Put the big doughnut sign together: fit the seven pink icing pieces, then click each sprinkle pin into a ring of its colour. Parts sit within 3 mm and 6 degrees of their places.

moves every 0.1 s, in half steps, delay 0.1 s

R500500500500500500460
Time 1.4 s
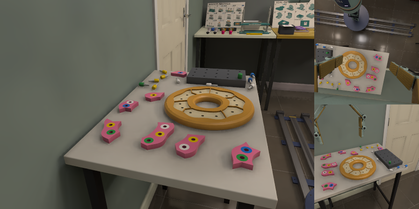C527 R570507382500600500470500405176e660348400

R492506500500496500460
R478516498500490500460
R456532495500480500500
R438546495500472500460
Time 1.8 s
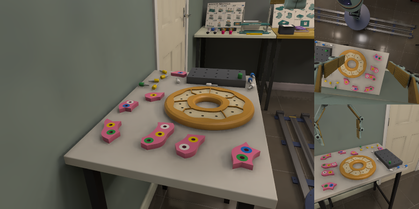C527 R565510382500600500478500403151e654350399

R422558495500464500460
R412566494500460502460
R408570494500458502460
R408570494500458504460
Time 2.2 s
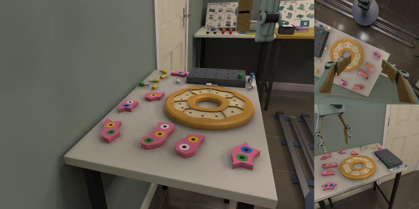C527 R547523381502600500506500400110e633361396

R406572492500458504460
R408572492498458506472
R408574494498458506500
R410574494500458506500
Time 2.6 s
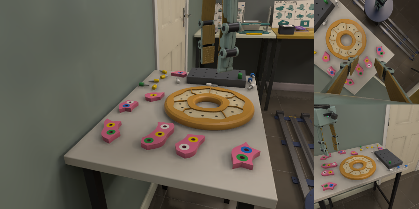C527 R528539379503600500537499407068e612375393

R408576492500458506500
R410578492500460506500
R414578494498460506500
R416582493498460506500
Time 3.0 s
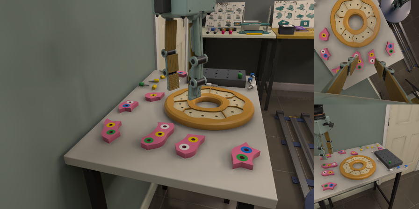C527 R509555378503600500563498423068e594392391

R426578495500466506500
R442568497500474506500
R462552497500484506500
R480538500500492506500
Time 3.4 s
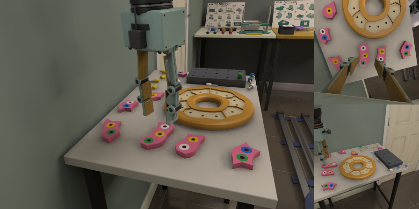C527 R497570377503600500578498437068e581407390

R492522498500496506500
R498508500
R500502500
hold
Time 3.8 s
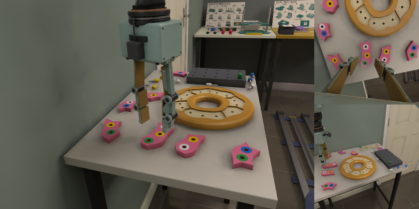C527 R496573377501600500579500439068e581408390

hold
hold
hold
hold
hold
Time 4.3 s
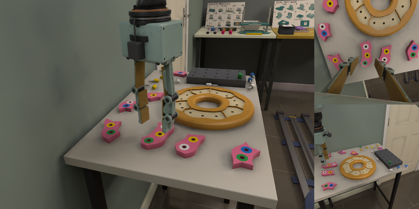C527 R495573377500600500579500439068e581408390

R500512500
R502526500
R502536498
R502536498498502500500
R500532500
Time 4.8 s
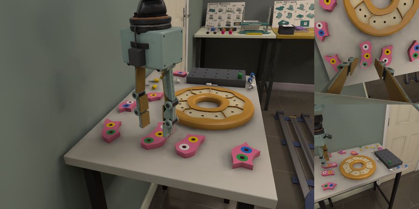C527 R496579377500600500579500438068e578412389

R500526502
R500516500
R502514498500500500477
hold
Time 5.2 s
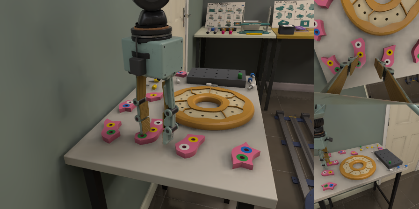C527 R495582377499600500578501438068e577413389

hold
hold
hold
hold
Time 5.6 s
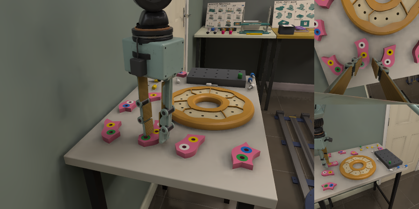C527 R495582376499600501578502438044e577413389

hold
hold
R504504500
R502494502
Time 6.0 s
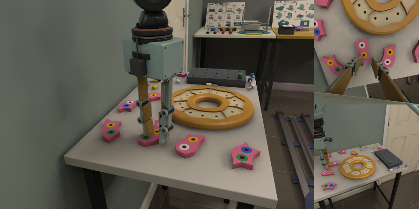C527 R495582377499600501578501438044e578413389

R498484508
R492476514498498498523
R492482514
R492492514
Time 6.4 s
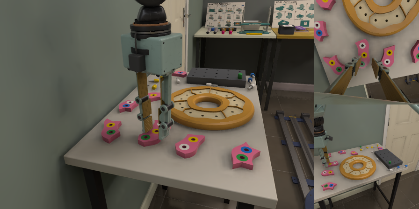C527 R495579378500600500579500439045e578411391

R494500508
hold
hold
R500500500
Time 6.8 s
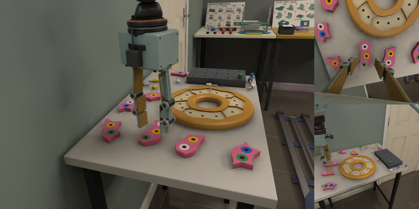C527 R494578380500600499579499439068e578412392

hold
hold
hold
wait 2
R498512502
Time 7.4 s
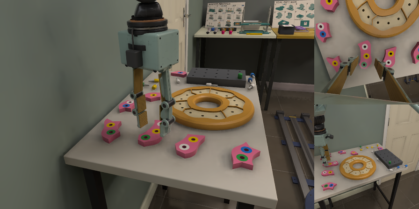C527 R494578380500600500579499439068e578412392

R498522504
R498526502
R500520500
R500514500
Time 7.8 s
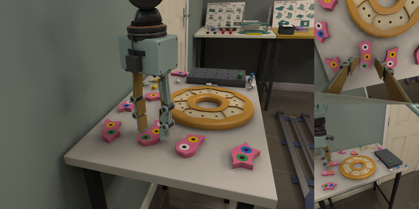C527 R493582380501600500579499439068e576415392

R500508500
hold
R500500500500500500477
hold
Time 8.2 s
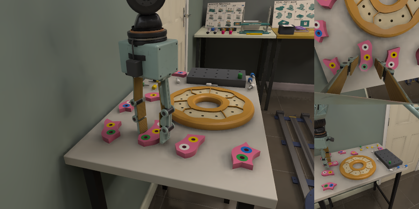C527 R493584380500600500579499439068e575415392

hold
hold
hold
hold
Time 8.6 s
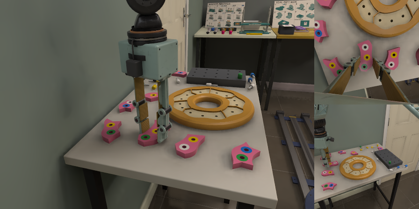C527 R493584380500600500579499439051e575415392

R500500500500500502492
hold
R500500500500500500504
hold
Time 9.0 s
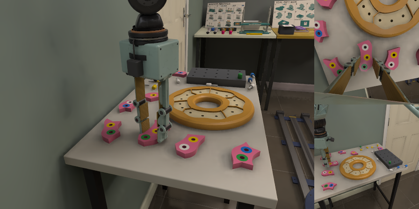C527 R494584380500600500579500439050e576415392

hold
hold
hold
hold
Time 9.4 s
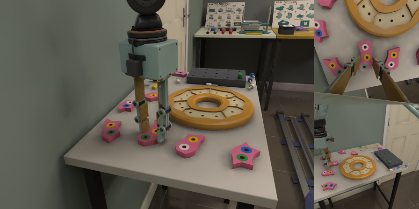C527 R493584380500600500579500438050e575415392

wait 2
R500490500
R502476500500502500500
R514456508500514500500
R528446518500528500500
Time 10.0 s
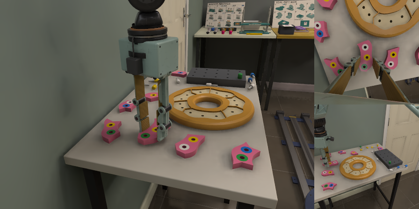C527 R494581380500600500578500437050e578411392

R543450529500546500500
R553464535500560498500
R557478539500566496500
R559484541500568496500
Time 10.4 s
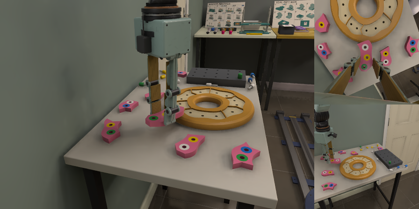C527 R503571387498600499550500413050e586400397

R559492541500568496500
R561496541500566496500
R561500541500566496500
R559504539502564496500
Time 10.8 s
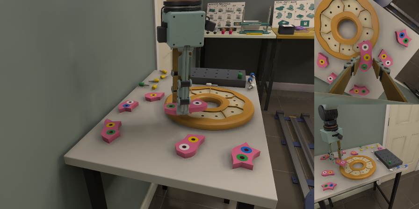C527 R516570396499600499501499400050e592392402

R551510533502558496500
R540514527502546496500
R526516518500530498500
R516516510500516498500
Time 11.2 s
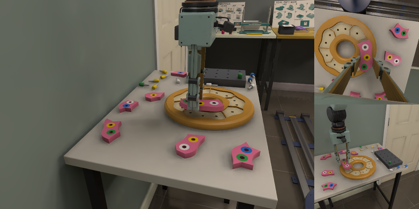C527 R526572402499600500462499407050e594390405

R508512504500508498500
hold
R498502500
hold
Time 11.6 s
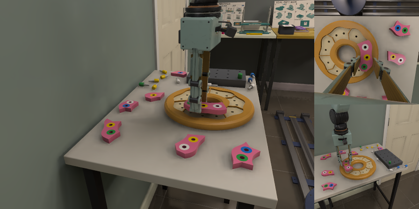C527 R528574403500600500457500409050e593391406

hold
hold
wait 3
R500508500
R500516500502500500500
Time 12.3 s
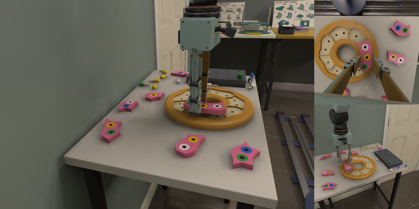C527 R528574403500600500458500409050e593392406

R500518500
R500514498
R500510500
R500510500
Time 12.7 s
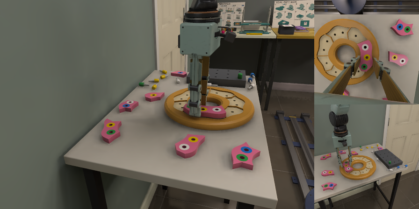C527 R528578403500600500458500409050e591394405

R500508500
R500506500
hold
hold
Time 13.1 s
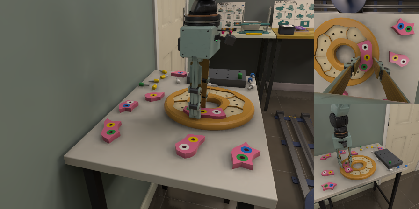C527 R528579403500600500458500409050e590394405

hold
R500502500500500500511
hold
hold
hold
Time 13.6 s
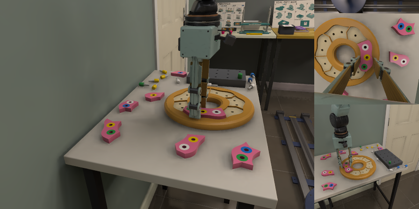C527 R528579403500600500458500409062e590394405

hold
hold
R500488500
R494478498500502500500
R466472489500512500500
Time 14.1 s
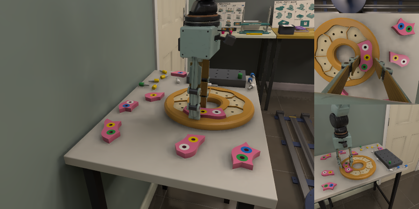C527 R528578403500600500457500409062e591393405

R434474479500524500506
R408482472500532498500
R395488470500536500500
R387498470500536502500
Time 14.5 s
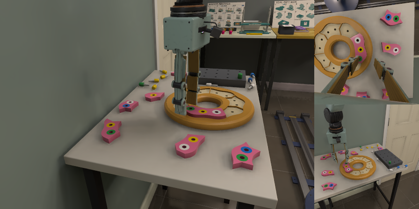C527 R513572398501600500442501419067e586399402

R389500470500536502500
R387502470500538504500
R387508470500538504500
R386510472500536506500
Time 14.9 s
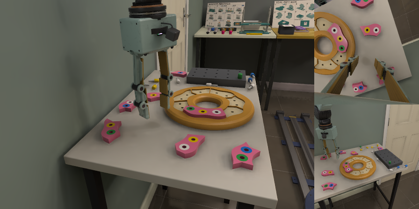C527 R489572392502600501421502438067e575414398

R388516474498534506500
R406518478498530506500
R426520483500524506500
R450520487500514506500
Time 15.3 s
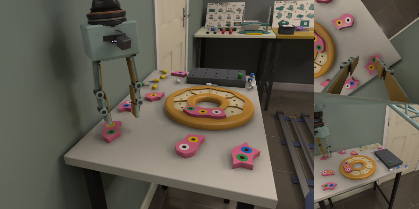C527 R468575387503600500409503459067e566432396

R468518493500508506500
R486514498
hold
R500504500
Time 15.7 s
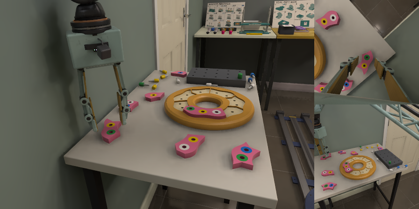C527 R462578386502600501407502464067e564436395

R498500500
hold
hold
hold
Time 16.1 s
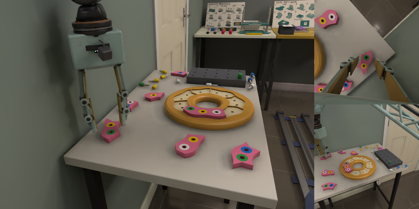C527 R462578386500600500407500464067e564436395

hold
hold
R500512500
R500522500
R500526500
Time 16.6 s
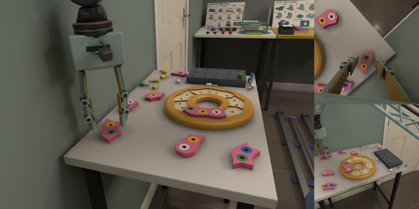C527 R462581386500600500407501464067e563437395

R500520500
R500512498
R500508498
R500502500
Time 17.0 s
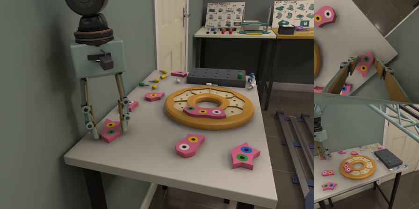C527 R462584385500600500407501464067e563439395

R500500502498500500477
hold
hold
hold
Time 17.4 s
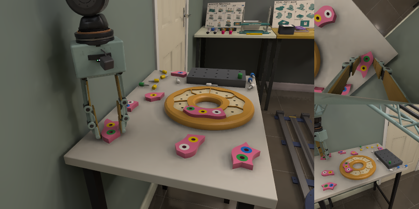C527 R462584386500600500407500464051e563439396

hold
hold
R500500500500500500492
hold
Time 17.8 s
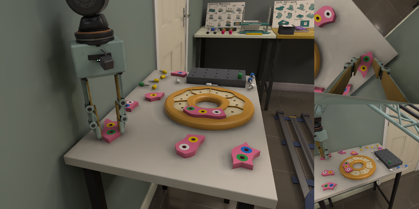C527 R462584386500600500407500464050e563439396

hold
hold
R500490500
R502478502500502500500
R518460512500508500500
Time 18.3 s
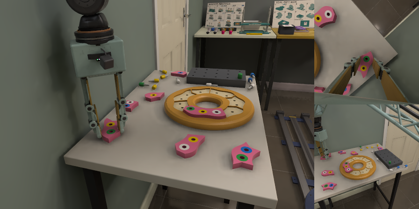C527 R462582386500600500407500464050e563437396

R537450529500514500500
R561450549500524500500
R575462563500530498500
R583476571500534496500
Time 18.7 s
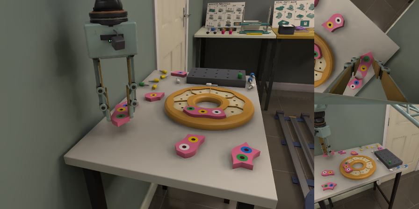C527 R474572395498600500402498480050e572420401

R585484574500536494500
R585490576502536494500
R585492576502536494500
R585496576502536496500
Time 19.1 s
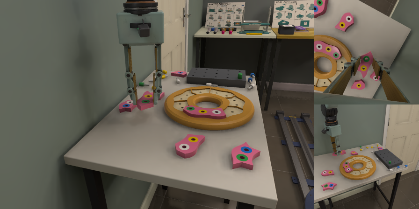C527 R492570411498600500400498506050e581406411

R585498576500536496500
R583504577500536496500
R581506575500536494500
R569510565502530496500
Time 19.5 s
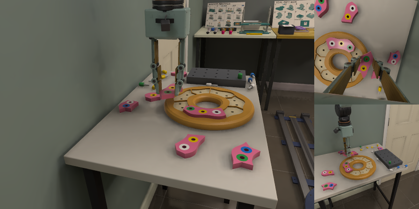C527 R510570427499600499406499533050e588397421

R555514553502524496500
R533516537502516496500
R516516522502510496500
R506512508
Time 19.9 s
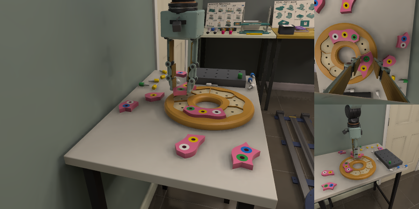C527 R518573435500600499411500545050e590395426

R502506502
hold
hold
hold
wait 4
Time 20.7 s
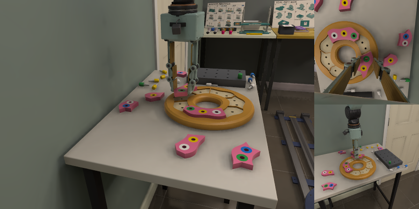C527 R518574435500600500411500546050e590396426

R500508500
R498516500
R498520500
R500516500
R500512500
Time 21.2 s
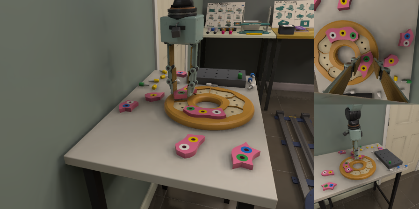C527 R518577435501600500411501546050e588398426

R500508500
R500506500
R500504500
hold
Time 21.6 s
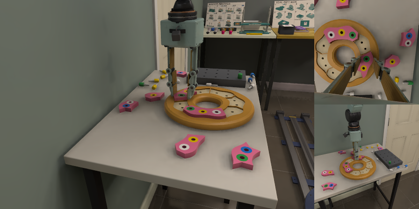C527 R518579435500600500411500545050e587399426

hold
R500504502500500500512
hold
hold
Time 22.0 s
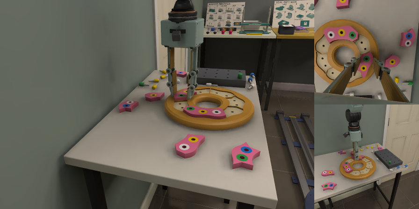C527 R518579436500600499411500546050e587399427

hold
hold
R500500500
hold
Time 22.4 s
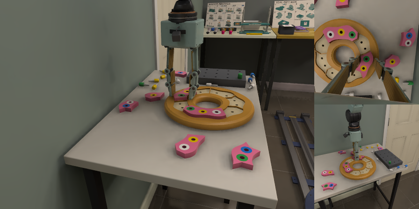C527 R518579436500600500411500545062e587399427

hold
R500488500
R494478502500506500500
R470472513500526500500
R440478527500546500507
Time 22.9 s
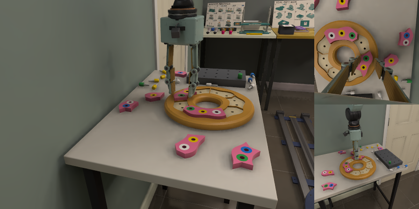C527 R516575437500600500415500552062e588398427

R417490537500562498500
R409500538500568500500
R417512537500562502500
R433516529502550502500
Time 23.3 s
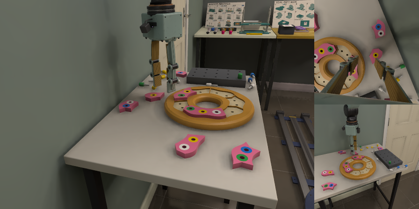C527 R498575444502600499447502585069e581408431

R454518519502534504500
R474520512502520504500
R490514506
R496508502
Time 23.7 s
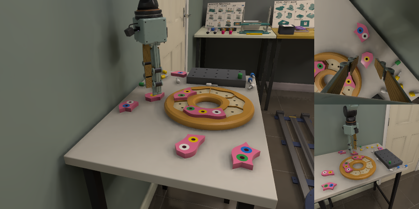C527 R491578448501600500463501593069e577414433

hold
hold
hold
hold
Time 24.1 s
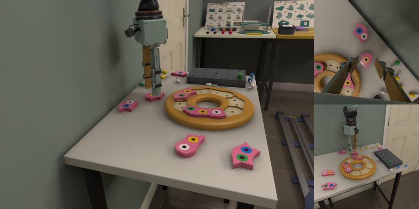C527 R491578448500600500463500593069e577414433

hold
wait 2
R500512500
R500522498
R500526498
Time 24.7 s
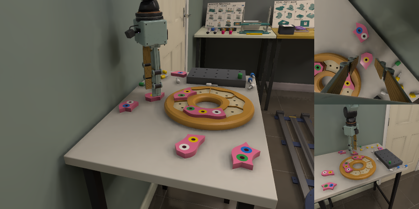C527 R491581447500600500463500593069e576415433

R500520500
R500512502
R500508500
hold
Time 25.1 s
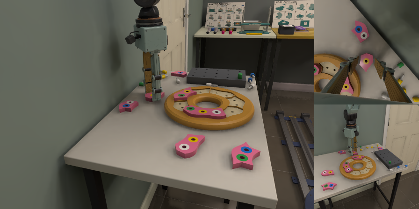C527 R491584447500600500463500593069e575417433

R500502500500500500477
hold
hold
hold
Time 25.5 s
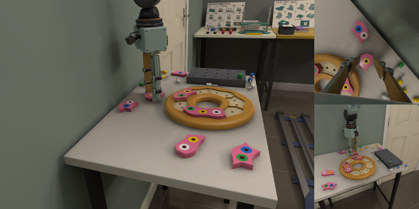C527 R491584447500600500463500593055e575417433

hold
hold
hold
R500500500500500500493
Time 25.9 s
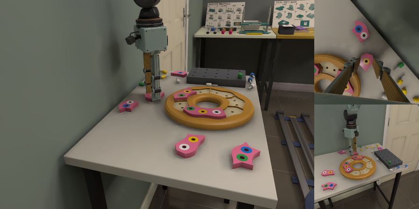C527 R491584447500600500463500593051e575417433

hold
R500500500500500500504
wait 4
R500488500
R502474498500498500500
R514460490500478500500
R526456482500456500500
R538462475500440500500
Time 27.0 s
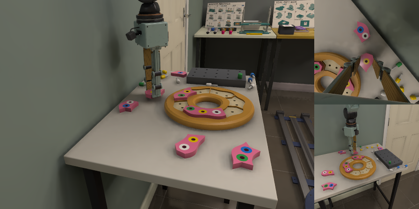C527 R493578446499600500453500588051e579411432

R545474471500430498500
R549484469500426496500
R549486469500424496500
R549488471500424496500
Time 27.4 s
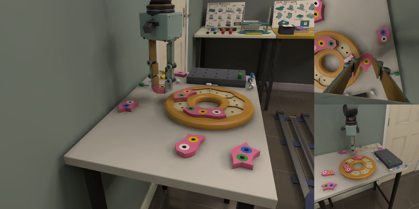C527 R503573440499600501415499553051e585402427

R549490471498424496500
R549492471498424496500
R547494469498424498500
R547494469500424498500
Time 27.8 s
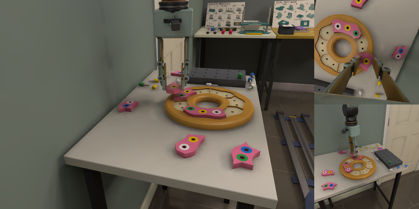C527 R513571434499600500400499498051e590395424

R549496469500424498500
R549496471500424498500
R547498471500424498500
R547496469500424496500
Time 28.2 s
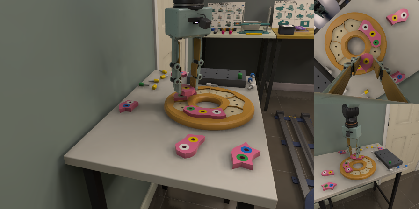C527 R523570427499600501417499444051e595390420

R549498469500424496500
R549500471498424498500
R549498471498424498500
R547500469498424498500
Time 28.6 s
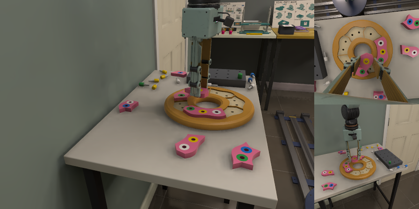C527 R534570421499600500461500408051e599385416

R547502469500426498500
R549502471500424498500
R549504471500424498500
R549506469500424498500
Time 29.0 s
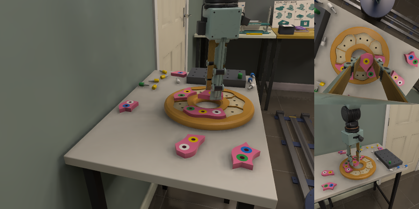C527 R544570414499600500517500402051e602382412

R547508469500426498500
R540508475500436498500
R532510481498448498500
R522512486498464496500
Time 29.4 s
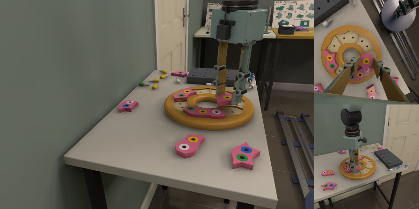C527 R553572408499600501563501423051e604380408

R514512492498478498500
R506510496500490498500
R502504498500498500500
hold
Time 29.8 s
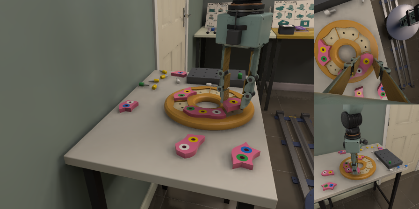C527 R556574406500600500574500433051e603381407

hold
hold
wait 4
R500508502
R500516502
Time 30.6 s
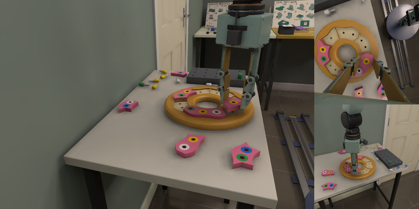C527 R556574406500600500574500433051e603382407

R500520500
R500516500
R500512500
R500508500
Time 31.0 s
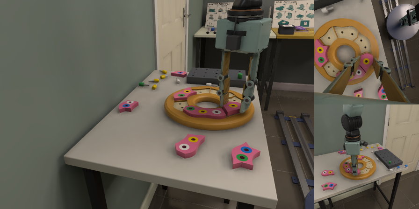C527 R556578406500600500574500433051e600384407

R500506500
R500504500
hold
R500502500
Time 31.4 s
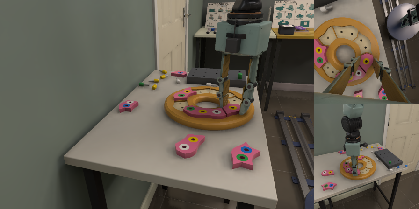C527 R556579406500600500574500433051e599385407

hold
hold
R500500500
hold
hold
hold
R500500500500500500511
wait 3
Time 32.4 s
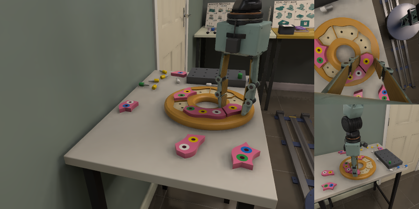C527 R556579406500600500574500433063e599385407

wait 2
R500492500
R500482496500498500500
R497472470
R489472440500496500505
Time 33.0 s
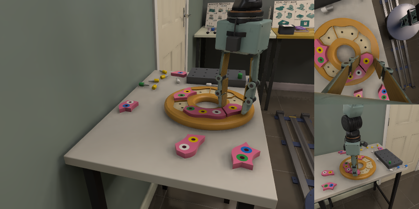C527 R556576406500600500574500433063e602382406

R486478414
R484488404500494500500
R484496398500494500500
R482500396498494500500
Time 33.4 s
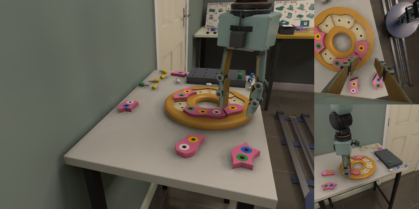C527 R553572387500600501577501436067e604382392

R482506396498494500500
R484512400496494500500
R486518412496494500500
R487518430
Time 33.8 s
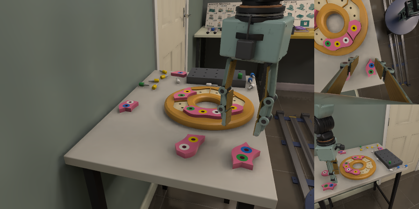C527 R549574366500600502579501439067e602386378

R493520456496498502500
R496520476
R498512490
R500506496
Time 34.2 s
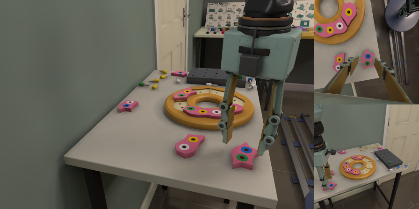C527 R548578357500600501580501440067e600389373

hold
hold
hold
hold
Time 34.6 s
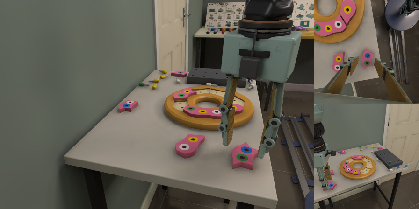C527 R548578357500600500580500440067e600389374

hold
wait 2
R500512500
R500522500
R500526500
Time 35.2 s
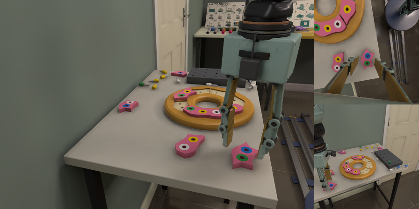C527 R548581357500600500580500440067e599391373

R502520500500498500500
R500512500
R500508500500500500500
hold
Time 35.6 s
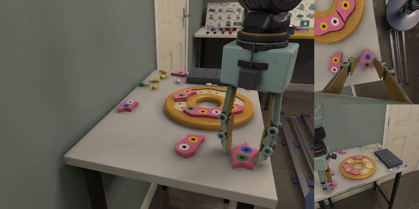C527 R548584357500600500581500441067e597393373

hold
hold
R500500500500500500477
hold
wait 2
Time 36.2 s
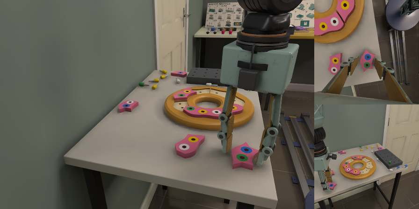C527 R548584357500600500581500441056e597393373

hold
hold
R500500500500500500492
hold
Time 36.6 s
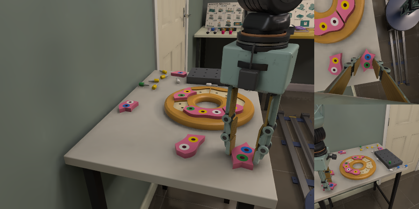C527 R548584357500600500581500441050e597393373

R500500500500500500504
hold
hold
hold
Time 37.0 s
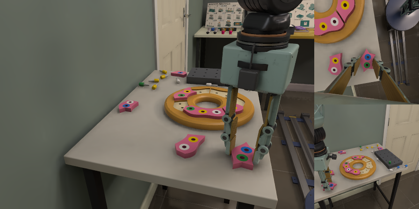C527 R548584357500600500580500441050e597393373

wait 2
R500488500
R500476504500502500500
R504460518500520500500
R507452534500540500500
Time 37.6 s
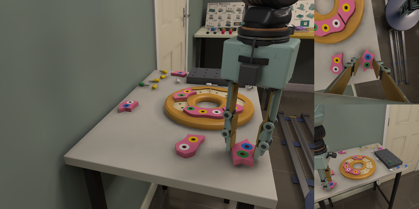C527 R548579358499600500577501436050e600390374

R513458550500556498500
R513470560500566498500
R515482564500572498500
R515484564502572498500
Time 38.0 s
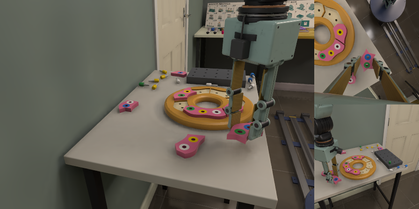C527 R551572370500600499539499408050e604383384

R517490564502572498500
R517494564502572498500
R517492564502572498500
R515494564502574500500
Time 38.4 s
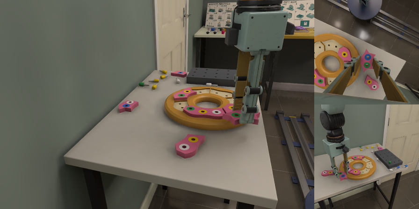C527 R555570384500600499486499401050e606380393

R515496564502574498500
R515498564502572498500
R515498564502572498500
R517500564502572500500
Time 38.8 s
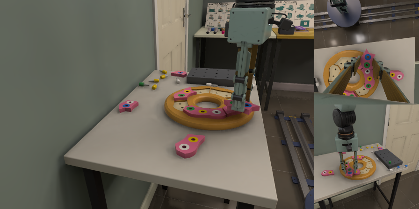C527 R558569398500600499436499423050e607378402

R517502564504572500500
R515502564504572498500
R515504564502572498500
R515508562502570498500
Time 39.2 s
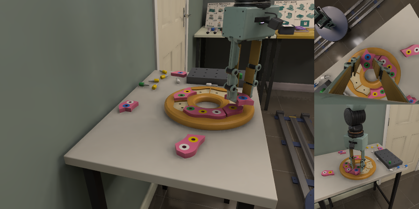C527 R561570412500600499405500468050e608377412

R513510554502562500500
R511512544502550500500
R507512530502534500500
R504514518502520500500
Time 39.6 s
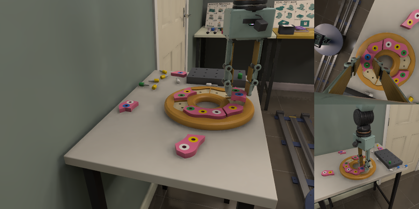C527 R563572422500600499400500506050e607378419

R502510508
R500506502502502500500
hold
hold
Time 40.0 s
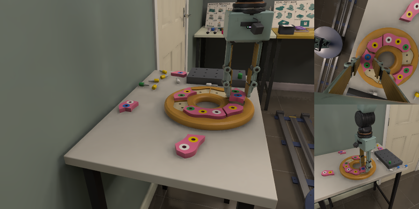C527 R564574423500600500400500510050e606379419

hold
hold
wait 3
R500508500
R500516500
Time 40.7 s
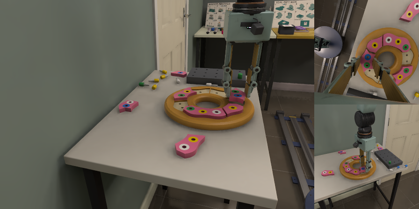C527 R564575422500600500400500510050e605380419

R500518500
R502514500
R500510500
R500510500
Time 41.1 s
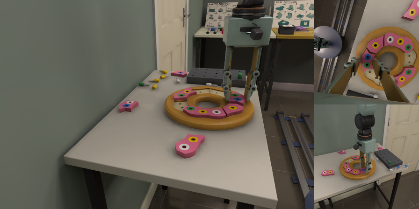C527 R564578423500600500400500510050e603382419

R500508500
R500506500
hold
hold
R500502500500500500511
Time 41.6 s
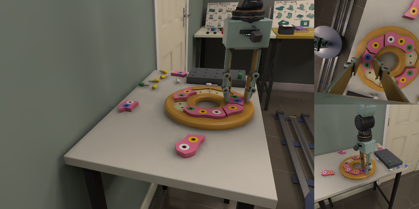C527 R564579423500600500400500509050e602383419

hold
hold
hold
hold
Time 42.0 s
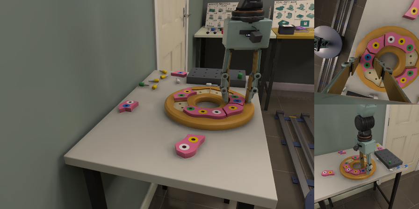C527 R564579423500600500400500509061e602383419

hold
R500488498
R496476494500502500508
R475470470500512500500
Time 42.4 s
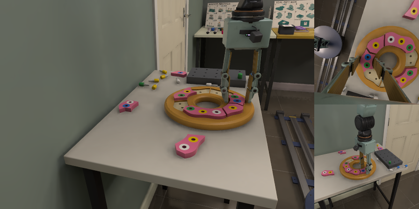C527 R564578422500600500400500510061e603381419

R449476441500522500500
R429482419500530500500
R422488409500534500500
R418494405498534500500
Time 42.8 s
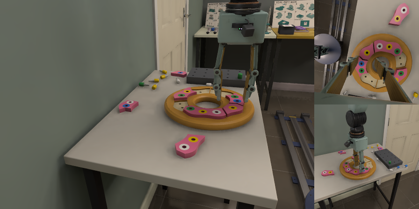C527 R552573409500600501404500527069e602382407

R420500405498534502500
R420502407498534502500
R420504405498534504500
R420510405496536504500
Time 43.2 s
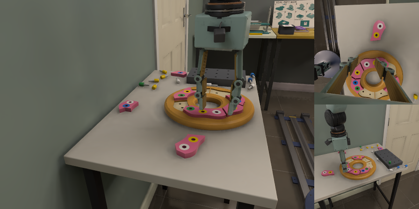C527 R535572389502600501414501551069e596389394

R422512407496534504500
R431516421498530504500
R445520435498524504500
R463520457496516504500
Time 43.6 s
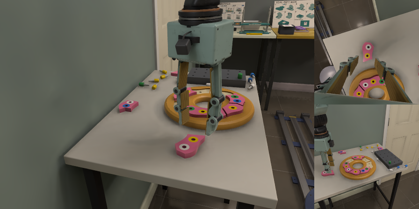C527 R520575371502600502429500570069e589399383

R478520478496508504500
R490512490
R498508496
R500504502498500502500
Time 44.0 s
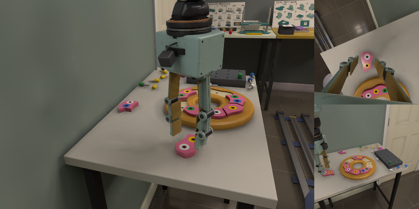C527 R515578366501600501433500574069e587402382

hold
hold
hold
hold
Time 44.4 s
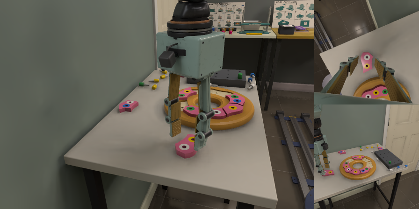C527 R515578366500600500433500574069e587401382

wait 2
R500510498
R502520498
R502526498
R500522500
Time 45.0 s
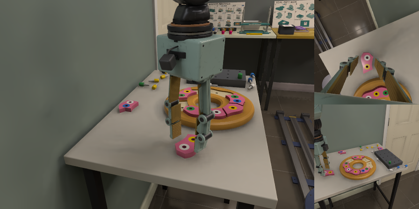C527 R516581366500600500433500574069e585404381

R500514500
hold
hold
R500500500500500500477
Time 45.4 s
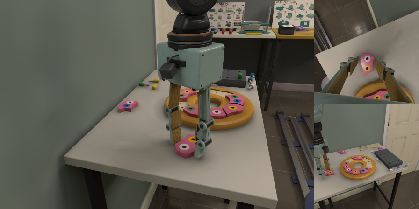C527 R516584366500600500433500574069e585405381

hold
hold
hold
hold
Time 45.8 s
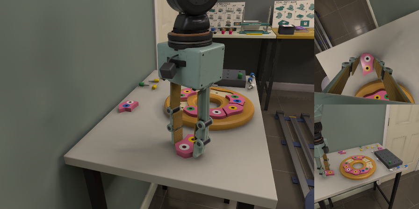C527 R516584366500600500433500574052e585405381

hold
R500500500500500500492
hold
hold
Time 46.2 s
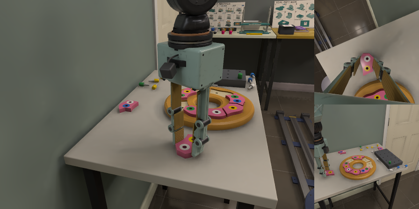C527 R516584366500600500433500574051e585405381

hold
R500490500500500500504
R502476504500498500500
R514456524500486500500
R529446551500470500500
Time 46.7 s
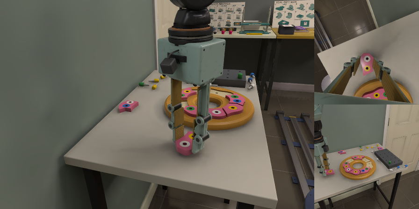C527 R517579368500600500430500571051e587401383

R545452579500456500500
R554466599500444498500
R560480607502438496500
R562484609502438496500
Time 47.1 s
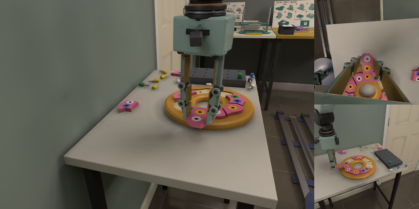C527 R528571387498600499408499538051e595389396

R564490609504438496500
R562494609504436496500
R562498609504436498500
R562500609504436498500
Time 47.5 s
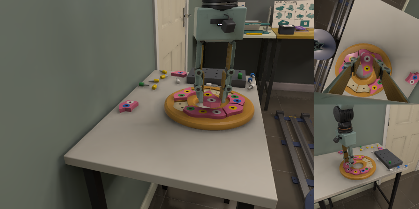C527 R541569410499600499400499492051e601383411

R562502607502438498500
R560506603504440496500
R552510591504446496500
R543514575504456496500
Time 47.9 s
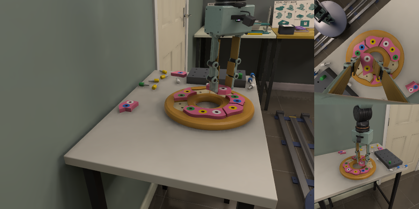C527 R554570432499600498414498450051e606380425

R529518553504470498500
R517518530504482498500
R506512514
R500506504
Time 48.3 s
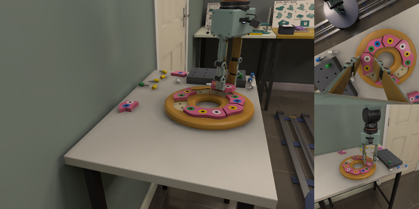C527 R558574439500600499422499437051e605381431

R500502500
hold
hold
hold
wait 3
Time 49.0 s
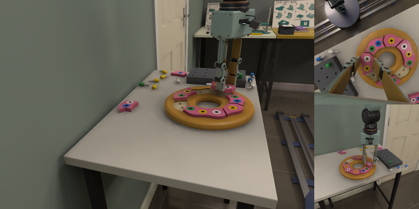C527 R558574439500600500422500437051e605381430

R498508500
R498516500
R498520500
R500516498
R500512500
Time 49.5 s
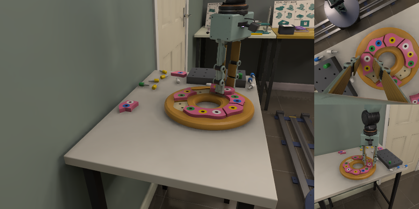C527 R558577439500600500422500437051e602384431

R500508500
R500506500
R500504500
R500502500
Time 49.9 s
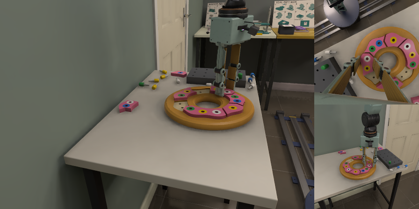C527 R558579439500600500422500437051e601385431

R500502500
hold
hold
R500502500500502500511
hold
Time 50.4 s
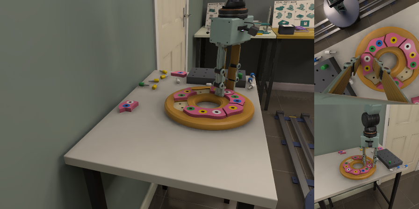C527 R558579439500600500422500437052e601385431

R500502500500500500500
hold
hold
hold
R500488500
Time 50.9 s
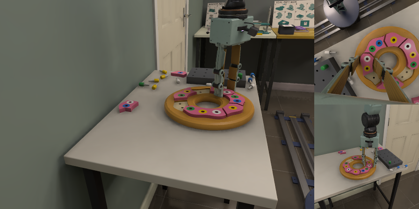C527 R558579439500600500422500437062e601385431

R498478506
R485472532500496500500
R471476563500492500500
R460484589500488500500
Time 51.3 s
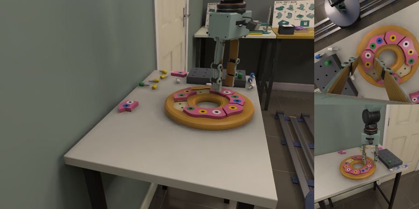C527 R555574446500600500424500435062e604383434

R454488601500486500500
R452494605500486500500
R452496605502488500500
R452500605502488502500
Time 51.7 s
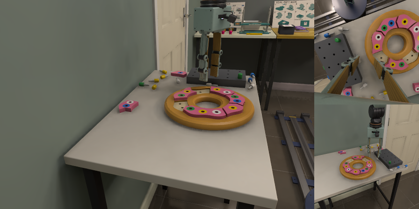C527 R545572468501600499431500428062e603387448

R452502605504486502500
R454504605504486502500
R452508603504486502500
R450510605504486502500
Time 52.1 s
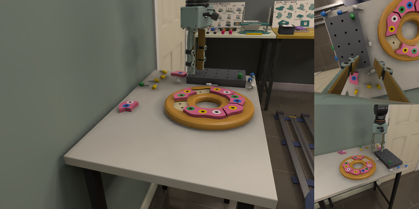C527 R535573490501600498439499421062e600395461

R452512601504488502500
R460516589504490502500
R469520571504490504500
R477520548
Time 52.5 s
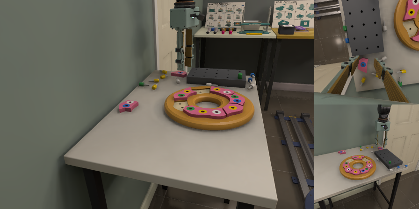C527 R526575509501600498446499416062e597405472

R488518526
R494512510504498502500
R498506502
hold
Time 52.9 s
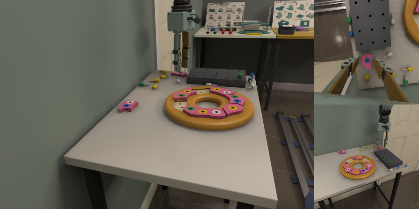C527 R524578513501600499447500415062e595408474

hold
hold
hold
hold
hold
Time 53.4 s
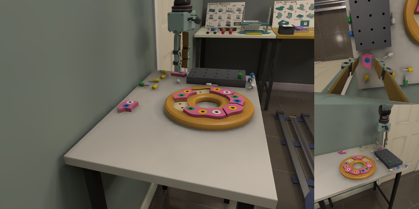C527 R524578513500600500447500415063e595408474

hold
R498510500
R498522500
R498526500
R500522500
R500514500
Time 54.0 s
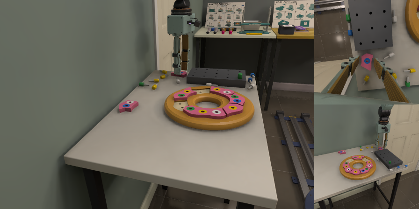C527 R524582513500600500447500415063e594411475

hold
hold
R500500500500500502478
hold
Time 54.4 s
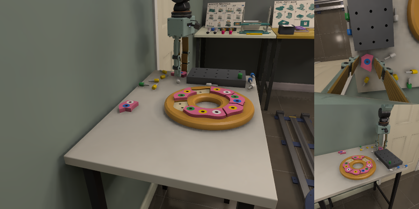C527 R524584513500600500447500415063e593412475

hold
hold
hold
hold
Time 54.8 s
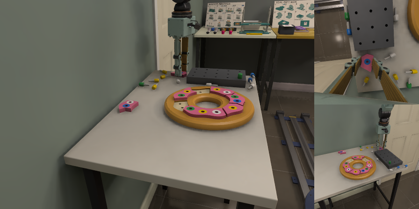C527 R524584513500600500447500415046e594411475

hold
R500500500500500500492
hold
hold
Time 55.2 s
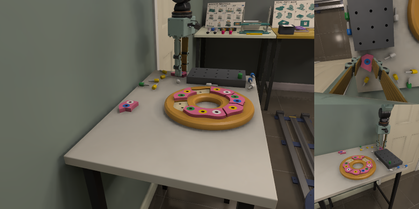C527 R524584513500600500447500415045e594411475

hold
hold
R500488500
R500476498500502500500
R504460484500518500500
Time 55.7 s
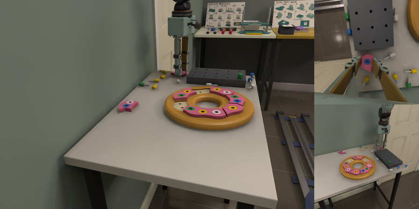C527 R524581513499600500447500415045e594410474

R507454466500536498500
R509458448500552498500
R511470440500564498500
R513482436498568498500
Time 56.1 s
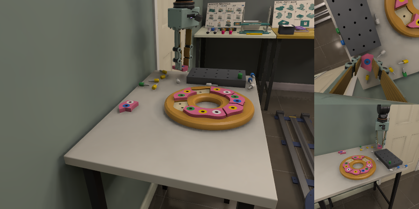C527 R526573503499600501420500440045e598401467

R511484434498568498500
R511488436498570498500
R513492434496570498500
R513494436496570500500
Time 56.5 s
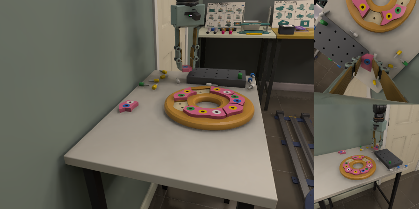C527 R528570489500600501401500488045e599396458

R511494436498570500500
R513494434498570500500
R511498434498568500500
R513500436498568498500
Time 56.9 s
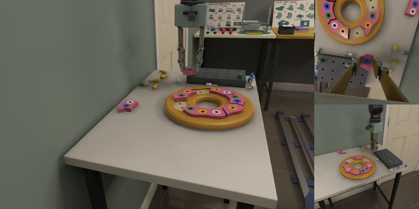C527 R531570475499600501408499539045e600391450

R511498436498570498500
R511500436498570500500
R513504434498570500500
R513506434498570500500
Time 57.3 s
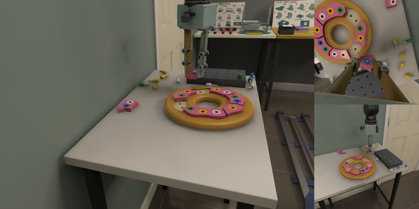C527 R534570461500600501440499580045e600389442

R511508436496568500500
R509508446498560500500
R509510456498548500500
R507512470498532498500
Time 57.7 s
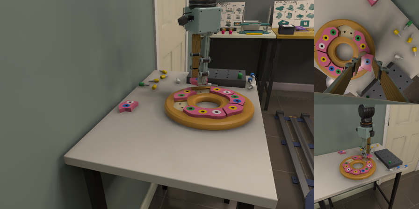C527 R536572449500600501481499598045e599388435

R504514482498518500500
R500512492498508500500
hold
hold
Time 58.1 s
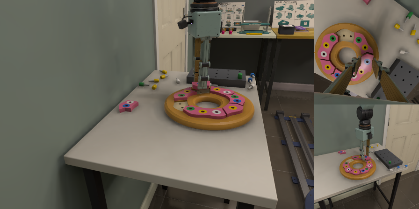C527 R536574447500600500490500599045e597389434

hold
hold
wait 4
R502510500
R502518500
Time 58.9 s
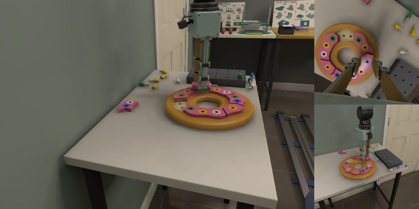C527 R536574447500600500489500599045e597389434

R500520500
R500514500
R500510500
R500508500
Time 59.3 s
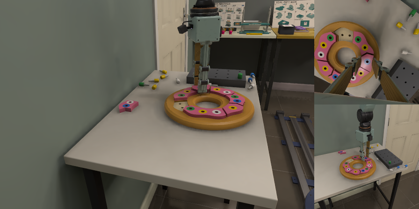C527 R536578447500600500489500599045e595392434

R500506500
R500506500
hold
hold
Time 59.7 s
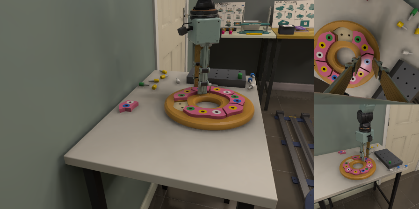C527 R536579447500600500489500599045e594392434

R500502500500500500511
hold
hold
hold
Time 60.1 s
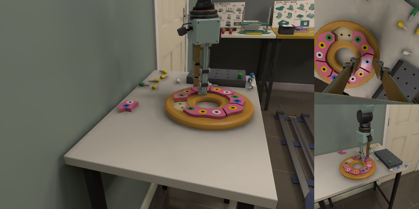C527 R536579447500600500489500599057e594393434

hold
hold
R500488500
R496478498500496500500
R466472489500482502500
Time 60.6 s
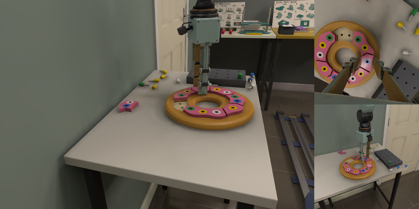C527 R536577447500600500488500599057e595391434

R430474481500466502507
R404480472500454500500
R393488470502448502500
R389496470502446502500
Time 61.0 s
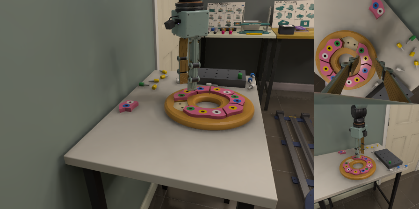C527 R518572442500600501458499591064e591395429

R389500470500446504500
R387502470500448504500
R387506470502448506500
R387510470502446506500
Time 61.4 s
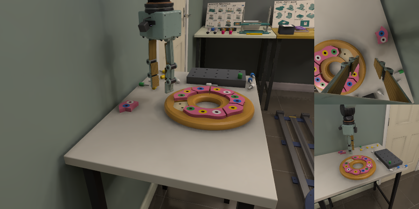C527 R494572435500600501426499568064e580408425

R391512470502448506500
R404516476500456506500
R422520481500464506500
R446520487500476508500
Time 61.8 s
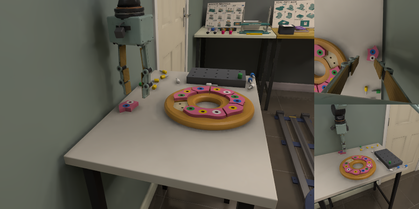C527 R474575430500600501408499539064e570422421

R468520491500486508500
R486512498
R496506502
hold
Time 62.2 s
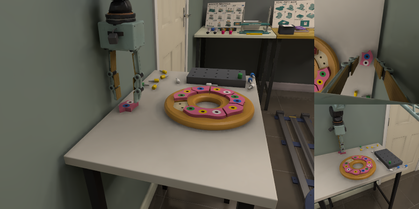C527 R469578429497600501406497533064e569426421

hold
hold
hold
hold
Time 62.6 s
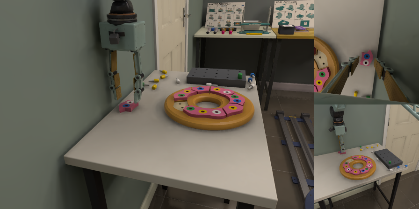C527 R470578429496600501406496534064e569425421

hold
hold
R498512500
R498522498
R498528498
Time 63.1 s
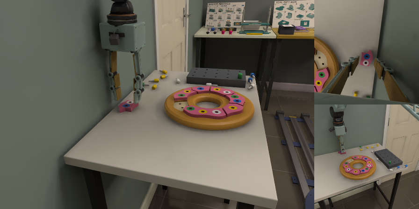C527 R469580429496600501406496534064e568426421

R500522500
R500514502
R500506500
R500500500
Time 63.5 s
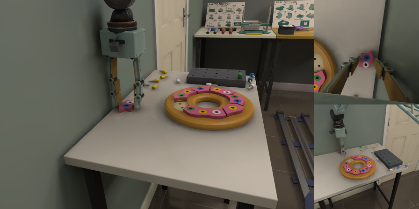C527 R469583429496600501406496534064e567429421

R500500500500500500483
hold
hold
hold
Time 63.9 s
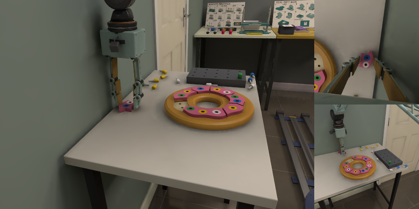C527 R469583429496600501406496534053e567429421

hold
hold
R500500500500500500493
R500500500500500500504
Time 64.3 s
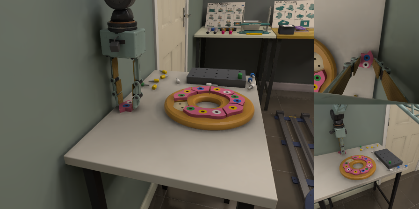C527 R469583429496600501406496534052e567429421

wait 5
R498490500
R502478500
R518458496500496500500
R538446491500488500500
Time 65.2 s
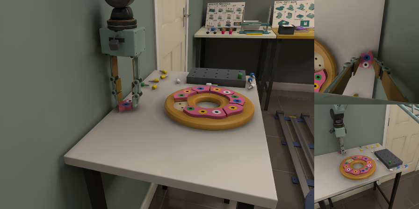C527 R470580429496600501406496533052e569425421

R568446485500480498500
R592460482500472496500
R602476480500468496500
R606484478500466496500
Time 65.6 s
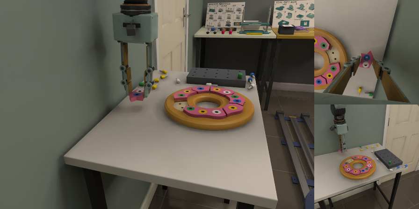C527 R485571426494600501402494517052e581406419

R608494478500466494500
R606502478500466494500
R592510482500470494500
R572514485500476494500
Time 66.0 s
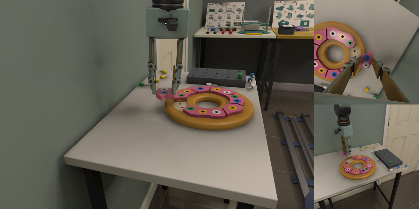C527 R508570421493600500401494492052e590394417

R546518491498484494500
R524520494498492494500
R508516498
R502508500500498498500
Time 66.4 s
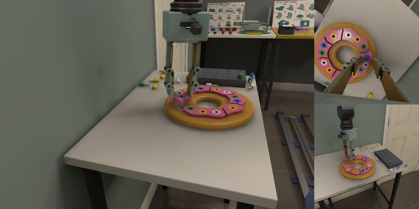C527 R516573419496600499402496482052e590394416

hold
hold
hold
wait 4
R500508500
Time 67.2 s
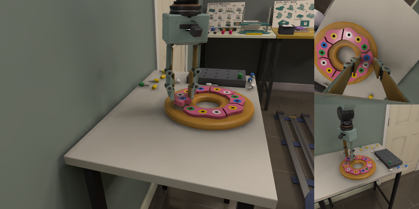C527 R516574420496600499402496481052e590394416

R500516500
R498520500
R500514500
R500510500
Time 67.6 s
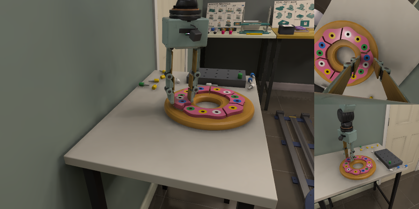C527 R516577420496600499402496481052e588397416

R500510500
R500508500
R500506500
hold
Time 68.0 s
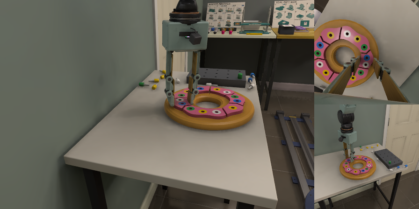C527 R516578419496600499402496481052e587398417

R500502500
hold
hold
R500502500500500500511
hold
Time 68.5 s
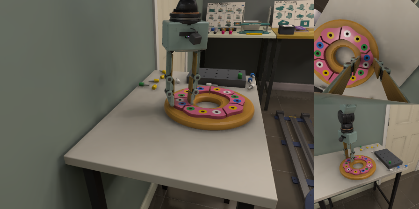C527 R516578420496600499402496481052e587398417

hold
hold
hold
hold
R500488498
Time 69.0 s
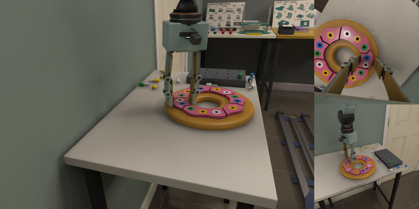C527 R516579420496600499402496481063e587398417

R502476502
R516464522502490500500
R531462549502480498500
R549468577500468498500
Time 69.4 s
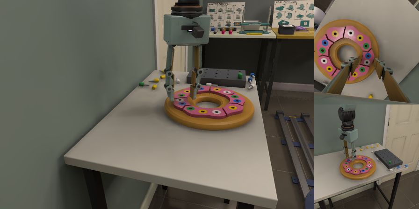C527 R519572424496600500403496474063e592392419

R560482599500458498540
R568494609502454498540
R570496609504456496540
R568498607504456496540
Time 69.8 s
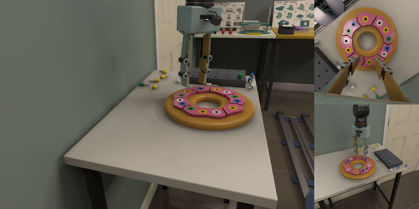C527 R533570446497600499417496445072e600387434

R568502609504454496540
R570506609504454496540
R568508607504454496540
R568512607504456496540
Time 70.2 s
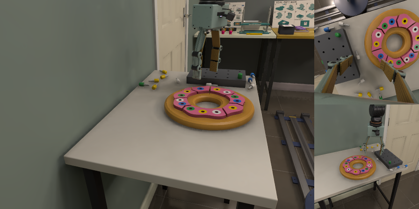C527 R548570469498600499441497420129e607384449

R566518605504456496529
R558522591504462496500
R547524573504470496500
R529524547504482496500
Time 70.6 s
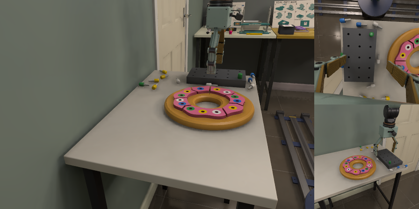C527 R560574488499600498466498406158e611386463

R515524528504490496500
R506516510
R500508504
hold
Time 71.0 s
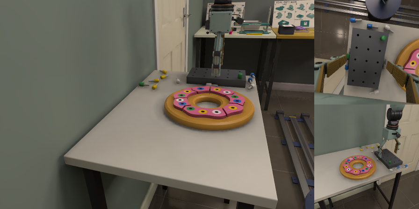C527 R563578492500600499470499405158e610389466

hold
hold
hold
hold
hold
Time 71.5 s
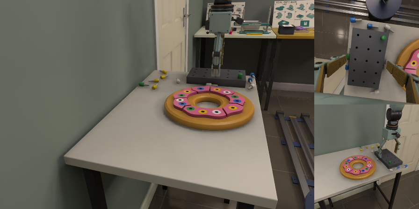C527 R562578492500600500470500405158e610389466

hold
R500510500
R500520500
R500524500
R500520500
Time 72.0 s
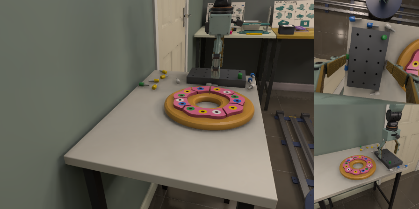C527 R562581492501600500470500405158e608391467

R500512500
hold
R500500500
R500500500500500502474
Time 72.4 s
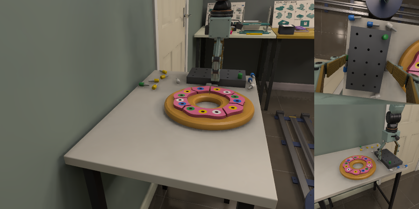C527 R562583492500600500470500405158e607392467

hold
R500500500500500500500
hold
hold
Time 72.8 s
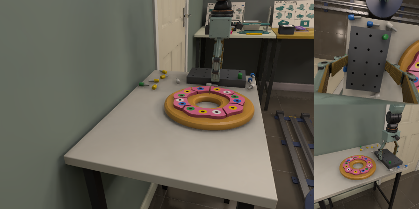C527 R562583492500600500470500405142e607392468

hold
hold
hold
hold
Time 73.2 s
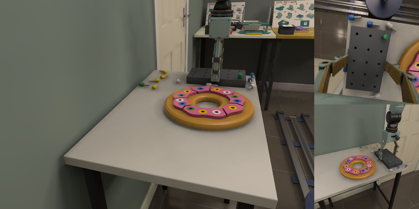C527 R562583492500600500471500404141e607392468

hold
R500492500
R500480500
R500464500
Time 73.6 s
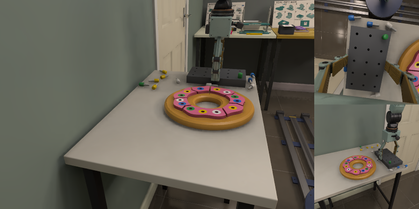C527 R563582492500600500470500405141e608391467

R498446496
R494438478
R489438456
R483450426
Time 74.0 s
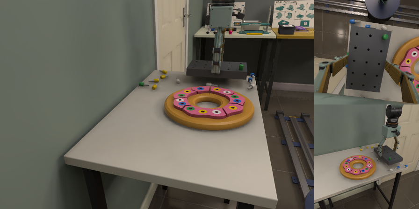C527 R561570488500600500470500405141e614383461

R478468408
R476484398
R476486396
R476488396
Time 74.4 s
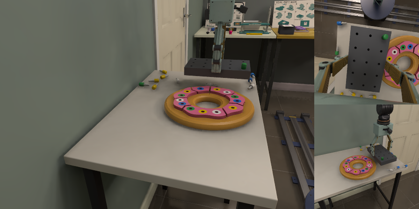C527 R556565467500600502470502405141e612379445

R476492396
R476492396
R476494396
R476496396
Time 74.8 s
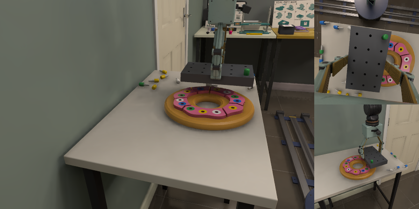C527 R551564444500600502470502405141e609378431

R476498394
R476498394
R476500396
R476500396
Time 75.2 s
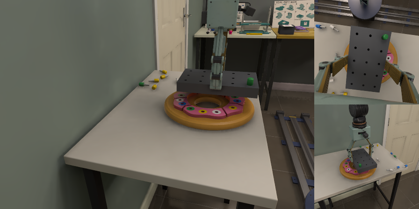C527 R546564422500600502470502405141e606379416

R476502396
R476504396
R474508396
R474508396
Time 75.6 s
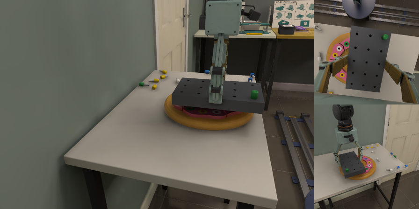C527 R541566399501600502470502405141e603381402

R476510396
R476514396
R476520398
R476528402
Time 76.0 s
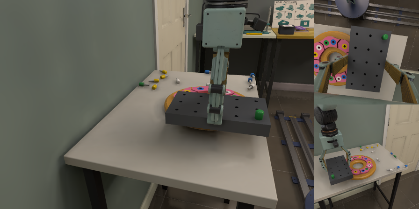C527 R536569377501600502470502405141e600386388

R478538410
R485546442
R492548474
R498536496
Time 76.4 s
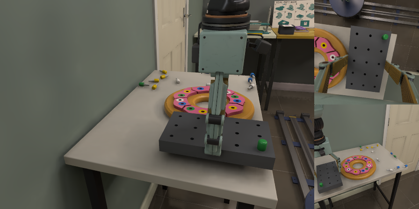C527 R532579364501600502470502405141e594395379

R500522502
R500508502
R500506500
R500504500
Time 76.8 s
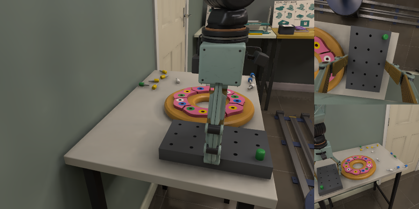C527 R532583364500600500470500405141e592397379

hold
R500498502
R500500502
hold
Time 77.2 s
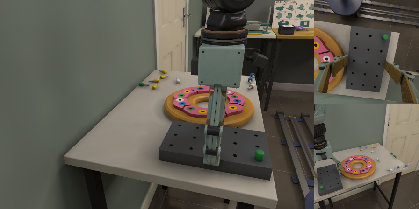C527 R532583364500600500470500405141e591397379

hold
R500498500
hold
hold
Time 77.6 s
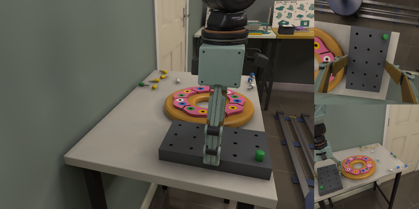C527 R532583364500600500470500405141e591397379

hold
R500500500500500500512
hold
hold
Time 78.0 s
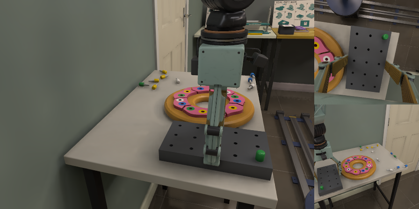C527 R532583364500600500470500405152e591397379

hold
hold
hold
R500490500
R502478500
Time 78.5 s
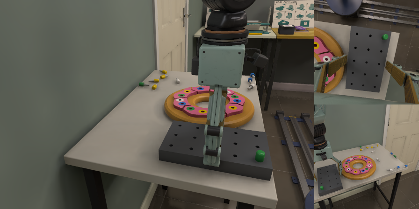C527 R532583364500600500470500405153e592397379

R508456492504506504500
R516442484508514506460
R526446474510520510460
R530464473512524512460
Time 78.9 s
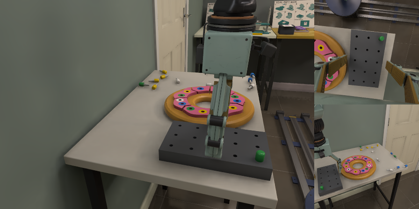C527 R535573362497600503463502407152e600388376

R533478469514524512460
R533484469514524512460
R531490471512524512460
R531494471510526514460
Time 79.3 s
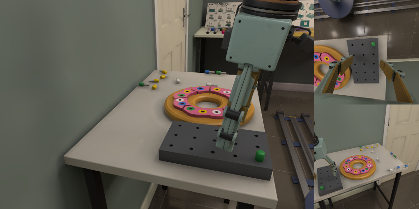C527 R542569356488598513447505415097e609384366

R531496471510526514460
R533500469510524516460
R531502471510522516469
R526504476508520514500
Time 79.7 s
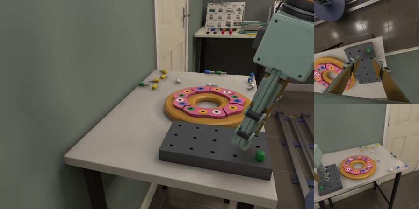C527 R548568349480595522432503427039e615383355

R518508482506516510500
R514510488504512506500
R510508492502506504500
R504506498
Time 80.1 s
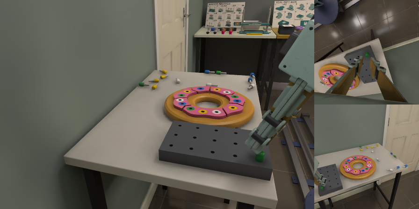C527 R552569345476593529424500435030e617385349

R502504500
R500502500
hold
hold
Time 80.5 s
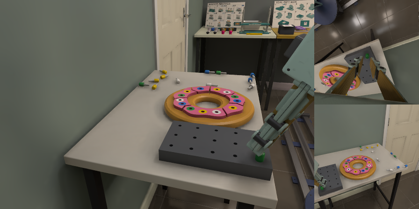C527 R552570345475593529424500435030e616385349

hold
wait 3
R500510500
R500522498
R498526498
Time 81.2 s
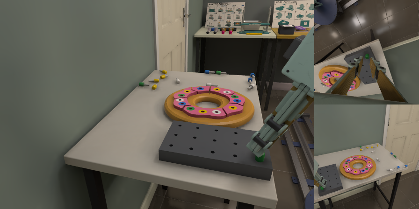C527 R552572345476593529424500435030e615387348

R500522500
R500512500
R500506500
hold
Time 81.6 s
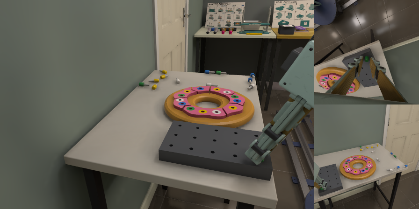C527 R552575345476593529424500435030e613389347

R500500500500500500479
R500500500
hold
hold
hold
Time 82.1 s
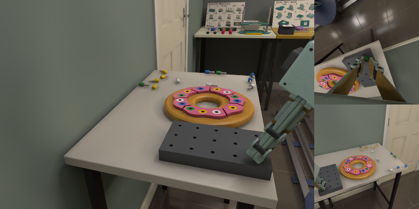C527 R552575345476593529424500435017e613389347

hold
hold
hold
hold
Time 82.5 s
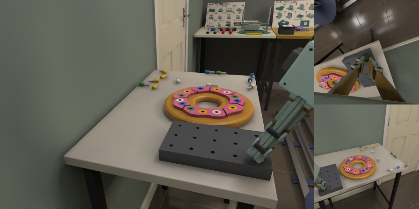C527 R552575345476593529424500435016e613389347

hold
R500490500
R500478500
R500460502
R496450510500502500500
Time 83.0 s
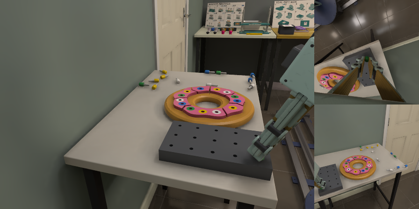C527 R552572345475593529424500435015e616386348

R481452542500506498500
R463462575500508500500
R452476597500510498500
R452484601500512500500
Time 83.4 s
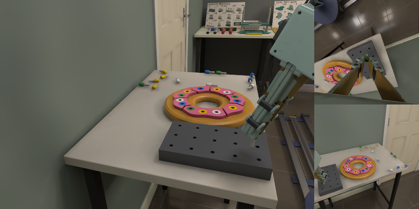C527 R547563356477593529422500438015e615381361

R450492599502512502500
R450496599504510502500
R450498599504510502500
R450500601504510502500
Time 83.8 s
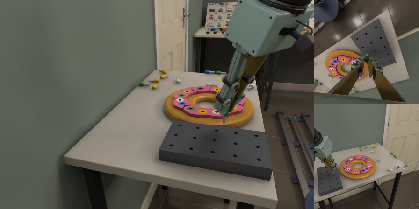C527 R537561377481593530417501444015e609381374

R450504601504510504500
R452508599504510504500
R458512585504510502500
R467514567502508502500
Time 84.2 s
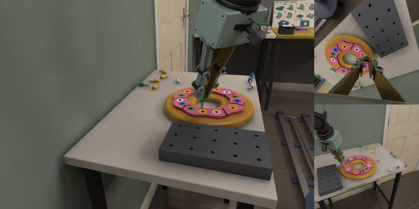C527 R527563399483593532413501451015e602384387

R479516544
R490518522504502504500
R496514506
hold
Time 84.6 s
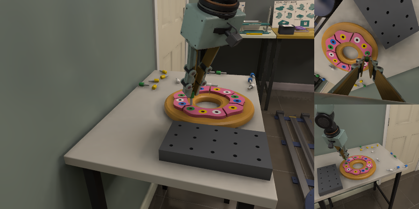C527 R523566407483593533411500454015e598387390

hold
hold
hold
hold
hold
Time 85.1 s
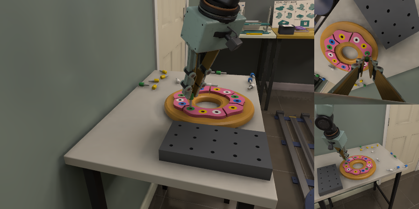C527 R523566407482593534411500454015e598388389

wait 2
R500504500
R500508500
R500512500
R500512500
R500510500500500502500
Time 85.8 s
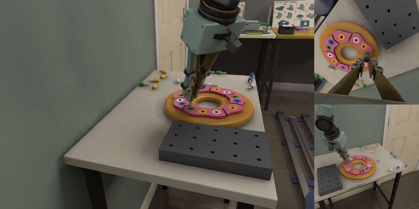C527 R523568407483593534411500454015e597389389

R500508500
hold
hold
hold
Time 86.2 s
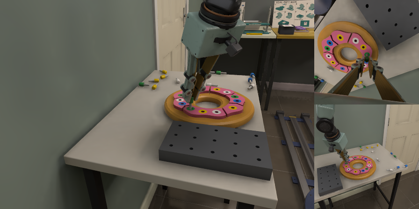C527 R523570407482592534411499454015e596389389

R500506500
R500512500
R500516500
R502516500
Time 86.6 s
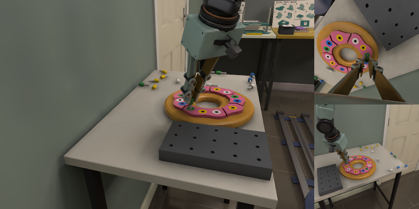C527 R523571407482592534411500454015e595390389

R500520500
R500520500
R500526500
R500534502498500498500
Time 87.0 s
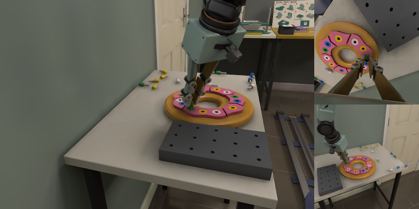C527 R523574407481592534411499454015e594392388

R500520502
R500504500
R500502500
hold
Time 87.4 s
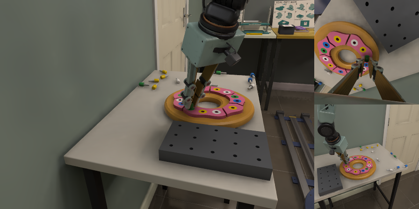C527 R523575407482592534411500454015e593393388

hold
R500502500500500500510
hold
hold
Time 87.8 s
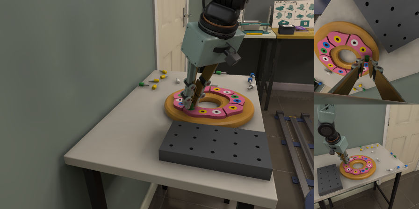C527 R523575407482592534411500454017e593393388

hold
hold
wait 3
R500490500
R500476504
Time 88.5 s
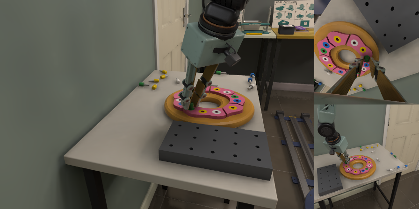C527 R523575407482592534411500454026e593393388

R490462524498508500500
R475460548496520500504
R459470579494532498500
R448484599494538498500
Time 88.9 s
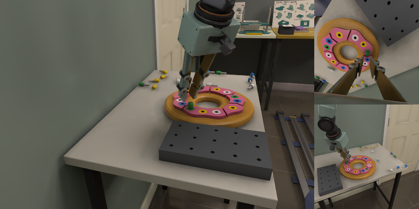C527 R519568414485593534407499463026e595390396

R442498611496542498500
R442502613498544500500
R442508613500544502500
R442512613500544502500
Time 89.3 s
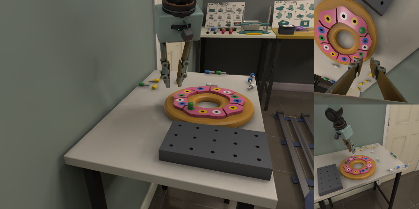C527 R507567437498595532400500494030e586400412

R442520611502542500500
R444528607506540500500
R452536589506534502500
R463540569506524504500
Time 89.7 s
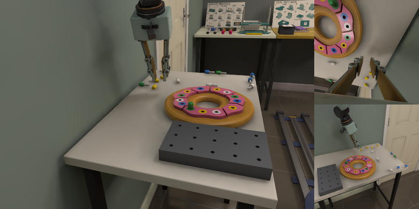C527 R495571460510595530403503525030e575416426

R477536544506514504500
R488532520506506504500
R496518506
hold
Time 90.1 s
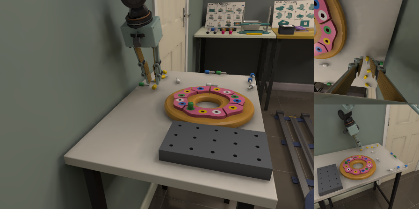C527 R491578468513594531406501535030e571424429

R500502500
hold
hold
hold
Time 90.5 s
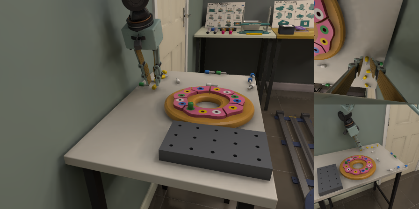C527 R491579468512594532406500534030e571423429

hold
hold
hold
R498510500
R498522500500498500500
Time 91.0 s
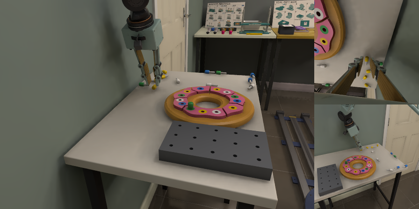C527 R491579468511594532406500534030e571424429

R500526502
R500520500500498500500
R500512500
R500508500
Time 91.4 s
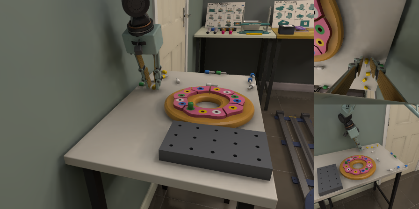C527 R491584468511594532406500533030e569426429

hold
hold
R500502500500500500479
hold
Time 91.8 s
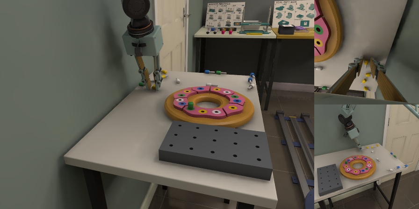C527 R491584468511594532406500533030e569427429

hold
hold
hold
hold
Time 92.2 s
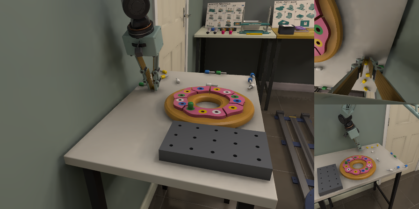C527 R491584468511594532406500533016e569427429

hold
hold
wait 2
R500488500
R502474498
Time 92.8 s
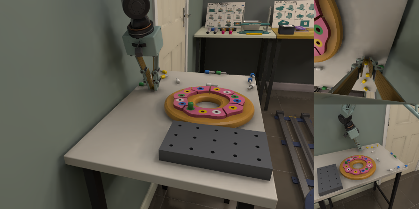C527 R491584468511594532406500533015e569426429

R512452488492496496500
R526440476482492490500
R547438459466486481500
R563450445454480477500
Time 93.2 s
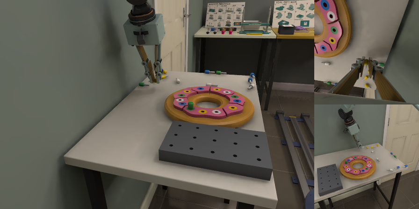C527 R496572463515596523404509526015e575417430

R571462437446478477500
R571470433444478477500
R571478435442478477500
R571484433440480479500
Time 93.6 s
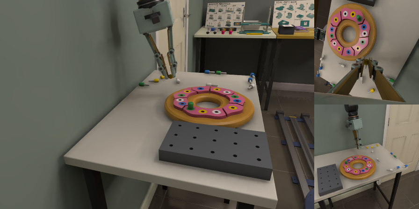C527 R511566450527596492404527502015e579412438

R571486435438480483500
R569490435438480485500
R571494435438482487500
R571498433438482489500
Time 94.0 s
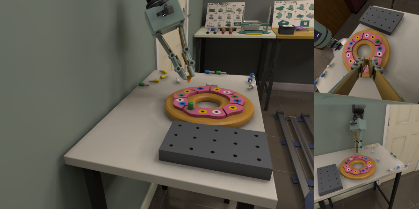C527 R526563436539583460408531475015e579415446

R571500433438484493500
R571502433436486495500
R571506433436488495500
R569510435438490497500
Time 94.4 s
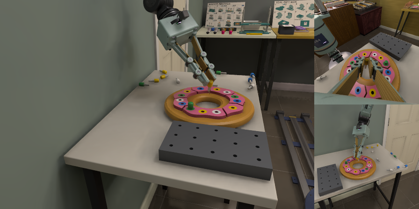C527 R541564422547559434413518454015e576425453

R561514441446492497500
R549514453456494499500
R533516469470496499500
R518518482482498500500
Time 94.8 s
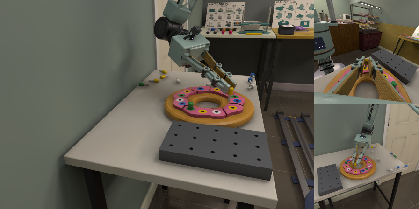C527 R552566411550536422416502447015e570437457

R508514494
R502506498
R500502500500500500500
hold
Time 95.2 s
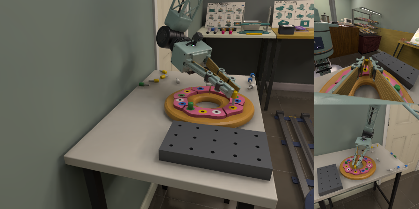C527 R553568410551533421416500446015e569440458

hold
hold
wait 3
R500506500
R502512500
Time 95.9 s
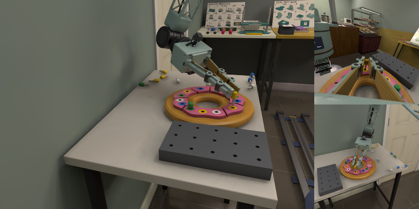C527 R553569411551533421416500446015e569441458

R502518500
R500522500
R498522500
R500520500
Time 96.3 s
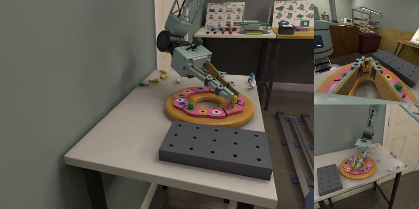C527 R553573411551532420416500446015e568444458

R500520500
R500520500
R500526500504500502500
R500530500506500502500
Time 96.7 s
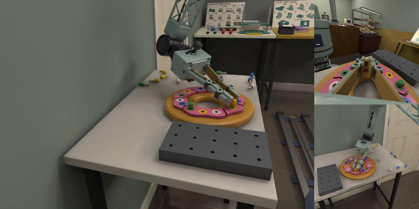C527 R553577411551532420416500446015e567447459

R500514500
R500504500502500502500
R500502500
hold
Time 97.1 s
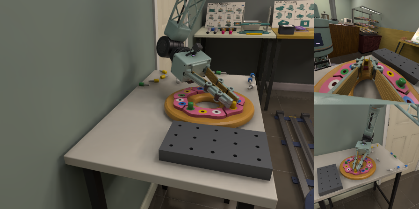C527 R553577411551533420416500446015e566448459

hold
R500500500500500500500
hold
hold
hold
R500500500500500500510
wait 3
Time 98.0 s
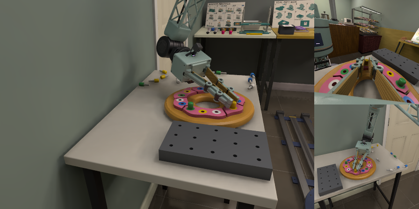C527 R553577411551533420416500446023e566448459

hold
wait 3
R496494508
R490486516502500500500
R483474530506500502500
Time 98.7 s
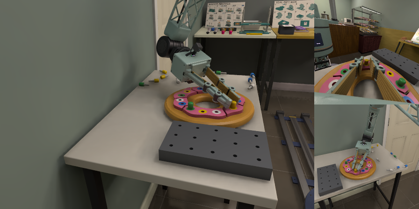C527 R552576412551533421416500446026e567447459

R477466542514502504504
R469468561528502506500
R465474573540504511500
R463480579548506513500
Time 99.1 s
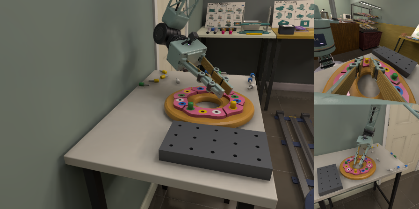C527 R547570422549546425415505448030e573434461

R465486581550506515500
R463492581550506515500
R465494581550508515500
R463496581550510517500
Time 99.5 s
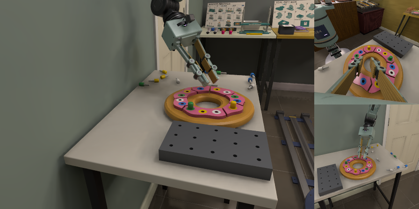C527 R539567439539572443411513456030e582418459

R463498581550510519500
R463502579550510519500
R465506579550510521500
R463510579550510523500
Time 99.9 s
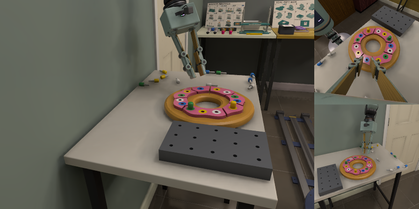C527 R531567457526591467406515469030e589406455

R465512579550512523500
R463518577550512523500
R465526575548512523500
R469534565542510523500
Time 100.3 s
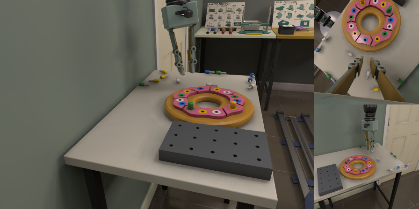C527 R524570474509599496402509481030e592400450

R475536552534508519500
R483534530522504512500
R492530512514502508500
R498518504
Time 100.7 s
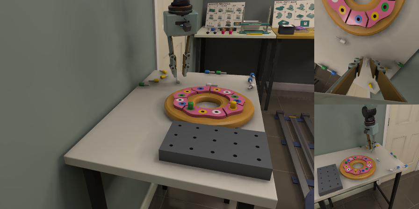C527 R519577483499599514401501488030e590402449

R500508500
hold
R500502500
hold
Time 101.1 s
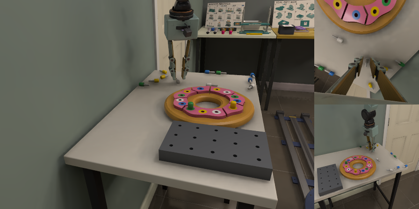C527 R519579484498599517401500488030e589402448

hold
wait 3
R500512500500504500500
R498522500500506500500
R496526500
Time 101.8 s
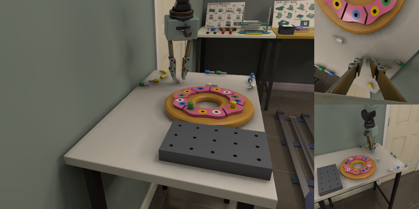C527 R519581484498599517401500490030e588404448

R498520500
R502514500
R502510500
hold
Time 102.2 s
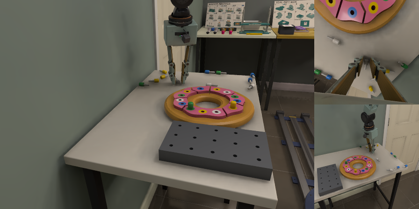C527 R519585484498599517400500490030e586406449

hold
R500500500500500500479
hold
hold
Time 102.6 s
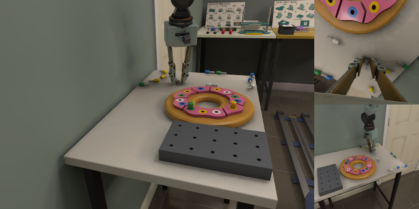C527 R519585484498599517400500490028e586406449

hold
hold
hold
hold
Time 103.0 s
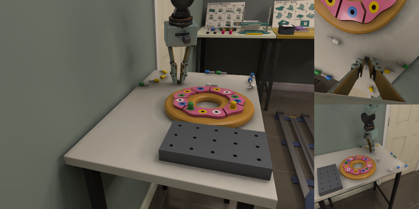C527 R519585484498599517400500490016e586406449

hold
hold
hold
R500488500
R500476500
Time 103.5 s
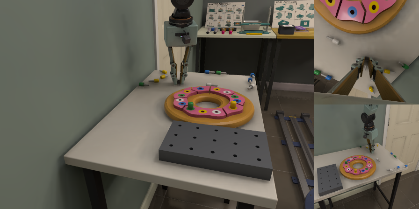C527 R519584484498599517400500490016e587405449

R500454492494502502500
R500444482484504504500
R501444470474506506500
R499458462466506507500
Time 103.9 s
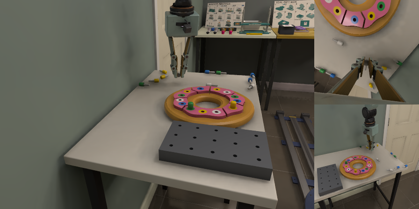C527 R519574480496600509400496493016e593398449

R499468458460508509500
R499472456456508509500
R497478450452510509500
R495480446448510511500
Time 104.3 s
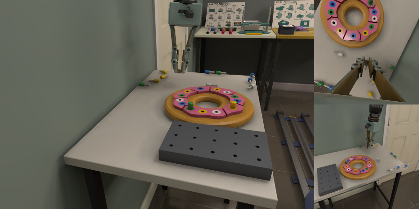C527 R519568470490598482401490502016e598395456

R495482444448510511500
R497486444446508511500
R497490444444508509500
R497494444444508509500
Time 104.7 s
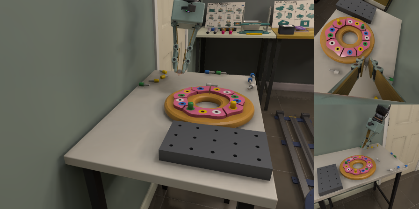C527 R518565458482585451402486513016e599400467

R497494442444508507500
R497498442444508507500
R497500442444508507500
R497504440444506505500
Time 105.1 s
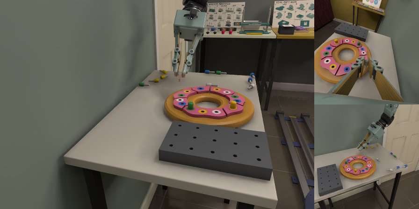C527 R518564445475561425403489523016e594413477

R497508440444506505500
R495510440446504505500
R495512446450504505500
R497516452458502503500
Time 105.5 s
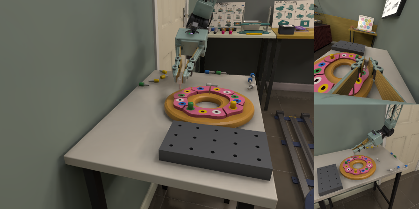C527 R517565433472531409404496529016e585433484

R501518466470502501500
R500520480482502502500
R500514492
R500508498496500500500
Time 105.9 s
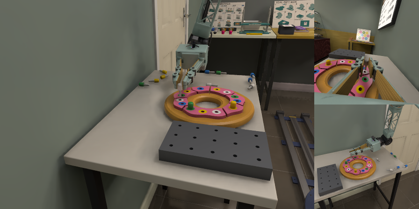C527 R517569428470516406405500530016e580445486

hold
hold
hold
hold
hold
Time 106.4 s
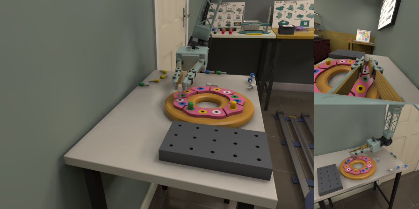C527 R517569428471516406405500530016e580446486

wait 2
R500506500
R500514500
R500518500
R500520500
R500520500
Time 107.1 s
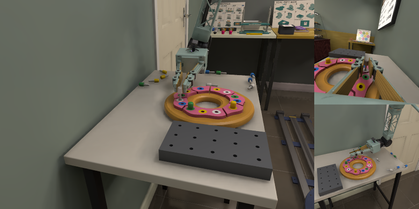C527 R517572428471516406404500530016e578449487

R500520500502500500500
R500520500
R500522502
R500526502504502500500
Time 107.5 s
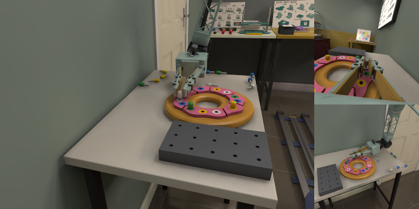C527 R517575428471515406404500529016e577453487

R500532502506502498500
R500514502
R500504500506500498500
R500502502
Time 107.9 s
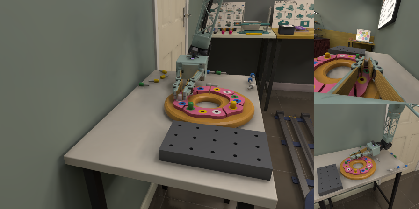C527 R517578428470516406405500530016e577453487

R500502502502500500500
hold
hold
R500500500500500500500
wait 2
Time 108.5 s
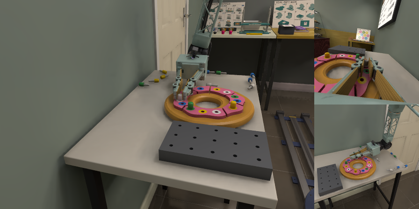C527 R517578428470515406405500530016e577454487

hold
R500500500500500500510
hold
hold
hold
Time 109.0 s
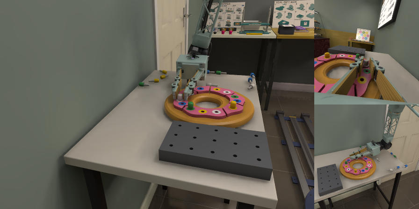C527 R517578428470515406405500530026e577454487

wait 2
R502494510
R504486520502500498500
R501474532506502492500
R493464540510504482503
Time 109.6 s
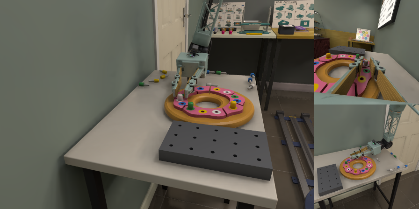C527 R517575432470518406405501531026e580450489

R477466554517512464500
R459472561525522450500
R451478563529528445500
R451484563531534445500
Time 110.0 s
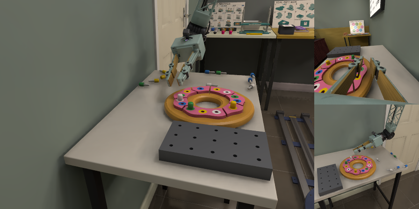C527 R510568444467541415415526545029e587431486

R451492561531538449500
R453494559531542455500
R451498557531544459500
R453498555531548463500
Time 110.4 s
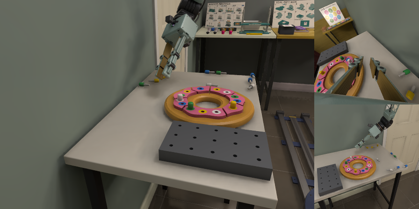C527 R500567457465567435444540572029e592416477

R453502551529548467500
R457504547526548472500
R459508547526548476500
R463508541526546482500
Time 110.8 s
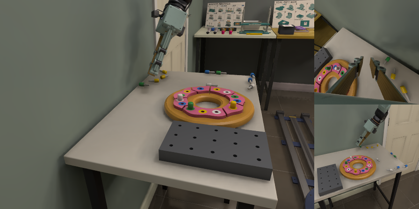C527 R491568468464584460481535592029e592408468

R463512539524544486500
R465514535522540488500
R469516533520538490500
R471520529520536494500
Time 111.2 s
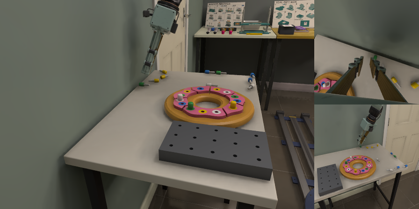C527 R484570476464592482512523597029e590407460

R476526528518532496500
R478528524514528498500
R484530514512520498500
R492528506508512500500
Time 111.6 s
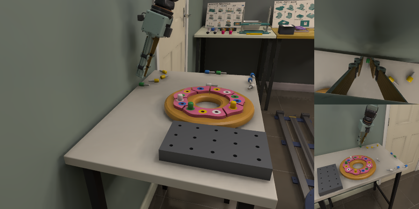C527 R479575481464593498531514594029e585411456

R498522502
hold
R500504500502500500500
hold
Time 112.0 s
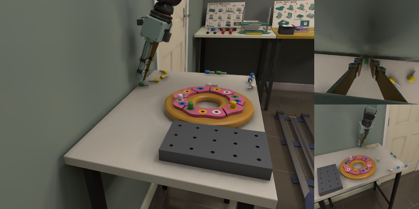C527 R479578482464593500533513593029e584412455

hold
hold
hold
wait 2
R500510498500498500500
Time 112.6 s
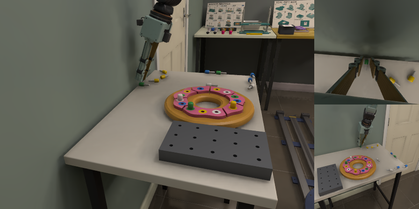C527 R479578482464593501533512593029e584412455

R500522498500496500500
R500526498
R500522500
R500514500
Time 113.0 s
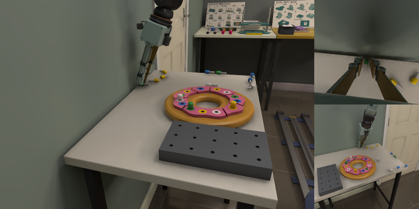C527 R479583481464593500532512594029e582415456

R500508500
hold
hold
hold
R500500500500500500485
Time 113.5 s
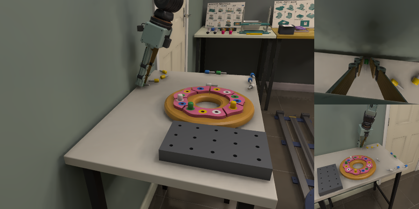C527 R479584481464593500532512594029e582416456

hold
hold
hold
hold
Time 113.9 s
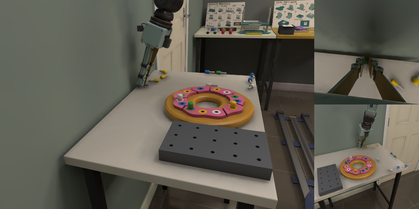C527 R479584481464593500532512594016e582416456

hold
R498500500500500500497
R500500500500500500497
R500500500500500500497
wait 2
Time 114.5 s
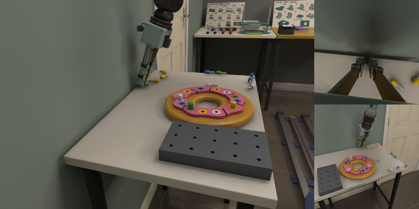C527 R479584481464593500532512594016e582416456

R500490500
R502478500500498500500
R516468498500484498500
R532468497502466494500
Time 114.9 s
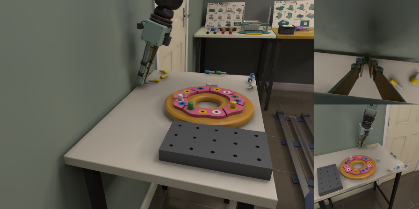C527 R480580481464593499527512595016e584413456

R542478493502454494500
R548488491500446494500
R554496493498442494500
R558500493496438496500
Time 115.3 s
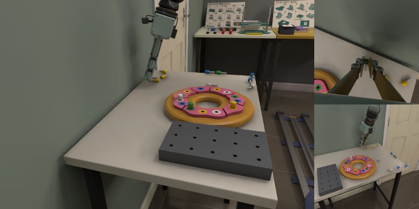C527 R490576480470595488491509599016e588409460

R560504491496436498500
R560508491494434500500
R558512489494438502500
R546522493494450502500
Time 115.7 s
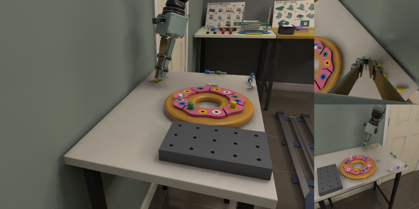C527 R502578478478594474447510584016e591409466

R532530495494466502500
R516530498496482500500
R506520500
R500510500
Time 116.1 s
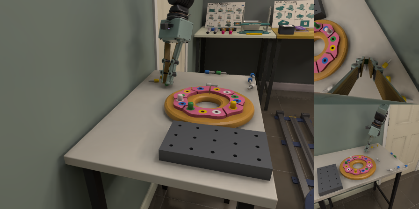C527 R507583477481593469434512574016e590413470

R500508500
hold
hold
R500500500500500500513
hold
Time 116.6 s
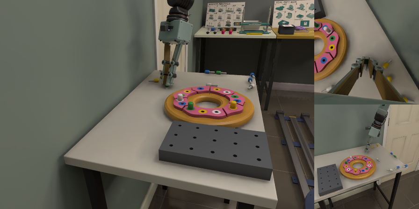C527 R507584477482593469434512574016e589414470

hold
hold
hold
hold
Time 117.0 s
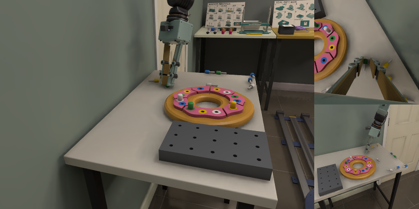C527 R506584477482593469434512574030e589414470

hold
hold
R498502496510500492500
R498502494518500484500
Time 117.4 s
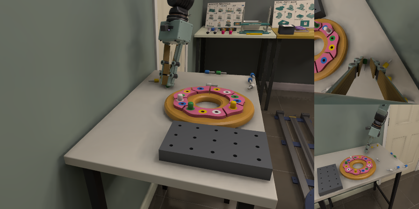C527 R507584477482593469434512575030e589414469

R496502490528498479500
R496502490532498475500
R494502486537498471500
R494504490541498469500
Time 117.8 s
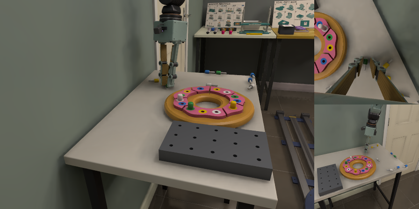C527 R506584475497599487435508576030e582415456

R494502492541498471500
R494500492536498475500
R496500494526498482500
R498500496516498490479
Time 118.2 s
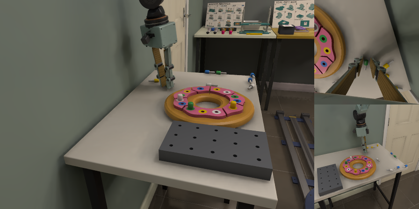C527 R505585473516598511435502576030e574422442

R500498500510498494500
R500500500504500498500
hold
hold
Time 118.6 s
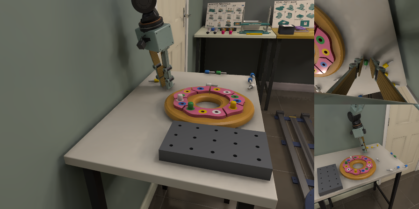C527 R505584473520597517435500576017e573423440

hold
hold
hold
hold
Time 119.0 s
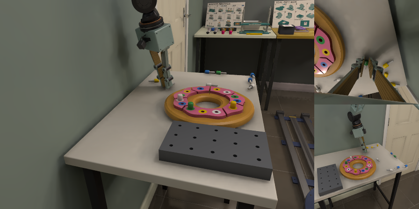C527 R505584473519597517435500576015e573423440

hold
R500490500
R502476498498498500500
R506452492490494500500
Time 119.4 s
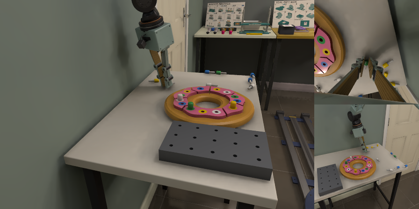C527 R505582473519597516435500576015e574421440

R510436484478490500500
R514436474462486501500
R519450468450480503500
R519464464442476505500
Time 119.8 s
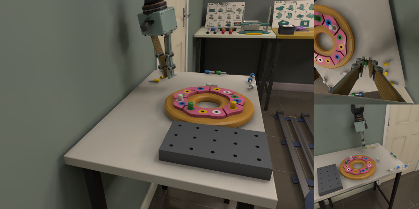C527 R508570468517599497426515566015e581412446

R515472462440476507500
R513478464440478511500
R515484464442478513500
R515486464442480517500
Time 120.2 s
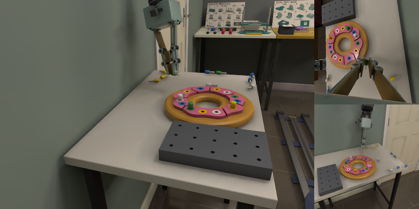C527 R511565460514592462414530542015e585413459

R513492462442480517500
R513494462442482519500
R513498462442482523500
R515500462442484525500
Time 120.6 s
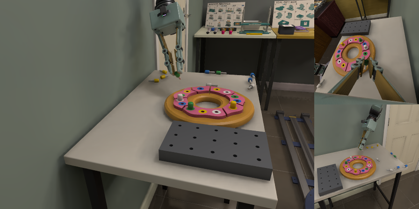C527 R514563451510573432406529517015e584422471

R511504462444486525500
R511506462444488527500
R511510462446490527500
R509514468452494525500
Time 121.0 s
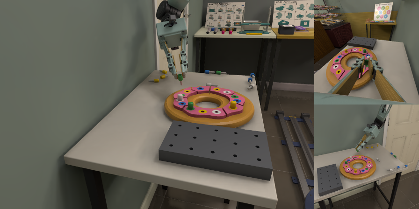C527 R517564443507545411401512499015e580438481

R504516472460496521500
R502516482472498513500
R498518490484500508500
R498514496
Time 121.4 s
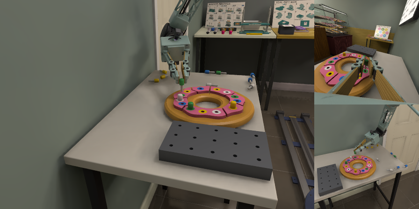C527 R517568439505526403400501495015e576453485

R500508498
hold
hold
R500500500500500500500
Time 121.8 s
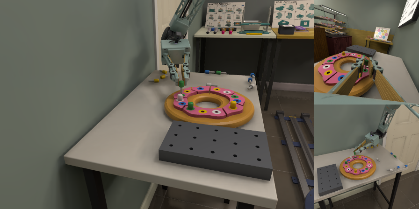C527 R517569439504525403400500496015e576454485

hold
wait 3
R500504500500500502500
R500510500500500504500
R502518500
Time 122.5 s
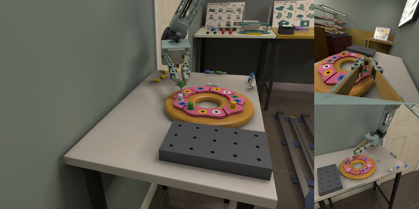C527 R517569439504525403400499496015e576454486

R502522500
R500522500
R500520500
R500520500
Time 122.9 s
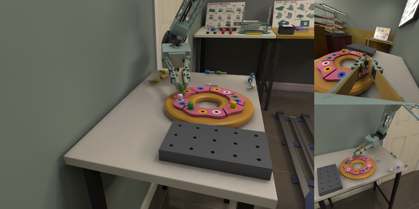C527 R517573439504524403400498496015e575458486

R500522500
R500526500504500500500
R500532500506500500500
R500516500
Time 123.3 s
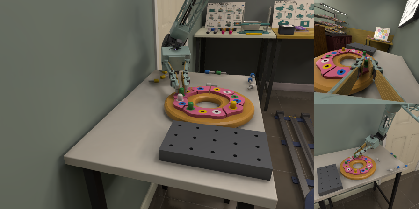C527 R517577439504524403400498496015e574461487

R500504500502500500500
R500502500
hold
hold
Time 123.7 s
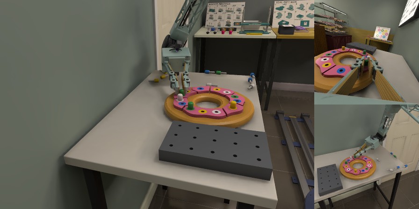C527 R517577439504524403400498496015e575461487

R500502500502500500510
hold
hold
hold
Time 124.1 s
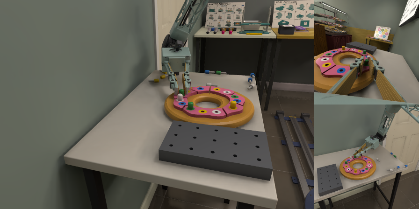C527 R517577439504525403400498496026e575460487

hold
hold
R500492510
R502484520
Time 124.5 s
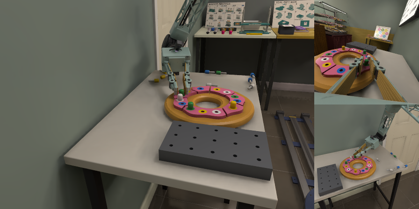C527 R517577439504525403400498496026e575460487

R509472528504498508500
R521466530508496522504
R545468531515490542500
R565478529523482556500
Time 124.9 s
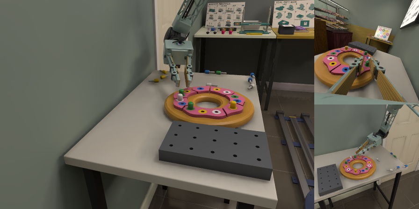C527 R522571445502531405402481492030e580449490

R574482525529476563500
R576486525531474563500
R578490525531470561500
R576492525533466561500
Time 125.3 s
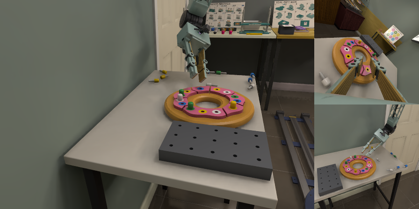C527 R538568451497549413423443471030e593426490

R576496523533462559500
R576496523535460555500
R576498525535458551500
R576498523535454551500
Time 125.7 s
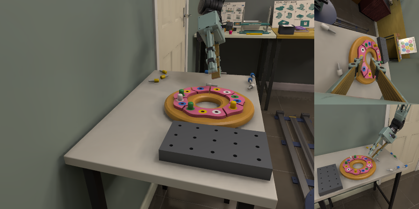C527 R554567456492566425464428440030e605407487

R576502523537452549500
R576504523537452545500
R574504521537452541500
R570508521535452537500
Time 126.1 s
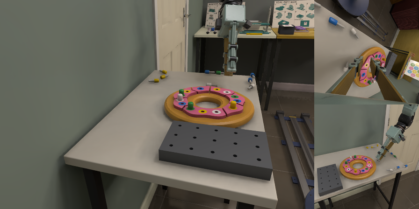C527 R570568461488580441512442420030e617392483

R566510517533452531500
R562512517534454527500
R558514517532456525500
R554516515530462521500
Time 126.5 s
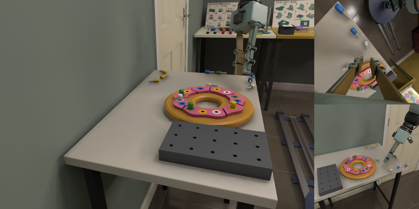C527 R584570465484588456550469419030e625383479

R548518515526464516500
R542520511524468512500
R534526509520472510500
R526526504516480506500
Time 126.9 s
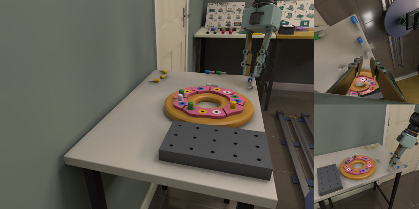C527 R593574467482593467571489430030e628381479

R518524504510488502500
R510518500
R502512500502498500500
hold
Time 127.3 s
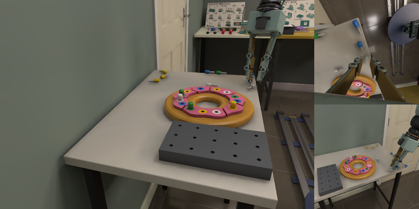C527 R595578468482594470575493434030e626383480

hold
hold
hold
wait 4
R500512502
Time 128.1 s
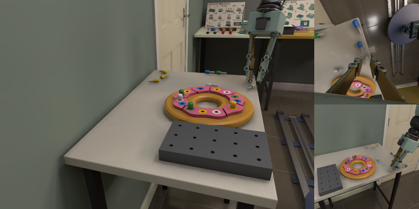C527 R595578468482594470575493434030e626383480

R500522502500502498500
R500526500
R500520498
R500514500
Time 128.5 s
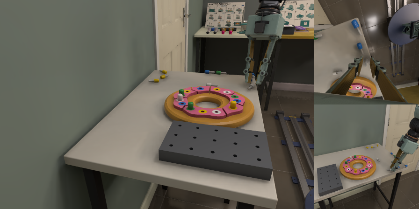C527 R595583468483594470574492433030e623387483

hold
hold
R500500500500500500479
hold
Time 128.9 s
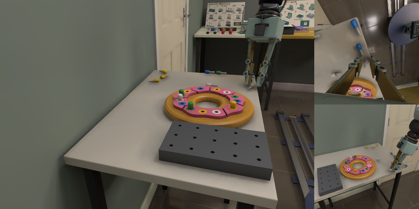C527 R595584468482594470574493433030e622388483

hold
hold
hold
hold
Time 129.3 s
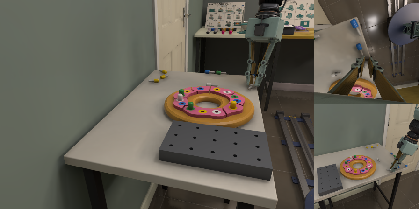C527 R595584468483594470574492433016e622388483

hold
hold
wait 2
R500490500
R500476500
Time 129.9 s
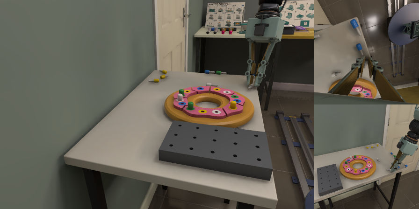C527 R595584468483594470574492433015e623387483

R494460494504500496500
R486452484508500492500
R482458476510498488500
R480470474512496486500
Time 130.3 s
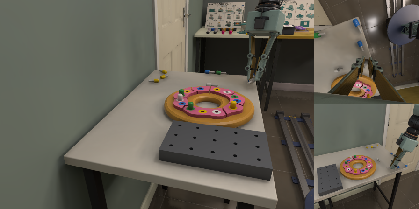C527 R593575466486595474574493433015e626378471

R476480474512498484500
R476484474512498486500
R478486474512498488500
R479488472512498486500
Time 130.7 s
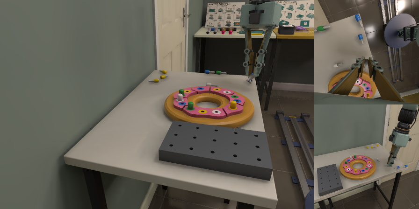C527 R588571460496598483574491434015e622375457

R479486472512498486500
R475488472514498486500
R475488468516498484500
R469490461518498482500
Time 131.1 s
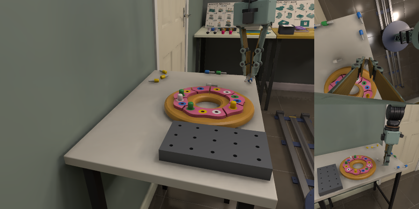C527 R584568454507599492575490434015e618374444

R465490455522498478500
R459488449524496476500
R455488445528496477500
R455490443528496477500
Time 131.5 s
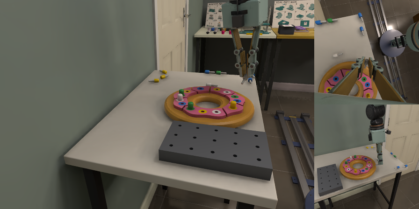C527 R576565444522597509574489434015e607378425

R451494437530496475500
R449496433532496473500
R445498427534494473500
R445498425536494473500
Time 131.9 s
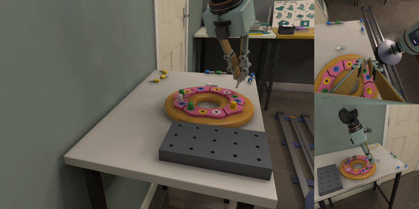C527 R565563431539587531574490434015e592392404

R445502423538494473500
R447506427538494475500
R449508429536492475500
R451510431534492477500
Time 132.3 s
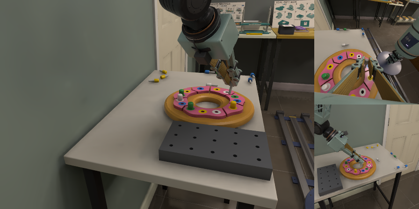C527 R552563415552567554576494435015e577415381

R451512433534492479500
R457514437534494481500
R461518443530494483500
R471520455524494484500
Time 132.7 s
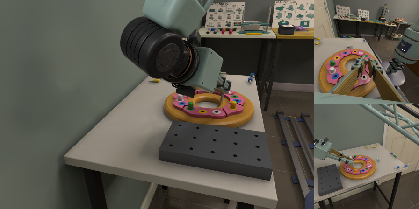C527 R542564401557544569578498437015e568442364

R482522474516496490500
R494520488508498494500
R500514498
hold
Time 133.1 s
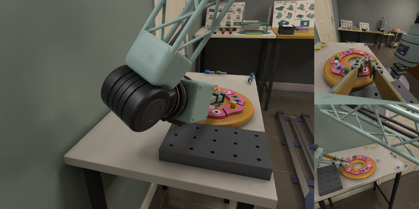C527 R538568396557533575579500439015e565454359

hold
hold
R500500500500500500500
hold
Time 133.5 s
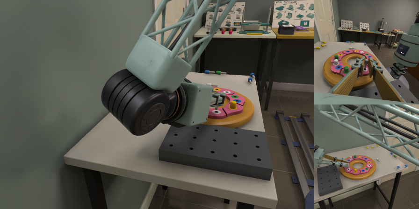C527 R538568396557533575579500439015e565453359

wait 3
R500506500498500496500
R500514502496500494500
R498520502
R500522502
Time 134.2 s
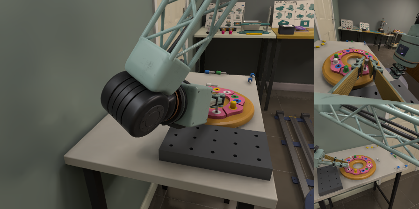C527 R538570396558533574579497439015e564456359

R500520500
R500518500
R498520498
R500524500
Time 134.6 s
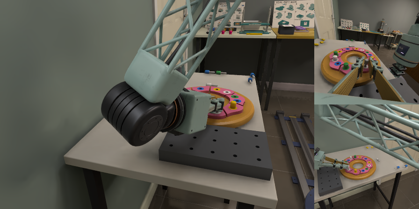C527 R538574396559532574579497439015e563460359

R500526500496498504500
R500530500
R498514500
R498504500498500502500
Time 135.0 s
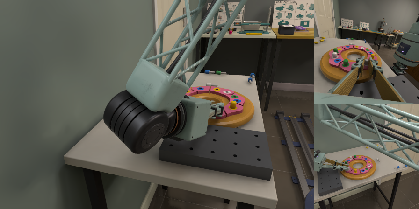C527 R538577396558532575580497440015e563461358

R498502500
hold
hold
R500500500500500500500
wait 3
R500500500500500500510
hold
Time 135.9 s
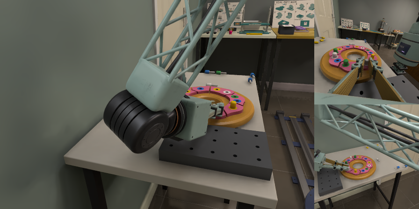C527 R538577396558533575580497439015e563461358

hold
hold
hold
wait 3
R494494492
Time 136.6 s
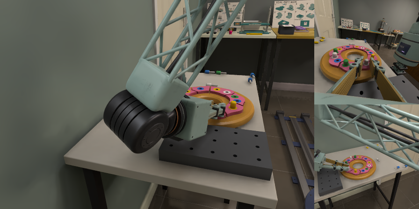C527 R538577396558533575580497439025e563461358

R488486488498500500500
R492474494492500502500
R504466510486502504500
R523468538476504506500
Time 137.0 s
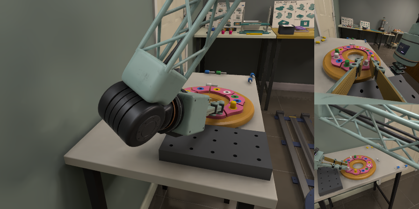C527 R537572395558537573579495440025e564454360

R539478563468504507500
R549482577462504509505
R553484579460504511500
R555486583458502511500
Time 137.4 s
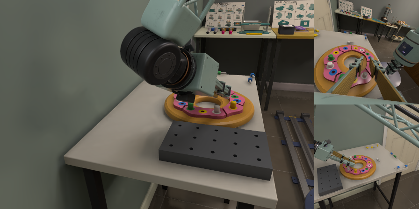C527 R547568410556556560579484441030e571428376

R556490587458502513500
R558492591456502517500
R560492593456500519500
R560492589458500519500
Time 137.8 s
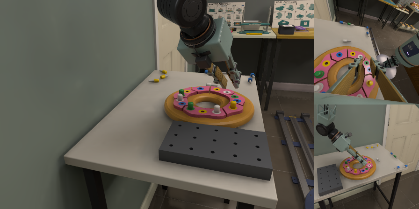C527 R559567430549578540582476448030e583403401

R556496585460498519500
R553498583464498519500
R553498579466498521500
R549502573470498519500
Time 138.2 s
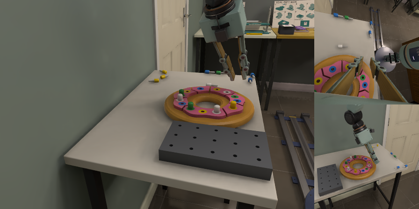C527 R571567447535592517586475456030e599386425

R547502569472496519500
R543506567474496520500
R545506565476496520500
R543508561476498520500
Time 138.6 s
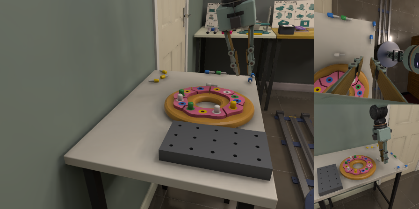C527 R581568462521598498591480463030e612379446

R541510557478498520500
R537510557480496520500
R537512553480496518500
R537514551482496518500
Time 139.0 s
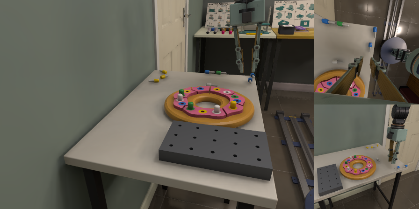C527 R589570474507598482594488468030e622378465

R535518551482496520500
R533522547484498520500
R529526543486498518500
R521526530490498512500
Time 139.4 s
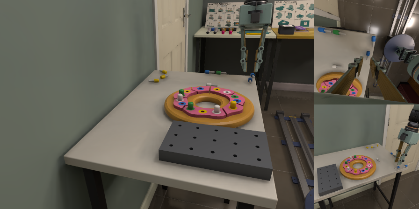C527 R596575484493595470596497471030e630382484

R514524518494498508500
R506518508
R502508502
R500504498
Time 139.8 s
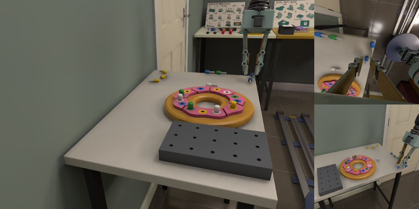C527 R598578486490594467596500471030e631386490

hold
R500500500
hold
hold
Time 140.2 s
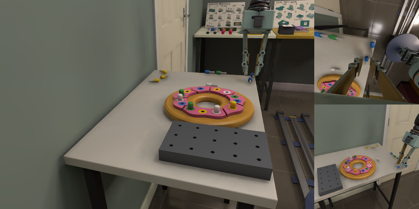C527 R598579486490594467596500471030e631386490

hold
hold
R500512500
R500522500
R500526500
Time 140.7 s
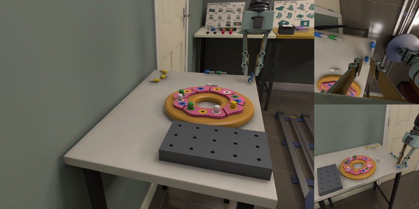C527 R598581486490594467596500471030e629388491

R500520500
R500514500
hold
hold
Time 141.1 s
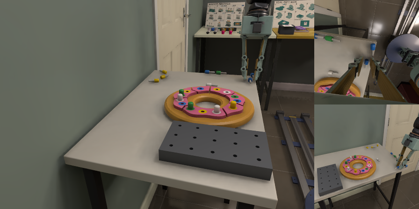C527 R598584486490594467596500471030e628391493

R500500500500502500479
hold
R500500500500500500500
hold
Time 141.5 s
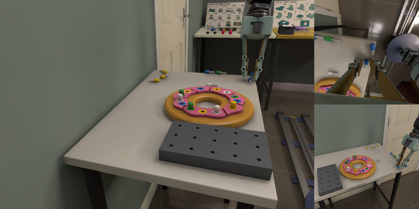C527 R598584486490594467596500471018e628391493

hold
hold
hold
hold
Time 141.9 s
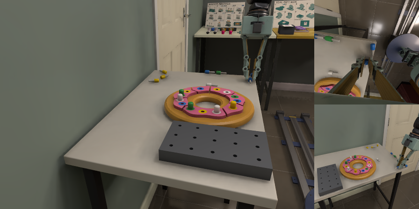C527 R598584486490594467596500471015e628390493

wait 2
R500490500
R498476500
R492458494504500494500
R482448488508502488500
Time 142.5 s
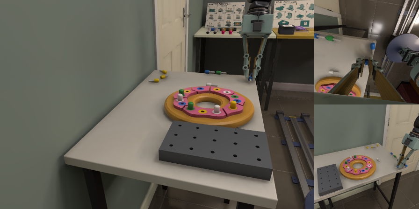C527 R598581486490594467596500471015e630386489

R472452482510504480500
R466466479512504478500
R462476477514504476500
R462480475516504476500
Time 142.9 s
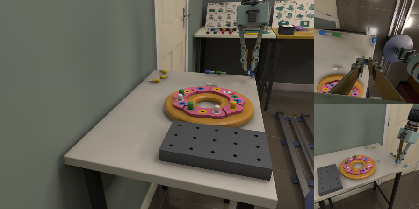C527 R592572482503597475594489468015e625380474

R458480475518506476500
R454484473522506474500
R453484469524506472500
R449486467526508472500
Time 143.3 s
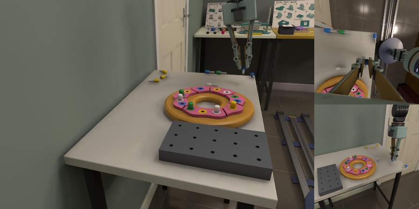C527 R583567477520597489589477461015e614381458

R445488465530508473500
R441490459535508471500
R435492455539508469500
R431494453543508469500
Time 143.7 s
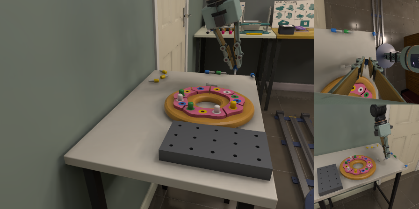C527 R571564469540591509581470450015e597391441

R429496451545508471500
R427498451548508473500
R429502451548506475500
R433506453548504477500
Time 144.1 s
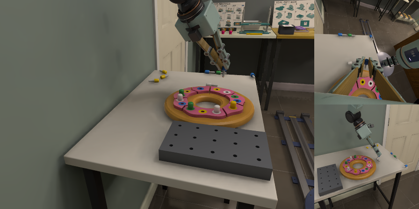C527 R555563459558574533571473435015e578411421

R437510453548502479500
R439512455548500481500
R443514459546498483500
R451518463542496487500
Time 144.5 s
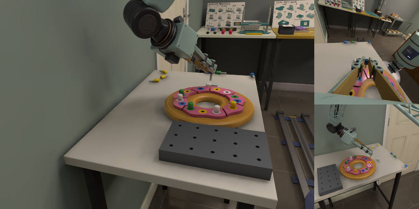C527 R541564450568551553567488426015e563437405

R463522471534496491500
R476522482522496492500
R490520492512498494500
R500514498
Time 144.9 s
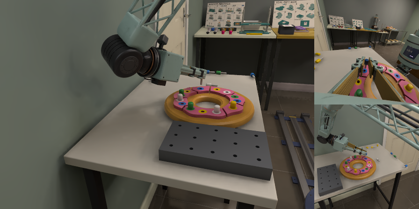C527 R533567444569534564568500426015e557455397

hold
hold
R500502500498500502500
hold
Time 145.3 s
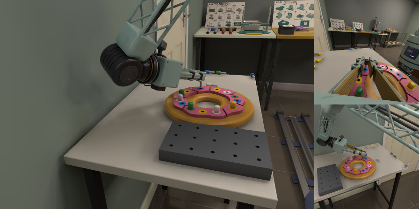C527 R533568444569533564568500427015e556455397

hold
hold
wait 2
R500506502498500498500
R500512502
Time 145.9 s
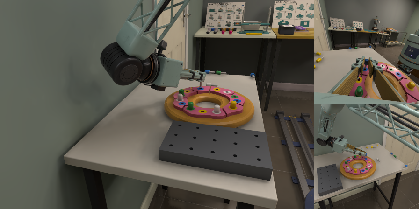C527 R533569444569534564568500427015e556455397

R500518500
R500522498
R498522500
R498518500
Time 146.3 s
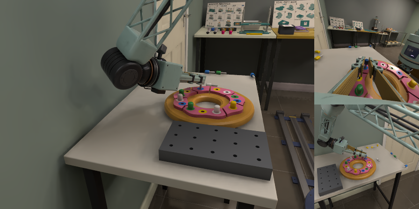C527 R533573444570533564568499426015e555459397

R500520500
R500522500
R500526500496500504500
R500532500
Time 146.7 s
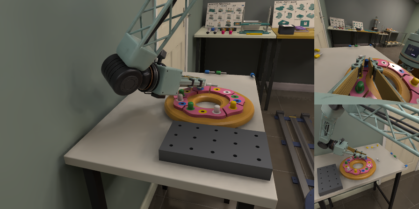C527 R533576444570533564568499426015e555462397

R500514498
R500504498498500502500
R500502500
hold
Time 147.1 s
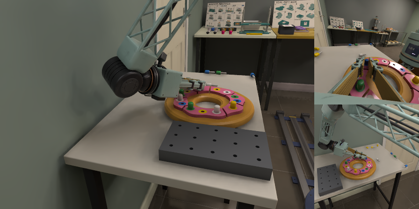C527 R533577444570533564568499426015e554463397

hold
R500500500500500500500
hold
hold
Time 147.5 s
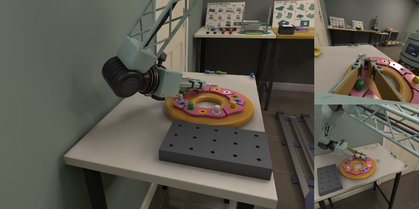C527 R533577444570533564568499426015e554463397

hold
R500500500500500500510
hold
hold
hold
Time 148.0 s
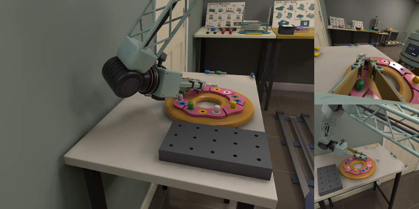C527 R533577444570533564568499426026e554463397

hold
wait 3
R494494494
R486486488498500502500
R478474494500502510500
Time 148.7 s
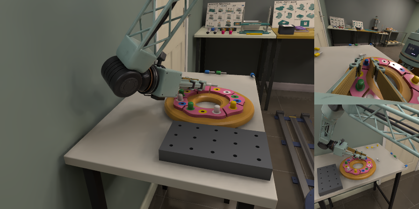C527 R532576443570534563568499426026e555462396

R474466510504504520500
R471468543507510540500
R471474573509518558504
R472480590509522566500
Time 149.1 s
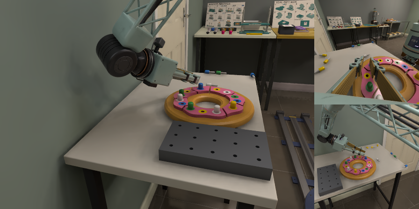C527 R526569451563548561559521422026e558448403

R470486589507524568500
R470490589505528568500
R472492592503530568500
R472496592501532566500
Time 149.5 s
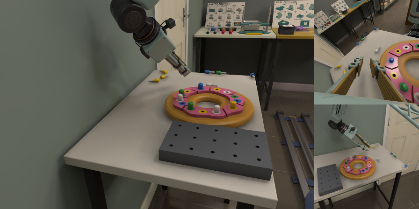C527 R520567471546571553525547415030e568427420

R472496590497534564500
R472500590495536564500
R474504592491538562500
R474508590489540560500
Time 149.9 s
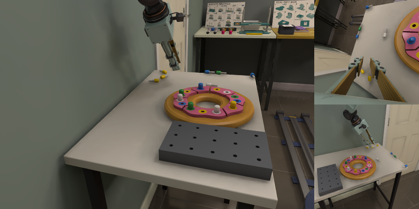C527 R514568490524588541479546414030e579413438

R474512592485542558500
R474518592481544558500
R476524592479542554500
R479530578481538546500
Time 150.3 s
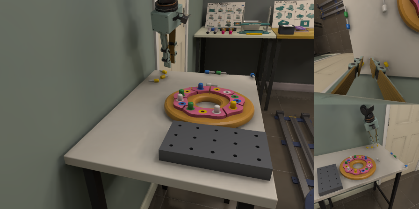C527 R509571510498596527438520424030e589407457

R483534562483530538500
R489534540490518526500
R496528522494508514500
R498518504
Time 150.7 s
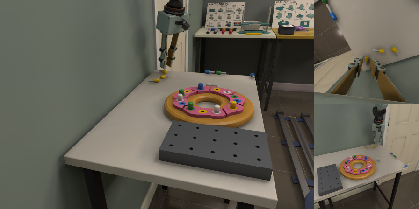C527 R506578519484597520424501435030e592409468

R500510500500500502500
R500504500
hold
hold
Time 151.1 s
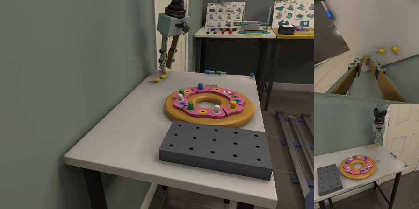C527 R506579520483597520424500435030e592410468

hold
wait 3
R500512498
R500522498500498500500
R500526498
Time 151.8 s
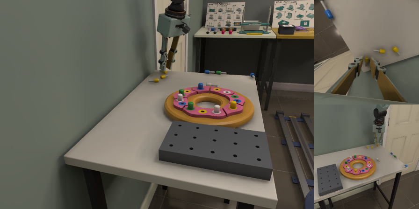C527 R506581519483597519425500434030e591411469

R500520500
R498512500
R500508500
R500502500
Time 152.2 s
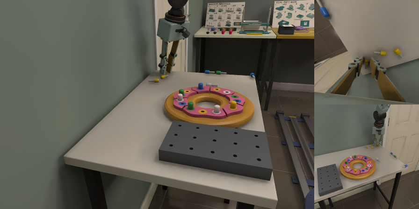C527 R506584519483597519425500434030e589413469

hold
hold
R502500500500500500479
hold
R500500500
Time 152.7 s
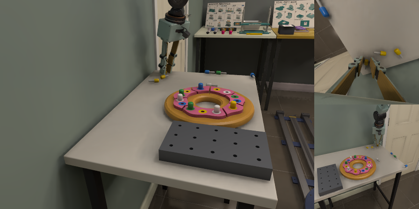C527 R506585519483597519425500434030e589413469

hold
hold
hold
hold
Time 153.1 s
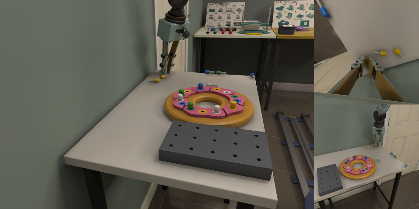C527 R506584519483597519425500434016e589413469

hold
hold
hold
R500490500
R500476498498500500500
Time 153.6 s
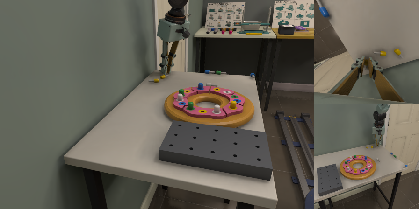C527 R506584519483597519425500434015e590413469

R504454488492502500500
R506440476482506498500
R513442456470510495500
R513456442460512493500
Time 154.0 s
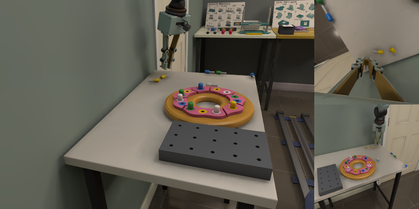C527 R507574516484598513423495437015e595406469

R515466432452514493500
R515470424446516491500
R517476418442518489500
R517482416440518487500
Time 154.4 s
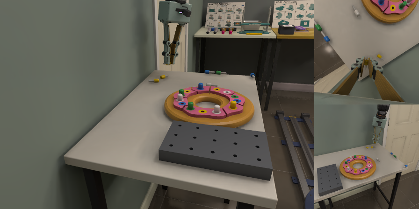C527 R511567501489598483415482450015e597406473

R517486416438516485500
R519488418438516483500
R519492416440516481500
R519496416442514481500
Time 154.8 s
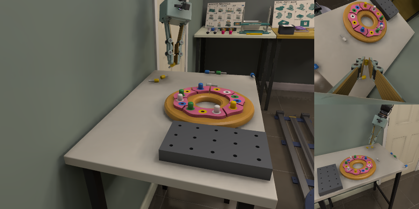C527 R515564483495585448408477470015e594415482

R519500416442514479500
R520502414442512477500
R520506412442510475500
R522510412442508475500
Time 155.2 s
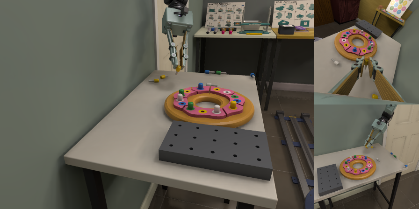C527 R519563465500561421402484487015e588431488

R519514420446508477500
R515516432454506479500
R511516450466504483500
R507518470478502490500
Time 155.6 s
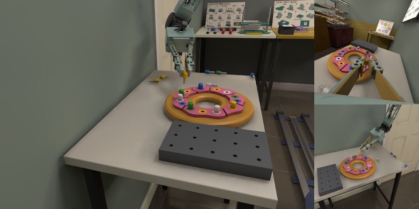C527 R523566450504532405400497495015e581448491

R504516486488500496500
R502510494
hold
hold
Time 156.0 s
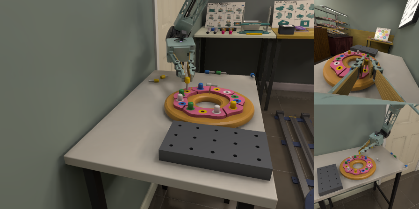C527 R523569447505524403400500495015e580454491

hold
hold
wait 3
R500506500500500498500
R500514500
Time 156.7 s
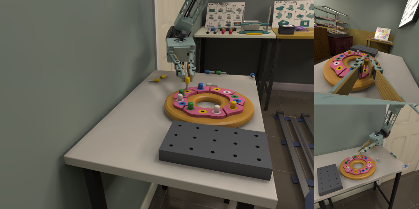C527 R523569447504525403400500495015e580453491

R500520500
R500522500
R500522500
R500520500502502500500
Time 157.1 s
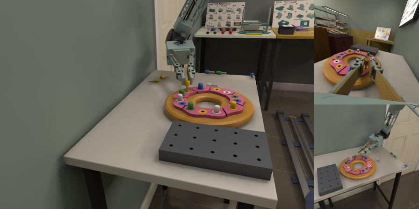C527 R523573447505524403400501495015e579458492

R500518500
R500520500
R500526500504500500500
R500528500506500500500
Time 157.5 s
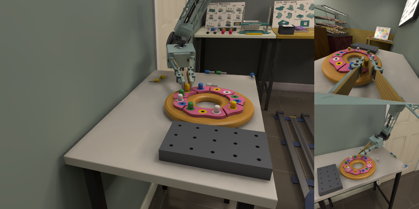C527 R523576447504524403400500496015e578460492

R500514500504500500500
R500504500502500500500
R500502500
hold
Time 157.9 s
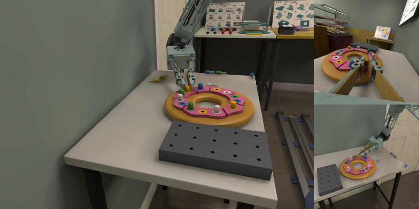C527 R523577447504525403400500496015e578460492

hold
R500502500500500500510
hold
hold
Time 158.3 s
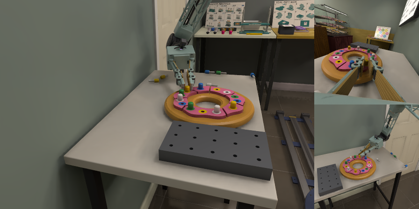C527 R523577447504525403400500496026e578460493

hold
hold
hold
R500494508
R500486520502500498500
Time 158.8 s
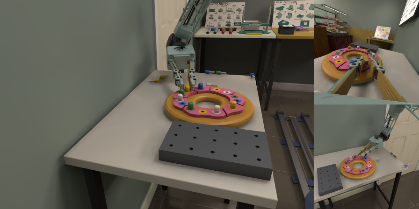C527 R523577447504525403400500496026e578460493

R503472534506500492500
R507464544510502484504
R517468556521508466500
R527476564533514453500
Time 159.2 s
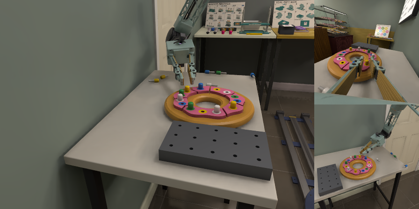C527 R524571455505530405400510498029e583452495

R531482569539518447500
R531486569541520445500
R531492569541524445500
R533492569541526449500
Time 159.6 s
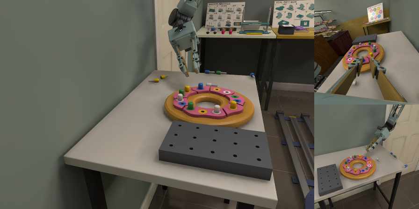C527 R531568469508551415413546520030e591436496

R533496569543528451500
R531498569543530453500
R531498567545534455500
R531500567547536457500
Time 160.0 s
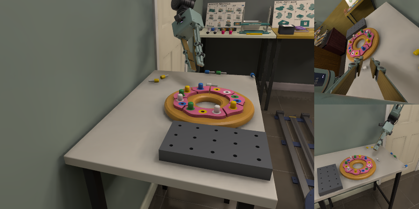C527 R538567484511570430442562553030e597423494

R531504567547538459500
R529508567547540463500
R531510567547542467500
R531510565549544469500
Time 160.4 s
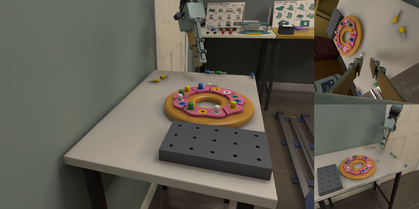C527 R545568499515585450480552583030e601413490

R531516565549546471500
R529524563548546475500
R527530554542540481500
R521534544536532487500
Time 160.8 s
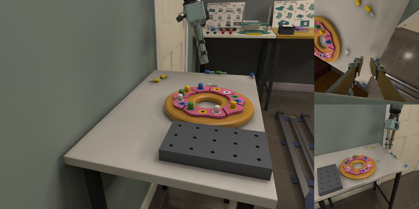C527 R551572512520594473520523595030e603409487

R513532528526520490500
R508528514516510494500
R502520506
R500510502
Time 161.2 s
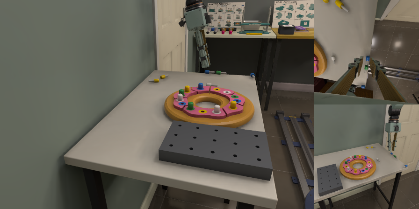C527 R554578518522596484534508594030e601410486

hold
hold
hold
hold
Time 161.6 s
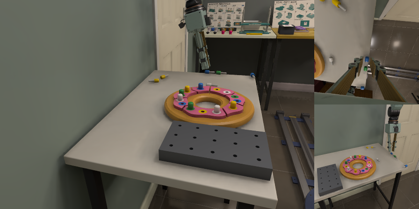C527 R554579518522596485534507594030e601410486

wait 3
R500512500500502500500
R500522500
R500526500500502500500
R500520500
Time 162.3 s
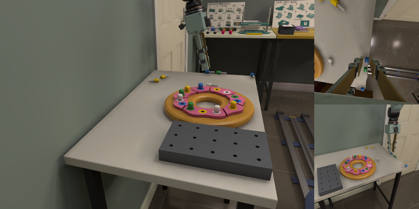C527 R554582518522596485534507594030e600413487

R500514500
R500508500
R500502500
R500500500500500502479
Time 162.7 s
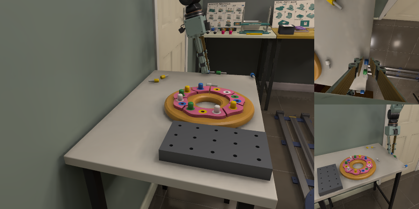C527 R554584518522596485535507593030e599414487

hold
R500500500500500500500
hold
hold
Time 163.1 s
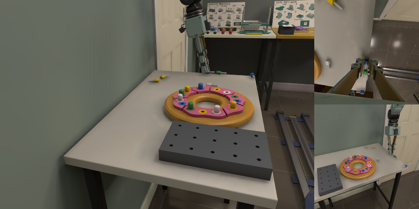C527 R554584518522596485535507593016e599414487

hold
hold
hold
R500490500
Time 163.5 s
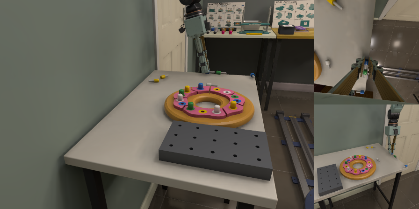C527 R554584518522596485535507593015e599414487

R500474498498498500500
R502450480490488504500
R505438456480478508500
R507442432468466511500
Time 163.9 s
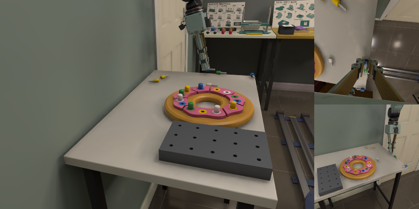C527 R554577515521596482529512595015e603407485

R507458418458456515500
R508470408452452519500
R510476406450454523500
R510480404449454529500
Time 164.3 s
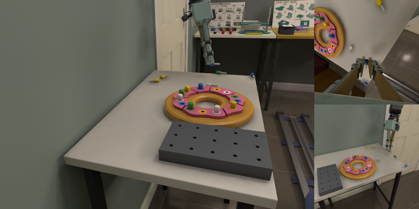C527 R556568497518591463494539592015e606404484

R510484402449454533500
R510488400449456537500
R508490400449458539500
R510492398449460543500
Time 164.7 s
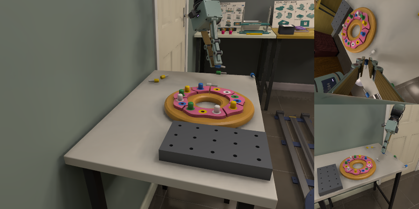C527 R558565476513579440454559567015e605406485

R510496398451462545500
R510498400453466549500
R508500400455468551500
R510502402455472551500
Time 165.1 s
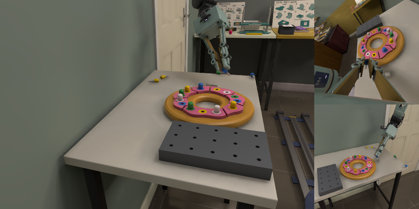C527 R560564455510560421420552530015e600413487

R508506402457476551500
R510508402457478553500
R508510410461484551500
R507514422467488545500
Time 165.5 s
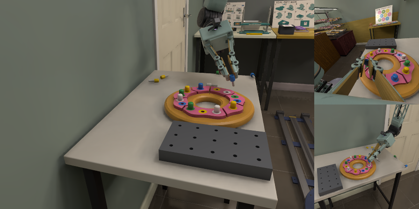C527 R561565434507538408402521502015e592425488

R507516446475492532500
R503518466486496520500
R502514486
R502508494498500502500
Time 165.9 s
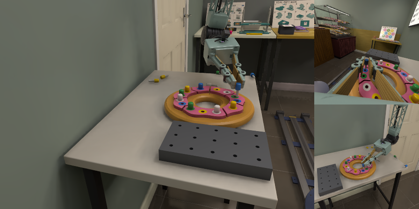C527 R562568424505525403400500495015e586434488

hold
hold
hold
hold
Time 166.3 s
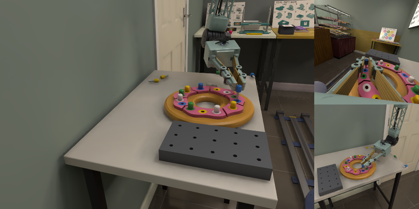C527 R562569423505525403400500495015e586434488

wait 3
R500508500
R500514500500500496500
R500518500
R502520500
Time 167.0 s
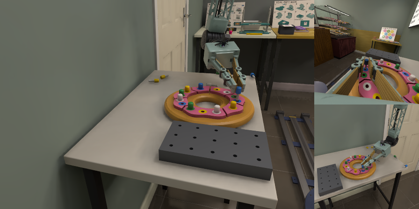C527 R562571423505525403400502495015e585437488

R500522500
R500520500
R500520500
R500520500
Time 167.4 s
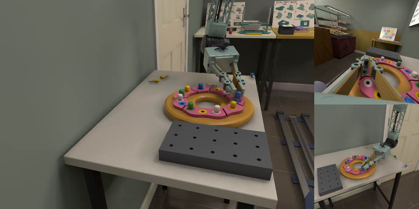C527 R562575423505524403400502495015e584441489

R500526500506500500500
R500530500
R500512500
R500504500504500500500
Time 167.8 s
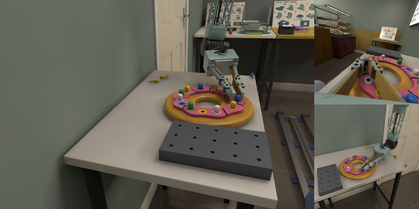C527 R562577423505524403400502495015e583443490

R500502500502500500500
hold
hold
R500500500500500500500
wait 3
R500500500500500500510
hold
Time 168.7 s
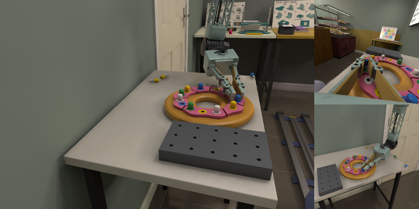C527 R562577423505524403400502495016e583443490

hold
hold
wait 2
R500494508502500500500
R500486520502500498500
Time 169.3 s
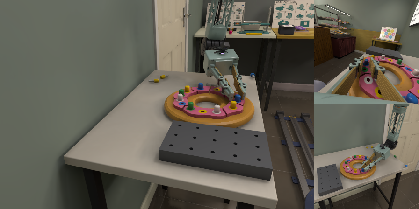C527 R562577423505524403400502495026e584442490

R501474536506502492500
R501468550510504484504
R503468568523508466500
R503476582533514451500
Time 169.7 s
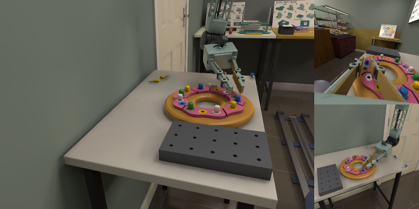C527 R563572432505530405401511498026e590432492

R502482588537518445500
R504488590539522445500
R504492588541524447500
R506492586541526449500
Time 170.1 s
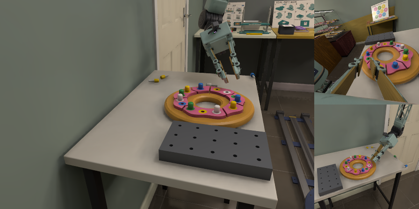C527 R564568451508551414414547520030e600417492

R502496588543530451500
R504498588543532451500
R504498586543534455500
R502502586545538457500
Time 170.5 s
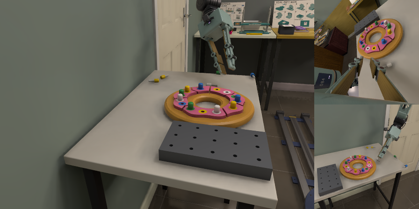C527 R565567470512570430444563554030e607408490

R504504586547540459500
R504506586547542463500
R504510586547542467500
R504512586549544469500
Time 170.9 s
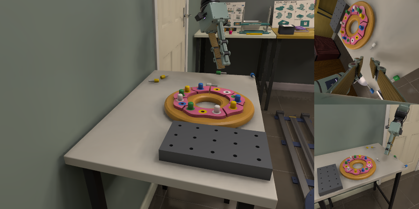C527 R566568488515585449483553583030e610402487

R503518582548546473500
R503522580546546477500
R503528572542540481500
R503534560536534485500
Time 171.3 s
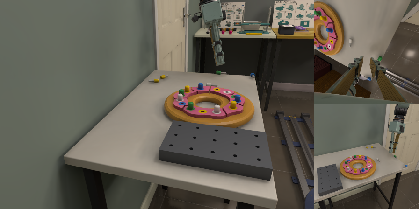C527 R567572506519594471522525594030e610401486

R501534538528522491500
R502530520518510496500
R500520506510504498500
R500510502
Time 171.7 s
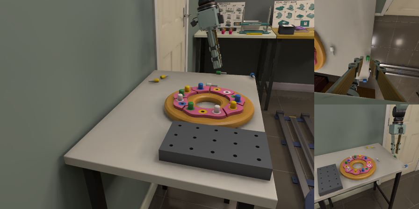C527 R567578513521596483537508593030e607403485

hold
hold
hold
hold
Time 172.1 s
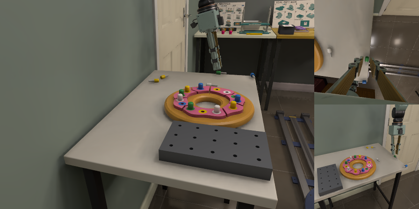C527 R567579513522596484537507593030e607403485

hold
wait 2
R500512500
R498522500
R498526502
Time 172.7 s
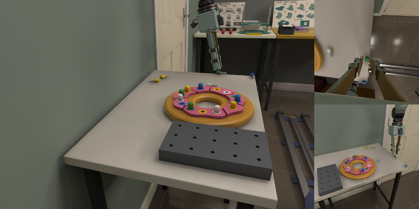C527 R567580513522596484537507593030e606405486

R500522500
R502516500
R500508500
hold
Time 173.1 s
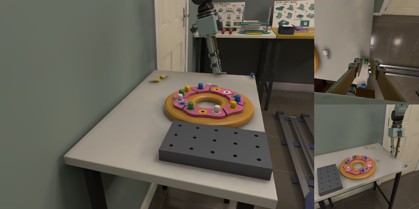C527 R567584513522596484537507593030e604407487

R500500500500500500479
hold
hold
hold
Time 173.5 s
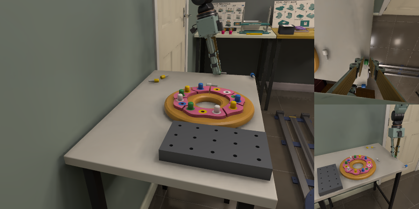C527 R567584513522596484537507593017e604407487

hold
hold
hold
hold
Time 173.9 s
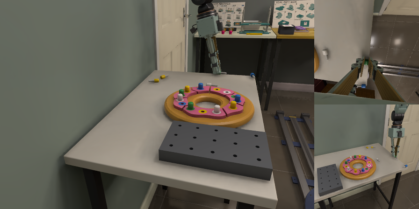C527 R567584513522596484537507593015e605407487

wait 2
R500488500
R500474496498498502500
R498452482490490506500
R499440464480480510500
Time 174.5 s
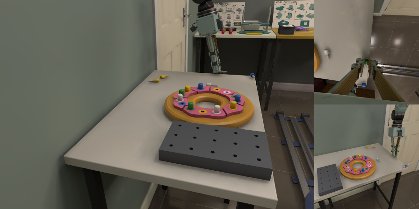C527 R567581513521596483536508593015e607403485

R499442446470470515500
R497456432462462519500
R497470426458458525500
R497478422455458529500
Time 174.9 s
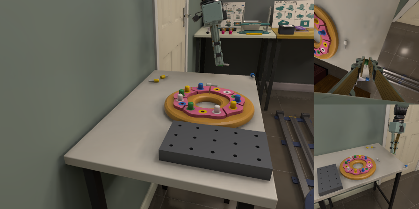C527 R566570501515594469510530595015e612397484

R497482422455460531500
R495484420457460535500
R497488418457460539500
R497490418457462543500
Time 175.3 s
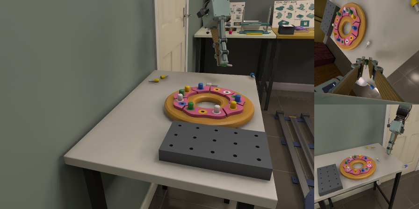C527 R566566483508584447471553580015e613398487

R497494418459464545500
R498494416459468547500
R498496416461470549500
R498500416463472551500
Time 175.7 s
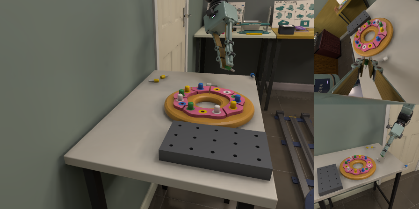C527 R565564466499568427435555552015e611404491

R496502416463472553500
R496504416465476555500
R496506416465480557500
R499508418467484555500
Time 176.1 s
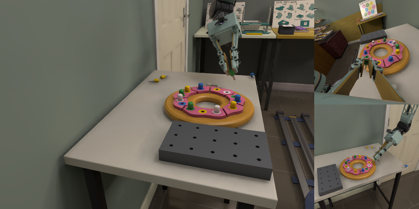C527 R564564448493548412409533525015e603416495

R497514428471488551500
R499516442477490542500
R499518462486494528500
R498516480492498514500
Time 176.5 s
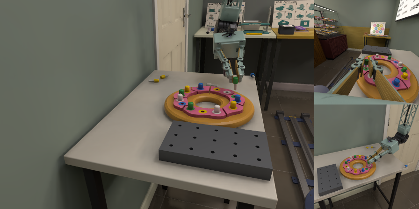C527 R564567433488528405401504513015e595430497

R500510492496500506500
hold
R500502500
hold
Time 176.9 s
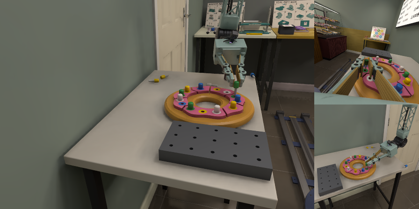C527 R564569432487525404401500513015e594432498

hold
hold
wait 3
R500506500
R502512500
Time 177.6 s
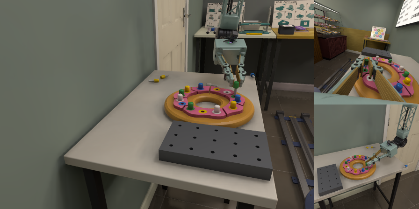C527 R564569432488525404401500513015e594433498

R502518500
R500520500502500502500
R500520500
R500520500
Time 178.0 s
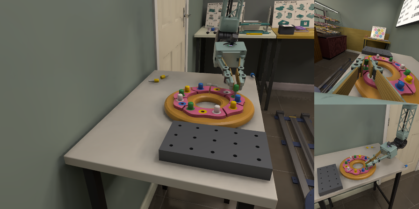C527 R564573432488525404401499513015e593436499

R500522500
R500526500
R500526500506500498500
R500532500
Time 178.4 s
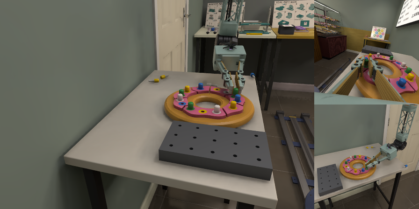C527 R564576432487523404401499513015e592440500

R500518500506500498500
R500502500504500500500
hold
hold
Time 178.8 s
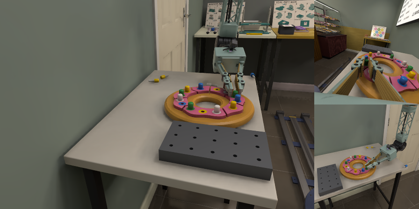C527 R564577432487525404401499513015e592440500

R500500500500500500500
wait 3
R500500500500500500510
hold
hold
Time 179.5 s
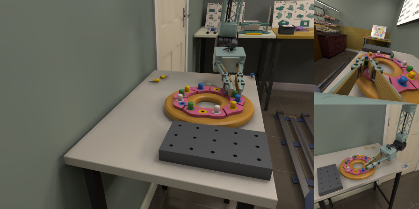C527 R564577432488525404401499513020e591440500

hold
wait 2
R502494510
R502486520502500498500
R501474532504502490500
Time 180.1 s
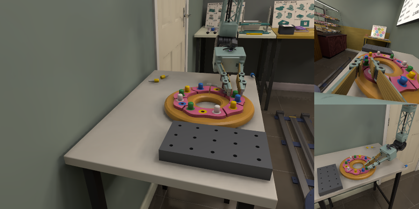C527 R564577433488525404401499513026e593438501

R497464536510504480505
R491466542519510464500
R483474542527514448500
R481484542529518443500
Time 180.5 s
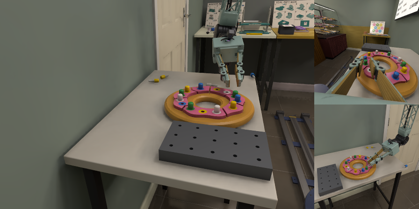C527 R563570441488537408403518519030e600423497

R481488540531522445500
R481492540533526447500
R481492540533528449500
R481496538533530453500
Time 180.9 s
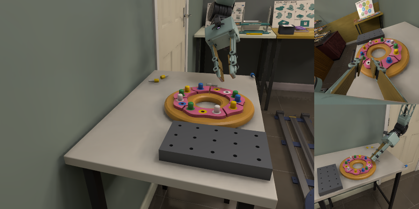C527 R559568450494560420423548542030e604408488

R481498538535532455500
R481500536535534457500
R481502536535534461500
R483506534535534463500
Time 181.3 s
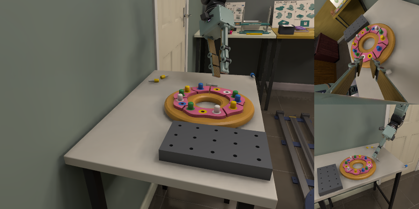C527 R555567458499577437455556569030e606399478

R483508532535536467500
R483510532537538469500
R485512532537538471500
R483516530534538475500
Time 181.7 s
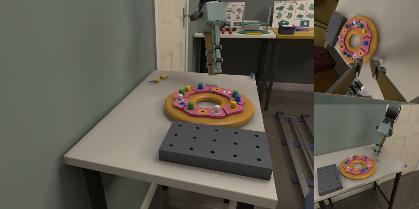C527 R552569465505590456490544589030e605395469

R485520530534538477500
R486526526532534481500
R488532522530528485500
R494534516522520490500
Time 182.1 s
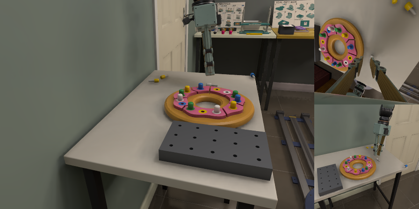C527 R548573472511596475521523595030e600396463

R498530508514512496500
R500522502
R500510498
hold
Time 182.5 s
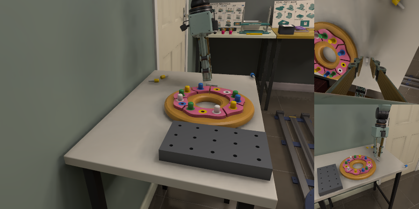C527 R548579473513597482529514595030e598398461

hold
hold
hold
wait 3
R500512500
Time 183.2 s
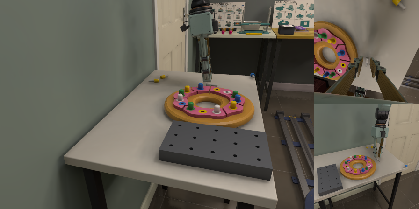C527 R548579473512598482528514595030e598398461

R500524500500498500500
R498528500
R500522500
R500514500
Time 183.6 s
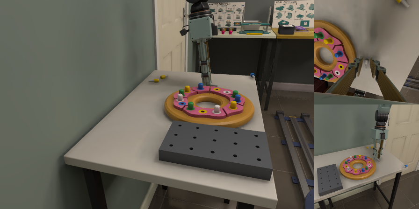C527 R548583473513598482528514595030e595402462

hold
hold
R500502500500500500478
hold
hold
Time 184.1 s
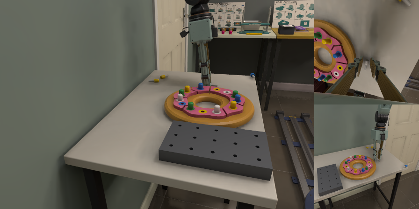C527 R548584473513598482528514595030e595402462

hold
hold
hold
hold
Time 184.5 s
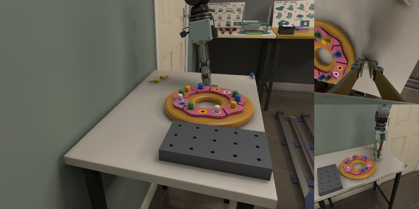C527 R548584473513598482528514595016e595402462

hold
hold
hold
R500490500
R500476500498498500500
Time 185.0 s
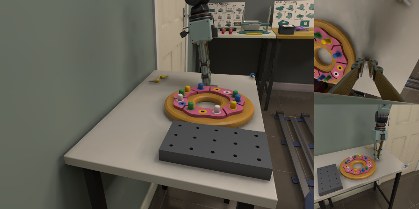C527 R548584473513598482528514595015e595402462

R502454494492490504500
R506440488482480508500
R510444482474472514500
R510460476466466517500
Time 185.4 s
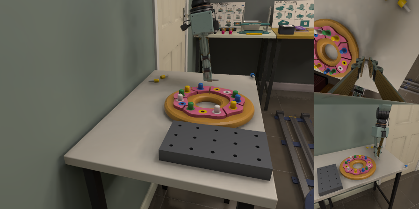C527 R549574472510597476517522596015e602395463

R510472474462464521500
R510478474462462523500
R510482474462462527500
R510486472459462531500
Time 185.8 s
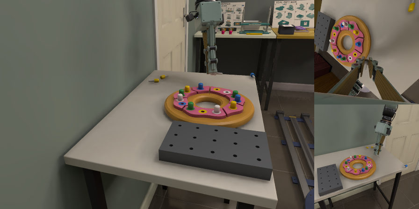C527 R551568466505590456485544588015e605396471

R512486472459462535500
R513490470459464539500
R513494468459466541500
R513496468459466545500
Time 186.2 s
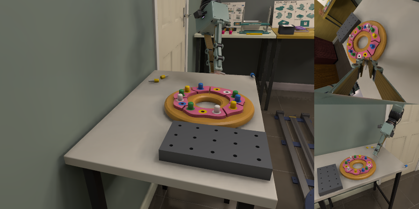C527 R554565460499575434450556565015e606402482

R513498466459468549500
R515500466459472551500
R515502464461474555500
R515504464461476559500
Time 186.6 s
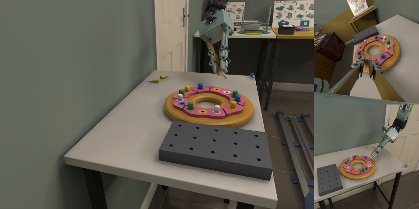C527 R556565453493553416419546536015e603415494

R515508462461480559500
R513510464463486555500
R511514470469490549500
R508516478477494536500
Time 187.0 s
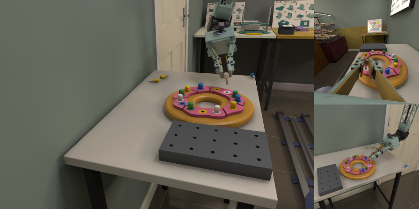C527 R559566445488527404402513516015e597433503

R506518486486496522500
R504514492494498510500
R502508498
hold
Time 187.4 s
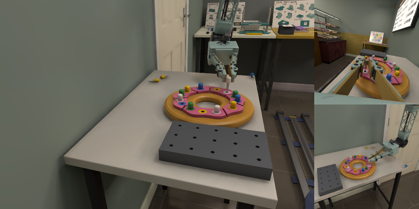C527 R560569442487516402401500513015e595442505

hold
hold
hold
hold
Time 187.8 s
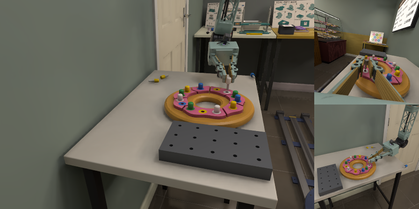C527 R560569442487517402401500513015e595441505

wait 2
R498506500
R498514500
R500520500
R500520500
R500520500
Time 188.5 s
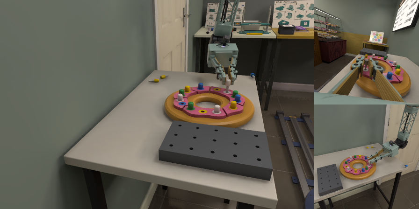C527 R560572442488516402401500513015e594445506

R500520500
R500520500
R500520500
R500524500504500500500
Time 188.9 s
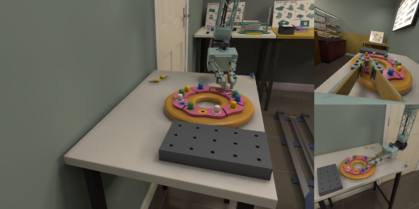C527 R560576442487516402401500513015e593449507

R500528500506500500500
R500514500
R500504500504500500500
R500502500502500500500
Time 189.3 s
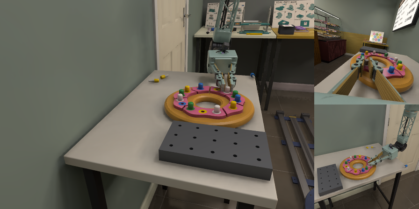C527 R560578442487516402401500513015e592450507

hold
hold
R500500500500500500500
hold
hold
hold
R500500500500500500510
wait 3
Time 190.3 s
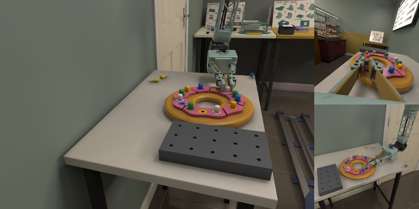C527 R560578442487516402401500513020e593450507

hold
hold
R502494508
R502486520502500498500
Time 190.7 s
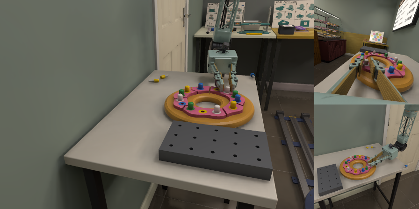C527 R560577443487516402401500513026e593450507

R493472536510500494500
R479462546518502490504
R459464555530504483500
R441474563542506473500
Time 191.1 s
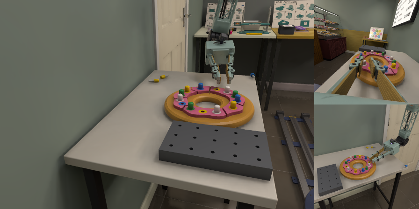C527 R556571452487529405401506515030e598436506

R431480563549506469500
R429484563553508471500
R429490561552512473500
R429492561552516475500
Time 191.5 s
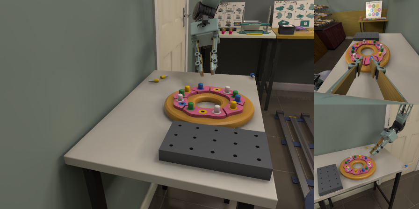C527 R541567466493561421405521525030e600418493

R427496561554518477500
R427498559556518477500
R429500559556520479500
R427506559556520481500
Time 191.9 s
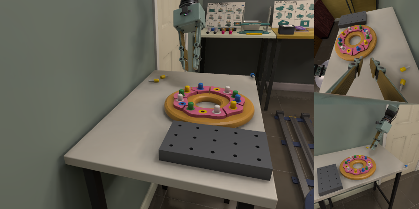C527 R526567479498586450414525545030e598409479

R429510559556522485500
R427514557558522487500
R429518555558522489500
R429524553558520491500
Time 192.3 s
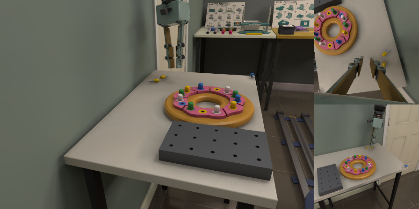C527 R511569491504599485425513565030e590410466

R437534549552518493500
R447536539544516497500
R468538527532510499500
R484532514520504500500
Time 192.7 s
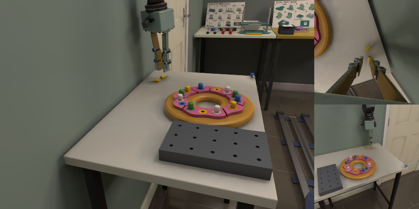C527 R501576500509599512434497575030e580419458

R494524506
R498514500506500502500
hold
hold
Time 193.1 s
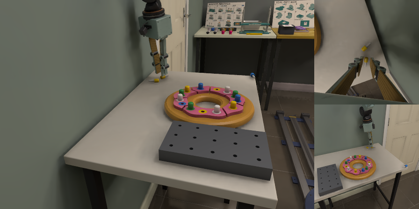C527 R500579501509598516434493575030e579421457

hold
hold
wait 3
R498510500
R498522500500498500500
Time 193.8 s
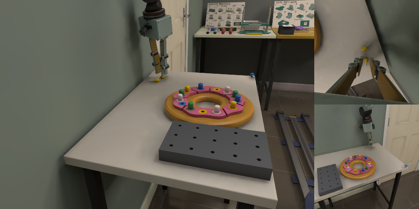C527 R500579501508598517434493575030e578421456

R498528500
R500522500
R500512500
R500506500
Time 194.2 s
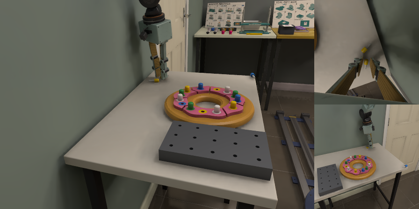C527 R499584501509598517433493574030e577424457

R500502500
R500500500500500500479
hold
R500500500
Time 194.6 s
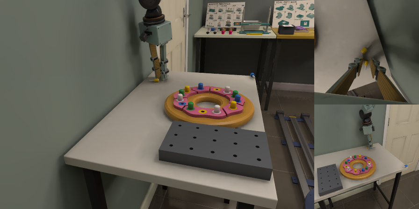C527 R499584501508598517433493574029e577425457

hold
hold
hold
hold
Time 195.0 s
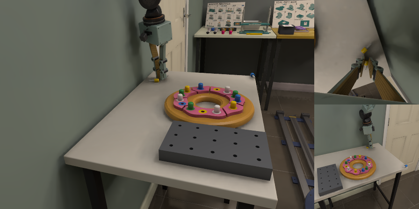C527 R499585501508598517433493574016e577425457

hold
hold
hold
R500490500
R502474498498498500500
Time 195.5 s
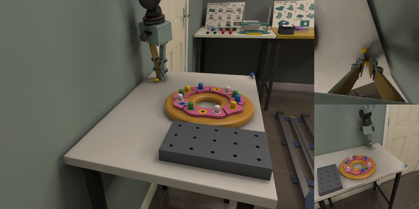C527 R499584501509598517433493574015e577424457

R512450488488494500500
R526436476476490500500
R543438463462482499500
R553452453450476499500
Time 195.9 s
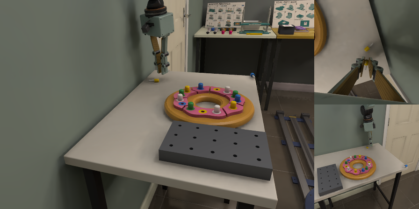C527 R503574497507599508429500570015e584414459

R559466447442474501500
R559474445438474503500
R559478445438474505500
R559486443440476507500
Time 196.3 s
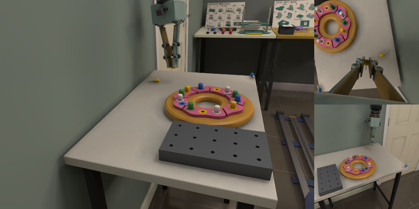C527 R515566486507596473416520551015e592410470

R559490443440476511500
R559492445440478515500
R559494443440480517500
R559498443440480517500
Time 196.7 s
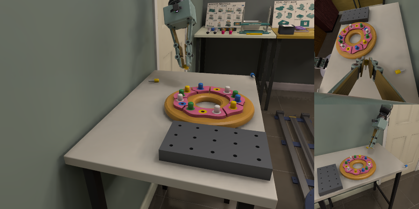C527 R528564474506579439407527526015e595415483

R559502441442482519500
R559504441442484521500
R559506439442486523500
R557512441442488523500
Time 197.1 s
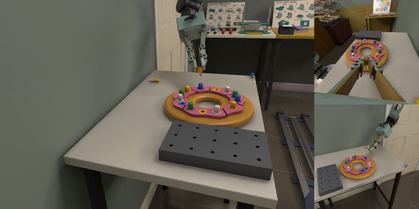C527 R540564461505551414402517505015e594428494

R551516449450492521500
R543516459458494519500
R531518471472496511500
R516520482484498506500
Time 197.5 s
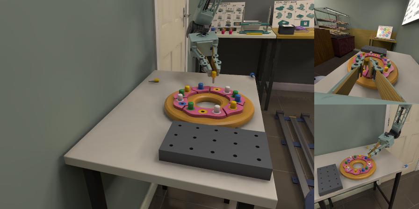C527 R550567451504521402400502496015e590445501

R508514492
R502506498498498502500
hold
hold
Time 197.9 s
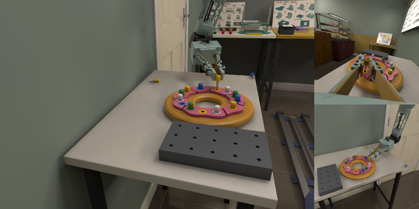C527 R552569449505516401400500495015e589449502

hold
hold
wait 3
R500508500
R500514500
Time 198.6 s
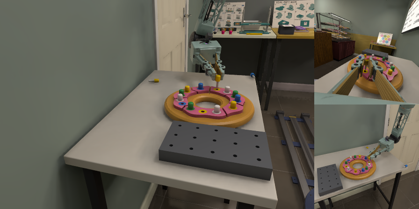C527 R552570449505517402400500495015e589449502

R500520500
R500522500
R500522500
R500518500502502500500
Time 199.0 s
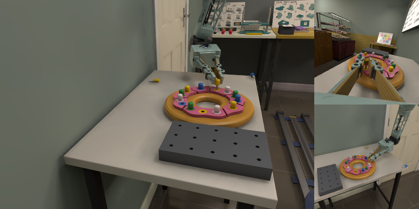C527 R551574449505516401400500495015e587453503

R500520500
R500520500
R500526500504500500500
R500530500506500500500
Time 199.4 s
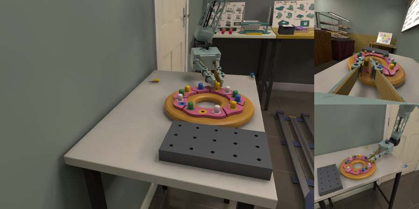C527 R552577449504516401400500496015e587456503

R500514500
R500504500502500500500
hold
hold
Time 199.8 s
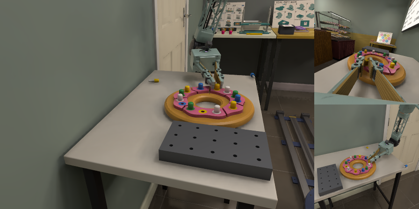C527 R552578449504516401400500496015e587456503

R500500500500500500500
hold
hold
hold
R500500500500500500510
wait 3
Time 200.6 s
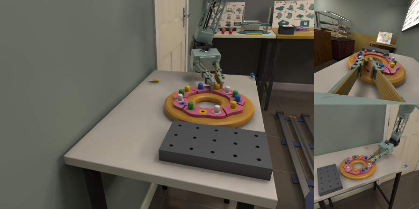C527 R552578449504516401400500496026e587456503

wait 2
R500494508
R498486520502500500500
R489474532508498508500
R479464538516498520504
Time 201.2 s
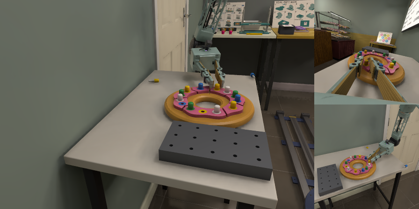C527 R551576452504517402400499496026e589453504

R461466541527494538500
R447474545539492553500
R437482545545488559500
R439484545549484559500
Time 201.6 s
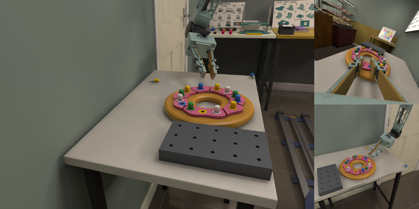C527 R542569461500538408405470488030e594435499

R437490545551480557500
R437492543551478555500
R437496543553476553500
R439498543555472549500
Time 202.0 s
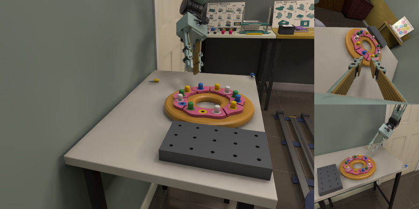C527 R529567471491566425428444459030e597418490

R439500543557470545500
R437504541557468543500
R439508539559466539500
R439512541561464537500
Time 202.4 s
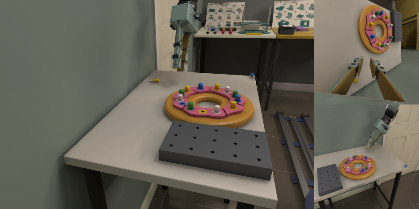C527 R516568480481585451461448424030e599407478

R439516541561462533500
R441522539562462527500
R447530533556466521500
R458534525548474517500
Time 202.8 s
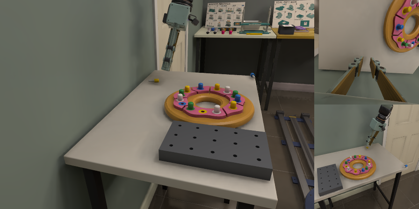C527 R503572489471594481496479402030e596404468

R474536518534484511500
R486530510520492506500
R496522504510498502500
hold
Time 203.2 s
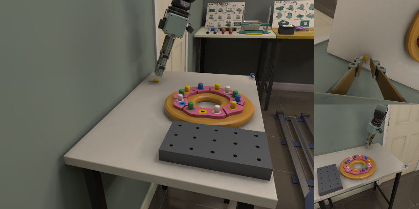C527 R498578492466594496508499400030e593406465

hold
hold
R500502500
hold
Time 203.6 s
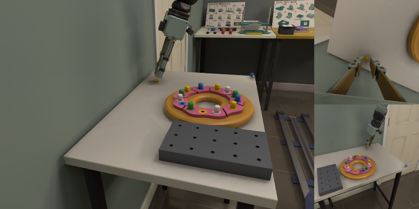C527 R498579492466594497508500400030e592406464

hold
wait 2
R500510498
R500522498500502500500
R500526500
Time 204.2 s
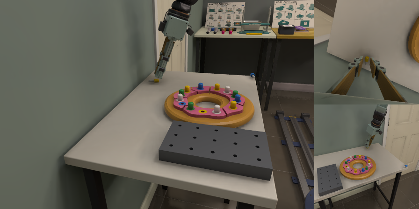C527 R498580492466594498508500400030e591407464

R500520500
R500512500
R500508500
hold
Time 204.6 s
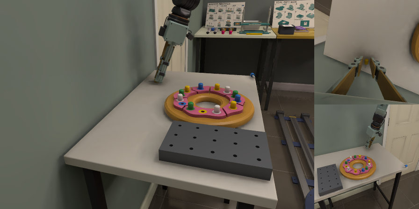C527 R498584492466594498507500400030e590409465

R500500500
hold
R500500500500500500479
hold
hold
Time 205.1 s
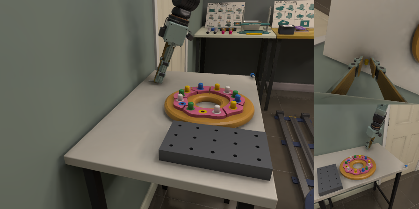C527 R498584492466594498507500400029e590409465

hold
hold
hold
hold
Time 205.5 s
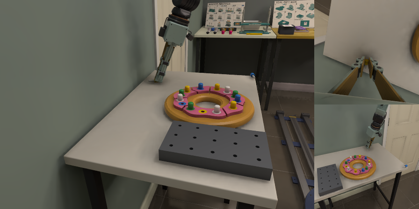C527 R498584492466594498507500400015e590409465

hold
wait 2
R500490500
R500476498
R504456490504498496500
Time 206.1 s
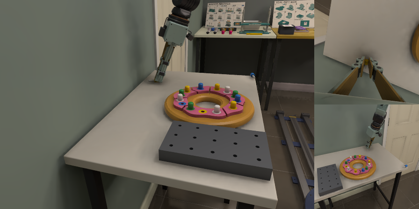C527 R498583492466594498507500400015e591408464

R506444480508496494500
R511448468514494490500
R513462460516492488500
R513474454518490484500
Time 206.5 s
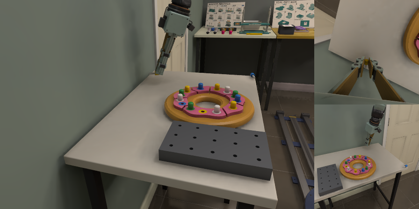C527 R499572487469595503511506401015e594399455

R513476454520488484500
R515478448522488482500
R519480440524486478500
R519478434526484476500
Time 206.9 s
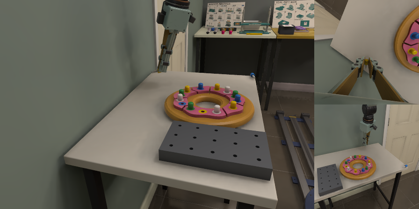C527 R503567476479597514521519404015e593395441

R523478422531482471500
R528480408535480465500
R530482399539478461500
R532486393539476457500
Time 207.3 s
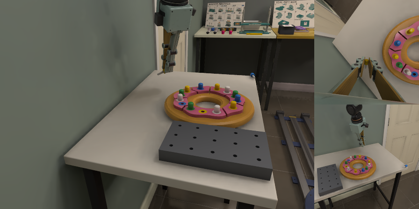C527 R508563459495594533540532414015e589396419

R534490389539476453500
R536494385539478449500
R538498381537478445500
R540502379535480443500
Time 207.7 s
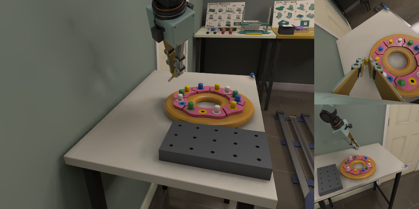C527 R515560436516580558565535433015e580408392

R540508381535482441500
R540514383533484441500
R538520391531488441500
R536524405527492448500
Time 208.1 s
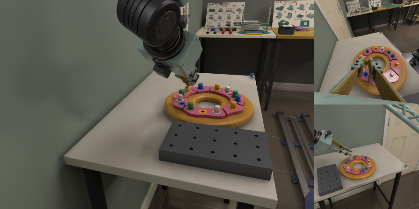C527 R523561411534554577585517450015e571433366

R529528425521494458500
R521528452512498472500
R510526476506500484500
R506518492
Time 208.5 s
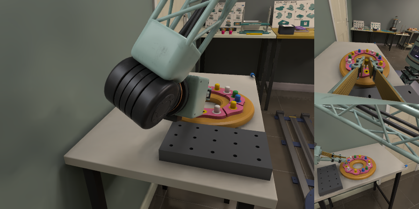C527 R528567397542534584589501454015e567452355

hold
hold
R500502500
hold
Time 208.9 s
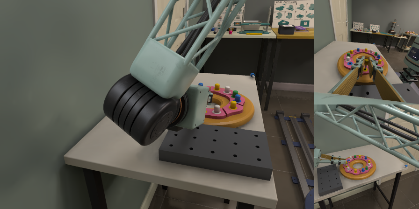C527 R529568397543533584589500454015e567453354

hold
hold
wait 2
R500506502502500502500
R500512502
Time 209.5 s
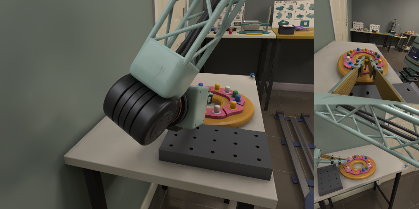C527 R529569397543533584589501454015e567453354

R500518502502500502500
R500522500
R500522500
R500520500
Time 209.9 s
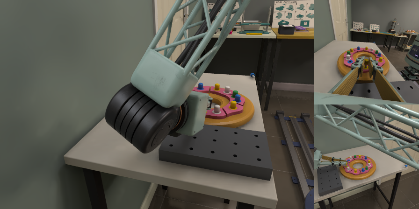C527 R529573397543532584589502454015e566457354

R500520500
R500522500
R500526502496498502500
R500532502494498502500
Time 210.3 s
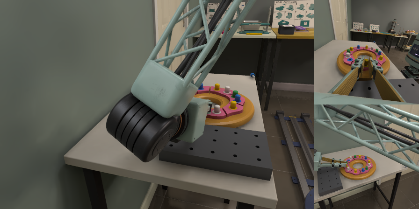C527 R529576397543532584589502454015e565460353

R500514502496500502500
R500506500498500502500
R500504500
hold
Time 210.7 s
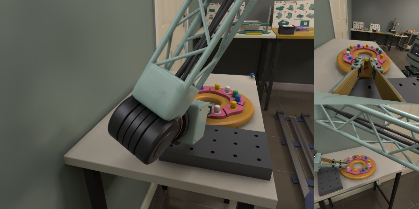C527 R529577397542533584589502454015e565460353

hold
R500500500500500500500
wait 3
R500500500500500500511
hold
hold
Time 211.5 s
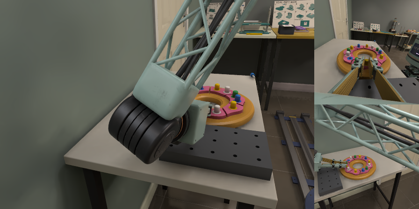C527 R529577397542533584589502454017e565460353

hold
hold
hold
R496494492
R492488486498500500500
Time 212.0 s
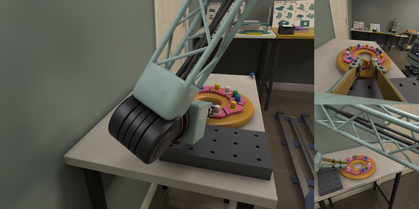C527 R529576396542533584589502454026e565460353

R498476492492502500500
R510466508486502500500
R529468541478502502500
R547478567468504501503
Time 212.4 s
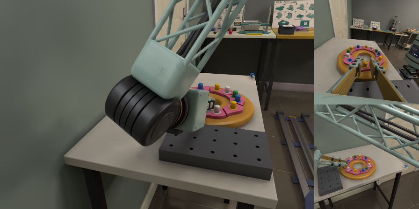C527 R531571398543540581589498454026e568448357

R559484583462504501500
R562484587458504501500
R566486591456504503500
R568488597454502505500
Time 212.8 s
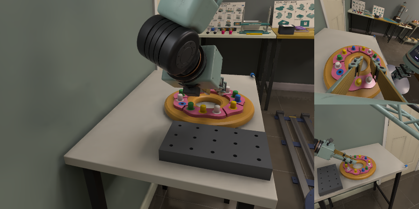C527 R544568417543561566588486456030e575420377

R572490599454502507500
R572492601454502507500
R570494599456500509500
R566496595460498509500
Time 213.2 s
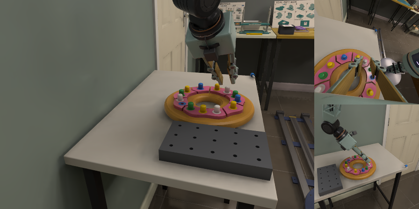C527 R559567438539581543590478462030e588397404

R562496587464498509500
R557500581466498509500
R557500579468498511500
R553502575472498511500
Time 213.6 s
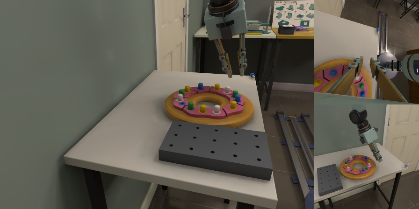C527 R572567456531593522593476470030e601384429

R551502571474498512500
R551504569474498512500
R551504569476496514500
R549506567476496514500
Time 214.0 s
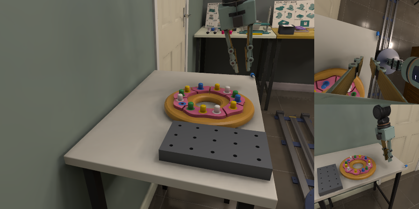C527 R583568471521598503595480477030e613379449

R549508565476496514500
R547510567478496514500
R547512565478496514500
R547514563478496516500
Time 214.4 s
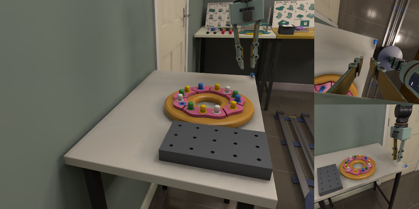C527 R593569485511598486598487482030e624379470

R547518563478496516500
R547520561480496516500
R543526557482496516500
R535528547486498514500
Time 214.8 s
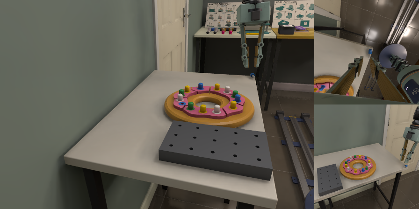C527 R603574498499595470599496486030e635384491

R521528530492498508500
R512522514496498504500
R504514504
hold
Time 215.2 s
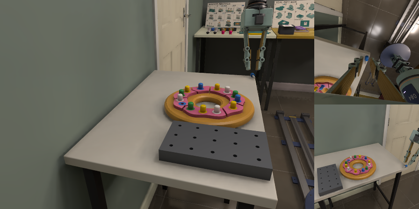C527 R607579503495594465599500487030e637389500

hold
hold
hold
hold
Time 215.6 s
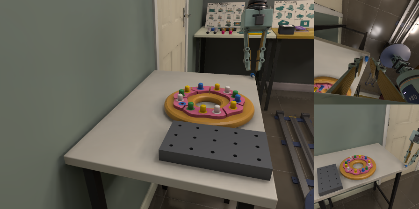C527 R606579502495594466599500487030e637389499

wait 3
R500510500
R500522500
R500526500
R500522500
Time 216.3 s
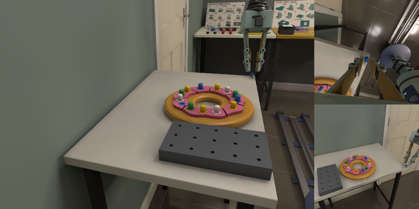C527 R606582502496594466599500487030e635392501

R500514500
hold
R500502500
R500500500502500500479
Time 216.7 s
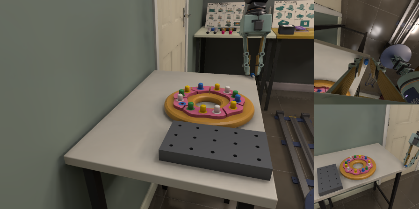C527 R606584502495594466599500487030e634393502

hold
R500500500500500500500
hold
hold
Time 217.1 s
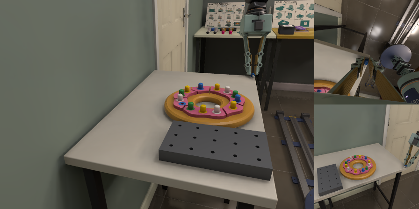C527 R606584502495594466599500487016e634393502

hold
hold
hold
hold
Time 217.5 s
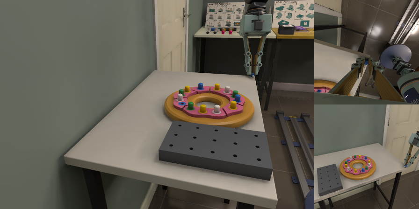C527 R606584503495594466599500487015e634393502

R500500500
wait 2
R500488500
R498474496
R484454484504496496500
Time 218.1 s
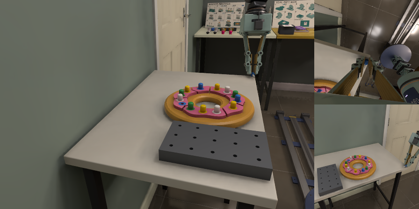C527 R606582502495594466599500487015e635391501

R465444469508492492500
R449448453514488486500
R439462443516484486500
R433472435518482488500
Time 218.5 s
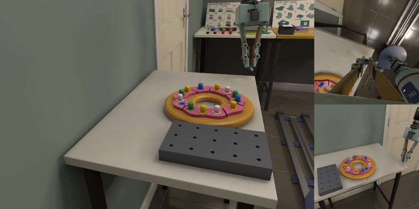C527 R596571493505597475600494495015e629382482

R433476433518484492500
R431478433520484494500
R431482433520484498500
R431486431522484500500
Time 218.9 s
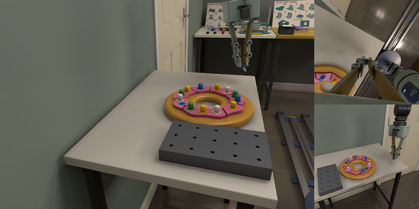C527 R582567479513599492599488506015e619378460

R433486431522484502500
R431486429524484504500
R431488429524482506500
R433492429526482508500
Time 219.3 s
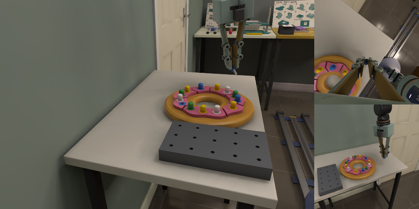C527 R567564464511599511598487516015e612377439

R435494429528482510500
R437494431530484513500
R439494433530484515500
R441496435530482515500
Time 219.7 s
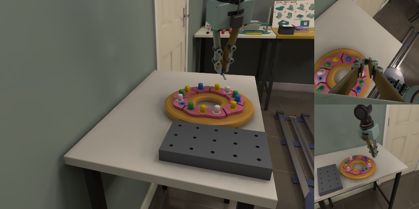C527 R553562449501594533596490526015e607378417

R443500437532482517500
R445500437532484519500
R443502437536482523500
R441502435540482525500
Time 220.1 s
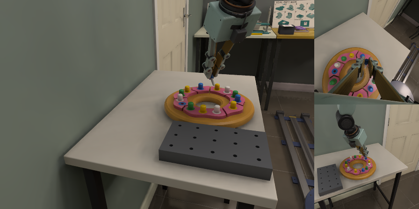C527 R541562436485583553593494536015e601384396

R437506433542482527500
R441508435544482527500
R443510439544482527500
R447514443543482529500
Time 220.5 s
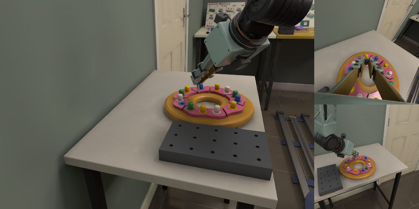C527 R528564421464561571589498546015e592399372

R455516451540486527500
R465516463534488523500
R478516478524492514500
R488516490516494510500
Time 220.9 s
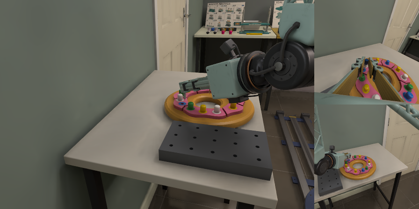C527 R520567412451537579585500553015e583420355

R496512498
hold
R502502502
hold
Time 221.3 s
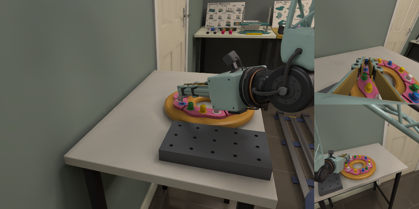C527 R520568412449533579584500554015e581424353

hold
hold
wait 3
R500506500502500496500
R498514500504500494500
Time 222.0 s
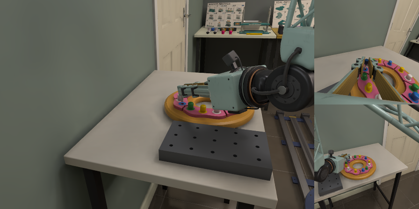C527 R520569412449533579584499554015e581424353

R498520500
R500522500
R502520500
R500520500
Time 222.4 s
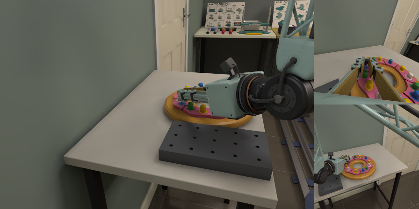C527 R519573412450533580584497554015e579429352

R500522500
R500524500
R500526500496500498500
R500532502494500496500
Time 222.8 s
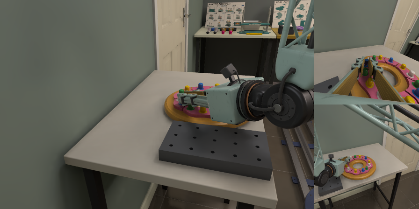C527 R520576412450532580584497554015e577432351

R500522502
R500514502500498498500
hold
R500512500500500498500
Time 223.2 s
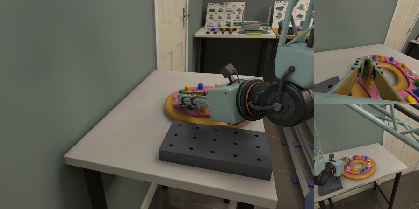C527 R520576412450533580584497554015e578431351

hold
hold
R500524500498500498500
R500536500496500496500
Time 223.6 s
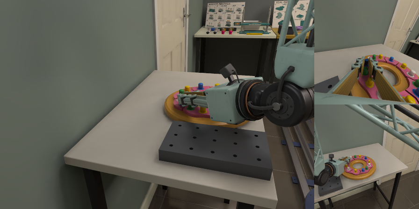C527 R520576412450533580584498554015e578431351

R500538500
R500538500496498494500
hold
hold
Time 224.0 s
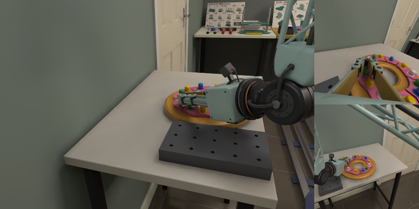C527 R520576412450535580584498554015e578430352

R500524500502498498500
R500514500
R500512500504500500500
hold
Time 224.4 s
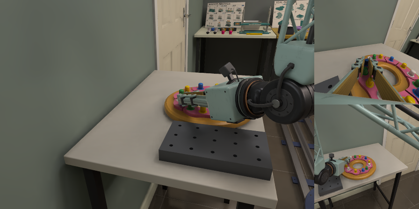C527 R520576412450534580584498554015e578430352

hold
R500506500
R500502500504498500510
R500500500
R500500500502500500500
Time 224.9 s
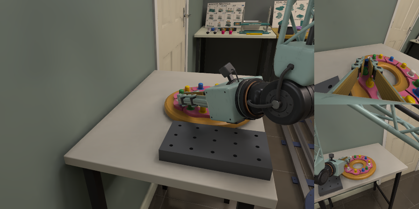C527 R520576412450534580584497554015e578430352

hold
hold
hold
R500498500
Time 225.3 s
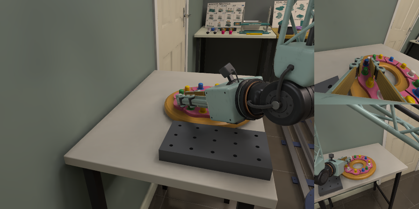C527 R520576412450534580584497554025e578430351

R500488500
R500476500
R500470500
R500472502
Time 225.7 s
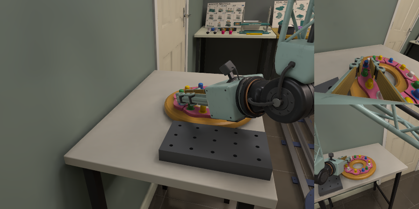C527 R519572412450534580584497554025e580427352

R496484506
R492496510
R492502508
hold
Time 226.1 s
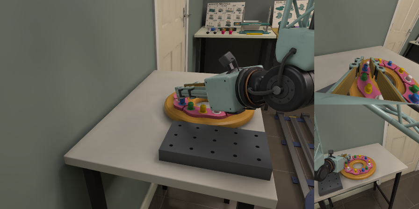C527 R518570413450534580584497554025e580425354

hold
R502500500500500500482
hold
R500500500
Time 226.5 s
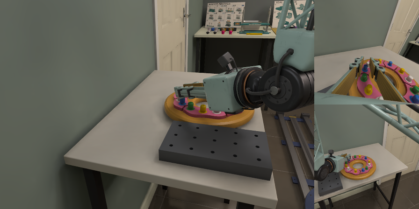C527 R519569413450534580584497554018e580425354

hold
hold
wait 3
R500510500
R500518500
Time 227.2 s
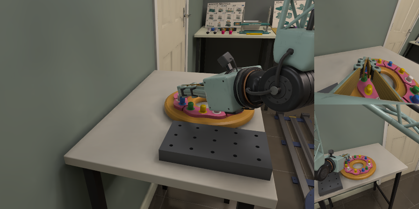C527 R518570413450534580584497554004e580425354

R500522500
R502522500
R500524502
R502524502
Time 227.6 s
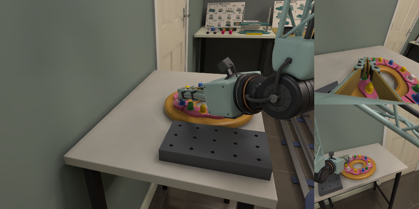C527 R518572413450532580584497554000e578429353

R502526502
R502522502
R502506502
R502490502
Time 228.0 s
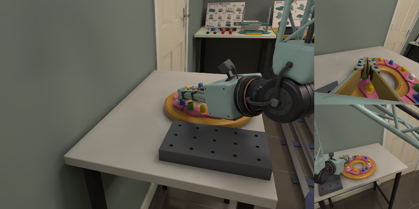C527 R518572413450531580584497554000e578429353

R502486502
R500490500498500498500
hold
hold
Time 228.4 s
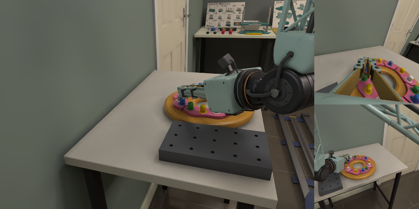C527 R518570413450533580584497554004e579426354

R504492494
R510484484498500500500
R514474472492504506500
R517468466482508512500
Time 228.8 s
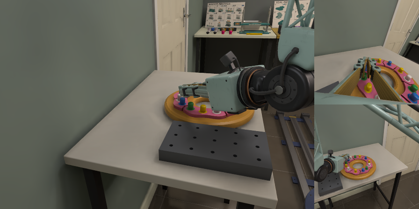C527 R520567410450534580585499553004e582422352

R515472460464516519500
R513478458450524527500
R511488458441532529500
R511494456441534529500
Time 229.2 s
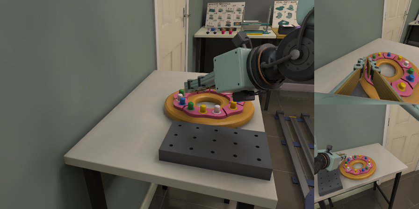C527 R523563402454550574589530535004e592407354

R511496458442538527500
R509498456442540525540
R509498458444544523540
R509500458444546521540
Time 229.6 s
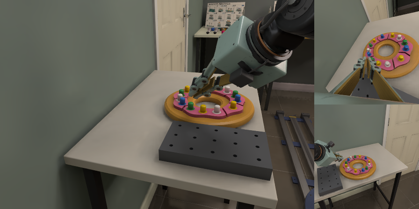C527 R526562392462569562584554491006e600395359

R509504458446550517540
R509504460448552515540
R509506458450554513540
R511510460450556511540
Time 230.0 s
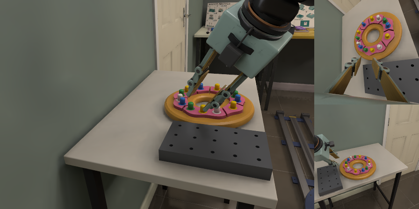C527 R528563384472584546563552443061e604388366

R509512460452558507540
R507512460454558503540
R509516460456560501540
R509522460458562499540
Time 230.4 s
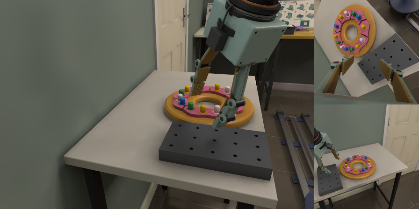C527 R530565375484595527528531409119e604386373

R509526460460564495539
R509532462462562491500
R507536466468556489500
R504540472474544490500
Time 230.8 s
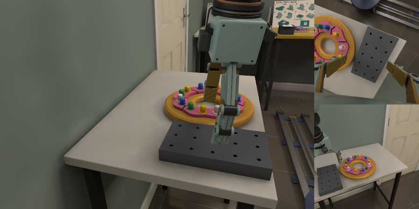C527 R532571367496600508484508402158e599389378

R502538480482528492500
R502532492490516496500
R502520496
R502510498
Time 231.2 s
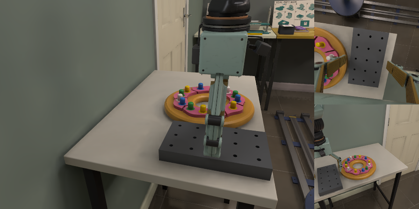C527 R532578364500600501470501405158e594394379

R500504500498500500500
hold
hold
hold
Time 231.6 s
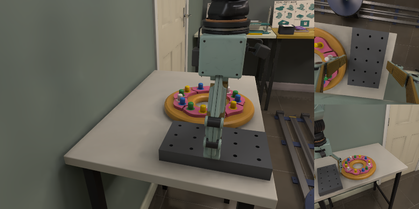C527 R532578364500600500470500405158e594394380

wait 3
R500510500
R500520500
R500524500
R500518500
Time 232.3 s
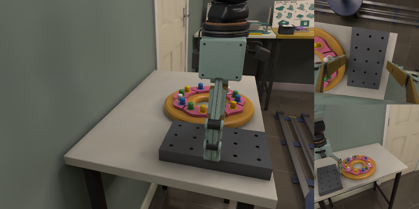C527 R532581364500600500470500405158e592396379

R500512500
hold
R500502500
R500500500500500500474
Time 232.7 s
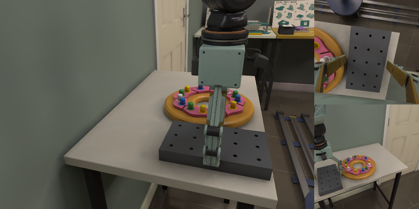C527 R532583364500600500470500405158e591397379

hold
hold
hold
hold
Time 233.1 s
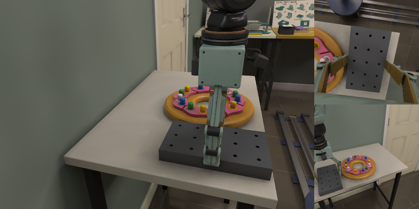C527 R532583364500600500470500405142e591397379

hold
hold
hold
hold
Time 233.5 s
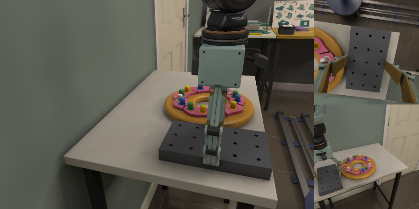C527 R532583364500600501470501405141e591397379

hold
hold
hold
hold
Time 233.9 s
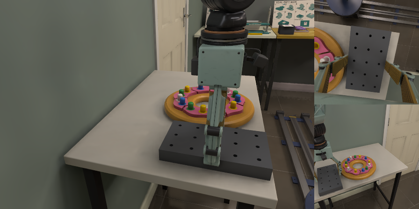C527 R532583364501600500470500405141e591397379

R500490500500500502500
R500480502
R500462500
R498446502
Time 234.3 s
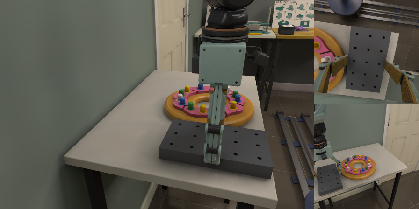C527 R533581364500600500470500405141e593395380

R504426514
R507426532
R515438564
R520458590
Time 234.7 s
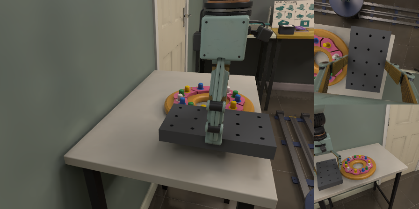C527 R534567369499600500470500405141e602385386

R524474606
R524478608
R526484606
R526486606
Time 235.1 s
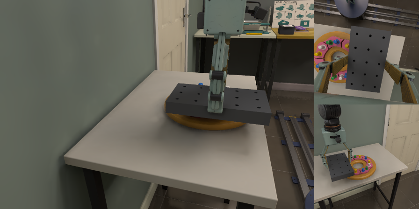C527 R539562391499600498470498405141e606379401

R524490608
R524494608
R526494608
R526496608
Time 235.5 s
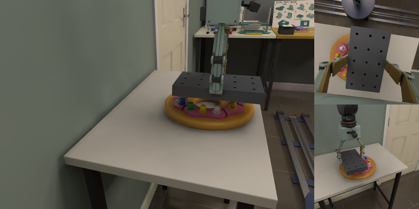C527 R544560414499600498470498405141e609376415

R526498608
R524500608
R524502608
R526504608
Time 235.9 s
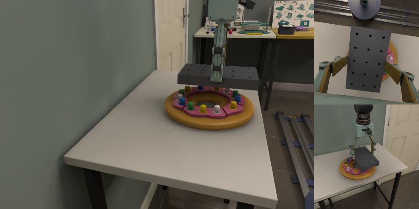C527 R549560437499600498470498405141e612376430

R526508608
R526508608
R524512608
R524514608
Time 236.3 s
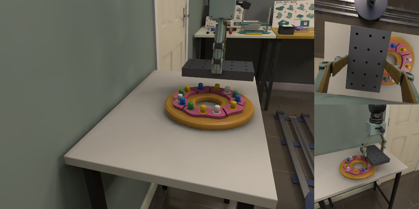C527 R555562460500600498470498405141e614377445

R524520606
R524526604
R522542598
R518554584
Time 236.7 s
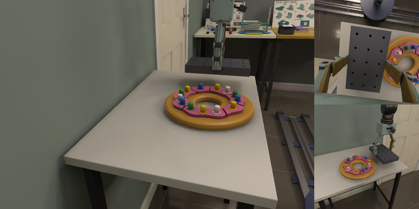C527 R560568483500600498470498405141e614382460

R511558550
R504552520
R500536502
R498520498
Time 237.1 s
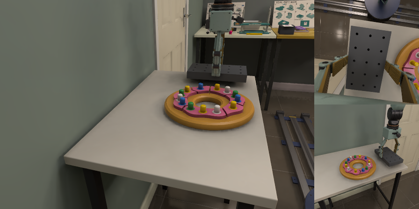C527 R563580492500600499470499405141e609390467

R498510498
R498508500
hold
R500500500
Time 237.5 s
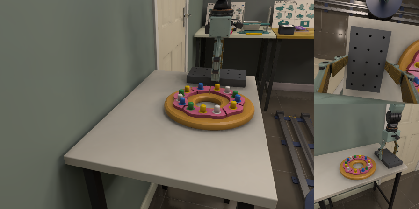C527 R563583492500600500470500405141e607392467

hold
hold
hold
hold
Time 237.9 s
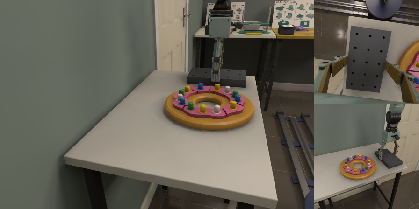C527 R562583492500600500470500405141e607392467

hold
hold
hold
hold
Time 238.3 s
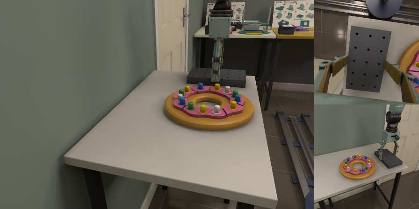C527 R563583492501600500470500405141e607392467

hold
hold
hold
hold
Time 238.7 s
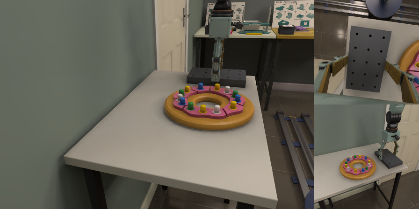C527 R562583492500600500470500405141e607392467

R500500500500500500512
hold
hold
hold
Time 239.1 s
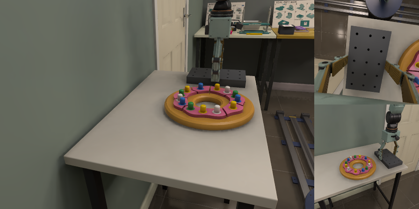C527 R562583492500600500470500405152e607392467

hold
hold
R500486500
R500468500
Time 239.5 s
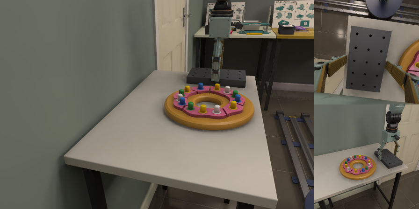C527 R562582492500600500470500405153e608391467

R500448500
R500438500
R500432500
R502430500
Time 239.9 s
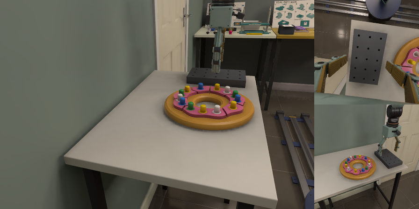C527 R563569492500600500470500405153e615383463

R500444500
R500462500
R500484500
hold
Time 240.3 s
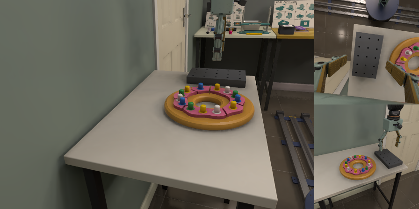C527 R563560492500600500470500405153e620378460

hold
hold
hold
hold
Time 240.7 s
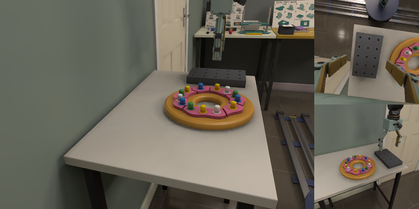C527 R563560492500600500470500405153e620378460

hold
hold
hold
hold
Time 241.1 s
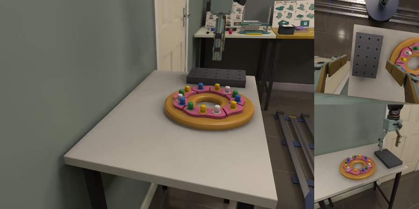C527 R563560492500600500470500405153e620378460

hold
hold
hold
hold
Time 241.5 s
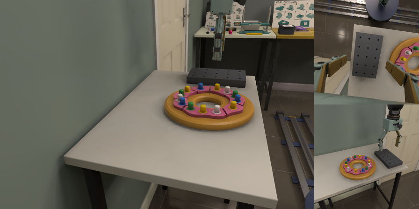C527 R563560492500600500470500405153e620378460

done
